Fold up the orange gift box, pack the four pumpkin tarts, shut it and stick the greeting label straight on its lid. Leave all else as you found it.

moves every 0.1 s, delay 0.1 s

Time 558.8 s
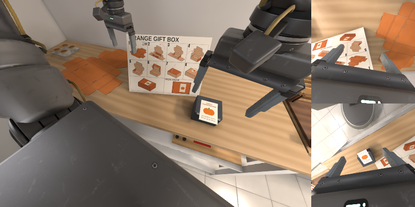C554 R537548287500600500419500558110e580466236 L464559372500600500419500558110e415482332

hold
R500498500 L500498500
R500492500e500493500 L500492500e500493500
R500485500e500484500 L500484500e500484500
R500477499e500477500 L500477499e500477500
R500471499e499474498 L500471499e501473498
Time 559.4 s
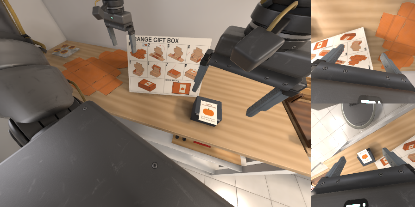C554 R537547287500600500419500558110e580466236 L464559372500600500419500558110e415482331

R500471499e499474498 L500471499e501474498
R500472500e499475498 L500472500e501474498
R500477500e500477500 L500477500e500477500
R500478500e500477500 L500478500e500477501
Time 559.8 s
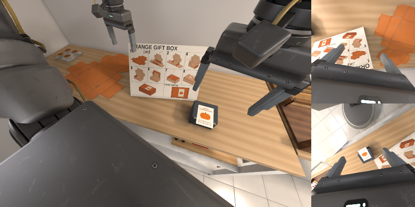C554 R537546287500600500419500558110e580466235 L464557372500600500419500558110e416481331

R500478500e500477500 L500477500e500477501
R500477500e500476500 L500477500e500477501
R500476500e500477500 L500476500e500476500
R500477500e501477501 L500478499e500477500
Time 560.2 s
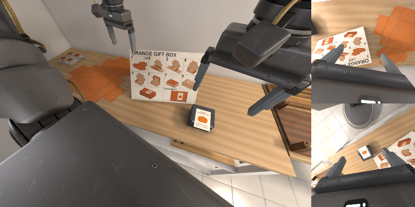C554 R537546287500600500419500558110e580465235 L464557372500600500419500558110e416480331

R500478500e501477501 L500478500e500477501
R500483500e502478503 L500483500e498479503
R501490500e502485503 L500489500e499487503
hold
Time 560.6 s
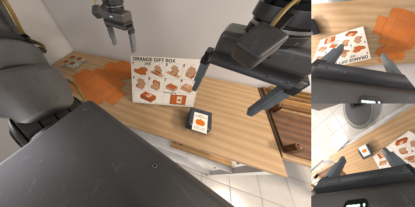C554 R537547287500600500419500558110e580466236 L464558372500600500419500558110e416482331

R500499500
hold
hold
hold
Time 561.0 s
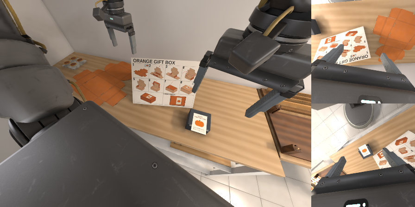C554 R537548287500600500419500558110e580466236 L464559372500600500419500558110e415482332

hold
B500500503
B500500509
B500500516
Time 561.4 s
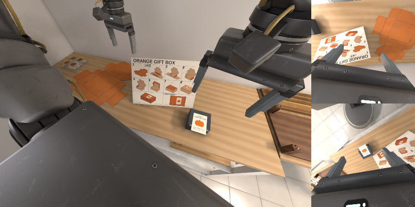C554 R537548287500600500419500558110e580466236 L464559372500600500419500558110e415482332

B500500523
B500500529
L499500500 B500500535
L499500500 B500500540
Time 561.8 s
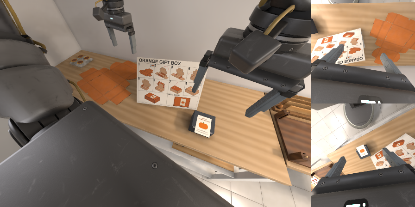C554 R537548287500600500419500558110e580466236 L464559372500600500419500558110e415482332

B500500545
B500500551
R499500500 L499500499 B500500556
B500500561
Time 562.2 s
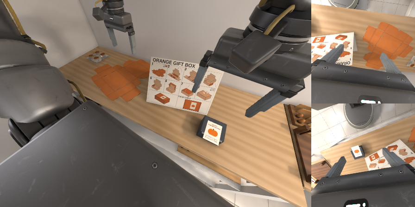C554 R537548287500600500419500558110e580466236 L464559372500600500419500558110e415482332

B500500565
L499499500 B500500570
B500500574
B500500578
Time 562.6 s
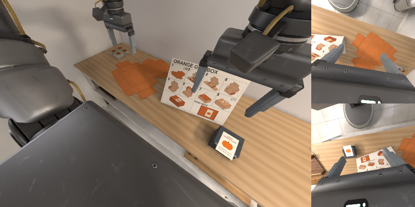C554 R537548287500600500419500558110e580466239 L464559372500600500419500558110e412482329

L499500499 B500500579
B500500582
B500500585
B500500586
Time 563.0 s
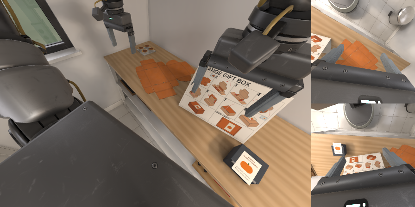C554 R537548287500600500419500558110e580466236 L464559372500600500419500558110e415482331

B500500588
B500500589
B500500590
B500500590
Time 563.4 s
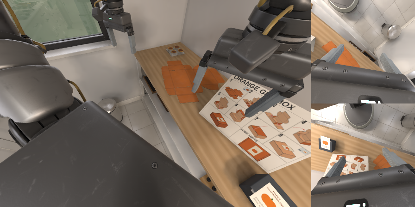C554 R537548287500600500419500558110e580466236 L464559372500600500419500558110e415482331

B500500589
B500500588
B500500587
B500500586
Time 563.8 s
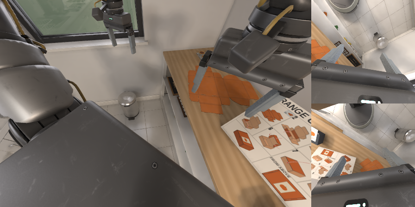C554 R537548287500600500419500558110e580466239 L464559372500600500419500558110e411482329

B500500582
B500500579
B500500577
B500500574
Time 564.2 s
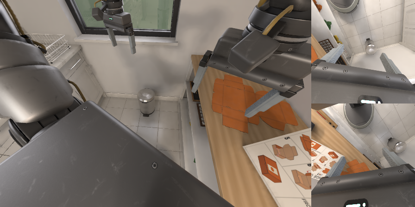C554 R537548287500600500419500558110e580466239 L464559372500600500419500558110e412482329

B500500570
B500500565
B500500561
B500500557
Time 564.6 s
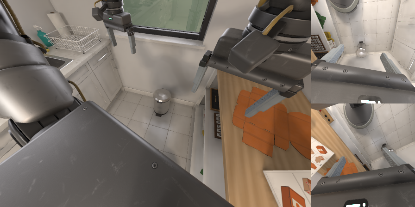C554 R537548287500600500419500558110e580466236 L464559372500600500419500558110e415482331

L501499500 B500500551
B500500546
B500500540
L501500499 B500500534
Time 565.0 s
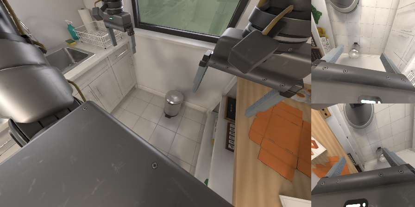C554 R537548287500600500419500558110e580466238 L464559372500600500419500558110e413482330

L502500499 B500500528
B500500522
B500500515
R501500499 L502500500 B500500509
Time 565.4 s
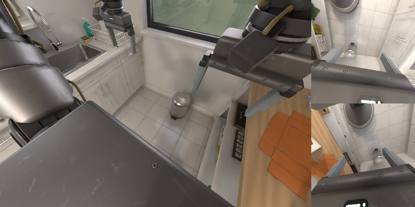C554 R537548287500600500419500558110e580466237 L464559372500600500419500558110e414482331

hold
hold
L500499500
hold
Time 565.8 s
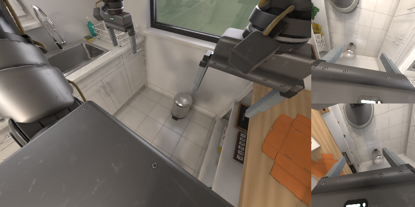C554 R537548287500600500419500558110e580466236 L464559372500600500419500558110e415482332

hold
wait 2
L499500500
L496500500500499499500
L492500501500498498500
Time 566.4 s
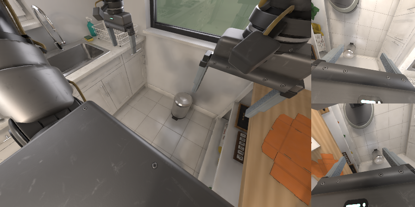C554 R537548287500600500419500558110e580466236 L464559372500600500419500558110e415482332

L488501502501497497500
L484502502501497497500e482505494
L480504502501496496500e478506492
L478505502500496495500e475509491
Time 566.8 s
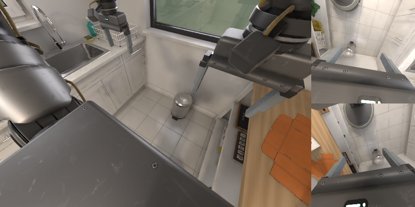C554 R537548287500600500419500558110e580466236 L459560373504600501417503555110e410484330

L476507501500495494500e470514491
L475510501500495493500e467518490
L474514500500495492500e464521490
L475518499500495491500e463526490
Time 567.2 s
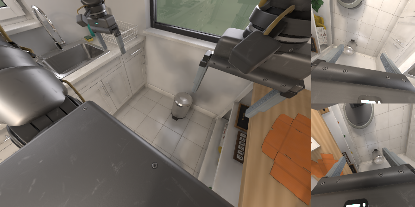C554 R537548287500600500419500558110e580466236 L450563373512599502414510550110e399489327

L478522497499496490500e463531491
L482526495498496490500e464536493
L488529494498498489500e467540495
L495533493497499488500e469545497
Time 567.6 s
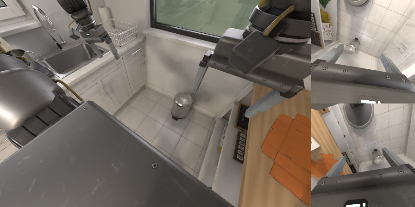C554 R537548287500600500419500558110e580467236 L442571372525597501413522545110e385500324

L504536492497501487500e473549500
L512538491497502487500e478553504
L522538489497504486500e485556509
L532537487497506486500e491558513
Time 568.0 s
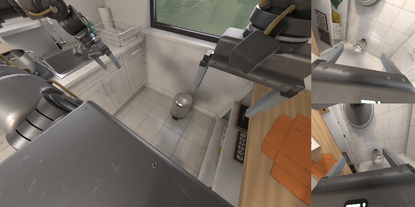C554 R537547287500600500419500558110e580466236 L444585369541591497419538545110e375518324

L543535485497509486500e500557519
L552531484498512486500e507556524
L559526481498514487500
L565520478499516488500e523548532
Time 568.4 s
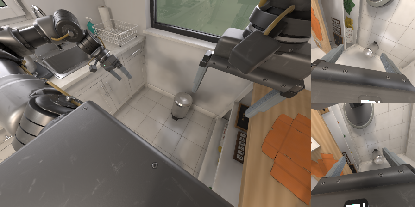C554 R537548287500600500419500558110e580466236 L458597364555583489432552551110e373540330

L568515474501517489500e530540535
L570508471503519490500e538533537
L569503467504521492500e546523540
L568500464505522493500e551515539
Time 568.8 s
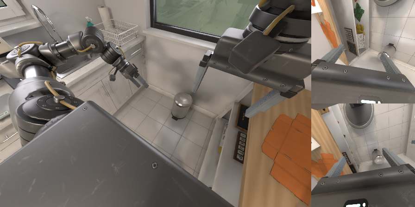C554 R537548287500600500419500558110e580466236 L486603353563574474456561566110e384556343

L564497462507523494500e555504538
L557495460509523496500e557495535
L549494460511523498500e560484533
L541494461512523500500e560476528
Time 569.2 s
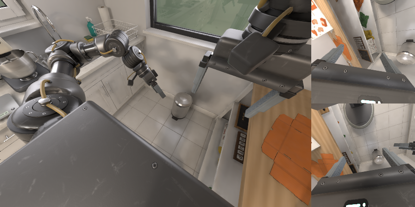C554 R537548287500600500419500558110e580466236 L509602339558573463482556581110e405559357

L534495464514522501500e559467522
L526497467515521502500e557462516
L520498473516520503500e554456511
L512501478517518505500e551452505
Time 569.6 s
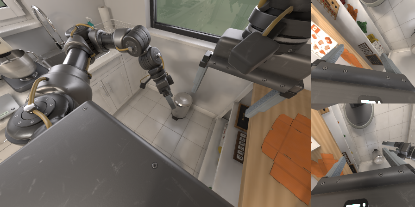C554 R537548287500600500419500558110e580466236 L521601325545581462506540592110e427548366

L507502485518517506500e548448500
L502502490518515506500e543448494
L499502496518514506500e540448489
L495502501518512507500e535449486
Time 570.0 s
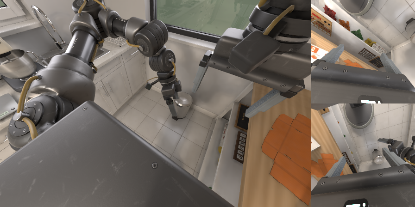C554 R537548287500600500419500558110e580466236 L524602320534590472523522595110e446530367

L493500507517510507500e531451482
L491499510516508507500e527454479
L490498513516507507500e524457478
L489497514515506506500e521462477
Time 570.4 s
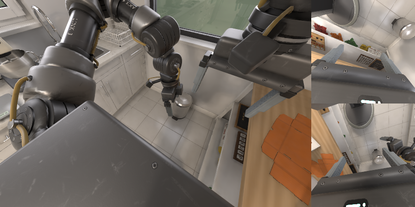C554 R537548287500600500419500558110e580466236 L521602323521597491536501593110e458511360

L490495515514505506500e518466478
L490495515513504505500e515470478
L491494514511503505500e513474480
L492494513509502504500e510478482
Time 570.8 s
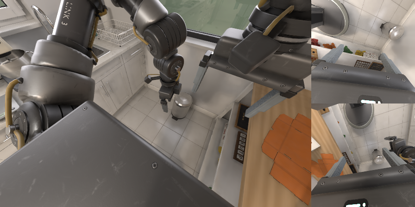C554 R537548287500600500419500558110e580466236 L518601328515599506542488590110e465498352

L494494511508501503500e508482485
L495496508506501502500e506488489
L496497506504501501500e504492492
L498499503502500501500e502495496
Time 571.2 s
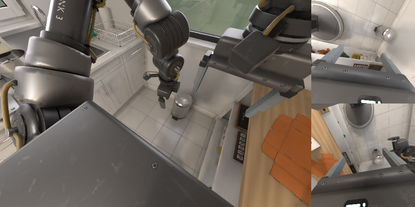C554 R537548287500600500419500558110e580466236 L515598332511598517545480587110e468491346

L499500501
hold
hold
hold
B503500500
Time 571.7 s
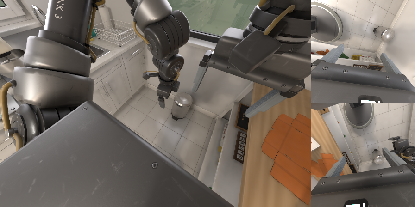C554 R537548287500600500419500558110e580466236 L515598333510598518545479587110e468490345

B511500500
B524500501
B539500501
B551500501
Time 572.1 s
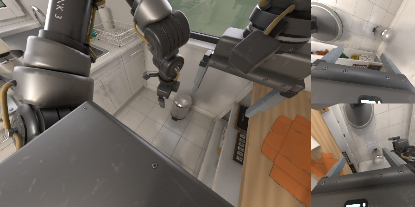C554 R537547287500600501419500558110e581466238 L515598333511598519545479587110e469490347

B558500500
B562500500
B565500500
B562500501
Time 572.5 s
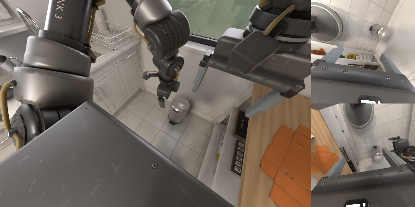C554 R537548287500600500419500558110e580466236 L515598332510598518545479587110e468490344

B557500501
B549500501
B539500500
B525500500
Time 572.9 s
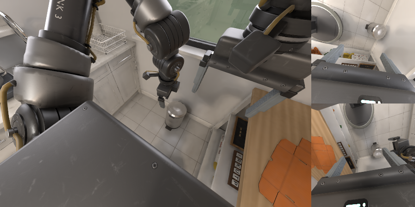C554 R537548287500600500419500558110e581466238 L515598332510598518545479587110e469490346

B510500500
hold
B500500500
B502500500
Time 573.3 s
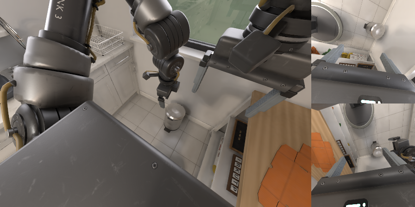C554 R537548287500600500419500558110e580466236 L515598332510598518545480587110e468490344

B504500500
B505500500
B505500500
B506500500
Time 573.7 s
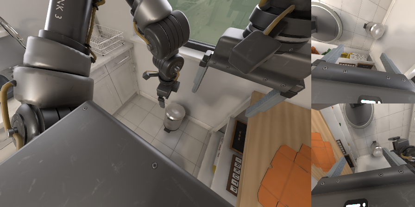C554 R537548287500600500419500558110e580466237 L515598333511598518545479587110e469490345

B507500500
B507500500
B508500500
B509500500
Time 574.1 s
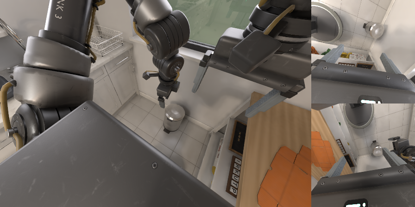C554 R537547287500600500419500558110e581466237 L515598333511598518545479587110e469490346

B510500500
B510500500
B510500500
B510500500
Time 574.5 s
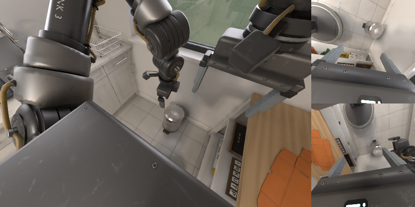C554 R537548287500600500419500558110e580466237 L515598333510598518545479587110e468490345

B511500500
B512500500
B512500500
B511500500
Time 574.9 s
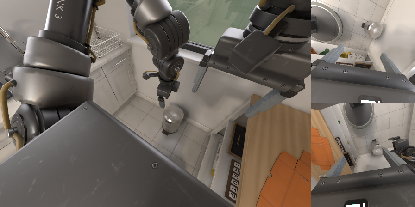C554 R537548287500600500419500558110e581466237 L515598333510598518545479587110e469490346

B511500500
B511500500
B511500500
B510500501
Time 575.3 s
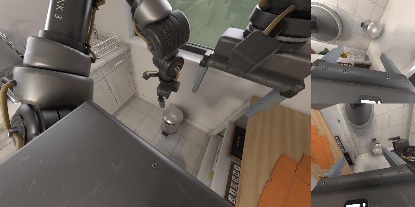C554 R537548287500600500419500558110e580466236 L515598333510598518545479587110e468490345

B510500501
B510500500
B509500500
B508500500
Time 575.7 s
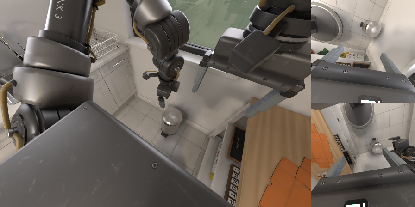C554 R537548287500600500419500558110e580466236 L515598333510598518545479587110e468490345

B507500500
B507500500
B506500500
B505500500
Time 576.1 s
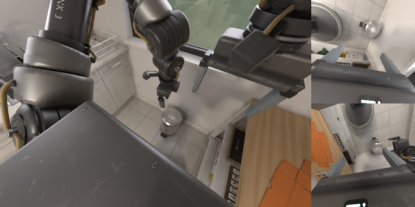C554 R537548287500600500419500558110e580466236 L515598333510598518545479587110e468490345

B504500500
B503500500
B502500500
hold
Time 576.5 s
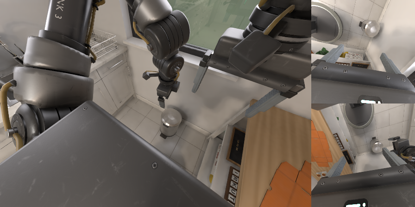C554 R537548287500600500419500558110e580466236 L515598333510598518545479587110e468490345

hold
hold
hold
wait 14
B500500503
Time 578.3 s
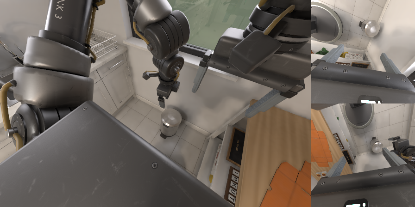C554 R537548287500600500419500558110e580466236 L515598333510598518545479587110e468490345

B500500513
B500500522
B500500523
B501500512
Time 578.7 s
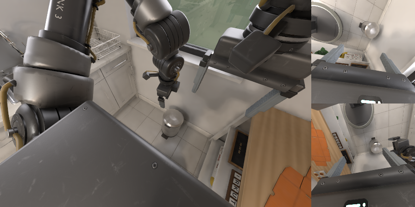C554 R537548287500600500419500558110e580466237 L515598333510598518545479587110e468490345

B508500502
B519500498
B532500499
B544500499
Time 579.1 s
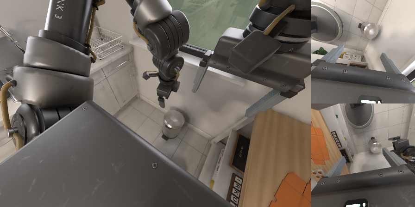C554 R537547287501600501419500558110e581466238 L515598333511598518545479587110e470490346

B553500499
B561500500
B565500500
B567500500
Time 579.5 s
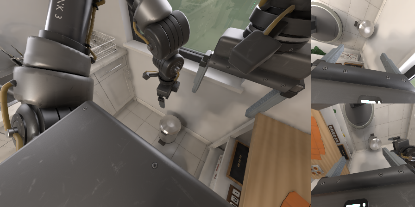C554 R537548287500600500419500558110e578466233 L515598333511598518545479587110e467490342

B567500499
B565500500
B561500500
B554500500
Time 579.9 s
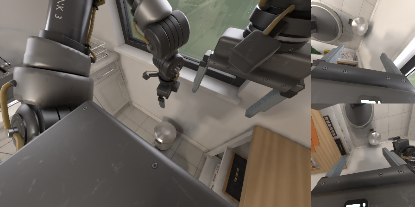C554 R537548287500600500419500558110e578466234 L515598333510598518545479587110e466490342

B545500500
B533500500
B522500500
B509500499
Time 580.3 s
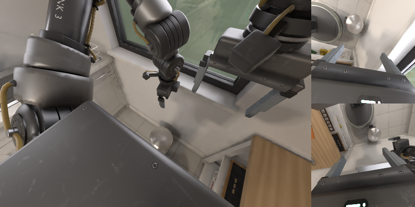C554 R537548287500600500419500558110e579466234 L515599332510598518545480587110e467490343

B502500492
B499500479
L500499498 B500500463
B500500450
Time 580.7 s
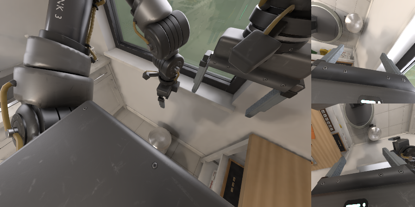C554 R537547287500600500419500558110e581466238 L515598333511598518545479587110e468490345

R504501500 B500500438
L503500500 B500500430
B500500425
R500499498 B500500424
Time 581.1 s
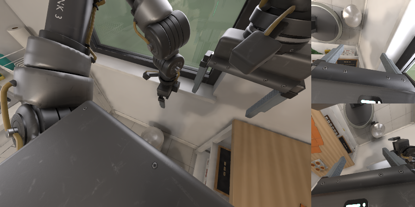C554 R537548287500600500419500558110e580466238 L515598332510598518545479587110e465490344

B500500425
B500500430
B500500439
R499500500 B500500451
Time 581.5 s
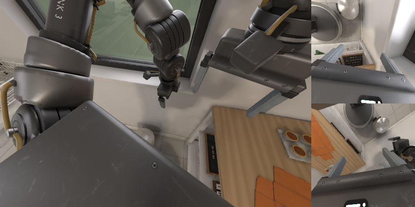C554 R537548287500600500419500558110e580466238 L515598333510598518545479587110e466490344

L498500500 B500500464
B500500478
R498500501
L498500501 B500500498
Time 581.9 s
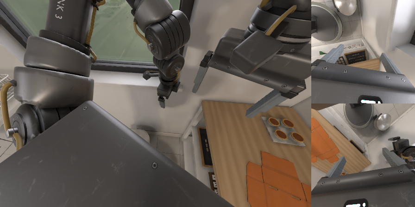C554 R537548287500600500419500558110e580466236 L515598333510598518545479587110e468490345

B500500498
B500500496
B500500494
B500500492
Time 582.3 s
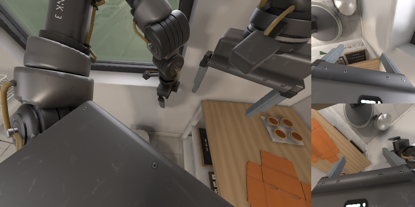C554 R537548287500600500419500558110e580466236 L515598333511598518545479587110e468490345

B500500491
B500500490
B500500489
B500500487
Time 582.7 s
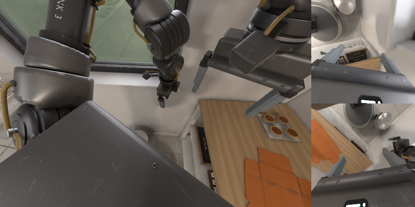C554 R537548287500600500419500558110e580466236 L515598333510598518545479587110e468490345

B500500486
B500500485
B500500484
B500500483
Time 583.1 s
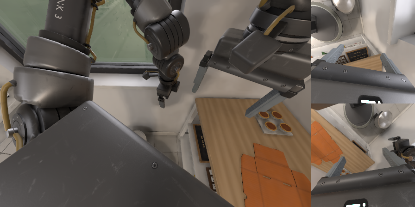C554 R537548287500600500419500558110e580466237 L515598333510598518545479587110e467490345

B500500482
B500500482
B500500482
B500500482
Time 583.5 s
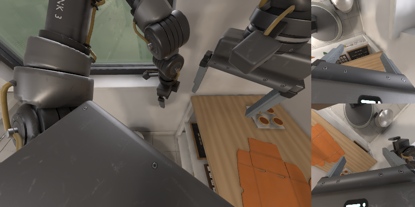C554 R537548287500600500419500558110e580466237 L515598333510598518545479587110e467490345

B500500482
B500500482
B500500481
B500500482
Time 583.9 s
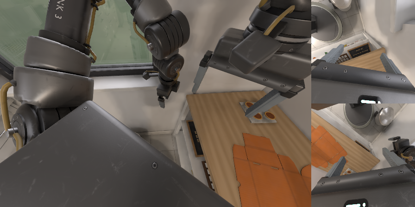C554 R537548287500600500419500558110e580466237 L515598333510598518545479587110e467490345

B500500482
B500500483
B500500484
B500500485
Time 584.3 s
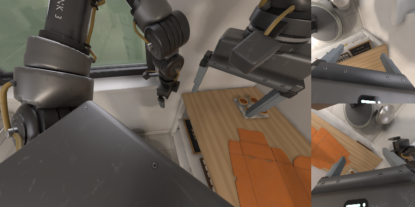C554 R537548287500600500419500558110e580466237 L515598333510598518545479587110e467490345

B500500486
B500500487
B500500488
B500500489
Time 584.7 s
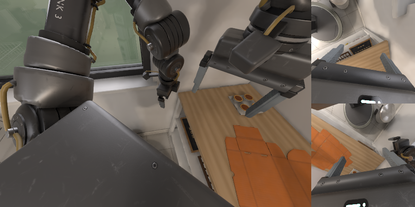C554 R537548287500600500419500558110e580466236 L515598333510598518545479587110e468490345

B500500490
B500500492
B500500494
B500500496
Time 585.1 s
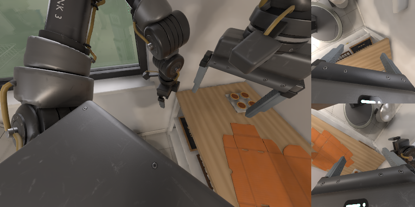C554 R537548287500600500419500558110e580466237 L515598333510598518545479587110e468490345

B500500497
hold
hold
hold
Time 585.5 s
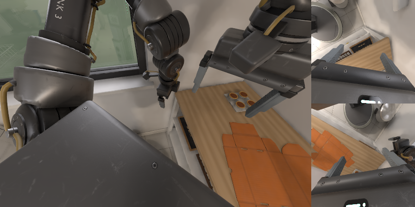C554 R537548287500600500419500558110e580466236 L515598333510598518545479587110e468490345

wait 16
B496500500
B493500500
hold
B498500498
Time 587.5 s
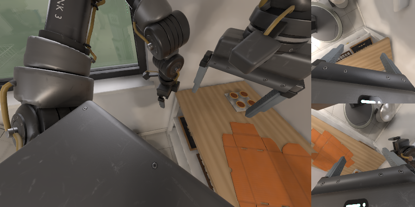C554 R537548287500600500419500558110e580466236 L515598333510598518545479587110e468490344

B499500493
B500500489
B500500488
B500500492
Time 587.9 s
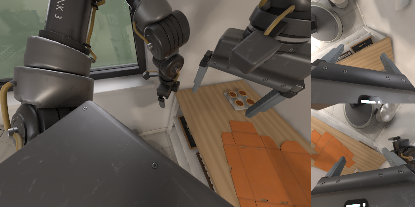C554 R537548287500600500419500558110e580466236 L515598333511598518545479587110e468490345

hold
hold
hold
hold
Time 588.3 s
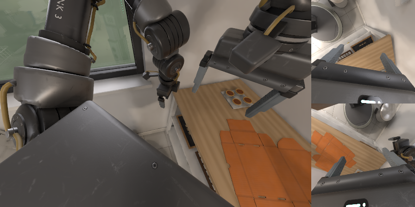C554 R537548287500600500419500558110e580466237 L515598333510598518545479587110e468490345

hold
hold
hold
hold
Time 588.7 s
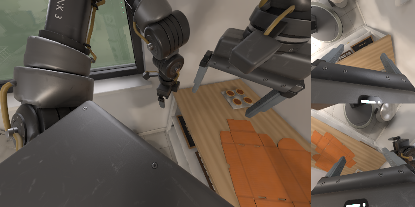C554 R537548287500600500419500558110e580466236 L515598333510598518545479587110e468490345

hold
hold
hold
hold
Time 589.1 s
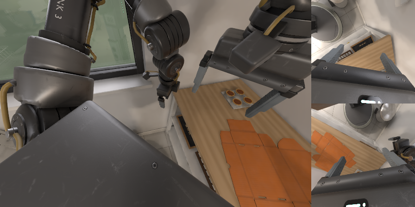C554 R537548287500600500419500558110e580466236 L515598333510598518545479587110e468490345

hold
hold
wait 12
B499500500
B490500500
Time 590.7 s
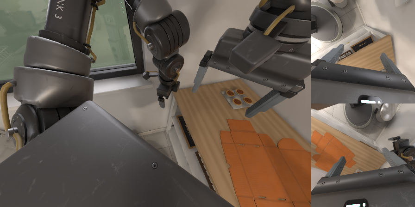C554 R537548287500600500419500558110e580466236 L515598333510598518545479587110e468490345

B475500500
B461500500
B456500500
B461500500
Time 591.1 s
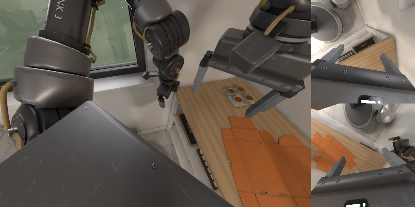C554 R537548287500600499419500558110e577466232 L514599332510598517545480587110e465490341

B474500500
B490500498
B501500490
B505500479
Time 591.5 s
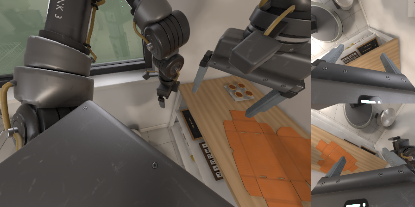C554 R537547288501600501419500558110e582467238 L515598333511598519545478587110e470490347

B506500466
R499498494 B507500456
L500498495 B508500446
B509499437
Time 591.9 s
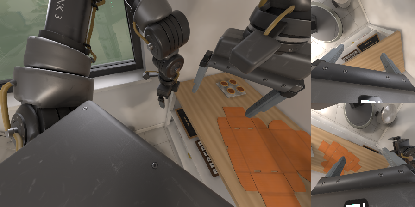C554 R537548287500600500419500558110e580466236 L515598333511598518545479587110e468490345

L503501502 B511499429
B512499424
B513499421
B513499419
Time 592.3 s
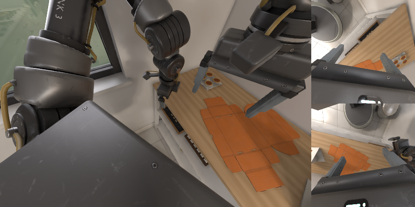C554 R537548287500600500419500558110e580466236 L515598332510598518545479587110e469490344

R500499497 B512499418
B512499420
L500500500 B512499424
B512499427
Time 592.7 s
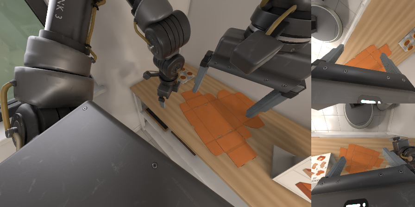C554 R537548287500600500419500558110e580466236 L515598333510598518545479587110e468490345

B510499434
B508499443
B507499452
L498499499 B506500463
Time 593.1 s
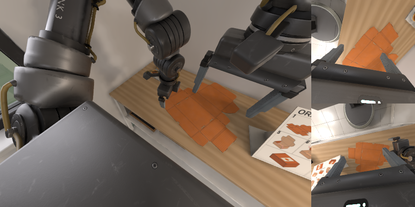C554 R537548287500600500419500558110e580466236 L515598333510598518545479587110e468490345

R498500500 L498500500 B504500474
L498500501 B502500486
R498500501
L498500500
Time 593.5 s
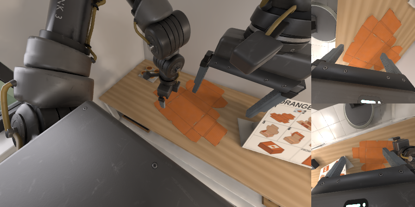C554 R537548287500600500419500558110e580466236 L515598333510598518545479587110e469490345

hold
hold
hold
hold
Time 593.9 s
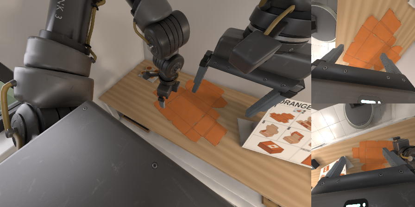C554 R537548287500600500419500558110e580466236 L515598333511598518545479587110e468490345

R510510506501522500460 L508506523500502500460e491519517
R520520512502544499460 L515512547500505500460e485533528
R527528517502558499460 L520517564500506500460e483542533
R529529520502560499460 L521518569500507500460e488541528
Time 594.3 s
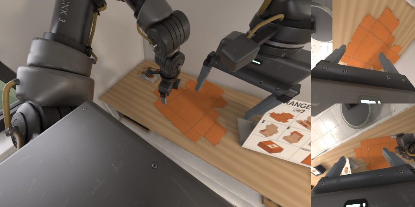C554 R540551289501600502436499577105e583468240 L518600341511598518547479586091e466496351

R529529518503560500460 L520518567500506500460e494536521
R529528515503560500460 L520516565501506500460e501530515
R527527513504560500460 L520515563501506499460e504533514
R528527514504560500460 L521515564501507499466
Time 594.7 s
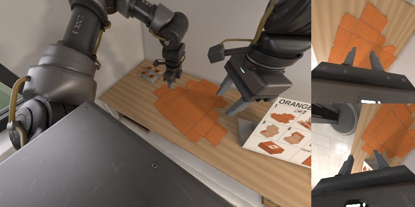C554 R551562295503600503509497600052e591476246 L525607365512598516554480582034e463509358

R527528516504560500463 L520517565501507500500
R528529518504560500500 L521518566501507500500e524529505
R528528517505560501500 L520523560501506500500e526537505
R528528515506560501500 L518530552501505499500e527543504
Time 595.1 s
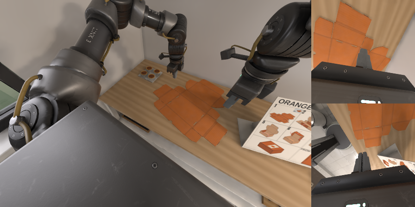C554 R560571301505600504570493571001e597484253 L532612386513598515560480577000e469521362

R528527515506560501500 L512539535e523543503
R527528515506559501500 L507544519501502499500e516538502
R527527516507559502500 L503548507
R527528516507560502500e515526510 L501546503
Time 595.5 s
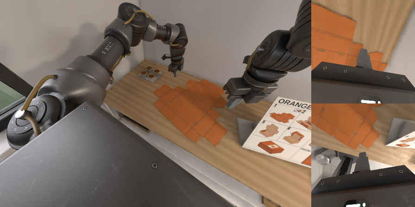C554 R572583307508599506599492491000e603494258 L537626404514598514564480574000e478536363

R528527516508559503500e514525509 L501531500
R528528516508559503500
R528528515509560503500 L500502500501500500500
R527528515508560503500 L500499500
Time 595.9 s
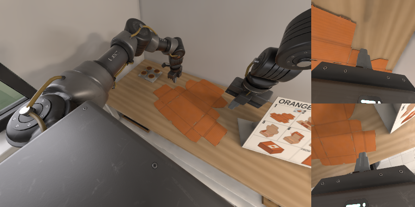C554 R581592313510599508572498430000e609504261 L538639404515598514565480574000e480545363

R527528515509559504500e508523507
R527528516509559504500e505519506
R528528516510559504500e507522505
R527528516510558504500e509529506
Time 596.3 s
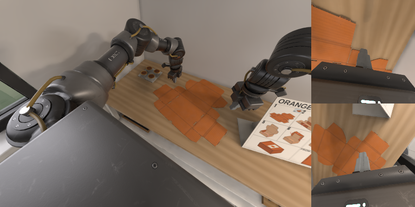C554 R593605319513599510492511401000e613513264 L538639404515598515565479573000e480545363

R526534514510554504500e509533507
R522539513508547504500e507536508
R515545509506533503500
R509548506504521502500
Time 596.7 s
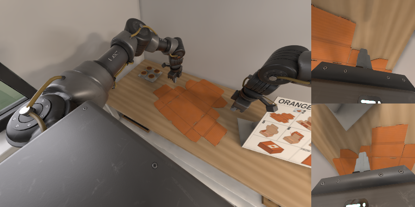C554 R602615324516598512434519427000e616525267 L538639404515598515565479573000e480545364

R503550502502509500500
R501547500
R499532499
R500514499
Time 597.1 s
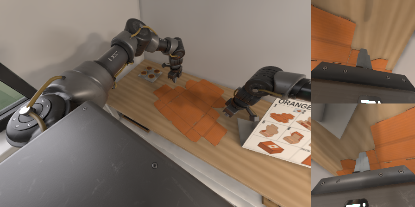C554 R605636327517598512418520447000e617540270 L538639404515598515565479573000e480545364

hold
hold
R500499500
hold
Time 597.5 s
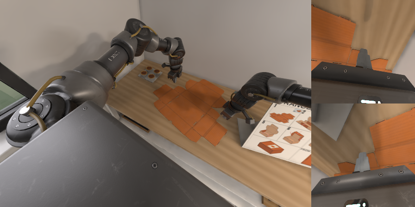C554 R605639326517598512418521447000e617543270 L538639404515598515565479573000e480545364

R500504501 L500505499
R499512501 L501513498
R498519501 L501520498
R498523501 L502523498
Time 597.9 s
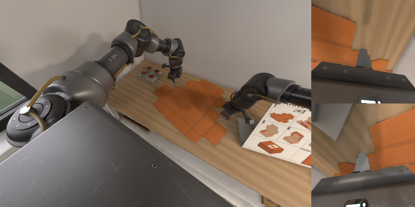C554 R605641327517598512418521447000e617544270 L538641404514598515565479573000e480546364

R499520501 L501520499
R499515501 L501515499
R499509501 L500510499
R499507500 L500508499
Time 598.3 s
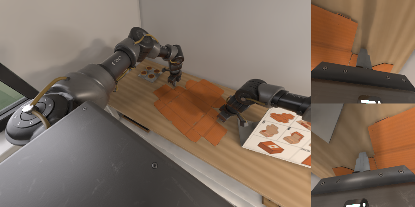C554 R605648327517598512418521447000e615550271 L538649404514598515565479573000e482552363

R497506502 L502506497
R493504508 L507506492
R491505510 L509506489
R491505510 L509506490
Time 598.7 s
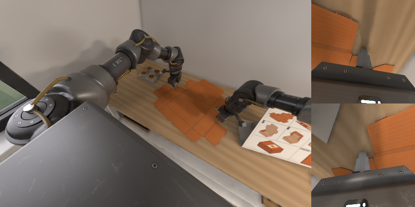C554 R605650328518598512418521447000e614551273 L539650404514598516564478573000e483553363

L506506494
hold
hold
R495500506 L506502494
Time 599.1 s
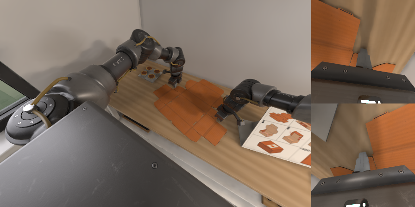C554 R604650329519598511418521447000e613551275 L540650403514598517564478574000e484553363

R495496507 L506497494
R494490507502500502500 L507491494
R493484507 L508485493
R490477508 L509479489
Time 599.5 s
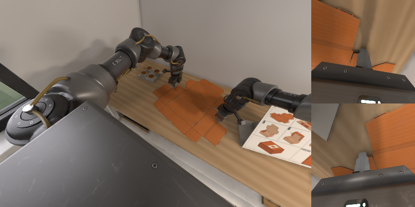C554 R603648328519598510418521447000e612550273 L539648402513598517564479574000e483552362

R488474511 L511476486
R485472515 L514474483
R483475519 L518476480e505480497
R479483524 L522484476
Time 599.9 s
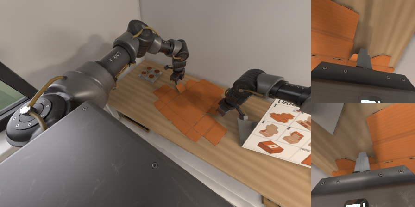C554 R601638332518598511418522448000e612545275 L542638399514598517564478573000e483546363

R478493526 L523493474
R476501527 L524500473
R476507527 L524507472
R477513526 L523513473
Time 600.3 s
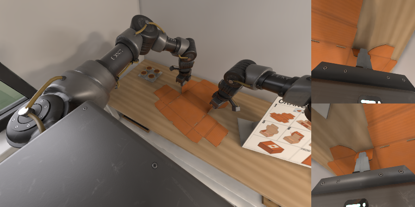C554 R592635342517598512417521447000e602544280 L551636389514598515565479573000e487542361

R479517524 L521517476
R482523520 L517523480
R487525515 L513526485
R492521509 L507522491
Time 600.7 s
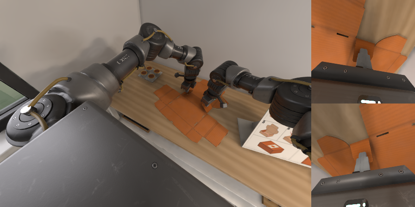C554 R585642350517598512418521447000e589550287 L558643381514598515565479573000e494546358

R496514504 L504515495
R499507501 L501507499
R500503500
hold
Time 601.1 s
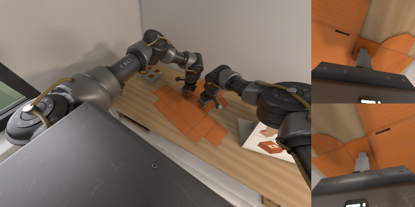C554 R583647352517598513418521448000e584556289 L560647379515598515565479573000e497551356

hold
R500483500e503484500 L501482499e498483501
R498464500e506471499 L500463498
R494450494e512459496 L494450495
R487455484 L483455488
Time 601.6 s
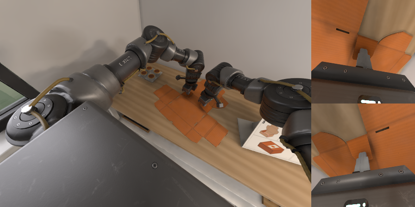C554 R583644352517598512418521447000e585551288 L560644378515598515565479573000e496546356

R479469468499499501500 L466469483499501501500
R474486455498497501500e525474487 L451486481499503502500
R478499444496494503500e529481485 L440500487497506504500
R485505438494491505500e534489482 L437505493495509506500
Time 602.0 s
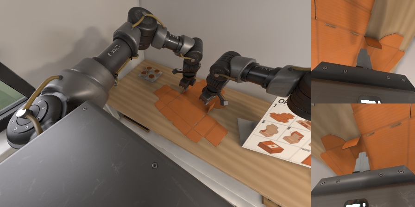C554 R576629343516598512418520446000e592539285 L549629373514598515566480573000e484536361

R491508435492488507500e539498479 L434508499494512508500
R494509434492487507500 L436509501494513509500
R494510434492487507500 L436509502495513509500
R492512436492489507500 L436511501495512508500
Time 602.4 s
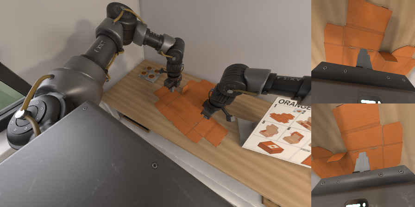C554 R571631319508599506426510434000e606536277 L525632372507599507577490563000e466534366

R488518440494492505500 L439518496496508506500e461505504
R485523447496495503500 L446523493497504504500e463509503
R488519465 L465518493e477507501
Le488505501
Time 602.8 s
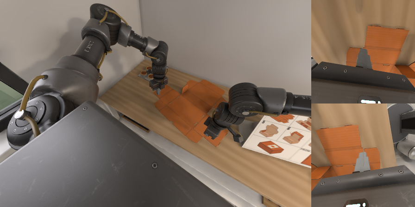C554 R567637297501600500433501425000e614542272 L502638371499600502584500554000e451536368

R500502497 L498502499
hold
R500501499
R500505500 L501504500
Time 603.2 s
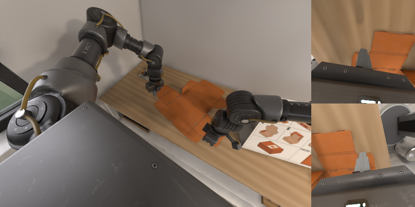C554 R566640293501600499434500425000e615544272 L498641370499600501584500554000e448538368

R500514499 L502513499500501500500
R501523499 L504522497e505519502
R501526499 L505526496e505524502
R500523499 L505522497e505523501
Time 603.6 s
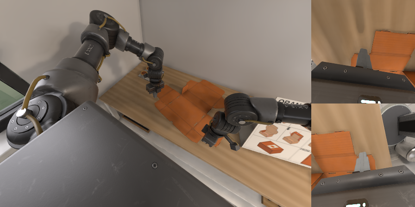C554 R566644292501600499434500425000e615548272 L499645370498600501585501553000e450541369

R499516500 L503516498e503514501
R497509503 L504509496
R493504508 L507504491
R490504511e488501509 L509504488
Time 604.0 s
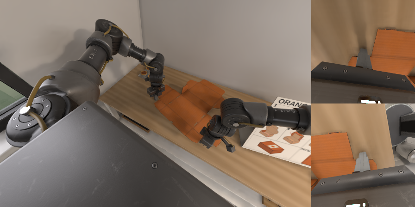C554 R566650292501600499434500425000e614552272 L500650369498600501584501554000e451547369

hold
R494503507
L505503496
R494500507 L505501496
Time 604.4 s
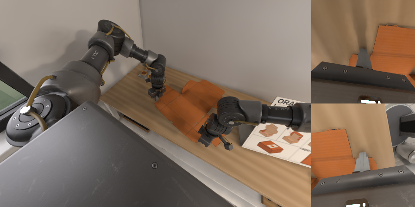C554 R565650294503600497434500425000e612552275 L502650368498600503584500554000e453547369

R494496507 L505497496
R494491508 L505491495
R493484508 L506484493
R491478509 L508479490
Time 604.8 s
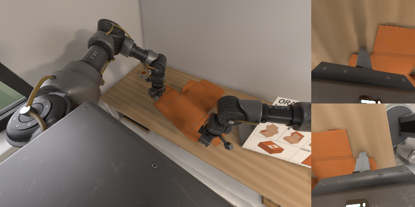C554 R565650294503600497434499425000e611551275 L501650368497600503584501554000e453546369

R488475511 L511476487
R486474515 L514475484
R484475518 L517476482
R483481520 L518482480
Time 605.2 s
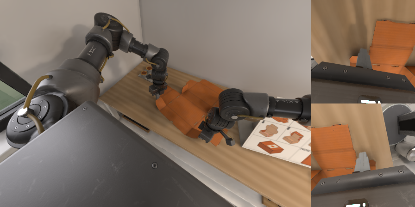C554 R563642296502600498434500425000e610545276 L503642366498600503584501554000e453541369

R480490523 L521490477e522490497
R478499525 L522499473e527497497
R477505527 L522506473
R477511526 L522511474
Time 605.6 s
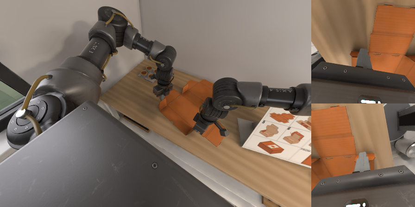C554 R555636305501600499434500425000e603541280 L511636356498600502584500554000e461537368

R478516525e470509515 L521516476
R482521520e475513512 L518521479
R487523515 L514524484
R491523509 L509523489
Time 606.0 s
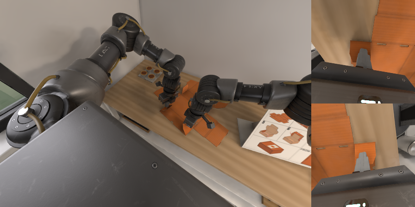C554 R547641314501600498434500425000e592545286 L519642347498600501585501553000e471542366

R495517505 L505517494
R498510503 L502510498
hold
hold
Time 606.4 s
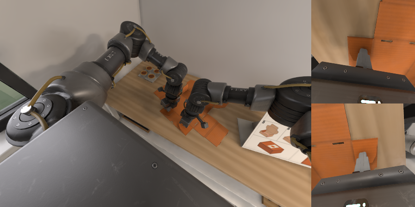C554 R545648317501600499434500425000e588550287 L521648344498600501584501554000e475547365

R499486501 L501485499
R499468501500500500540 L502467498500500500540
R500453500501501501540 L504452497500499499540e496464498
R502453495503502503540 L507454492500497500540e501465496
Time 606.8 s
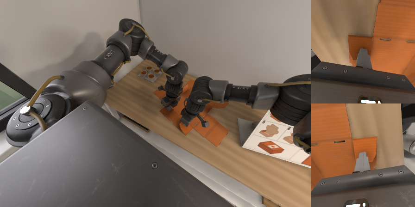C554 R544643317501600499434500425000e588547286 L522643344499600501584500554000e474543364

R508466488506505506540 L514468487499494500540e510477494
R514482481509507510540 L520486483499491500540e519491493
R518493477511509512540 L524501480499491500540
R518495478512509512536 L523508477499492499540
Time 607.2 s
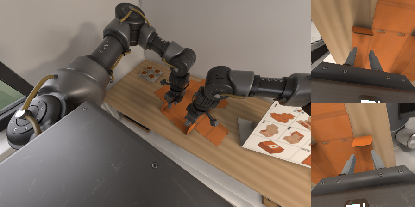C554 R546629315496600505431501428047e601539282 L526630341499600501582500558036e478534363

R511496484508506508500 L519516472500496499530
R503497493504503504500 L514520469500498499500
L512524468
L510524471
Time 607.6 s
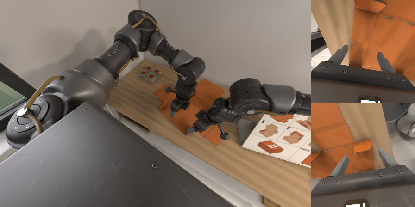C554 R551628308484597519424500435090e614542272 L533635330500600500576500565088e487539360

L508517480
hold
hold
hold
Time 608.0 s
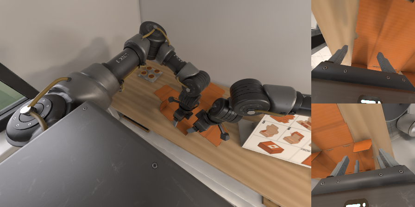C554 R551628308484597519424500435090e615542271 L537641322500600500576500565088e495545356

hold
hold
R502510500 L502514500499500501500
R503520500500499500500 L503526500499499502500
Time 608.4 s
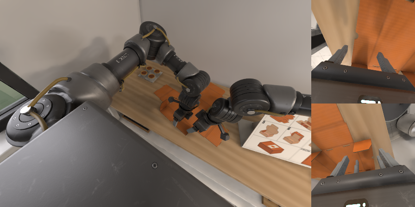C554 R551628308484597519424500435090e615542271 L537641322500600500576500565088e495545357

R504527501e500519501 L502528500
R504525502e501517500 L501517501
R502517501e501512500 L500509500
R501507500e501506499 L499509499
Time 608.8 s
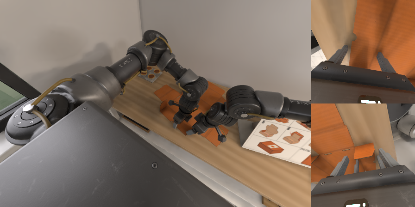C554 R552635308484597518424500435090e615548272 L537649322498600499575502566088e497551356

R507496506e503497498
R514490513e506490495
R519485518
R519484519 L499508499
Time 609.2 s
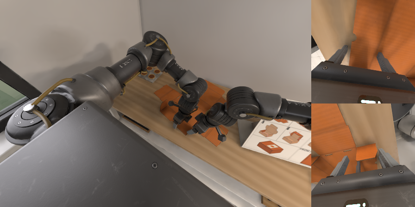C554 R555637310484597519424500435090e617549271 L538650323501600501575499566087e497552356

R522485522
R524491523
R526496524
R527501525
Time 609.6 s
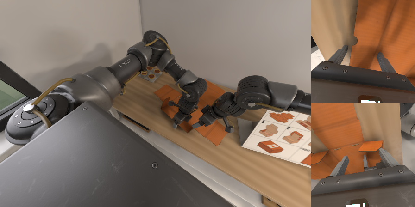C554 R561630317483597517425498434091e619544270 L538650323501600502575498566088e497552357

R527506525
R525511524
R521514520
R516515515
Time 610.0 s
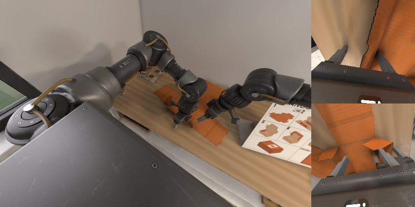C554 R570629325482597517425498434090e620543269 L538650323501600502575498566088e497552357

R512515512e497505503
R510515509 L499506499
R506513506 L499498499
L501489501498501501500e499488501
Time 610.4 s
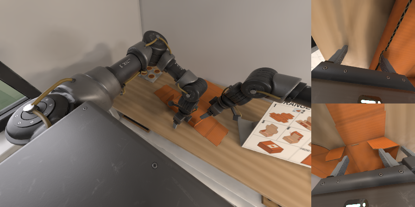C554 R575631329483597518424498435089e619544269 L538650323501600502575498566088e497552357

L507484508
L514485517500500500500
L520493526
L524500532
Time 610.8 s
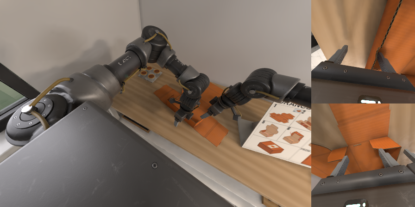C554 R576633330483597518424498435089e618545269 L540646325500600500576500565088e497548356

L520508530
L513513522
L505513512
L501510505
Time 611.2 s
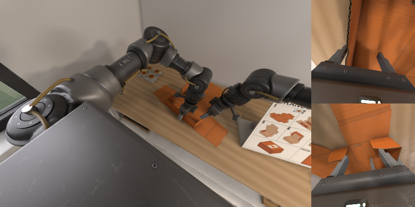C554 R575633330483597518424499435089e618545269 L547647334500600500576500566088e498549355

L499508501
R499503499 L500507500
R502493502499499498500 L500508500
R507484506498499497500 L500507500499500501488
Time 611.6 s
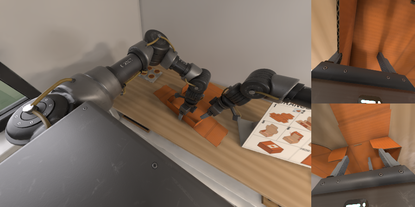C554 R576633330483597518424499435089e619545269 L548650337501600501576499565088e498551356

R520485518494498493500
R534494527491497490500
R542501533488496489500 L500507501
R540502531488497489500e440497536 L502507502
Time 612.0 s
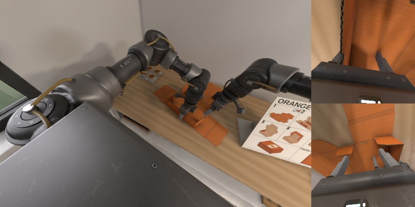C554 R582628335490599511426500433090e612540275 L548650337502600502575498566078e498551356

R527500522e452497526 L502507503
R513499512497499496500e476498512
hold
hold
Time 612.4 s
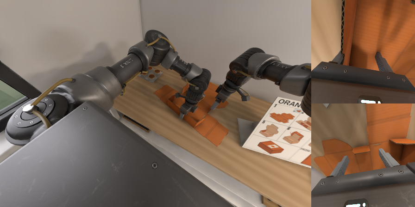C554 R593628343499600500428500431090e596539284 L550650338502600501576498565076e499551355

R502502501
R501509502
R501522502
R499531499
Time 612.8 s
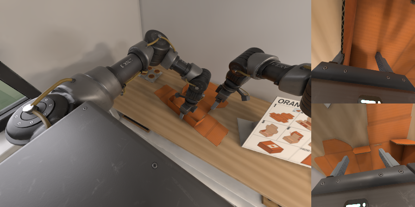C554 R593628343500600500428500431090e595539284 L549650338501600501576498565076e499551356

R496528496
R491514492
R487497488
R482486484500499500497
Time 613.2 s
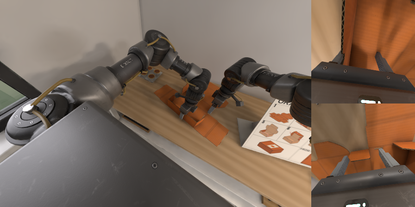C554 R592637342500600500428500431091e596545284 L549650338501600501576498565076e499551356

R477485481499499501500
R474489478
R472495476497499503491
R472502476497499503471
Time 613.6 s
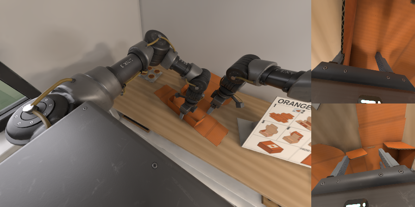C554 R586631336503600503428504431089e602539281 L549650338501600501576498565076e499551356

R474509477e504503498
R479513481496500503476e501505500
R485515487
R490514492
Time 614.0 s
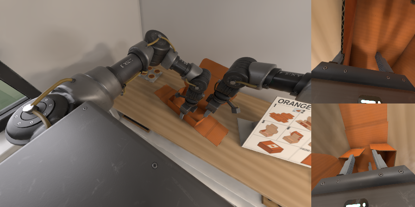C554 R576630328502600502428503430046e604538280 L549650338502600502576498565076e499551356

R494512497498501501500
R497512501499502501500
R498513503499504501500
R498513503499504501500
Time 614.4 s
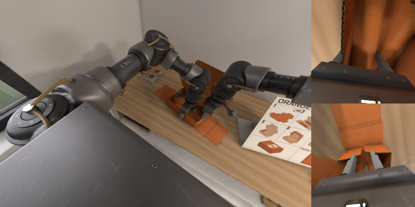C554 R573633326501600501428501431042e604539280 L549650338502600502576498565076e499551356

R498513502
hold
hold
R500513500
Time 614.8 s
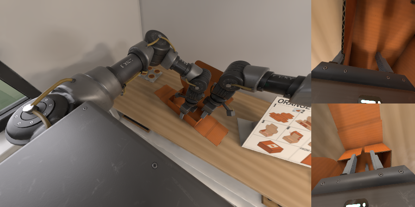C554 R573633327501600501425501434041e604540281 L549650338501600502576498565076e499551356

L500506501
L500503500
L500499500
L501495500e503492499
L499491502
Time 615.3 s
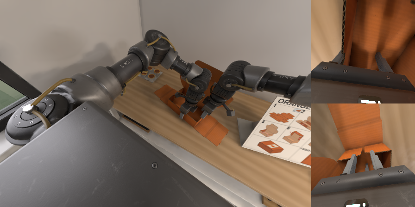C554 R573633327500600501425501434041e603540280 L549649338501600501576499565076e499551356

L490486511
L479481520
L475470525
L478461523499500500494
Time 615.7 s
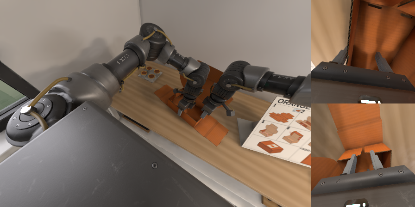C554 R572633327500600501425501434041e603540280 L544643342500600500576500566076e495546358

L483454520500503500500
L484455519500508501500e475464505
L479467525500520501500e474469504
L473482532500531501460e469478506
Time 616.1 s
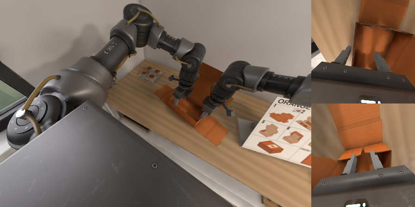C554 R573633327500600501425501434041e603540280 L537626349500600501580499560070e484534362

L469493537499539500460e466486507
L469498538499541500460
L472500539500541500460
L474503540500541501500
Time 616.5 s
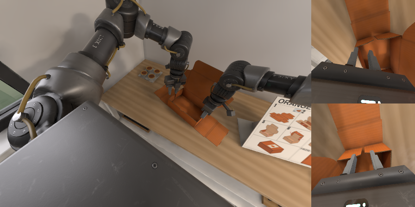C554 R573633327500600501425501434041e604540280 L526623362500600500599500516027e472527364

L477506545500541501500
L479510547500541501500e486506504
L481514552501541501500e489517506
L484517553501541501500e494520505
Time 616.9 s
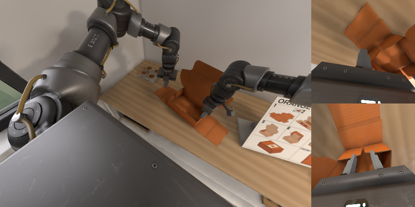C554 R573633327500600501425501434041e603540280 L517625379500600500593500463000e464527366

L485518554501540501500e501522504
L487521552500538501500e506524503
L488531542500529501500e508530503
L490539531500519500500e509532502
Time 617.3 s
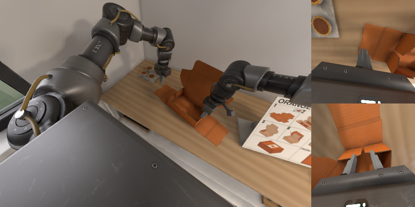C554 R573633327500600501425501434041e604540280 L511631398499600501564501423000e464535367

L494531517e505524501
L498515508501503500500
hold
hold
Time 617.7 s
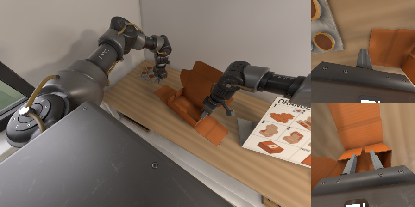C554 R573633327500600501425501434041e604540280 L508641404499600501555502416000e466545368

hold
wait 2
L503503502
hold
hold
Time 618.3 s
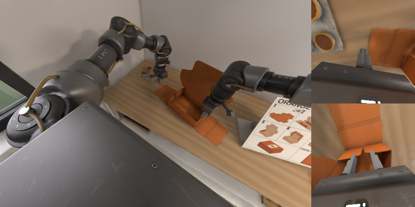C554 R573633327500600501425501434041e604540280 L509641404499600502555502416000e466544368

hold
R500513499499500500488
hold
hold
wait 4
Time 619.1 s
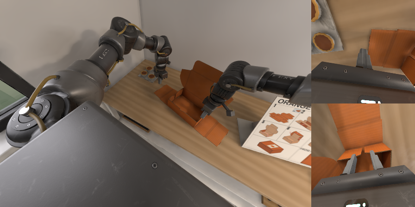C554 R572633327501600501425501434041e603540280 L509641404499600502555502416000e467545368

L501501502
hold
hold
hold
L501510501
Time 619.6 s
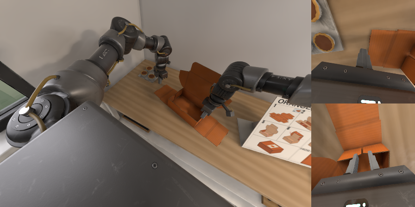C554 R572634327499600500425499434029e603541280 L509641404499600502555502416000e467545368

L502518501
L502524501
L502523502
L501519501
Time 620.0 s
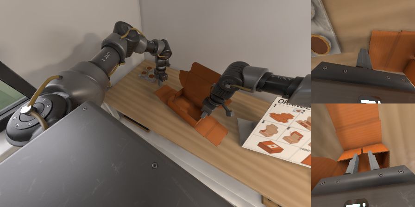C554 R572634327499600500425499434029e603541280 L509647404499600502555502416000e468548368

L502513500
L506507496
L509505493
L509505492
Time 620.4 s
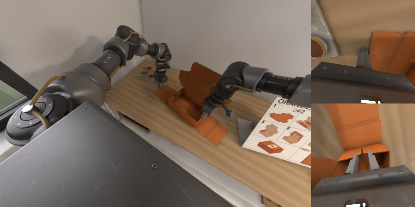C554 R572634327500600500425499434029e604541281 L510650404499600502555503416000e469551368

L507504494
L505504497
L504503498
L504499499
L504495499501501498500
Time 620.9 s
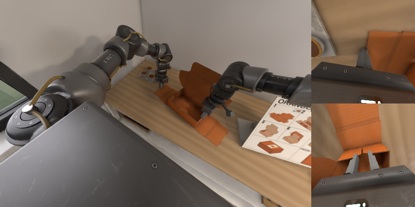C554 R572634327500600500425499434029e603541280 L511650402498600502555503416000e470551367

L504491499507501491500
L505488498514501483511
L506484496518498476500
L507479494519496473532
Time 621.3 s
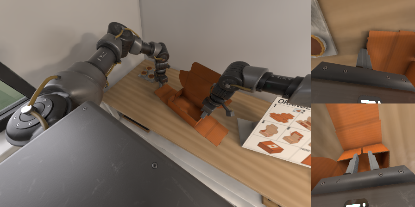C554 R572634326499600499425499434029e603541280 L510648402507599511555505416000e459548369

R502510501 L510473491513493475500
L512469489506492480532
L512468490500494487500e476490496
L513469488497497491531e486487497
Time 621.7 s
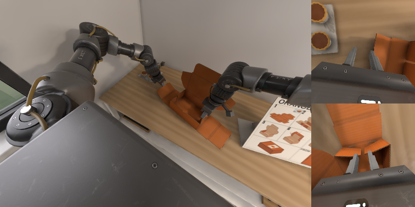C554 R573634326500600500425500434029e604541280 L512638400534589532563503423045e436548368

L516472484493499491500e492487498
L519477481489500490511e492493498
L523487476484500486500
L525496474480500483500
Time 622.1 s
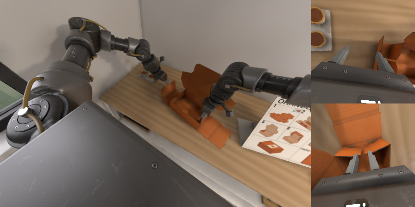C554 R572634327500600500425500434029e603541280 L517628394544586526565490425080e431544367

L527507472477500480500
L528512470477501480500
R501507501500500500500 L528514470480500482500
L526512472484500486476
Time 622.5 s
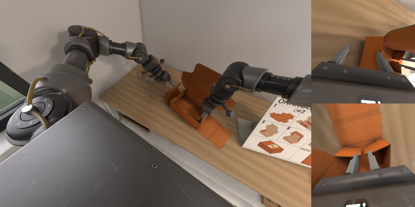C554 R572634327500600500425500434029e603541280 L525627385561579506560460431080e427551367

L518508481491500491500
L509504492
hold
hold
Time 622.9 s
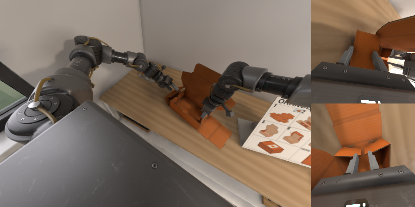C554 R572634327500600500425500434029e603541280 L533631376573568493552439441056e427558366

hold
R501504500500500500507 L508501492502501502500
R501501500 L516501483504501504500e516494504
R501500500 L522501477506501506500e525492506
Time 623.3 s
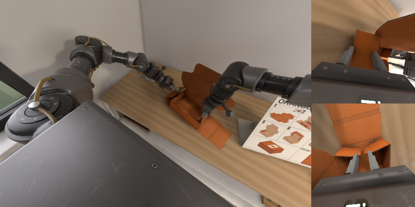C554 R572634327500600500425500434029e603541280 L534631375573568494552439440056e427558366

R501502498 L523502475507500507497
R501501499 L522505476509500509497
L519507478512500512500
L514512484515500515495
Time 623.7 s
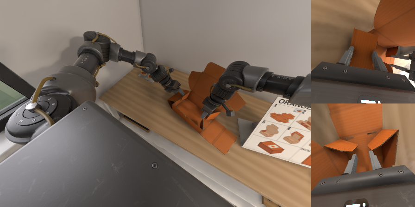C554 R572633326500600500425500434036e603540280 L541631367567575500557450435055e437555368

L507520491518500517492
L501529497520500519500
R501503503500500500500 L495537504521500522500e563494494
L490545510521500524500
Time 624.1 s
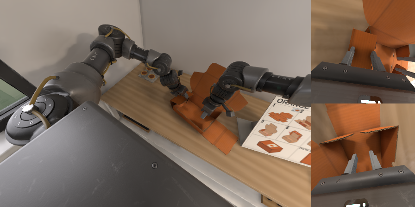C554 R572633327500600500425500434036e604541282 L547630363553582520563477426048e454550371

R502503506 L501504507497500499500
L498504510490500494509
hold
hold
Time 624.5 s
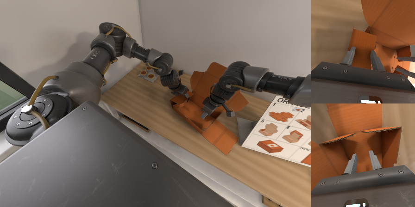C554 R572634326500600500425500434036e603540279 L547629361555581519563475427046e455548368

hold
R505500495 L502504495
L502503500
hold
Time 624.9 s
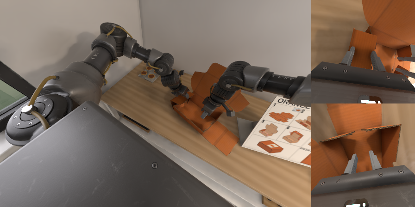C554 R572633327500600500425500434036e602540281 L547630362553582520563477426048e455549370

hold
R499500500 L498504502
hold
R501506500500501500534
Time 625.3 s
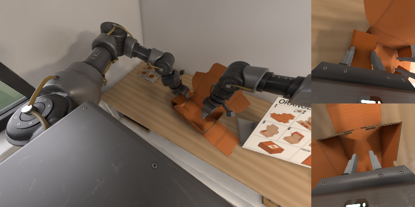C554 R572634326500600500425500434036e603540280 L548630362553582520563477426048e457548369

R501521501499502500500 L500504501
R500534501499503500500 L499504502
R501538500
R502532499500502500500
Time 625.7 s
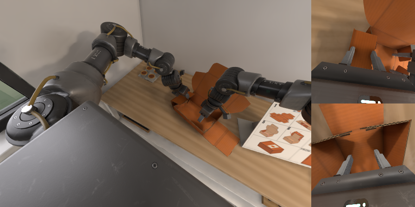C554 R572642326500600499423499436070e603545281 L548630361553582520563477426049e457548369

R501522500
R500514500
R500509501
R499508501 L498504503
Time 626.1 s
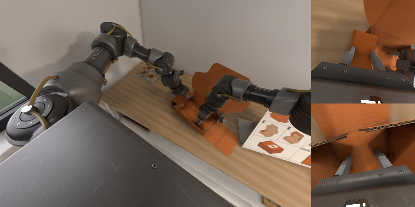C554 R572649326500600499422499437070e601552281 L548630362553582520563477426049e457548369

R497508504500500501500 L496504505
R492508509 L491504509
R485508516500499501500 L484504515500499501500
R479508522 L479505521500498501500
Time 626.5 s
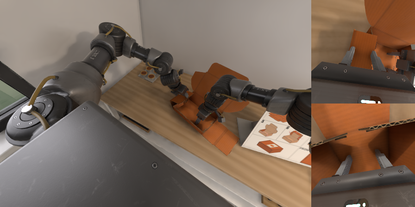C554 R571649329500600500422500437070e600553283 L546629364553582520563477426049e455548370

R476508525499498501500 L476506524
R476508525499498501500e465504513 L475506524500498502500
R476508525500497501500e464506514 L476505523501498502500
R476508524500497501500e463507511 L478503523501498501500
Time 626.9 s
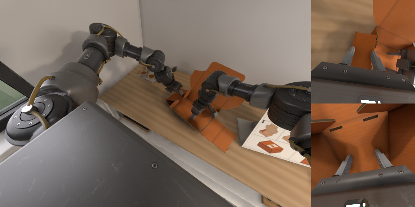C554 R566649335501600499423500436070e591554287 L539630370553582521565477428048e446549370

R477508524500497501500 L478502523500498501500
R480506521 L480501520500498500500
R486499514500498501500 L487501513
R493487507500499501517 L495502506
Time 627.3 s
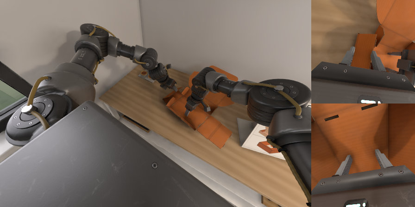C554 R558650344500600500425500434070e578555291 L530630378552582523567478429048e438549369

R499469502
R502454499 L503500499
R501447498
R504453495
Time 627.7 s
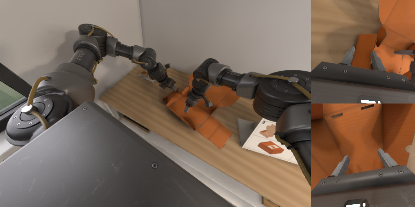C554 R556640344500600500425500433085e577549290 L529630378552582523567478429048e436549368

R513466488
R523482480e535482487
R530493473e541488484 L500501500500500501500
R528498474e537492484 L501500499
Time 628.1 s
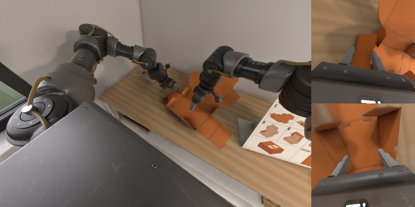C554 R562626339500600500425500433087e586538287 L530630378552582523567478429048e436549368

R516501484 L500500499
R505501494
hold
hold
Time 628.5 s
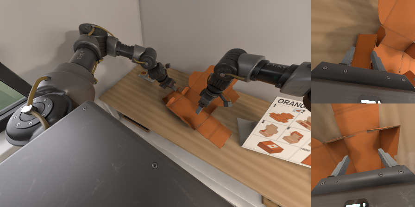C554 R567626333500600500426500433087e595536283 L529630378551583523567478430048e436549368

hold
hold
hold
hold
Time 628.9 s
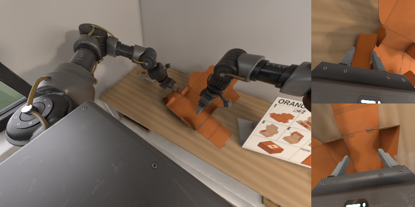C554 R567626333500600500425500433087e595536283 L529630378551583523567478430048e436549368

R508494490505500505503 L497488503500500500521
R516488479510501509500 L494476503499499501539
R520484469513501512500 L493469498496494506500e505470499
R514488465513501512500 L495473487491488512500
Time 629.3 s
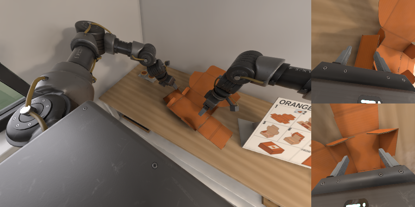C554 R571623328493599508425500434090e606536277 L528625379551583523568478430074e435546367

R500498468509501509500 L494481480486482519500
R487508474 L492489475483477523500
R483509486 L491493472481472524500
L493494467482469523500e562473491
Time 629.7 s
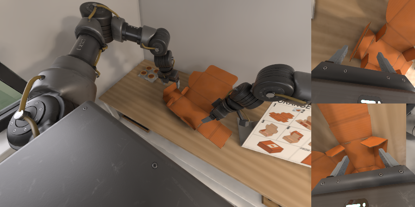C554 R570623318484597518425500434090e622538264 L525618372525596516587486452087e447534368

R498501499 L499496462485466518500e554476489
L506498457489463513500e547478487
L510502455493460507500e536490490
L513505455497459503500e531499492
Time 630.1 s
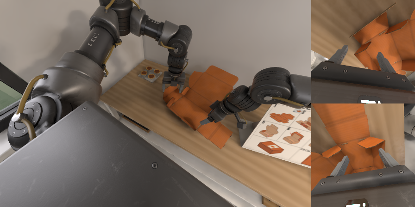C554 R569624317484597518425499434090e622540264 L524617359501600504600499490087e467525364

L514508455500459500500
L516511455500461499500e530505492
L518515456500467499500e535503488
L519520458500476500500
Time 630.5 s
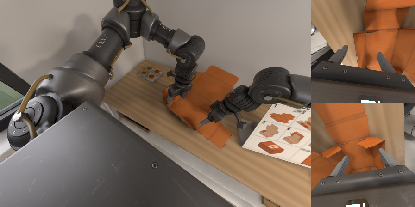C554 R569624317484597518425499434090e623540264 L531620340498600501588501547087e479526361

L519525462500485500500
L519528465500491500500
L519529468500494500500
L517528469500496500500
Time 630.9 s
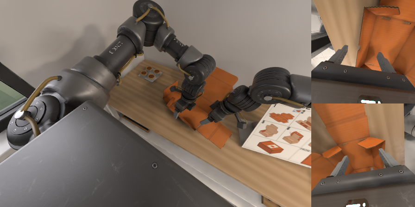C554 R569624317484597518425499434090e622540264 L538630326498600501578501563087e493531356

L512518479500497499500
L506508490
hold
hold
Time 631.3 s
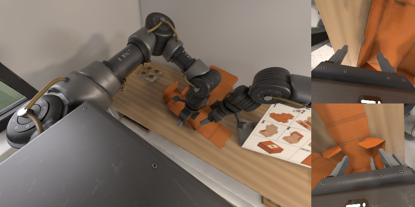C554 R569624317484597518425499434090e622540265 L541636319498600501575500566087e501538353

hold
hold
hold
L499498499
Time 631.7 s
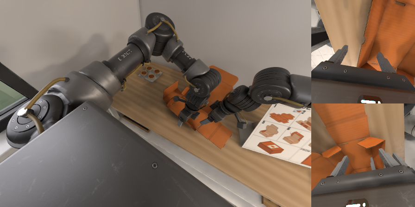C554 R569624317484597518425499434090e622540264 L542636319498600501575500566087e501538352

R500500499
hold
hold
L500500499
hold
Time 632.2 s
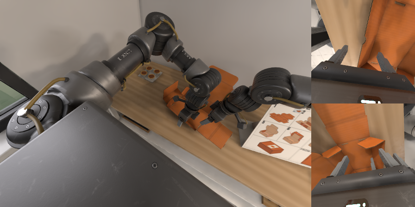C554 R569624317484597518425499434090e623540264 L541636319499600501575500566087e501538352

R499500499500500500460 L500503499
R497500496500500500460 L500514499
R494499493500499500460 L500527499499500501500
R492499491500499500462 L500535499498499501500e505525499
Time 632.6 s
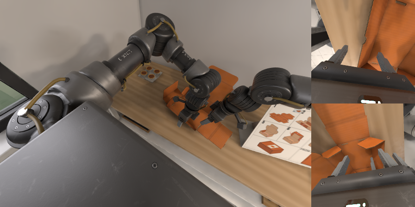C554 R569624316484597518425499434086e623540264 L541636319499600501575500566087e502539352

R492499491 L501533499
R491500491 L500524499
R492501492 L500515499
R495504495 L500509500
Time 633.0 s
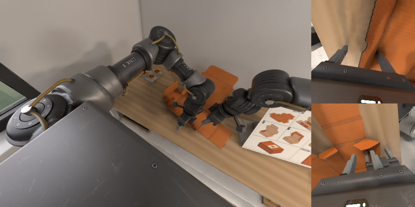C554 R565623313484597518425499434040e622540264 L541649318497600499575502566087e503548352

R499508499 L500510500
R503511502
R505512505
R510512508e500505500
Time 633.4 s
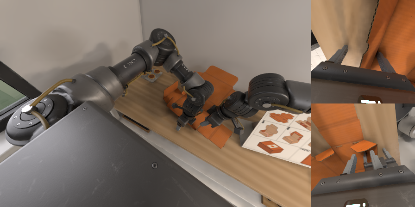C554 R565626312484597518425500434040e623542265 L542650319500600501575499566087e504549353

R514512512e500504500
R517511516
R517509518
R517511517
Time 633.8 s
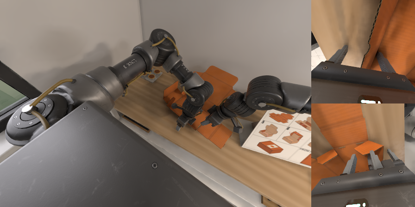C554 R569630316484597518425500434040e623544265 L542651319500600502575499567087e504549353

R514512515
R512513512
R509512509 L500506500
R506510505 L500497500498500502500
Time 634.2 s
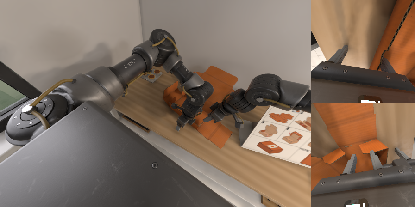C554 R574632321483597518425499434040e623546265 L542651319500600502575499567087e504549353

L501489502
L508485509499500501500
L514486518
L521493527
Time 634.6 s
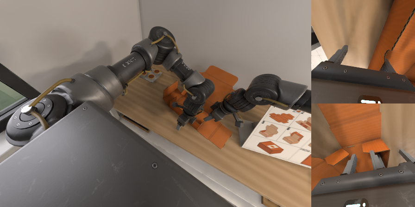C554 R575633322483597518425499434040e622546265 L542647319499600501575500567087e502547352

L523501532
R499505499 L519509529
L511513522
L504512511
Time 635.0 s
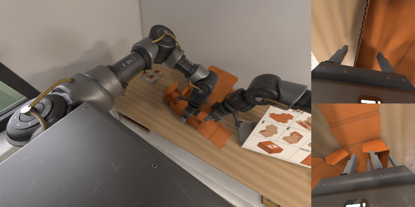C554 R575633323483597518425499434040e623546265 L550646329499600500575501567087e504547352

L501510505
L501508500
R499501498 L500508500
R499489499 L500508500
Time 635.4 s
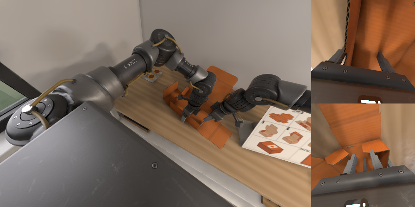C554 R575633323483597518425499434040e623546265 L552650333499600501575500566087e504549352

R503477502498499498540 L500508500499500501489
R515473513495498495540
R529479523490497491540 L501508500
R538488530487496488540 L501508501
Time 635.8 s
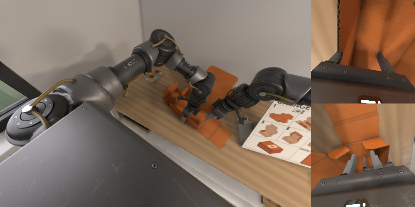C554 R577626324486598515426500433046e621541267 L552650334501600502575498567081e504550352

R537491530487496488530e451482534 L502507501
R525494520492498491500e463488524 Le505502496
R512498510497499496500
L501508501
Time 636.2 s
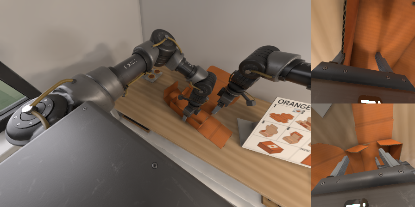C554 R589622333499600500429499430090e607534277 L553650334501600502574498567076e505549352

hold
L500508501
R500501502
hold
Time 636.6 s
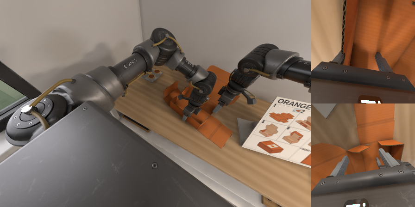C554 R590621334499600500429500430090e606534278 L553650335501600502574498567076e504548352

hold
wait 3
R502502503
R502503504
hold
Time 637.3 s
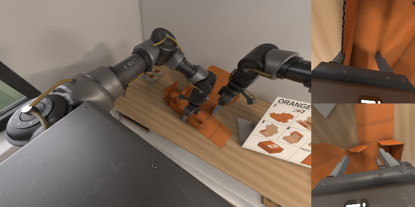C554 R590621334500600500429500430090e606533278 L553650334501600502575498567076e505548352

hold
hold
R502514501
R501526501499500500496
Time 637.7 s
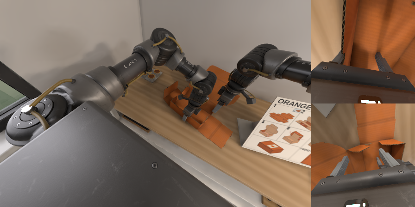C554 R590622334500600500429500430090e605534278 L553650334501600502575498567076e505548352

R495529495
R488520490500500500487
R482510484
R479506481500500501482
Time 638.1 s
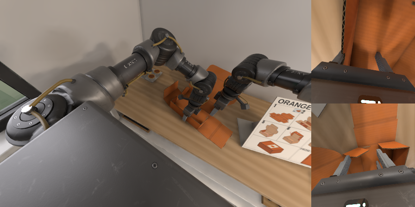C554 R587629332500600500429501430078e606539279 L553650334501600502575498567076e505548352

R478509481
R482512484498500501476
R487513489
R491511493
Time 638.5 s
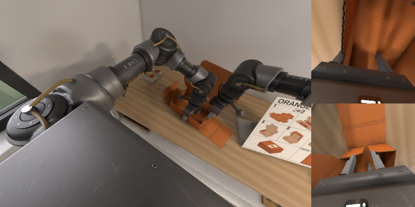C554 R580632325501600500429501430040e609540277 L553650334501600502575498567076e504548352

R494509497499501501500
R496509500499502501500
R496510501499503501500
R495512501499504501500e496505503
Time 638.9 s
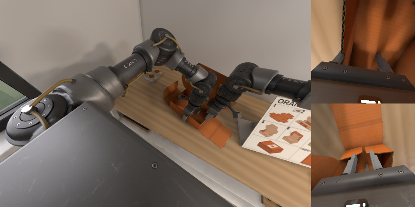C554 R578633324501600500428501431038e608542277 L553650334501600502575498567076e504548352

hold
hold
hold
hold
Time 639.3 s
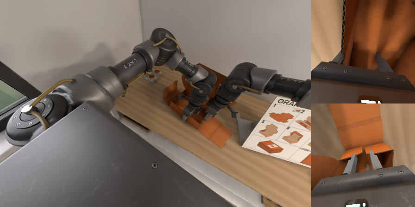C554 R577633325501600501425501433038e608541278 L553650335501600502575498567076e505549352

L500504501
L500500501
L500496501
L498491503
L489484512
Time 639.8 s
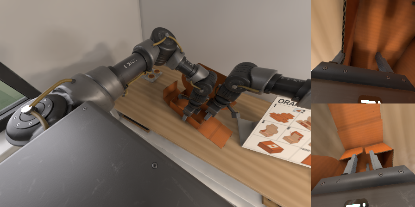C554 R577633324501600500425501434038e607541278 L553649334500600501575499566076e504548352

L478477521
L475467524
L479457520e472464512
L485449516500503500500e476457506
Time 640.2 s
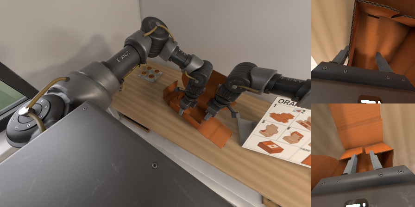C554 R577633324501600500425501434038e608541277 L546639341500600501575500567076e497542356

L487446512500508501500
L486445511499518501500
L483447512499528501500
L477457522499536500500
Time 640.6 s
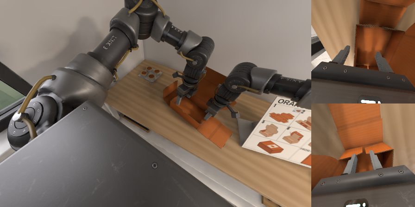C554 R577633325500600501425501434038e607541278 L540619346499600501584500555076e488526358

L472468532500539501500
L468481542500540501500
L467488547500539501500e465485504
L467493550501539500500e465489504
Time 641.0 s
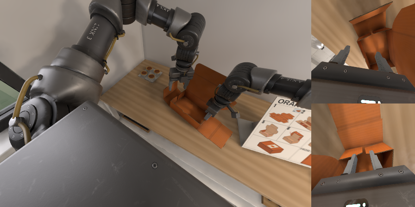C554 R577633325500600501425501434038e608541278 L531607355499600501599501514076e475515359

L469495550503538498504
L476501548508536494500e458506509
L484506545513532490500e453514511
L492512540517527486500e451519510
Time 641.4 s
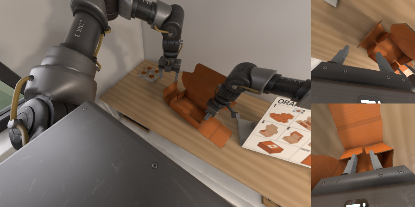C554 R577633325500600500425501434038e607541278 L519605374504600505594498465080e461513361

L498513536519524483500e447526509
L501515534520522481500e443536508
L502513531519520481500
L501509521513513487500
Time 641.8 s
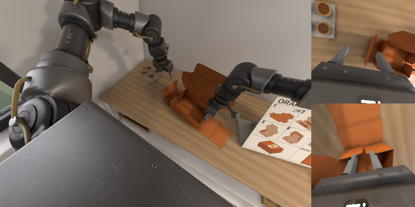C554 R577633325500600501425501434038e607541278 L518610388528593522576493435080e442522365

L501504510
hold
hold
L502501500
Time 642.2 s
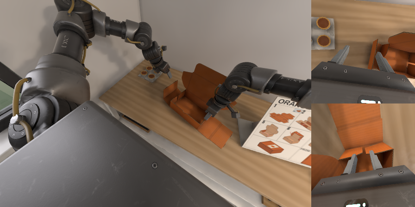C554 R577633325500600500425500434038e607541277 L518612393541586529567493426080e432529365

hold
hold
L502502501
hold
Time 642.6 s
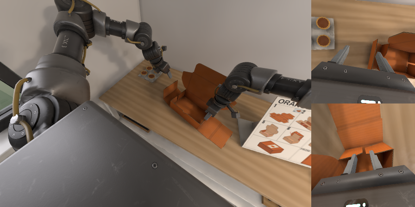C554 R577633324500600500425500434038e608541277 L518612393541586528567492426080e432529365

L501502502500501500500
hold
hold
hold
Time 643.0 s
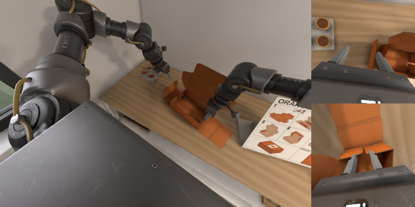C554 R577633325500600500425500434038e608541277 L518612393542586528566492425080e432529365

L500517504
L498532507
L499541506499501500500
L502535502498501499500
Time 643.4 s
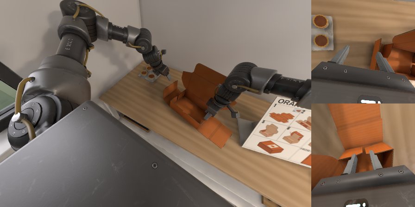C554 R577633325500600501425500434038e607541278 L517619395542587528566492425080e433532366

L511522490494500495500
L519511480490500490500
L524502474486500487500e494511500
L525501472484500486500
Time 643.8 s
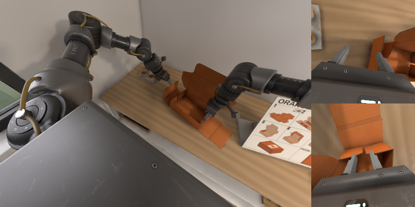C554 R577633324500600500425500434038e607541277 L521627391547586522565483426080e433540367

L527504471482500484500
L529509469481500483500
L529512469482500484500
L527511471484500486476
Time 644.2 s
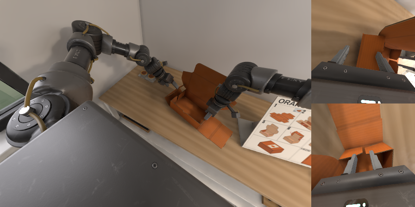C554 R577633324500600500425500434038e608541277 L532628379565576501558452434080e431546367

L518507481490500491500
L508503492
hold
hold
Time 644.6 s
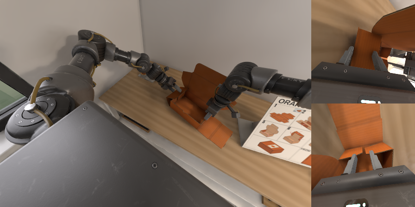C554 R577633324500600500425500434038e608541277 L537631372573568493552439441056e432554367

hold
R500511498499500500505 L508501492504500503500
Re500507501 L516501483508500507500e525488504
L521503477511501511497
L521506478514501513500
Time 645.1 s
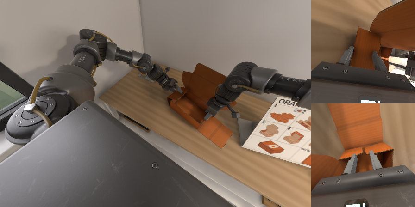C554 R577633324500600500425500434038e608541277 L539631370571570495554441439056e435553368

R501512498 L517512484516500515500
L511515490518500517492
L506519495520500518500
L506523495520501519500
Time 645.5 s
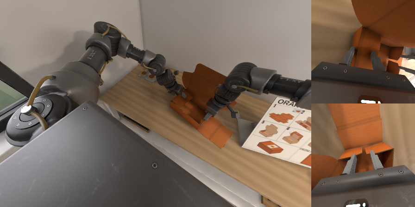C554 R577634324500600500425500434041e608542278 L545634364556582513563468429047e453547369

L503527499519501519500e565497488
R502511498499500501505 L501526504517501517500e558501486
R502507498 L500520510511501511500e535503490
R502503498 L499512514504501505490
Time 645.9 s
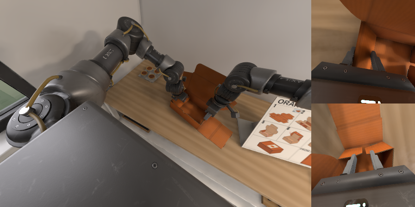C554 R577633325500600500425500434040e608542278 L544641364536586535566504425046e476544366

R501502498 L497506515500500501490
R500502499 L494502513500500500464
hold
hold
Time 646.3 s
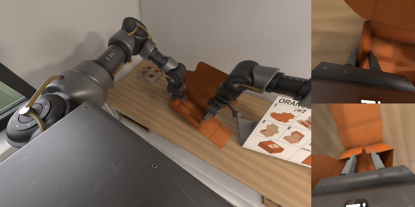C554 R577632324500600500425500434046e608540277 L543643368533587538565508425027e477544365

hold
hold
hold
L500501501501499501497
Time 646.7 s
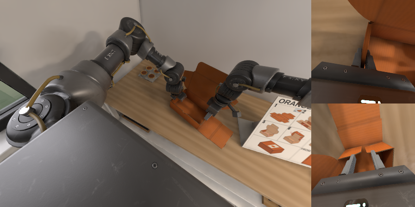C554 R577632324500600499425499434046e608540277 L543643368533587537565507424012e475544365

R500502500500500500497 L500504502
L499510502
L499515503502500502500
L498518503503500503500
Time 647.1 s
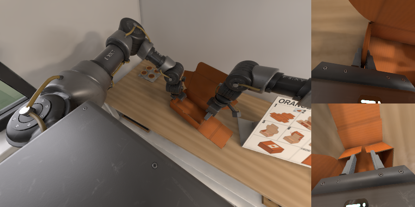C554 R577632324500600500425500434043e608541278 L543643369534586537565507425012e475545366

L497520503504499504500e509518498
L497521504505499506500e512521496
R501496500500499500517e500491499 L497522504506499505500
R501483499e499476497
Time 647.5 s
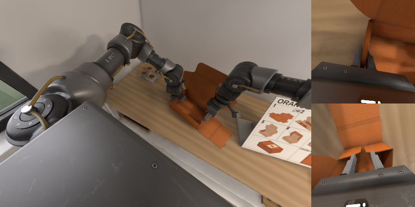C554 R577633325500600500425500434042e608542278 L543646369532587538564509424013e475549367

R502476497500491500460e501469494 L498518504504498502492
R504479493499479500460 L499513503500498499500
R505489488499468501460 L500508501498498496500
R505493486500462501460 L501503501496499495504
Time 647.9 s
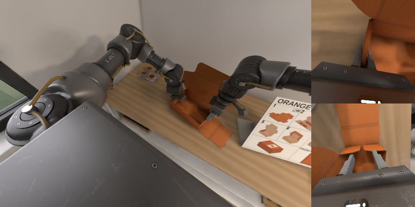C554 R577625322500600500438500422047e608532276 L543646369533587536565506424011e474550367

R505495484500459501460 L501500501499500496500
R507496483500459500500
R510500482500459500500e509487489 L498500504
R514503483500460500500 L492500509
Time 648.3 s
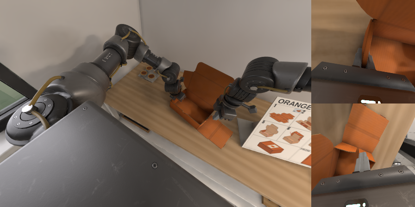C554 R579623315500600499486499401000e612527271 L543645368536587532566501425009e469550367

R520508483500459500500 L488501515
R526513483499460500500 L486501517
R531518482499459500500 L486501517
R536522481499459500500 L485501517
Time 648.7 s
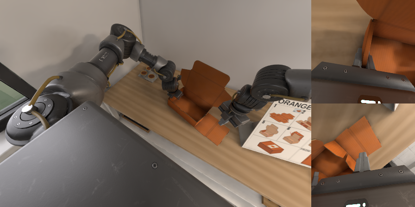C554 R585626309500600499532499405000e616525266 L539645372537587532566500425009e464550368

R534528483500464500500 L489503513501500499510
R528537485500473500500e518527490 L495506506501500499504
R518535490500484500500e513530495 L499508501
R509523495499492500500
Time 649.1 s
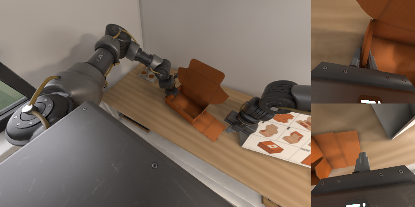C554 R599638302501600498573498431000e623530262 L535646377537587533566500425019e459550369

hold
hold
hold
hold
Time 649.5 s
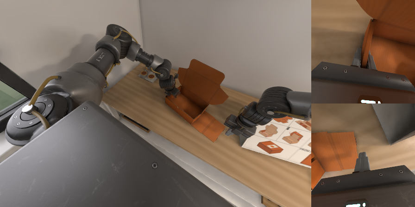C554 R600642301501600498576498435000e625535261 L535646377536588532566500425013e460550369

hold
hold
hold
R498499500
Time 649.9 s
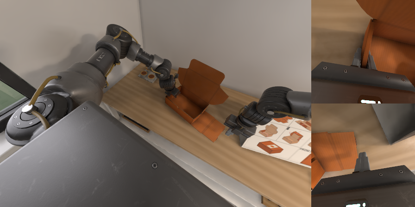C554 R600642301501600498576498435000e625535261 L535646377536588532566500425013e460550369

hold
R499499500
hold
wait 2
R500508502
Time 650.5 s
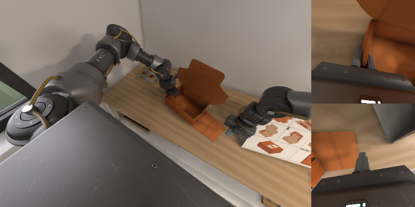C554 R600641301501600498576498435000e625535261 L535646377536588532566500425013e460550369

R500517503501500500500
R500523504
R500523504e499521504
R500518503e500521502
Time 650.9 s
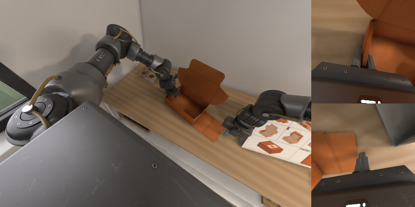C554 R600647302501600499575499434000e625539262 L535646377536588532566500425013e460550369

R498512502e502516500
R495505506e498510503
R492503509 L500506500
R492503510
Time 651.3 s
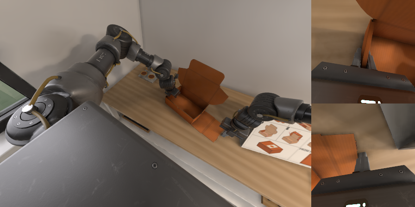C554 R599651303502600498575498434000e625544263 L535646378536588532566501425013e460550369

R494502508
hold
R497501505
R497497505
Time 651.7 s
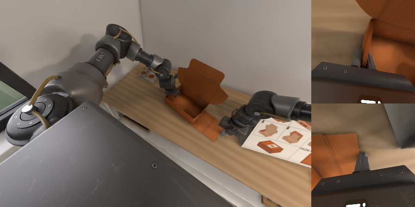C554 R598650304502600498575497434000e624545264 L535646378536588532566500425013e459550369

R497493505503499498500
R496489505509499491500
R496486505516500484511
R494483506521502479500
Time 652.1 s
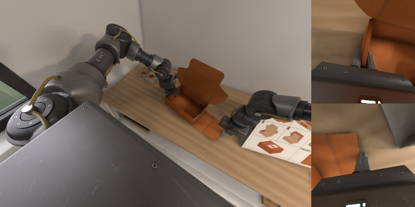C554 R598648304509600504575496434000e623543264 L535646377536588532566500425013e459550369

R494480506523505478532 L501506500
R491474509522507484500
R488470511518507492533
R487469513513505499500e484476508 L504506499501500498500
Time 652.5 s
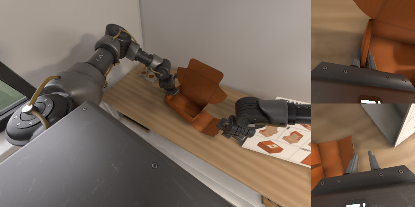C554 R598639305535589528569495427037e617538270 L535646378536588532566501425014e459550369

R487471514509503503531e492476501 L503506499
R487473516509501506500 L503506499
R485477519511500510511 L504506499
R481487523515500514500
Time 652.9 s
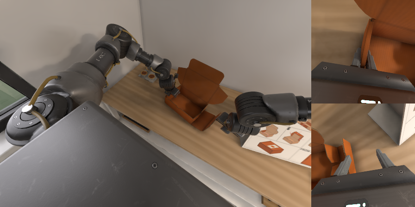C554 R593628310533586538566508425080e614530271 L535646377536588532566501425014e460550369

R477496528519500518500
R474507530522500520500
R473512532522500520500e532552476
R474514531520500517500e524553480
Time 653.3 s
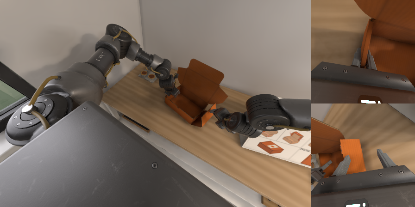C554 R585626319517581556561536430080e623536264 L535646377536588532566501424014e460550369

R476512530516500514476
R484508520510500508500
R493504510 L502506500
R499501503501499501500
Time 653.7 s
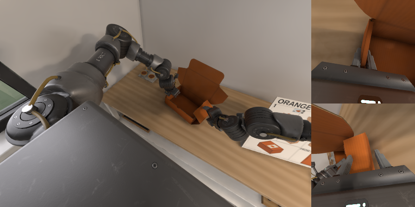C554 R576630329503568573552561440059e629553258 L535646377536588532566501424013e460550369

hold
R500502501
L502506500
hold
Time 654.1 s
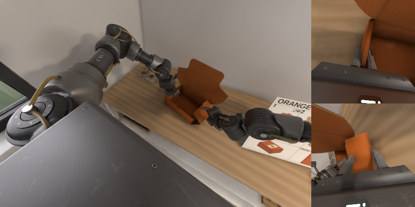C554 R575630330502568573552562441056e630554257 L535646377536588532566501425013e460550369

hold
R493501508497500497500
R487501515494500495500
R481501521491499492500
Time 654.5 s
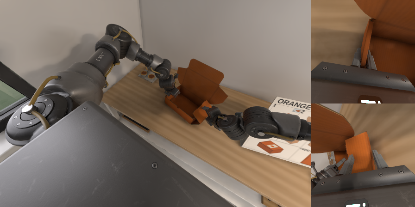C554 R574631331503569572553560440056e628553259 L535646378536588532565501424013e459550369

R482503521489500491497
R484505519487500489500
R487508515486500488494
R492513511484500486500
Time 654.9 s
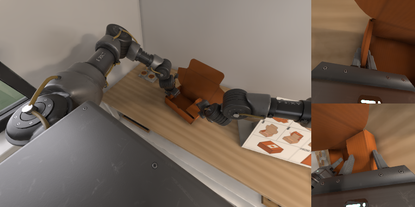C554 R568632338512578561560544433052e613547274 L535646377536588532566501425013e460550369

R493516508483500485494e447495529
R495520505482500485500
R496522504483499485500
R499524501484499486500
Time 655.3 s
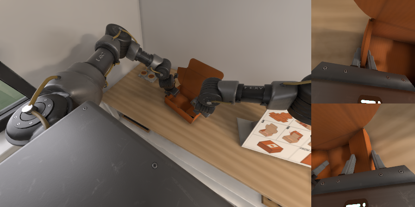C554 R568635339528585544565517426047e594544286 L535646378535588532566501425014e459550369

R502523498486499488500
R508516498491500493500
R512510498496500498490
R514505497499500500490
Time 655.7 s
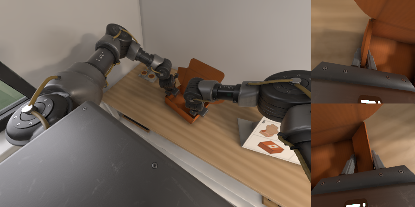C554 R569642337542586528566492425046e580548290 L535646377536588532566501425014e460550369

R512503494500500500464 L503506499
R508501495
hold
hold
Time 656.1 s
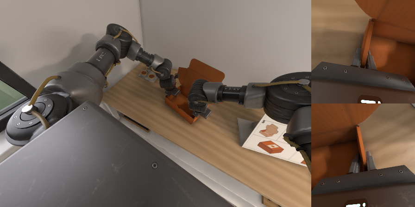C554 R572643336542586529566493425015e584549290 L535646377535588532566501425013e460550369

L501506501
L500506501
R500502502498501499496
R500502502498501498504
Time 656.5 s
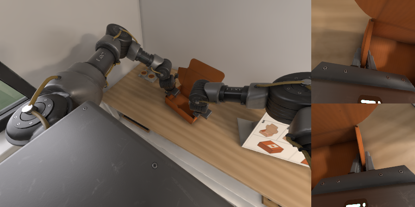C554 R572643336541586529566493426013e585548289 L535646377536588532566501425013e460550369

hold
R499501502498500498506
hold
hold
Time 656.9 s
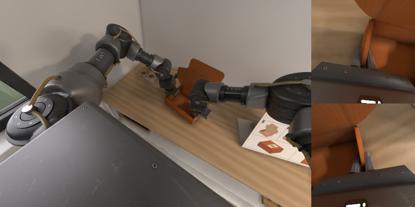C554 R573643336541587529566493426012e585548289 L535646377536588532566501425013e460550369

hold
hold
hold
R499507501 L498506504505500501496
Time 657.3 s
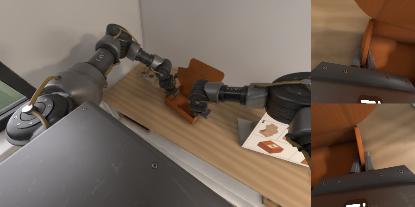C554 R573643336541587529566493426012e584548289 L535646377536588532566501425013e460550369

R499513501 L496507506509500504500
R500516500498501498500 L497510506509500505500
R500519500496501497500 L498513505507500503500
R501520499495500496500 L498516505506499502500
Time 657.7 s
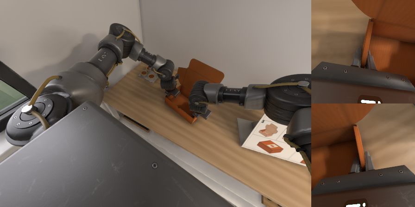C554 R573644336541586529566494425012e585550290 L535646379532587537566508425012e463550369

R501522499495500495500 L497519506506499502496
R502521500496501494500
R502519500497500495492 L497519505505499502492
R501513502500500497500 L498515504503498500500e504507500
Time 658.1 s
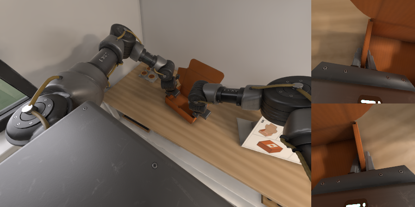C554 R573646337541587526566491426013e584551291 L535646380531587538565509425013e464550370

R500508503503500499500 L499510504501499498504e498503500
R500503503505500500497 L500505503499500496500
R500499504505500500500 L501500502499500496500
R500498503503500499500 L501499502499500496500
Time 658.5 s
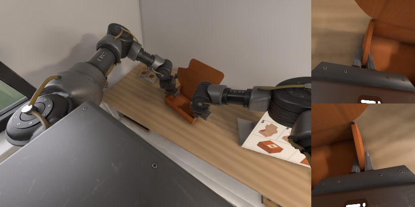C554 R572646336536588531566499425009e588551288 L534646378534588534567503425010e461550369

R500498503
R500499501501500498497
R500499500501500498507
R500500500
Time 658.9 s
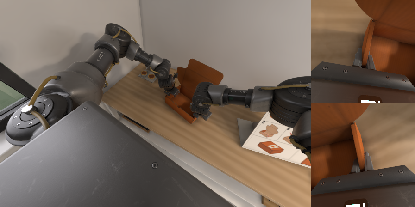C554 R572645336537587532566500425010e589550287 L535646378537587533567500426009e459550369

hold
R501501500
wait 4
R501501500
hold
hold
R505492504501497499500 L501492501500498500500
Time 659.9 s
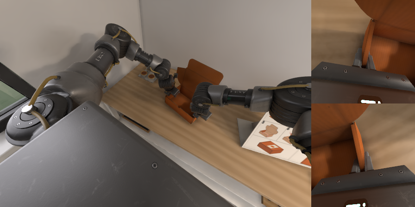C554 R572646336537587532566500425009e589550287 L535646378537587533567500425009e459550368

R509484509501494499500 L500484502500495500500
R513482515501490499500 L498483501501490500500
R515489518500486500500e516488494 L496490498501487500500
R515496520500485500500e517493492 L496497496500485500500
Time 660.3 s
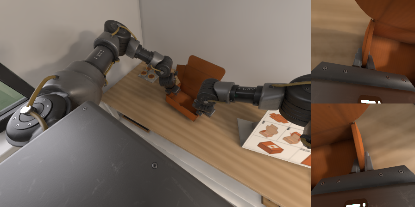C554 R575641339535587536571500430010e591547286 L535641378535587535571500430009e459547368

R516500522500484500500e517496492 L496500496500484500500
R515504522501485500500e514500494 L497503496500484501500
R513508520501486500500e513504493 L497507495500485501500
R508513513501491500500 L498513496500490501500
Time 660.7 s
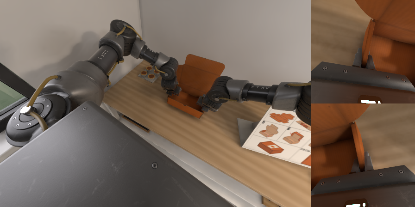C554 R581641347526587542586500448010e598544283 L533641377526587543586500448009e465547367

R504516507500495500515 L499516498500495501515
R500513502 L499513499
L499506500
hold
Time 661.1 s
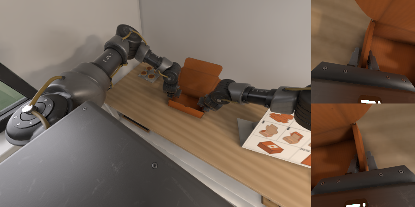C554 R583645350522587544589500454025e600548282 L533646376522587544589500454024e470550366

hold
hold
hold
R497486494 L497486494
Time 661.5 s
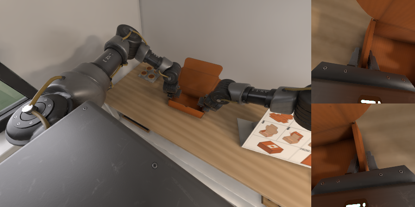C554 R583646350522587543589500454025e599548282 L532646376522587544589501454024e470550367

R494469487 L494470488e497476499
R491455483 L492456484e497466499
R493453481500499499500 L489455484501500500540e495464498
R502454483496493499500 L479462497500500500540
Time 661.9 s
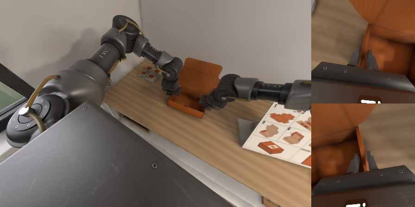C554 R580634346523587544589500454025e601541280 L530635372522587544589500454024e469543366

R514456484490485498500 L467472514500500500540
R526457486484477498500 L456483531499500500540
R531459487481471498500e517460475 L452489540
R534461490483467498500 L450493544499500501500
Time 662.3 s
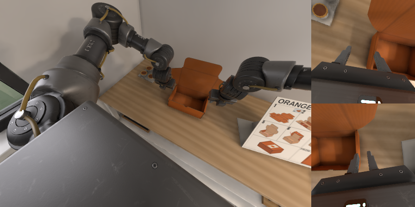C554 R586617339516592536596493475025e607526274 L517624378523587544589500454076e455535367

R534465494486465499500 L453494547e436501494
R530473503492463502500 L460495552
R525482512498462506500 L468496558500501500500
R519490520503462509500 L477498562500502500500
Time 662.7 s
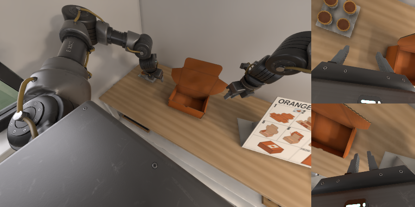C554 R598605339502597525597492522025e612515266 L501622397522587543589501454080e432536367

R516494524506462510500 L483499565500503500500
R513496525508463511500 L487500565
R512497525509463512500 L487500566500502500500e514503504
R512497525509464512500 L487500566500502500500
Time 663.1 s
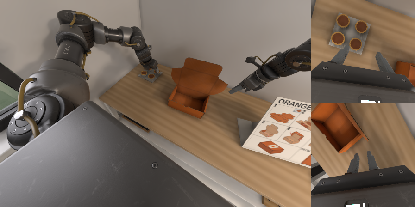C554 R604603347476593527576501565025e616519265 L494622421523588542587500451080e426538365

R512497523509466511500 L487500566501503500500
R507498515506477508500 L487502564
R503498506503489504500 L488505562501502500500
L492516546
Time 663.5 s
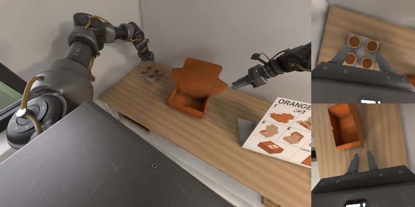C554 R607602354455587522547501588025e610530273 L489622445525588541586500449080e435541367

L496527527
R500500499 L500525511
L501514504
hold
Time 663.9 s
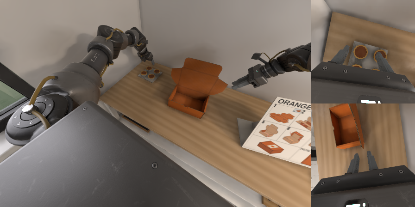C554 R607602354455586522546501589025e610531273 L487630456525588541585500448080e450551369

hold
hold
hold
hold
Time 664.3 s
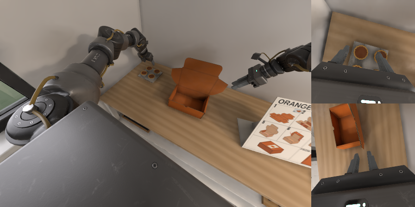C554 R607602354455586522546501589025e610531273 L487631456525588542585501448080e451552369

R500499499 L500499499
L500499499
hold
hold
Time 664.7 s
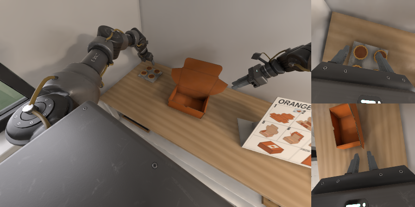C554 R607601354455586522546501589025e610531273 L487630456525588542585501448080e450552369

hold
L500512501500501500497
L500524502500501500496
L500531502
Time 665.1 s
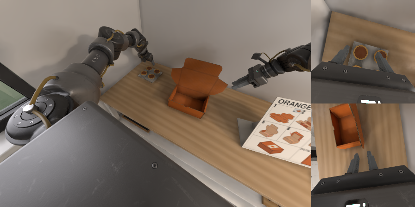C554 R607601354455586522546501589025e610531273 L487633456525588541585500447076e451552369

L501528503500500499497
L500524502
L500520500500500500497
L500512500
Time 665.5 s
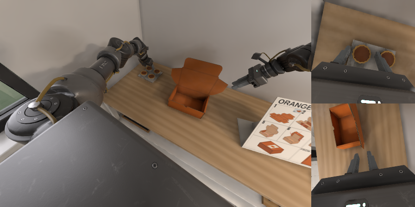C554 R607602354455586522546501589025e610530273 L487643457526588541585500447070e456562368

hold
L500500500
L500499499500500500497
hold
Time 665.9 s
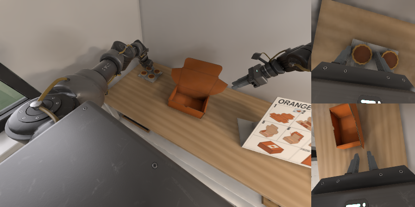C554 R607601354455586522546501589025e610531273 L487645457525588541585500447067e458565367

L499499500500500500497
L500500500
L500500500500500500497
hold
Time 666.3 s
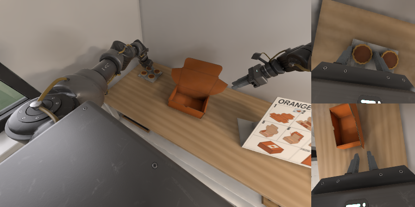C554 R607601354455586522546501589025e610531273 L487645457525588541585500447061e458565367

L500500500500500500497
hold
L500500500500500500497
hold
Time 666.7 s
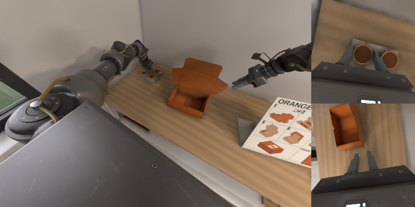C554 R607601354455586522546501589025e610531273 L487645457525588541585500447057e459566367

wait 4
L499499500
hold
hold
hold
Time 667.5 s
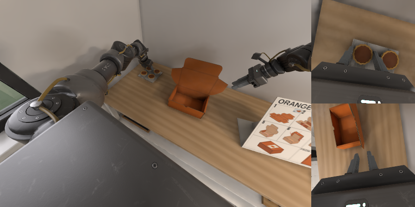C554 R607601354455586522546501589025e610531273 L487645457525588541585500447056e458566367

L500477499
L501456497
L502442487
L505451471500499500500
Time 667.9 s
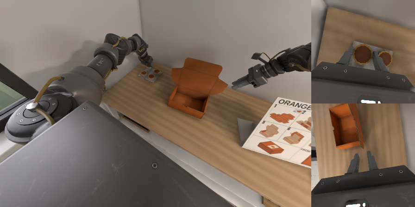C554 R607602354455586522546501589025e610531273 L487635456525588541585500447056e454558368

L509467453500498500500e446459496
L512484439500498500500e450471493
L514496431499498500500
L514500429499498500500
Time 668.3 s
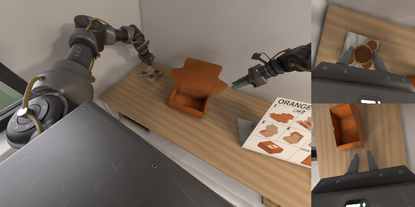C554 R607602354455586522546501589025e610531273 L491624438524587542586501449056e435543368

L515500429499498500500
L515501429500497500500
L517501429
L520501431499498500500e511494502
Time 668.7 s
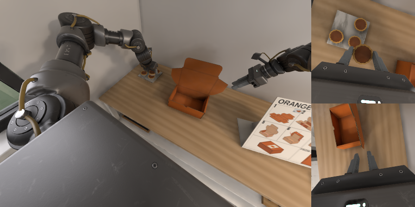C554 R607602354455586522546501589025e610531273 L495624415523587543587501452056e426540365

L531501437499498500500e532491506
L543501446e551490508
L556502457
L563501464
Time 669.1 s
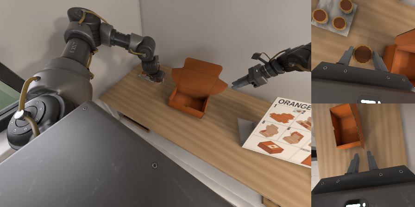C554 R607601354455586522546501589025e610530273 L508624390523587544589500454056e435537367

L566501469
L565500470e576497493
L565500471e573498488
L565500471e571500483
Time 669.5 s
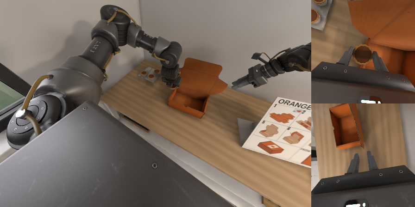C554 R607602354455586522546501589025e610531273 L532624378522587543589500454056e463536367

L566500470e569501478
L564501471
L559508474
L551518478
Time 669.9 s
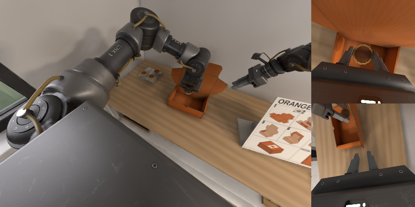C554 R607602354455586522546501589025e610531273 L557625367522588543589500454056e489536359

L533532488
L516541497
L503543503
L500538503
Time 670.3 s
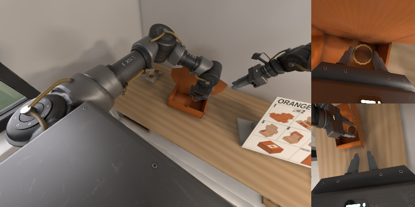C554 R607602354455586522546501589025e610531273 L569637362522588543589501454056e503545352

L499528502
L500521500500500500513
L500511500
hold
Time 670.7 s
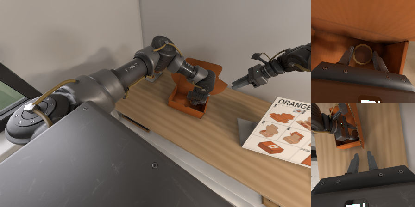C554 R607602354455586522546501589025e610531273 L569648363522588543589500454062e504554351

hold
L499500500
hold
hold
L500483499500500500503e500485501
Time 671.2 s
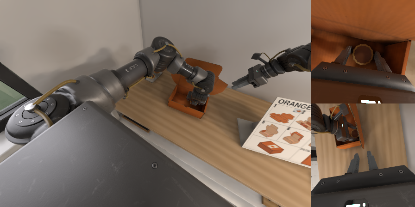C554 R607602354455586522546501589025e610531273 L569648363522588543589500454069e504555351

Re501500500 L499464499500500500510e497472503
L495444498e492459505
L486440499e482457509
L465454510e465464518
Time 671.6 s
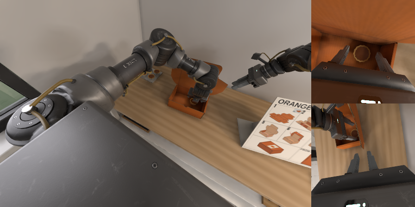C554 R607602354455586522546501589025e610531273 L568640363522588543589500454079e503547352

L445474522500500500500e448477526
L430492530e434489530
L428498533e428493527
L428501533
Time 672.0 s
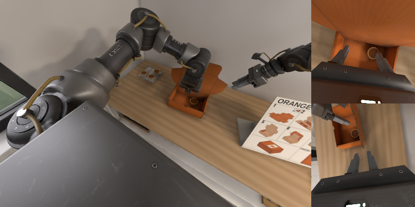C554 R607602354455586522546501589025e610531273 L551624369522587543589500454079e486536361

L429500531
L428500531
L430500532
L433500539500499500500e422504498
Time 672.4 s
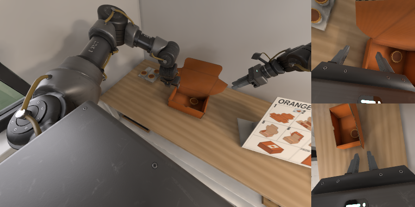C554 R607601354455586522546501589025e610530273 L524624381522587543589500454079e456536368

L442500547500498500500
L462499559500497500500
L482500569500496500500
L498500576500495500500
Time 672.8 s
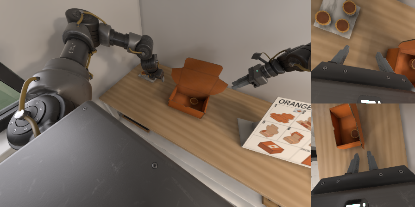C554 R607601354455586522546501589025e611530273 L503624399522587543590500456079e432538367

L505500578500495501500e532506506
L508500578500495500500e543506506
R500500500 L507502575501495500500e551510505
L506514559501495500500
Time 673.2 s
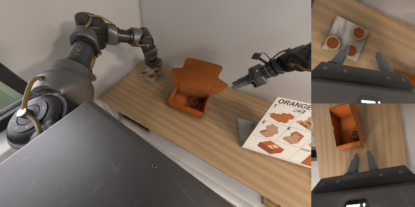C554 R607601354455586522546501589025e610530273 L502624424519588544592500461079e440541368

L505526539
L504524519
L502512507
hold
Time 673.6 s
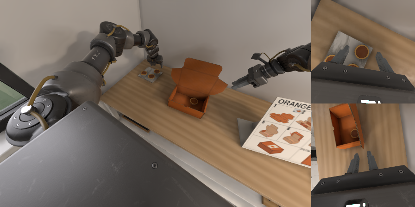C554 R607602354455586522546501589025e610531273 L503632445516588545594500465079e455549368

hold
hold
hold
hold
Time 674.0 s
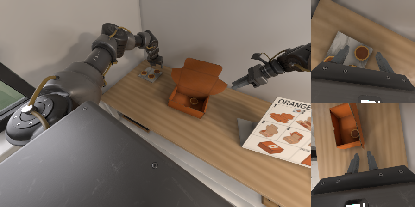C554 R607601354455586522546501589025e610531273 L504632446517588545594500465079e456550369

L502501500
hold
hold
hold
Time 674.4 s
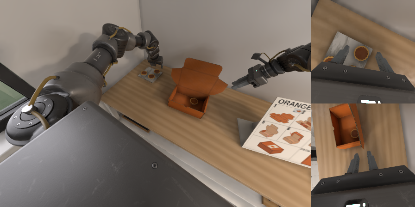C554 R607602354455586522546501589025e610531273 L504632445517588545594500465079e456550369

L500511500500500500497
L501521500500500500496
L501527500
L501523500501500500497
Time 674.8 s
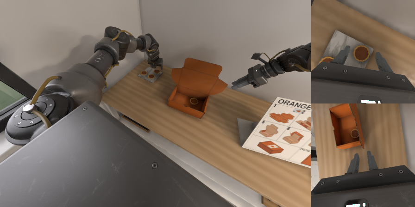C554 R607602354455586522546501589025e610531273 L504636446517588545594500465075e457552369

L500520500
L500517499500500500497
L500510500
hold
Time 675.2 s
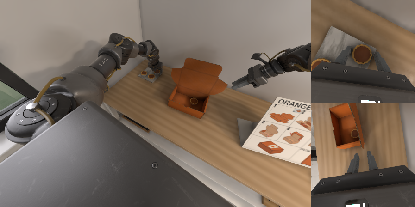C554 R607602354455586522546501589025e610531273 L504644446516587546594500465069e459558368

L500500500
L500500499500500500497
hold
L500500500500500500497
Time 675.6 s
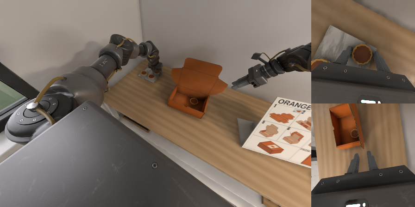C554 R607602354455586522546501589025e610531273 L504645446517588545594500465066e460559368

hold
L500500500500500500497
hold
L500499499500500500497
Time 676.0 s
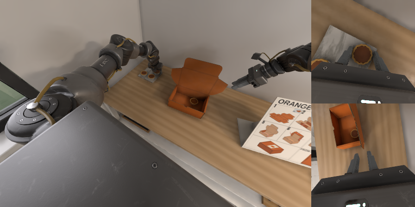C554 R607602354455586522546501589025e610531273 L504646446517588545594500465060e460559368

hold
L500499500500500500497
hold
hold
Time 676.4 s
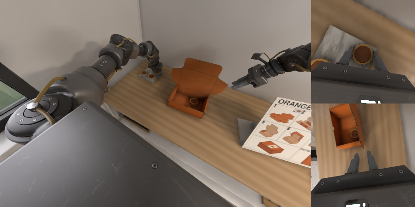C554 R607602354455586522546501589025e610531273 L504645446517588545594500465056e460559368

hold
hold
hold
L499499499
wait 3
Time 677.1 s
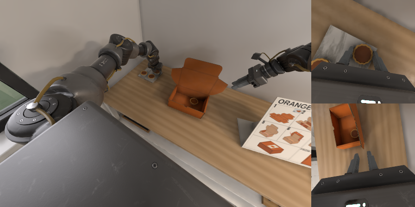C554 R607602354455586522546501589025e610531273 L504645445517588545594500465056e459559368

L500478500
L500457498
L499444489
L497450474500501500500
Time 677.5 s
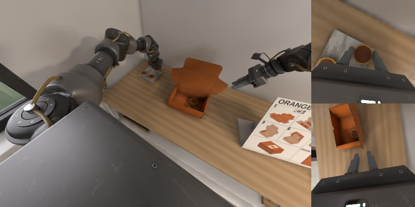C554 R607602354455586522546501589025e610531273 L504636445517588545594500465056e457554368

L496467456500503500500
L495483442500504500500e456477497
L494496433500505500500
L494499431499505500500
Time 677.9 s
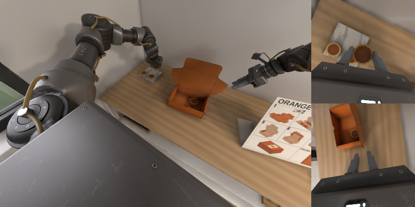C554 R607601354455586522546501589025e610531273 L503624428518587545593500462056e442542368

L495501430499505500500
L499501430499505500500
L510501434499504500500e503494500
L525501440499503500500e524491503
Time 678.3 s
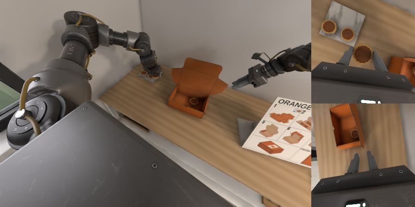C554 R607601354455586522546501589025e610531273 L501624403521587544590500456056e431539367

L543501451
L556502461
L563500469
L564501472
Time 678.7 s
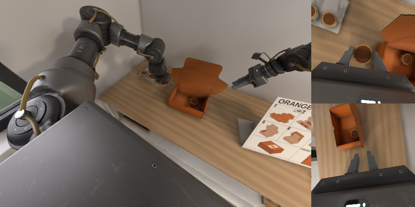C554 R607601354455586522546501589025e610530273 L517624385522587543589500455056e445536368

L563500473500501500500e572497491
L561502474
L555510477
L546521482500500500500
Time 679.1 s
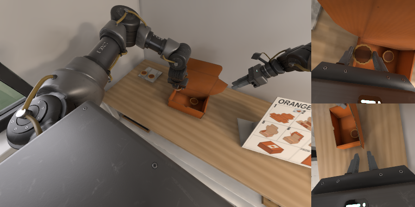C554 R607601354455586522546501589025e610531273 L541625375522588543589500454056e472536365

L529534491
L513542498
L502541502
L499535503
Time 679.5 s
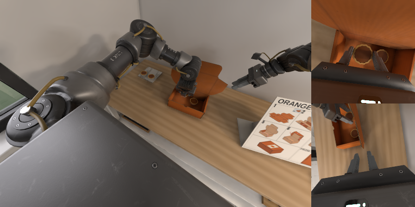C554 R607602354455586522546501589025e610531273 L551638372522588543589501454056e486545361

L499526501
L500519499500500500514
L501510499
L500504500e502500499
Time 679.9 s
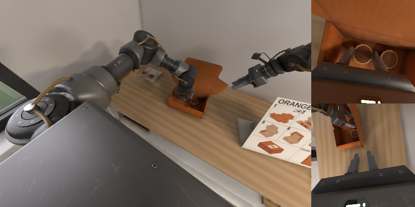C554 R607602354455586522546501589025e610531273 L551647372522588543589500454056e487553361

hold
hold
hold
L500483499
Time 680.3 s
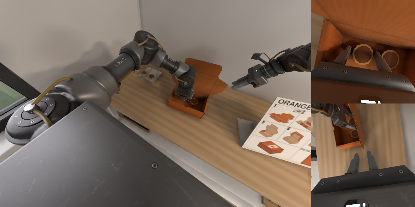C554 R607602354455586522546501589025e610531273 L551648372522588543589500454070e487553361

L499465499
L496446498
L488441498499500500510
L467453507497500502500e465463509
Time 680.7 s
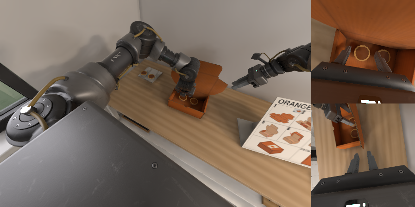C554 R607602354455586522546501589025e610531273 L550637372522588543589500454070e485546361

L446473519494500503500e444475514
L431491528492500504500
L428499530491500504500
L428501530492500505500
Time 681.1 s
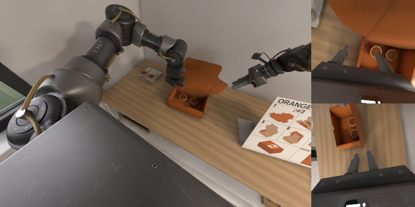C554 R607601354455586522546501589025e610531273 L530624379519591536589500454080e467536366

L430501530492499505500
L434500534493496504500e442500498
L438500542494491503500e452500496
L446500552496484502500e469500496
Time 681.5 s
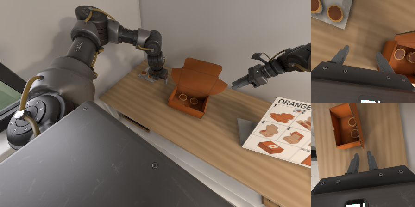C554 R607601354455586522546501589025e610531273 L508625389514595528590500455080e442536368

L454500562498479501500
L461500567499475500500
L464500568500474500500
L465500568501473501500
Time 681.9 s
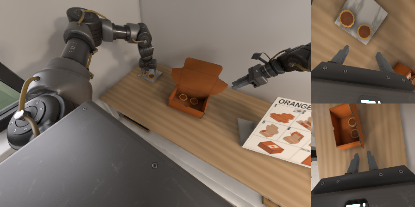C554 R607601354455586522546501589025e610530273 L488625414505596526598499483080e434537367

L466503565501474501500
L474515551501479501500
L483527534501486500500
L492524517501493501500
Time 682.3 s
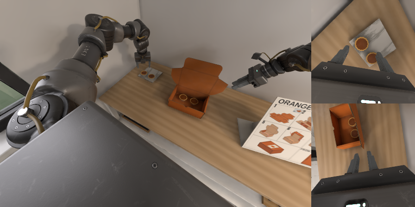C554 R607601354455586522546501589025e610530273 L476628436497596526599500513080e445542368

hold
hold
L501500499501500500500
L501500499
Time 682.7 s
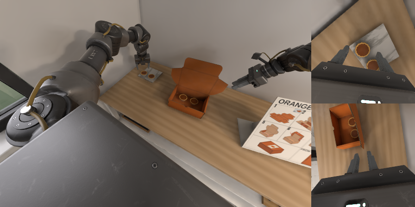C554 R607601354455586522546501589025e610530273 L474632439495596527599500517080e450548369

hold
hold
L501511501500500500497
L501521501500500500496
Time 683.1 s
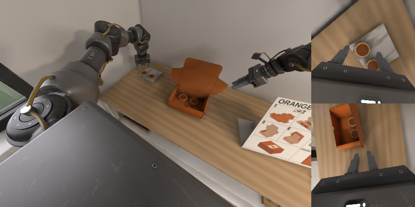C554 R607601354455586522546501589025e610530273 L475633439495596527599500517080e450548369

L501527501
L501524501500500500497
L501521501
L500517500500500500497
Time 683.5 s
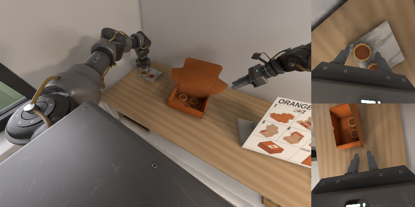C554 R607601354455586522546501589025e610530273 L475641440495596527599500517073e453553369

L500510500
hold
hold
L500500500500500500497
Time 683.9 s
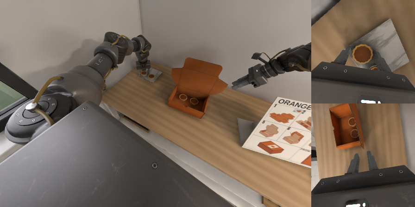C554 R607601354455586522546501589025e610531273 L475646440495596527599500517070e455557368

L500500500500500500496
hold
L500500499500500500497
hold
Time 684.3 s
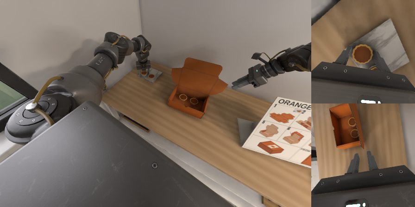C554 R607601354455586522546501589025e610530273 L475646440495596527599500517066e455557368

L500499500500500500497
hold
L501499500500500500497
hold
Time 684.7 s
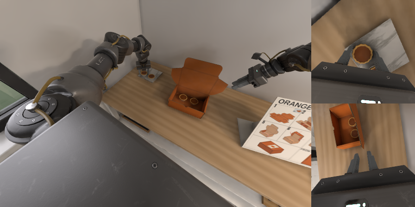C554 R607601354455586522546501589025e610531273 L475646440495596527599500517057e455557368

L500500499500500500497
hold
hold
L500500500
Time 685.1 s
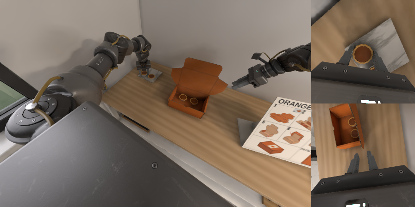C554 R607601354455586522546501589025e610531273 L475646440495596527599500517056e455557368

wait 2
L500478500
L501457498500501500500
L506443489501504500500e475456500
L511451476500509500500e468458498
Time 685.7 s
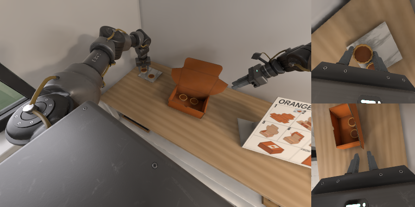C554 R607602354455586522546501589025e610530273 L475636439495596527599500516056e452552368

L519466462500514500500e464467496
L524484452499518500500e469480496
L528496447499520500500e473490496
L529500445499521500500e481494497
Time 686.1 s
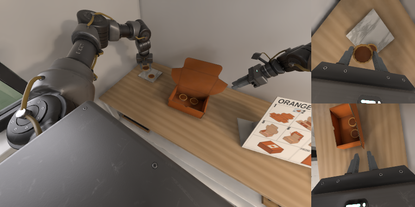C554 R607601354455586522546501589025e610531273 L483624425500596528600500497056e440539368

L528501445500522500500e485494497
L529500444500522500500
L532501443499520500500
L538501443499518500500
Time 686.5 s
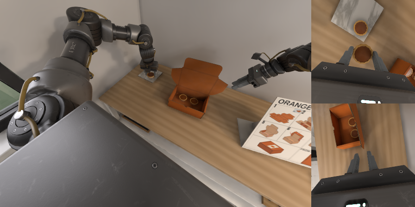C554 R607602354455586522546501589025e610531273 L493625404508596527595501470056e434537367

L545501447499514500500
L550501451499509500500e541495503
L555500455e552496502
L556500458e559496499
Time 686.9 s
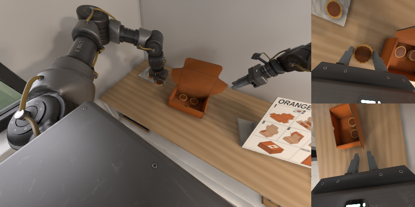C554 R607602354455586522546501589025e610531273 L510625385512596525589500455056e443536368

L558500459e561498496
L558500460e564497491
L557500461
L557500460
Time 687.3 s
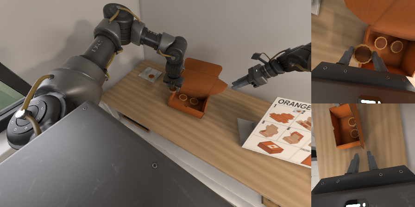C554 R607602354455586522546501589025e610531273 L532625369512596524589500455056e466535366

L557500460500501499500
L556501460
L551509464
L544519469e550514474
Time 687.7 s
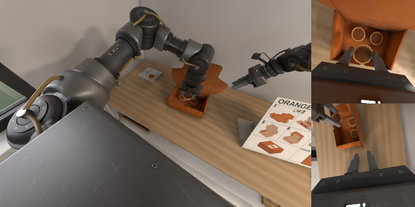C554 R607602354455586522546501589025e610531273 L553625354513596524589500454056e489536359

L527533481
L512541492
L501542499
L499537501
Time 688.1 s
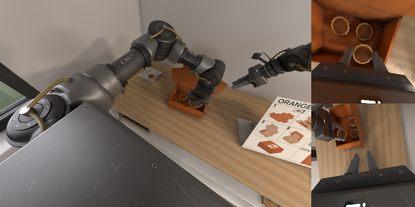C554 R607601354455586523546501589025e610530273 L562638348512596524589500454056e503543352

L499527500
L500520500500500500514
L500511499
hold
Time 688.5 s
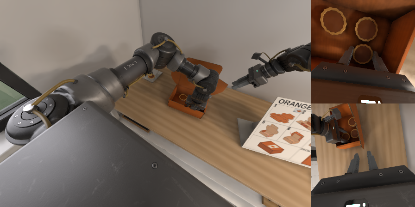C554 R607601354455586522546501589025e610530273 L562648348513596524589500454057e504552351

L500502500500500500500
L500500501
hold
hold
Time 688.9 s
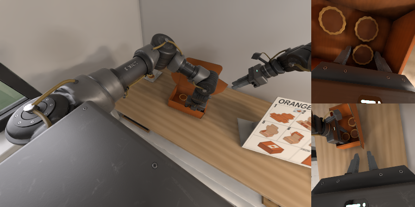C554 R607601354455586522546501589025e610530273 L562648348512596524589500454070e504552351

L500482499
L499463500500500500510
L496444503e492458504
L488439508e485447505
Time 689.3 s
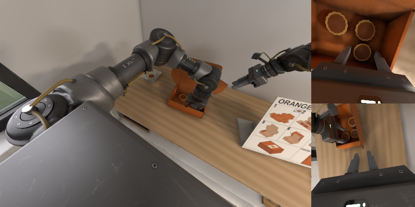C554 R607601354455586522546501589025e610530273 L562640348513596524589500454071e504549351

L470454521499500501500e469454513
L450475534e449470523
L437493543498500501500e435488529
L434499546498500501500e429497528
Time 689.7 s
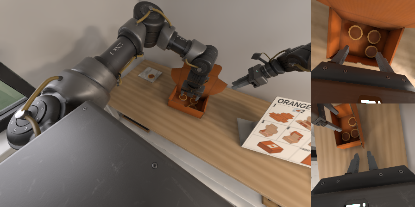C554 R607601354455586523546501589025e610531274 L549625357512596524589500454080e492532357

L433501546497500501500e427505524
L434500544
L435499544498499501500
L435500545
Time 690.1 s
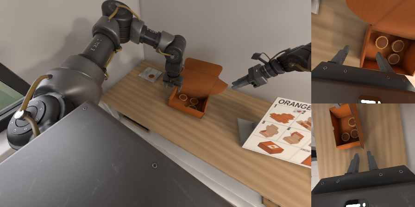C554 R607602354455586522546501589025e610531273 L528625371511597521589500454080e466533366

L438500549498499502500
L443500554498498501500e453502499
L455500562499496501500e472500498
L466500568500493501500
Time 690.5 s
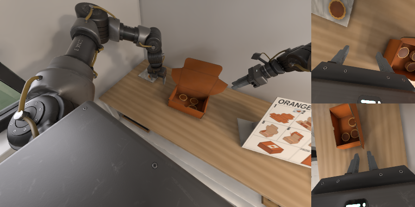C554 R607602354455586522546501589025e610531273 L505625390510598519589500455080e443534367

L476500574500492501500
L482502574500491500500
L488516560501493500500
L492527541501495500500
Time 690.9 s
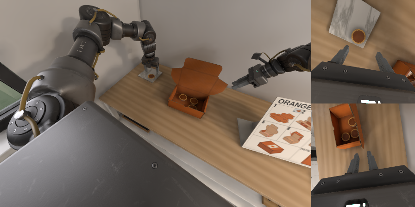C554 R607601354455586522546501589025e610530273 L493626420508598518594499465080e443536368

L497524520
L500511507
hold
L501500498
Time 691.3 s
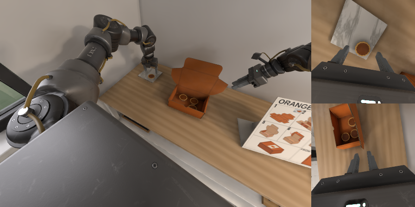C554 R607601354455586522546501589025e610530273 L491633428507598519595500468080e451543368

hold
hold
hold
L501501500
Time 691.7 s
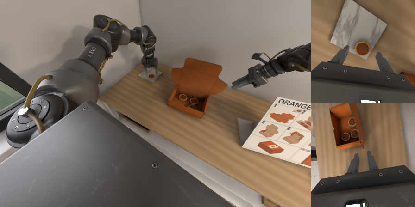C554 R607601354455586522546501589025e610531273 L492633428507598519595500468080e451543369

hold
hold
hold
L501511501500500500497
L501521501500500500496
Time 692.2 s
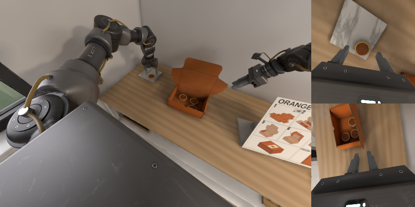C554 R607601354455586522546501589025e610531273 L492633428507598519595500468080e451543369

L501527501
L501523501501499500497
L500520501
L500516500500500500497
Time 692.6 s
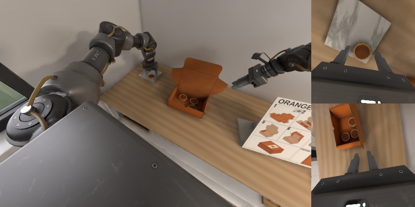C554 R607601354455586522546501589025e610530273 L492641428506598519595500468073e454549369

L500510500
hold
hold
L500499500501500500497
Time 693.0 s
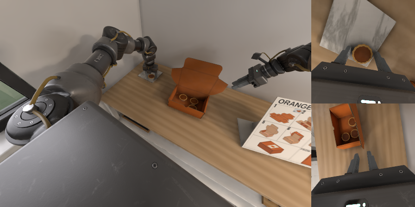C554 R607601354455586522546501589025e610531273 L492646428506598519595500468070e455552369

hold
L500499500500500500497
hold
L500500500500500500497
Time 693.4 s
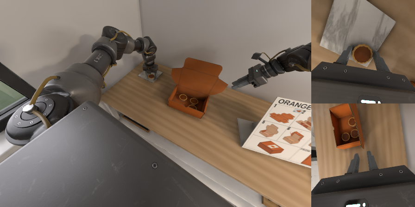C554 R607601354455586522546501589025e610531273 L492646428506598520595500468064e455552369

hold
L500500499500500500497
hold
L500500500500500500497
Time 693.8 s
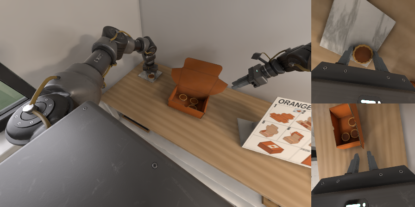C554 R607601354455586522546501589025e610531273 L492646428506598520595500468058e455552369

L500500500
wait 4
L499499500
hold
hold
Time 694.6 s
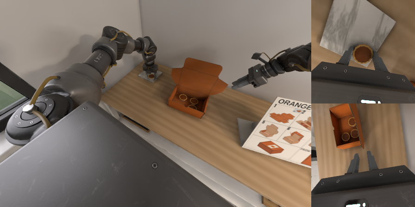C554 R607601354455586522546501589025e610531273 L492646428506598520595500468057e455552369

hold
L500478500
L501457498
L503444489500501499500
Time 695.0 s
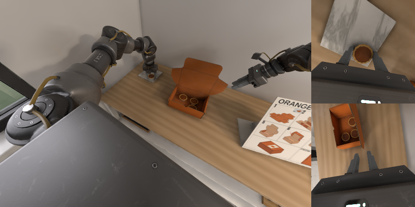C554 R607601354455586522546501589025e610531273 L492646428506598520595500468057e454551369

L504450474500503500500e476461497
L508467457500505500500
L511483443500507501500
L514496435499507500500
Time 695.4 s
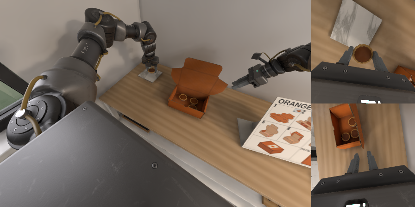C554 R607601354455586522546501589025e610531273 L494626420507598520594500465057e445537368

L517500434499507500500
L524501437499506500500
L533501440499505500500
L543500446499503500500e536494501
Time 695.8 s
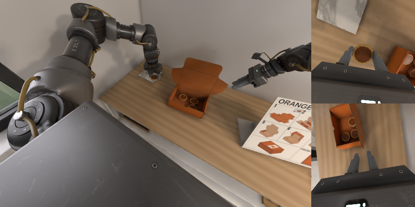C554 R607601354455586522546501589025e610531273 L499625399509598519591500458057e439534367

L550501452
L553500457
L555501457
L554500458
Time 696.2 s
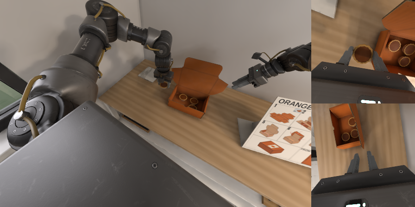C554 R607601354455586522546501589025e610530273 L517624378510598519589500454057e455533367

L552502459
L546510463e555506487
L537522470e546513488
L523535482500501500500
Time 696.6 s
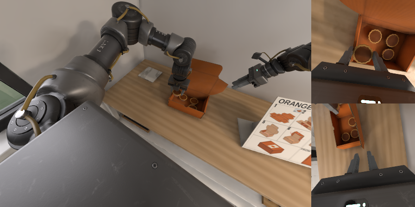C554 R607601354455586522546501589025e610530273 L536626362509598519589500455057e477534364

L509543493
L501540500
L499534501
L499525500
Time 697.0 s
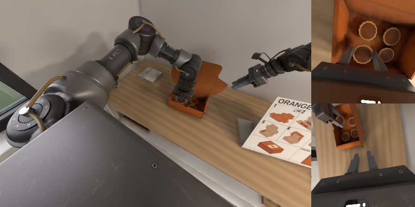C554 R607601354455586522546501589025e610530273 L542640358509598518589500454057e485544361

L500519499500500500513
L500510499
hold
hold
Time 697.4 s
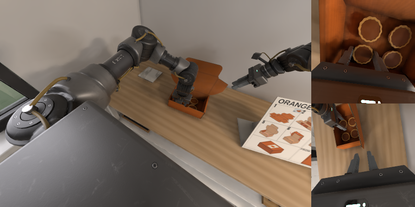C554 R607601354455586522546501589025e610530273 L542648358509598518589500454057e486550361

hold
L500501500
hold
hold
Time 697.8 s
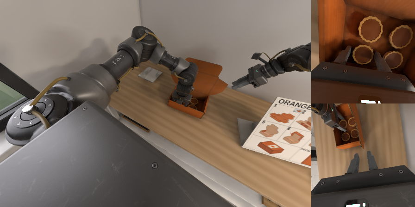C554 R607601354455586522546501589025e610531273 L542649357509598518589500454070e486550361

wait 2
L500483500500500500503
L500464500
L498443502501501500500e491459501
L492437503500504501460e484452501
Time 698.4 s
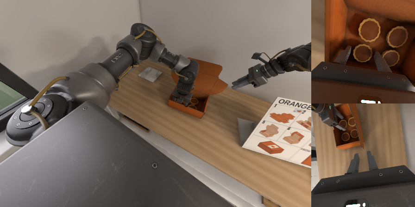C554 R607601354455586522546501589025e610530273 L542643357509598518589500454071e485546361

L479442510500511502460
L466454518500518504460
L456464524501523505460
L452468527501525505471
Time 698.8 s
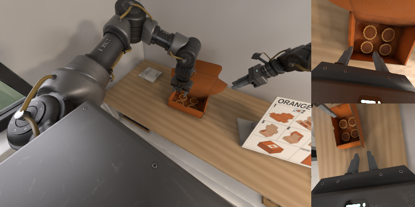C554 R607601354455586523546501589025e610531274 L538623360510598518584502446060e475530363

L451471527501527505500
L455472528501529503500
L468475531500533499500e446489499
L483480534499537494500e451496498
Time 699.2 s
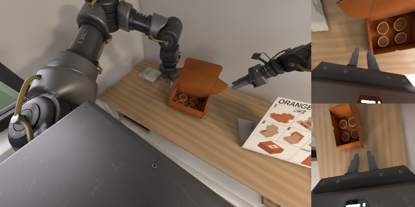C554 R607601354455586522546501589025e610531273 L520611370509598516562507422024e454522365

L498487535498539489500
L508492534497540486500
L514494533496540485500
L515494532496539484500
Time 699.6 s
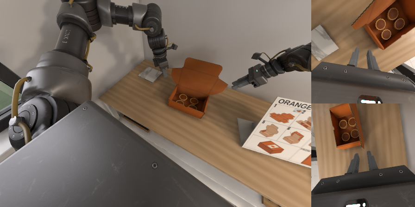C554 R607601354455586522546501589025e610530273 L515604384527596504513501401024e439523365

L515494531496539484500
L513494529497536485500
L510496519498525489500
L505498509
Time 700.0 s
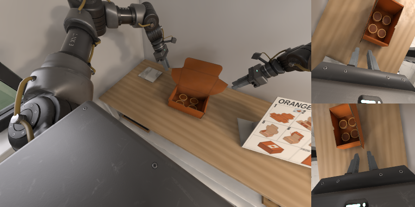C554 R607601354455586522546501589025e610530273 L521602396542589481463498407024e444527366

hold
L499499499501500500500
hold
hold
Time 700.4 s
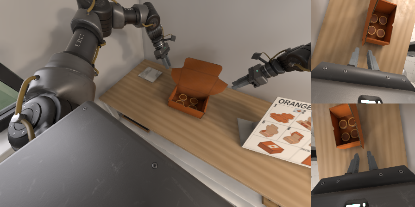C554 R607601354455586522546501589025e610530273 L522601398544587476454499411024e448528366

R496509502 L505509498500501500500
R491518504 L509518496
R486525506 L512524494500502500500
R486525507 L513525494
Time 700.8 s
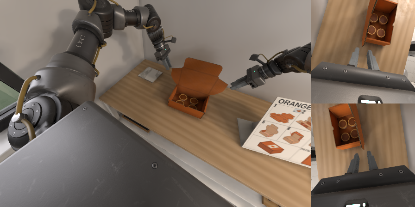C554 R606604355455586522546501589025e610532274 L523604397544587476453499412024e449529367

R486525507501501499500 L513525493500502500500
R488522506 L512523493
R492515503 L508515495
R496507501500500500500 L503506498
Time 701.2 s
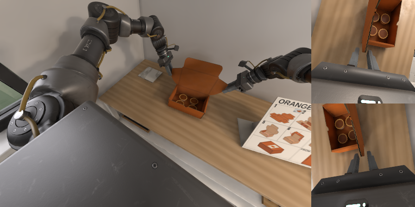C554 R601614357456587523547500588025e608538276 L528614395543587475451499413024e453535368

hold
R499499499500500500476 L499499500501501499476
R500499499
L500500500500500500500
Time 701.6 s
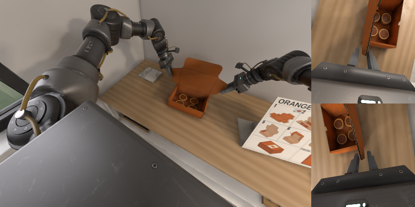C554 R600615358456587523547500588025e607539277 L529615394543587475451499413024e453536368

hold
hold
L500500499
hold
hold
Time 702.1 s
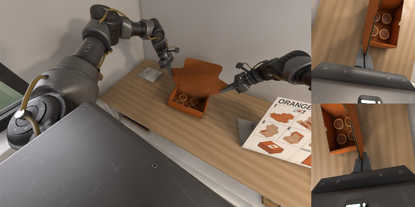C554 R600615358456587523547500588002e608539277 L529615395544587475451500413002e453536368

R500500500500501500500 L500500499500499500500
R498500497500508500500 L499500496500493500500
R496500493501516500500 L497501492501486500500
R493500491501521500500 L497501489501481499500
R492500491502522500500 L497501489501479499500
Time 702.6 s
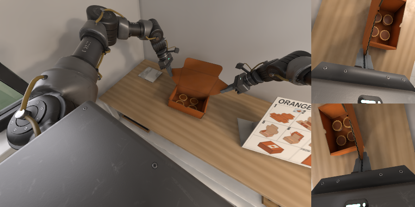C554 R599615357458587527555500583002e612537273 L528615393545587480459500409002e449537368

R492500492501522500500 L498501489500479499500
R491500493502522501500 L499501490500479499500e477502498
R491500494502522501500 L500501489500479498500
R490500494502522501500 L500501489501479498500
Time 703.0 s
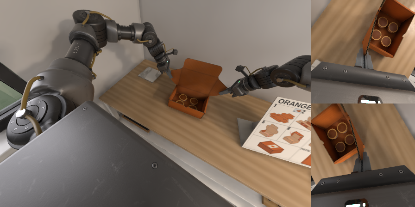C554 R597615354468586539574498567002e621534265 L527615390549587493482502402002e437539368

R490501495502522501500 L501501488500479498500
R489501495502522501500 L501501489500479498500
R489501496502522501500 L502501489500479498500
R489501497501522501500 L503501489500480498500
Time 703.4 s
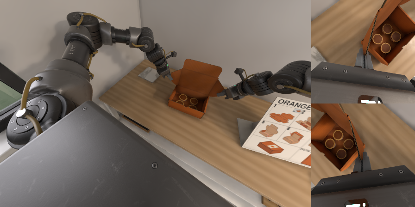C554 R593616351483585549592496539002e624534262 L527616385551585510513504401002e433540367

R489501498501522501500e491496508 L503501490500480498500
R488501498502522501500 L504501490500480498500
R488501499502521501500 L505501490500479498500
R488501499502521501500 L505501490500479498500
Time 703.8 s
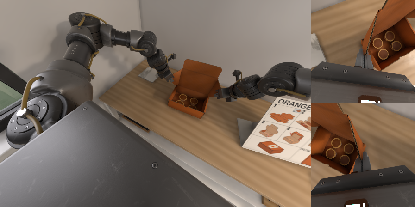C554 R589616350497584554599497511002e621533264 L528616382548584524540504408002e435540367

R489501501502522501500 L506501490500479498500e528492502
R489501501502522501500 L506501491500479498500
R489501502502522501500 L507501492500479498500
R489501502502522501500 L507502492500480498500
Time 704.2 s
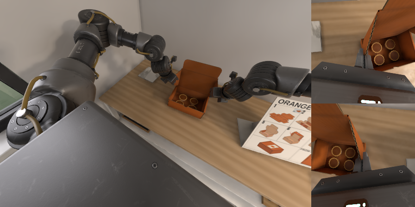C554 R585616349512582555598498482002e614533270 L529617378542583538564503423002e445538368

R489502503502522501500 L508502493500480498500
R490501504502521501500 L508501493500479498500
R493501503502514501500 L509501493500479498500e550486491
R497501501 L509501493501480498520e550483488
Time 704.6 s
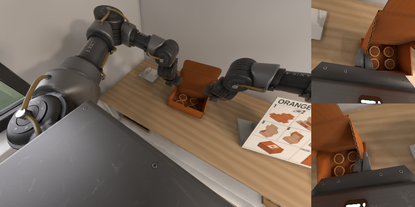C554 R581617350525581553591499458002e604534278 L532617376534582547580501440002e460536367

R499503498504501499500 L507502491502487498500e540484488
R499505496506500497500 L504504489503493497500e527490491
R498507496509500496500 L501504488503498497500e519492493
R497507497509500495500 L499503487503499497500e516493494
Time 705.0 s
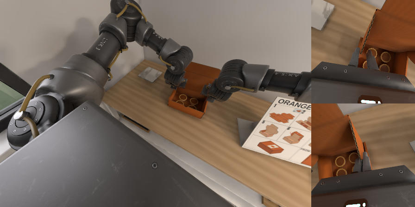C554 R580617350531578554587501450002e601535280 L534618372525580555591499460022e474530363

R497508497509500495500 L497501487500500498500e510494495
R497508496509500495500 L496500487
R498508495509500495500 L497499492498501500500
R497507496509500496500
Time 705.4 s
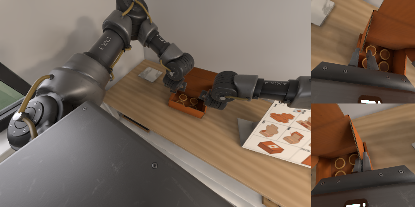C554 R579620349536568564586502450002e600538281 L534618367527578556592497460022e479528361

R498507496508500496500
R498508497509500496500 L500500500
R498508496509500495500
R498508497508500495500e485514507
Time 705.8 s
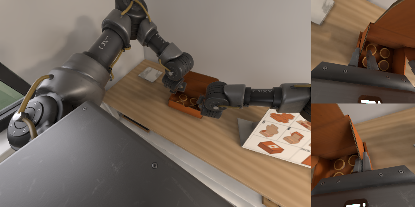C554 R579622348539559570586502450002e598543283 L533618366528579555591496460022e479527361

R498505498505499497500e491507505
hold
hold
R499501500500500500500
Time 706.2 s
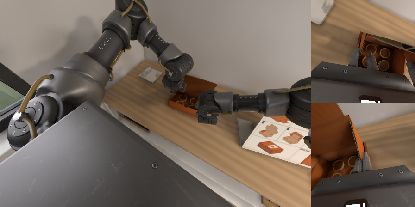C554 R578624347542550576587502451002e594547285 L533619366528579555591496460022e479528361

hold
hold
hold
L492488495499500501500e499480494
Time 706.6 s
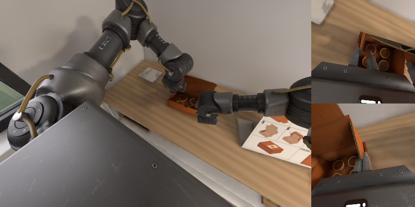C554 R578624347542550576587503450002e594547285 L533619366528579555591496460022e479528362

L483477490497499501500e491465492
L475466491492494500500e473458494
L471464496485488499500e454465499
L468466506480480497500
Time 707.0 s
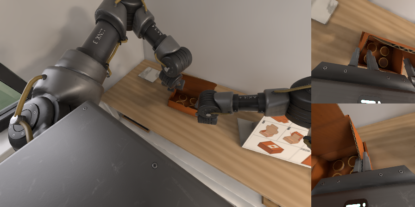C554 R578624347542550576587503451002e593547285 L529613364527580554592496460022e475518359

L469471515478474496530
R500501500 L479476520478469495500
L492479521480467496500
L505482520483466497500
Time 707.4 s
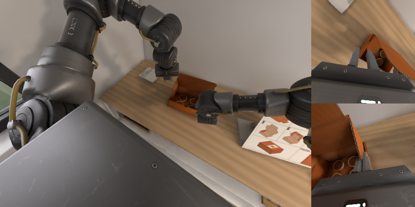C554 R578624347542550576587503451002e594547285 L518600368516592536599485494029e455511360

L511484520485465498500
L514485520486465498500e520495496
L516485519486464498500e525490492
L521485515487464498500e532491491
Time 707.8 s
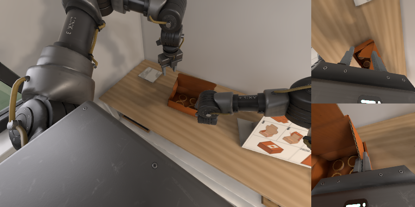C554 R578624347541550576587502451002e594547285 L520594376507598520590485541052e457510360

L529486508488466499500e539496491
L540490496490470500500e549497487
L547494486492475501500e555499483
L550497478494481502500e555501480
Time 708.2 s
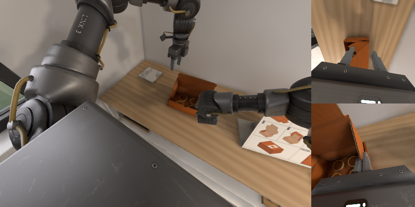C554 R578624347542550576587502451002e594547285 L531588379502600506562494578052e471507356

L548497474496487501500e550498478
L543498473498493501500e542497477
L537498474
L524499483
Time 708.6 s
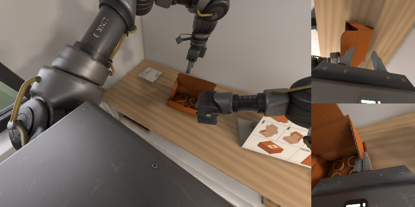C554 R578624347541550576587502451002e594547285 L548587370500600500546500589052e491506347

L511500492
hold
hold
hold
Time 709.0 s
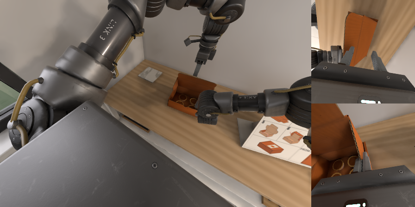C554 R578624347542550576587502451002e593547285 L555587365500600500545500589052e496507344

hold
L496506493
L491512485500501500500
L489518482
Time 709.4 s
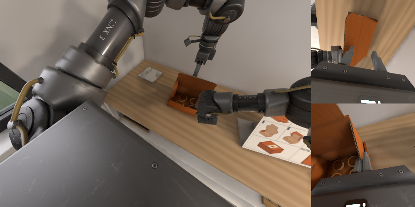C554 R578624347542550576587502451002e593547285 L554588365500600500546500589052e495507345

L490521483
L492526487
L494529490
L496530495
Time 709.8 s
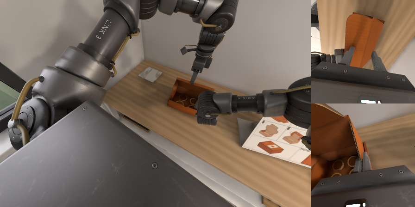C554 R578624347542549577587502451002e593548285 L551593359500600500546500589051e491509349

L499529500501500500497
L502527506505500498500
R501499500499500501520 L504522510508500496500
R501499500498498499500 L504514509507500496500
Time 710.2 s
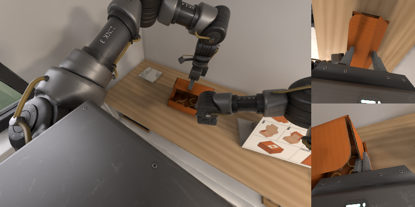C554 R578624347542549576587502451002e594547285 L550604358501600502546498589049e491515352

R502499499498495498500 L502508505504500498500
R502500499498496498500
R502500498498497499500
R498502495493497499500
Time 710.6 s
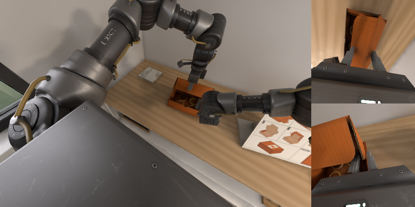C554 R578624346540550577589500454022e596546284 L551608360504600508546491588049e491517353

R495502490486495499500
R493502485481493499500
R494501483480493501478
R497501483483495505500
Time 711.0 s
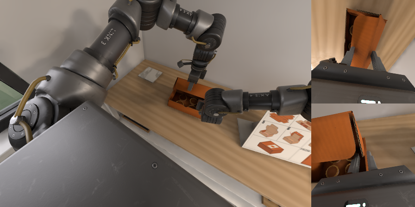C554 R577625343536561571592492461022e598541283 L551608360504600508546491588049e491517353

R501501484487499511500
R504500484492502516500
R506500486495504519500
R505503491497505520500e536505475
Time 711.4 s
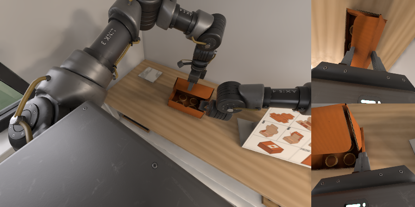C554 R577625337526576560593496465000e606537277 L551608360504600508546491588049e491517353

R502507497497506520500e531511477
R499511502498505519500e524514482
R498513504498505516500e519517484
R499512504499503510500
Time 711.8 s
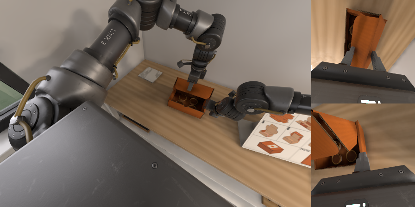C554 R577627335509583556589518458000e618540269 L551608360504600508546491588049e491517353

R500510502
R499506501500500501500
hold
hold
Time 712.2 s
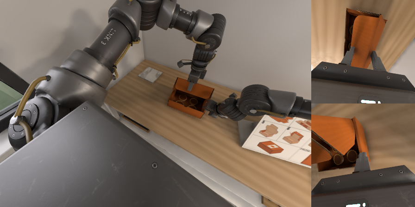C554 R577631336503584555586526455000e621544266 L551608360504600508546491588049e491517353

L499506499505500498495e497497500
L497511495510500495490
L495514492514500493500
L495514491514500493500
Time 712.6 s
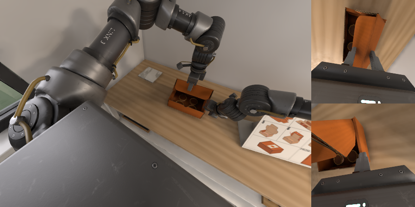C554 R577631336503583555586526455000e621544266 L551609359507599514545485588040e490516353

L495515492513500493500
L496515493512501494497
L496515493512501494509
L496516493511500495500
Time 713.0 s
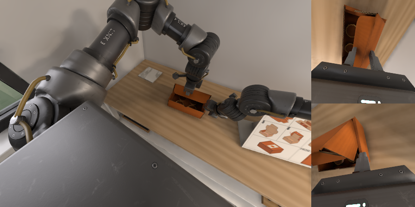C554 R577631336503583555586526455000e621544266 L549614356516594531543465583038e490518354

L496516494510500495500
L497515495509500496500
L497515496508500497500
L498515496506500498504
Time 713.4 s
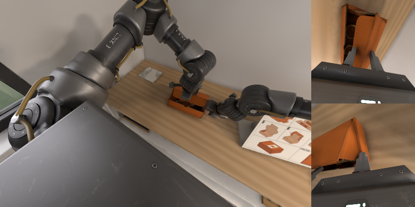C554 R577631336503583555586526455000e621544266 L548619353523587543540451578040e494521353

L497514496499500501500
L497512495491500505511e494504505
L497510495484500508500
L497508495482500509500
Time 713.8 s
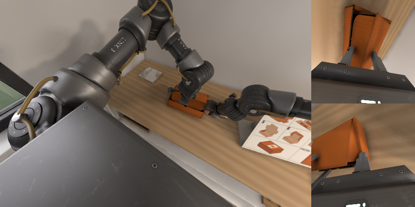C554 R577631336503583555586526455000e621544267 L547624351522587544540451577056e497524352

L496507494481500510500
L496507493481500510500
L497508493480500510500
L497510493481500509503
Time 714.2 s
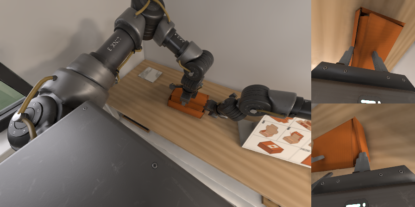C554 R577631336503583555586526455000e621544266 L545626348511597523544475586056e492526355

L497512494484500508500
L498513495489500506500
L499512497494500503500
L499510499
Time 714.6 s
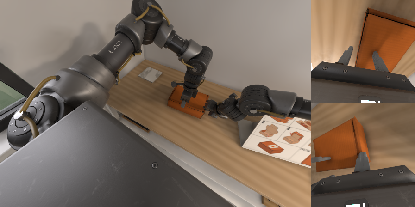C554 R577631336503583555586526455000e621544266 L544630346501600502546497589059e491530357

hold
hold
L500502500499500501500
hold
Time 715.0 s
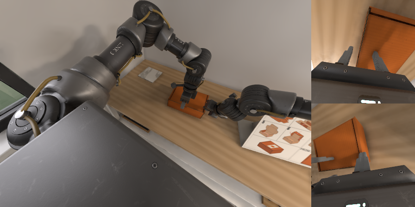C554 R577631336503583555586526455000e621544266 L544632346501600501546499589059e492532357

hold
hold
L500501500500500500500
R501494499 L500495500e501493498
R501481499 L500484500
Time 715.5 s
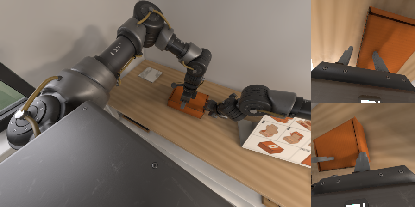C554 R577631336503583555586526455000e621544266 L544632346500600500546500589059e492532357

R507473490501502501524 L501475507500500500476
R517474475502504503500 L501472516499500500500
R527482460503507505500 L502476528499500501500
R534487453504508506500 L504480538499500501500
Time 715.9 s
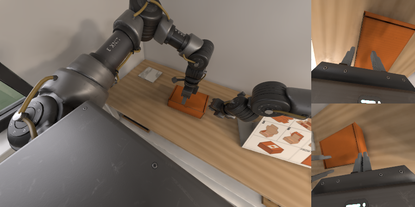C554 R580623331503583556584528454003e625539262 L544625348500600500546500589048e491527356

R535491451505509506500e538497443 L505485544499500501500
R535492450505509506500 L505486548499500501500
R533491450505509506500 L503489538
R534491450504509506500 L501494521500500500500
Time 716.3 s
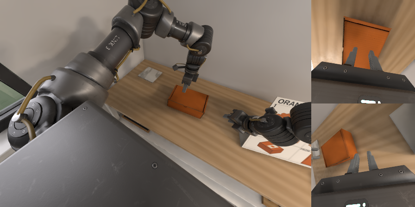C554 R593618311503579561575538446024e638538241 L546618366499600498546503589035e490524356

R534491450505509506500 L500498506500500500500
R535492450505509506500
R535492450505509506500e511512409
R535492450504509506500e503511408
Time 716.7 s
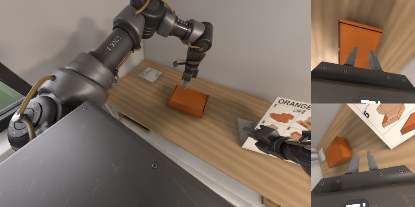C554 R607615292505575566565548441024e648542211 L546617369498600497546503589035e491524355

R534491450504509506500e495512407
R534491450505509506500e486513405
R535492451505508506500
R536492451505508506500
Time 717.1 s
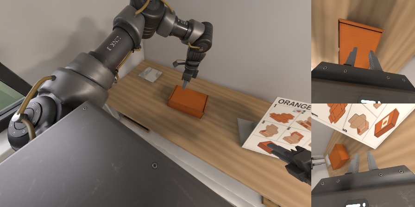C554 R619612273507572569553556437024e647546176 L546617369498600497546503589035e491524355

R539493453505508507500
R541494454505509507500
R543496456505508507500
R544497458505508507500
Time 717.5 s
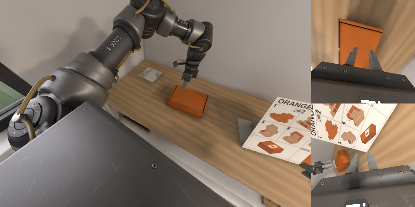C554 R632609257508568573543564436024e633552145 L546617369498600497546503589035e491524355

R546498459505507508500e467510463
R546497459506507508500e471511471
R546498459506507508500
R546498459505507507500
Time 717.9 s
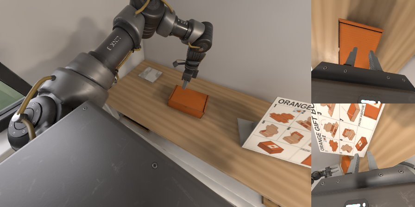C554 R651608239508563577528573438024e620556130 L546617369498600497546503589035e491524355

R546498459505508507500
R546497460505508508500e491503493 L500500500
R546497460505507508500e497503498
R546498460505507508500
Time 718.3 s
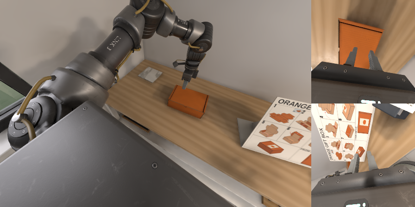C554 R668607224510558581515580441024e614557125 L546617369499600497546503589035e491524355

R546498459505507507500
R545499459505508507500
R545497460505507507500
R546497459505507508500
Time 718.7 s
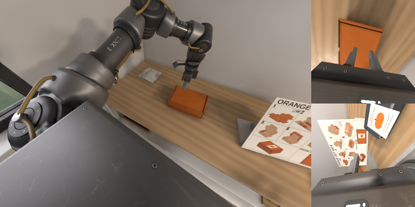C554 R685607208512553584501584446024e616557126 L546618369498600497546503589035e491525355

R538498467504506506500
R521499482
R507500495501502501500
hold
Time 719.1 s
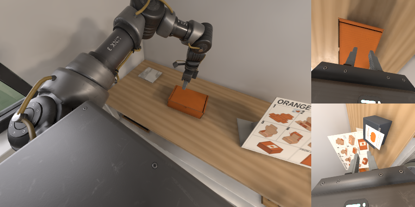C554 R697607197513550585492587450024e621555131 L546618369498600497546503589035e491525355

hold
hold
hold
hold
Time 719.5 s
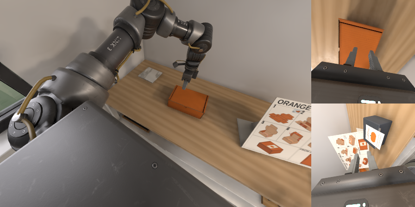C554 R697606197514550586492587451024e622555131 L546618369499600497546503589035e492525355

R499500500
hold
hold
hold
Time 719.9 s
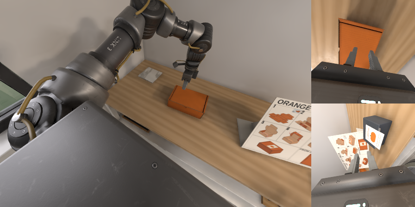C554 R697606197514550586492587451024e621555131 L546618369498600497546503589035e492525355

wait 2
Re499494499
Re500490498
Re501487498
Re501487499
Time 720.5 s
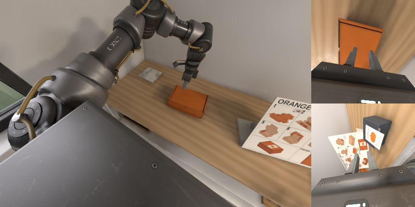C554 R697606197514550585492587451024e621552131 L546617369498600497546503589035e491524355

Re500488501
Re501488501
R499500501e501488502
Re502486503
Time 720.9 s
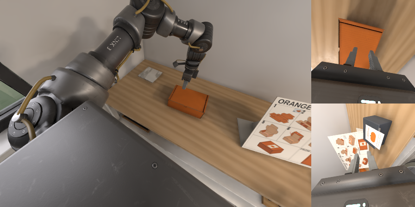C554 R697606197514550585492587451024e621548131 L546617369498600497546503589035e491524355

hold
Re504490505
Re505489506
hold
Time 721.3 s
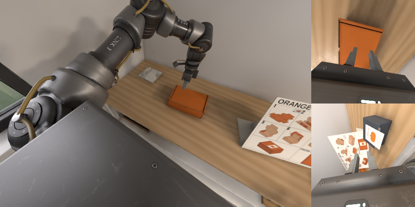C554 R697606197514550585492587451024e622544132 L546617369498600497546503589035e491524355

Re506492506
hold
Re506491508
Re508492509
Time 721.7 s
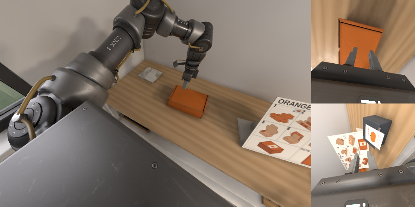C554 R697606197514550585492587451024e624540134 L546617369498600497546503589035e491524355

hold
R500500500e507495509
Re506495509
Re508495511
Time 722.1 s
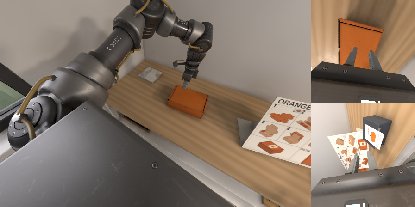C554 R697606197514550585492587451024e626537137 L546617369498600497546503589035e491524355

Re508497510
Re507497510
Re507498510
Re507499510
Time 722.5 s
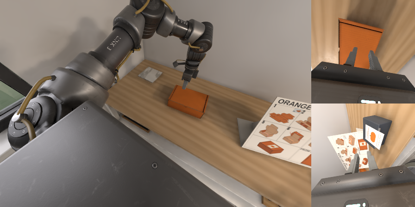C554 R697606197514550585492587451024e629535141 L546617369498600498546503589035e491524355

Re508500511
Re507500510
Re507500511
R500504500502500500500
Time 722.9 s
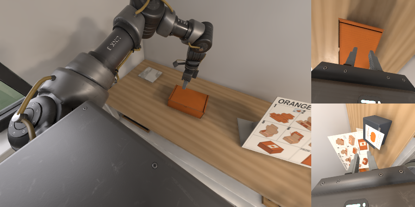C554 R697606197514550585492587451024e632535145 L546617369498600498546503589035e491524355

R500518499509500499500
R501533500516500498500
R501541501519499497500e496604499
R501540502519499497500
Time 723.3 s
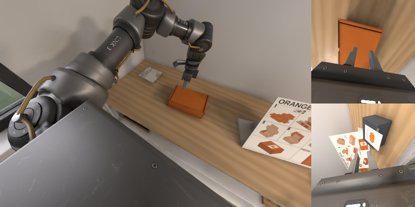C554 R698611197515542590493591459024e634548145 L546617369499600497546503589035e492524355

R500538499517500497500
R500535502516501497500
R499529504513501498500
R500518511509501499500
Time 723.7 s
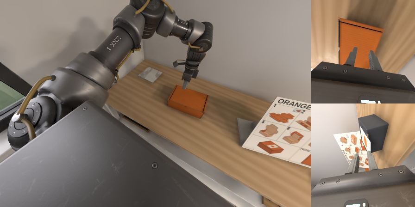C554 R698626198515520597497598480024e627589152 L546617369498600498546503589035e491524355

R502508518 L500500500
R504503522
R503501520
L499500500
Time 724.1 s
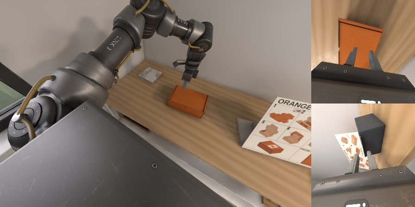C554 R698631203516512598498599488024e626597158 L546617369498600498546503589035e491524355

R500500504
hold
R500500500500500500476
R500500500
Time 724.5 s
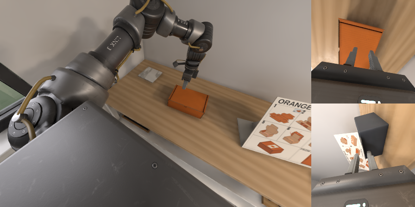C554 R699631206516512598498599488024e627597159 L546617369498600497546503589035e491524355

hold
hold
hold
hold
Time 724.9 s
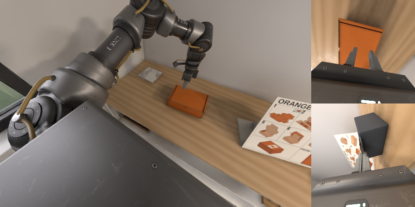C554 R699631206516512598497599488000e627597159 L546617369498600497546503589035e491524355

hold
hold
hold
hold
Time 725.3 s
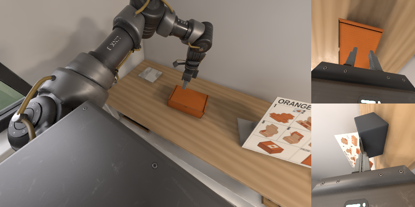C554 R699631206516511598497599489000e627597159 L546617369498600497546503589035e491524355

R499492498
R499483496
R499472490e504473479
R496467486500499500500e502466473
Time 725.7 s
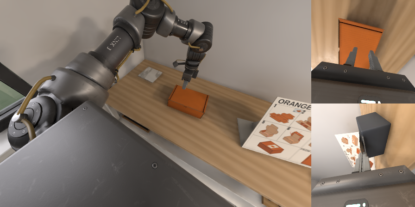C554 R699629206516512598498599488000e627594157 L546617369498600497546503589035e491524355

R490463485500495500500e501464472
R482464490500490500500e499471478
R469471500500482501500e498485487
R458479508500474501500e498496495
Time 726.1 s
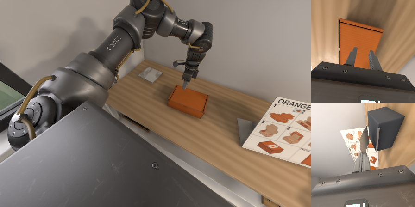C554 R696615201511512599499599488000e628582148 L546617369499600497546503589035e491524355

R451484512500470501500
R449485512500469500500
R448486512500468500500
R447486514500468500500
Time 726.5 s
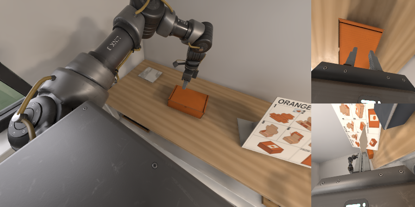C554 R679608204476513596502599487000e627581146 L546617369498600497546503589035e491524355

R444487520501469501500e505485498
R441488527500472501500e511473500
R447491531500480501500e516457504
R457493533501488501500e519441507
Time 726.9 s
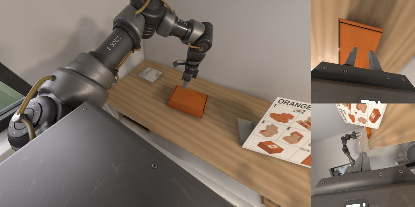C554 R658604212441512580506599489000e629575145 L546617369498600498546503589035e491524355

R465497532500494501500
R463501538
R458503544499499500500 L500500500
R453504550
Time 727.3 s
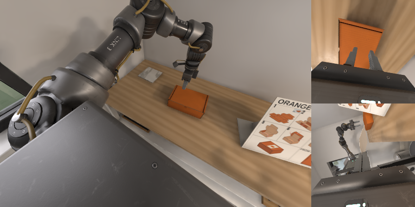C554 R643602225431510572505599491000e635553148 L546617369498600497546503589035e491524355

R453503552499499499500e505496506
R458503549
R464503544499500499500
R468502540499502500500
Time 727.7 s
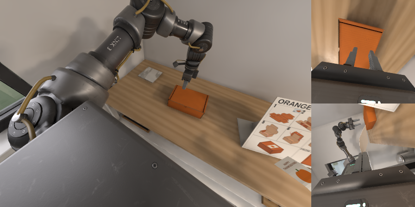C554 R626602244430511571505599490000e636550150 L546617369498600497546503589035e491524355

R467503545499504500500
R465506554499508500500
R466509563499514500500
R469511567499519500500
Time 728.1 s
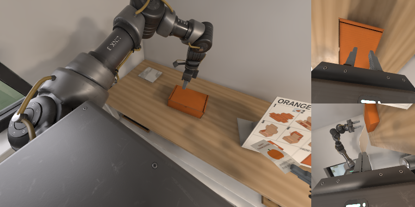C554 R613604261433511574504599489000e633573150 L546617369498600498546503589035e491524355

R473513568500523500500
R475513567500524500500
R475514568500525500500
R475513568499526500500
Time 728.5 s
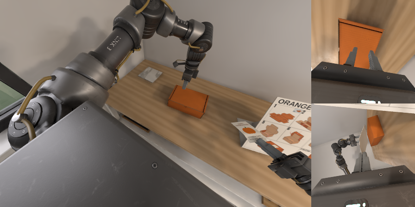C554 R603608285454511588501599489000e628597160 L546617369498600498546503589035e491524355

R475514568499526500500
R475513566499525500500
R472513564499523501500
R468512561499520501500
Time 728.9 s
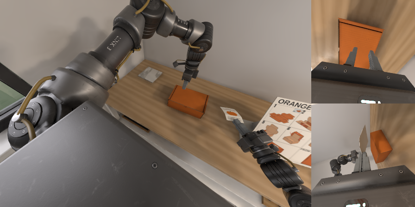C554 R594613310485511598497599489000e613623181 L546617369498600498546503589035e491524355

R460509555499514500500
R453506550500508500500
R448503545500504500500
R446503541
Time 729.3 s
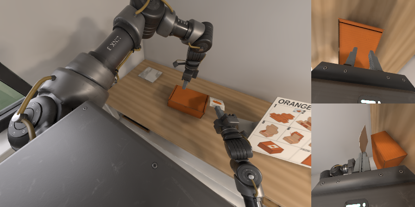C554 R581616331504511599494599489000e586639204 L546617369498600497546503589035e492524355

R452503534
R461505526
R469506519
R474507514
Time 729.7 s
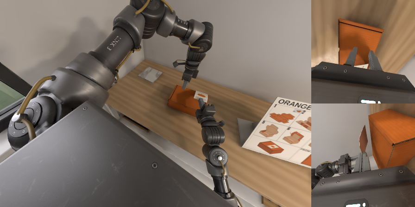C554 R563618345505511599494599489000e567642219 L546617369499600497546503589035e492524355

R483505509
hold
hold
hold
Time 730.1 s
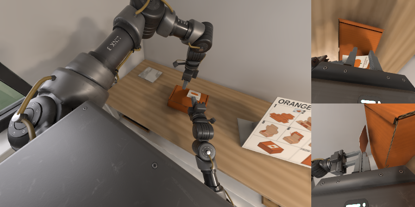C554 R556620349505511599494599489000e560641222 L546617369498600497546503589035e492524355

hold
hold
R500499500
hold
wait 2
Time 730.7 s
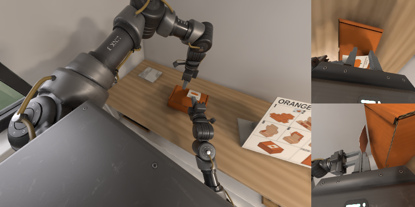C554 R556620349505511599494599489000e560641222 L546617369499600497546503589035e491524355

R498503498 L509502495
R495506496500499500500 L518505490
R495511496 L525507485
R498512496 L526506485e524505487
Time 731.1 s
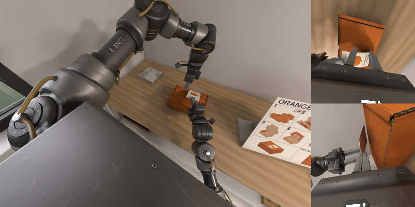C554 R555621348505511599494599489000e560642221 L551618367498600497546503589035e495525354

R499513497 L525507485
R498512497 L523509487
R498512498 L516513490
R498511498 L510517495
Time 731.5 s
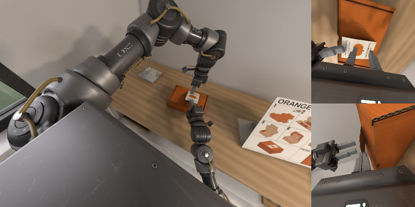C554 R554626347505511599494599489000e559642219 L559621362498600497546503589035e503528349

R499507499 L504521498
L501523499
L500519500
L500514500
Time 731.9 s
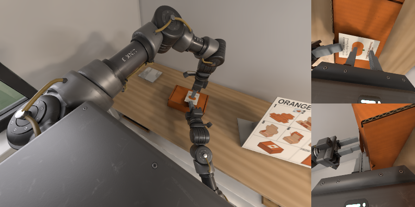C554 R554628347505511599494599489000e559642218 L561629360498600497546503589035e506534348

R500498500 L500509500
R500495500501500500512 L500509500
L500509500
hold
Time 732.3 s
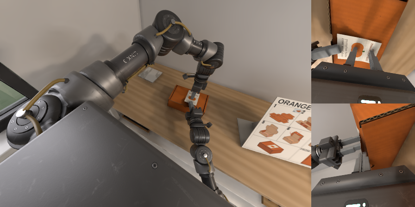C554 R554628347505512599494599489007e559642218 L561632361498600497546503589035e507536348

L500506500
R500500498
R499499490
R499498481
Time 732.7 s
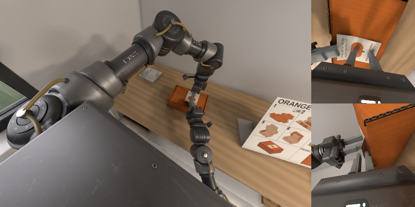C554 R554627347505511599494599489013e559642218 L561632361499600498546502589034e507536348

R500499475499500500500
R501497474499500500523 L500504500
R503493469 L500497500
R508488462 L499490498
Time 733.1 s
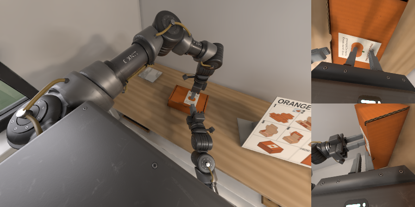C554 R554626338505511599494599489012e559644211 L561632361499600498546502589035e507536349

R516481460 L494487488
R522476461 L488490477e487487507
R525473464 L487498475e488492507
R525475467 L490504481e491495505
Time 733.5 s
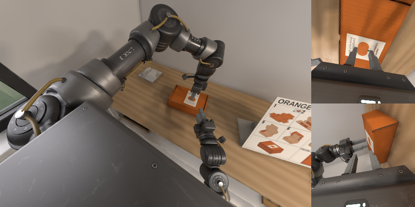C554 R559619323505512599494599489035e564644199 L558628356499600498546503589035e504533350

R517483479 L494508489e495503504
R508493491 L498510496e499506502
L499511499
L499510501
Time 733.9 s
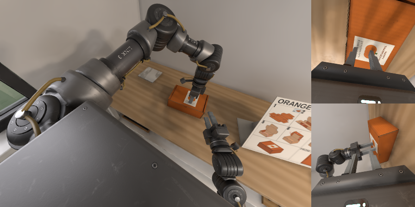C554 R565613315504512599494599489035e573643193 L556631352499600498546503589035e501533351

L499507500
hold
hold
hold
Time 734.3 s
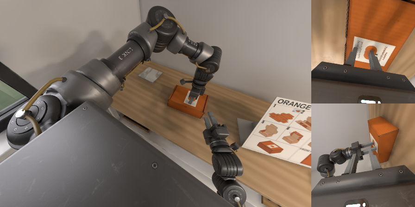C554 R565613315505511599494599489035e573643193 L557632352499600499546502589035e502534352

hold
hold
R501501502
R501501503
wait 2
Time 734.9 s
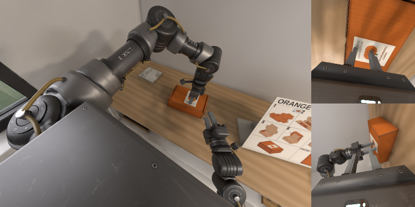C554 R565613316505511599494599489035e573643193 L557632352499600499546502589035e502534352

hold
L499493500
L498480501
L492469504
R499499499 L483465507501500499500
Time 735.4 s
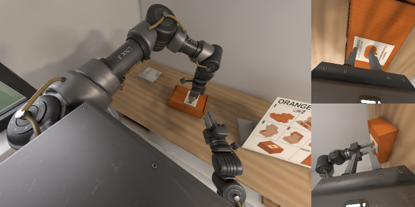C554 R565613316505512599494599489035e573643193 L556629351499600498546503589035e501532351

L470469511502500499500
L459473516503500499500e457474515
L454477519503500499500e452476515
L453478520503500498500e450478513
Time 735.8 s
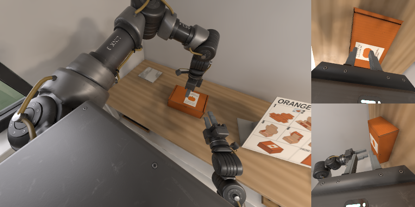C554 R565613316505511599494599489035e573643193 L547618356500600500546500589035e490523356

L453477519503500498500
L453477519504500498500
L453477518504500499500
L456479517503500499500
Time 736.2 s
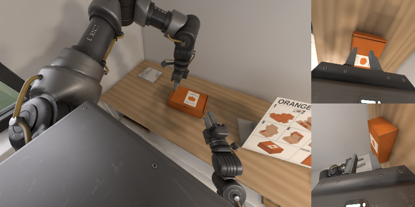C554 R565613316504512599494599489035e573643193 L529609363503600505546494589035e470516360

L470486512
L487494505501500500500
L498499501
hold
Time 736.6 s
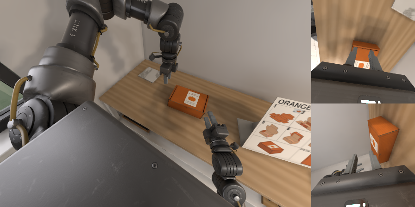C554 R565613316505512599494599489035e573643193 L517603368505600507546491588035e457512361

hold
hold
hold
L499500500
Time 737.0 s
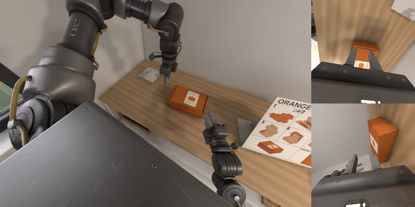C554 R565613316505512599494599489035e573643193 L517603368504600508546491588035e457512361

hold
hold
hold
hold
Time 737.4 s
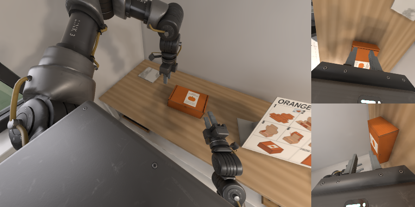C554 R565613316505512599494599489035e573643193 L517603368504600508546491588035e457512361

hold
hold
hold
hold
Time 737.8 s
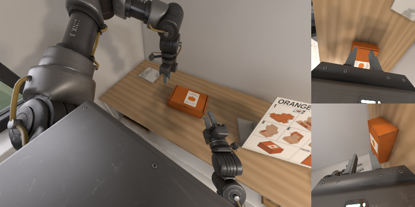C554 R565613316505512599494599489035e573643193 L517603368504600508546491588035e457512361

hold
hold
hold
hold
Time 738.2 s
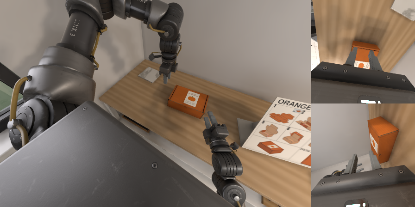C554 R565613316505512599494599489035e573643193 L517603368504600508546491588035e457512361

done
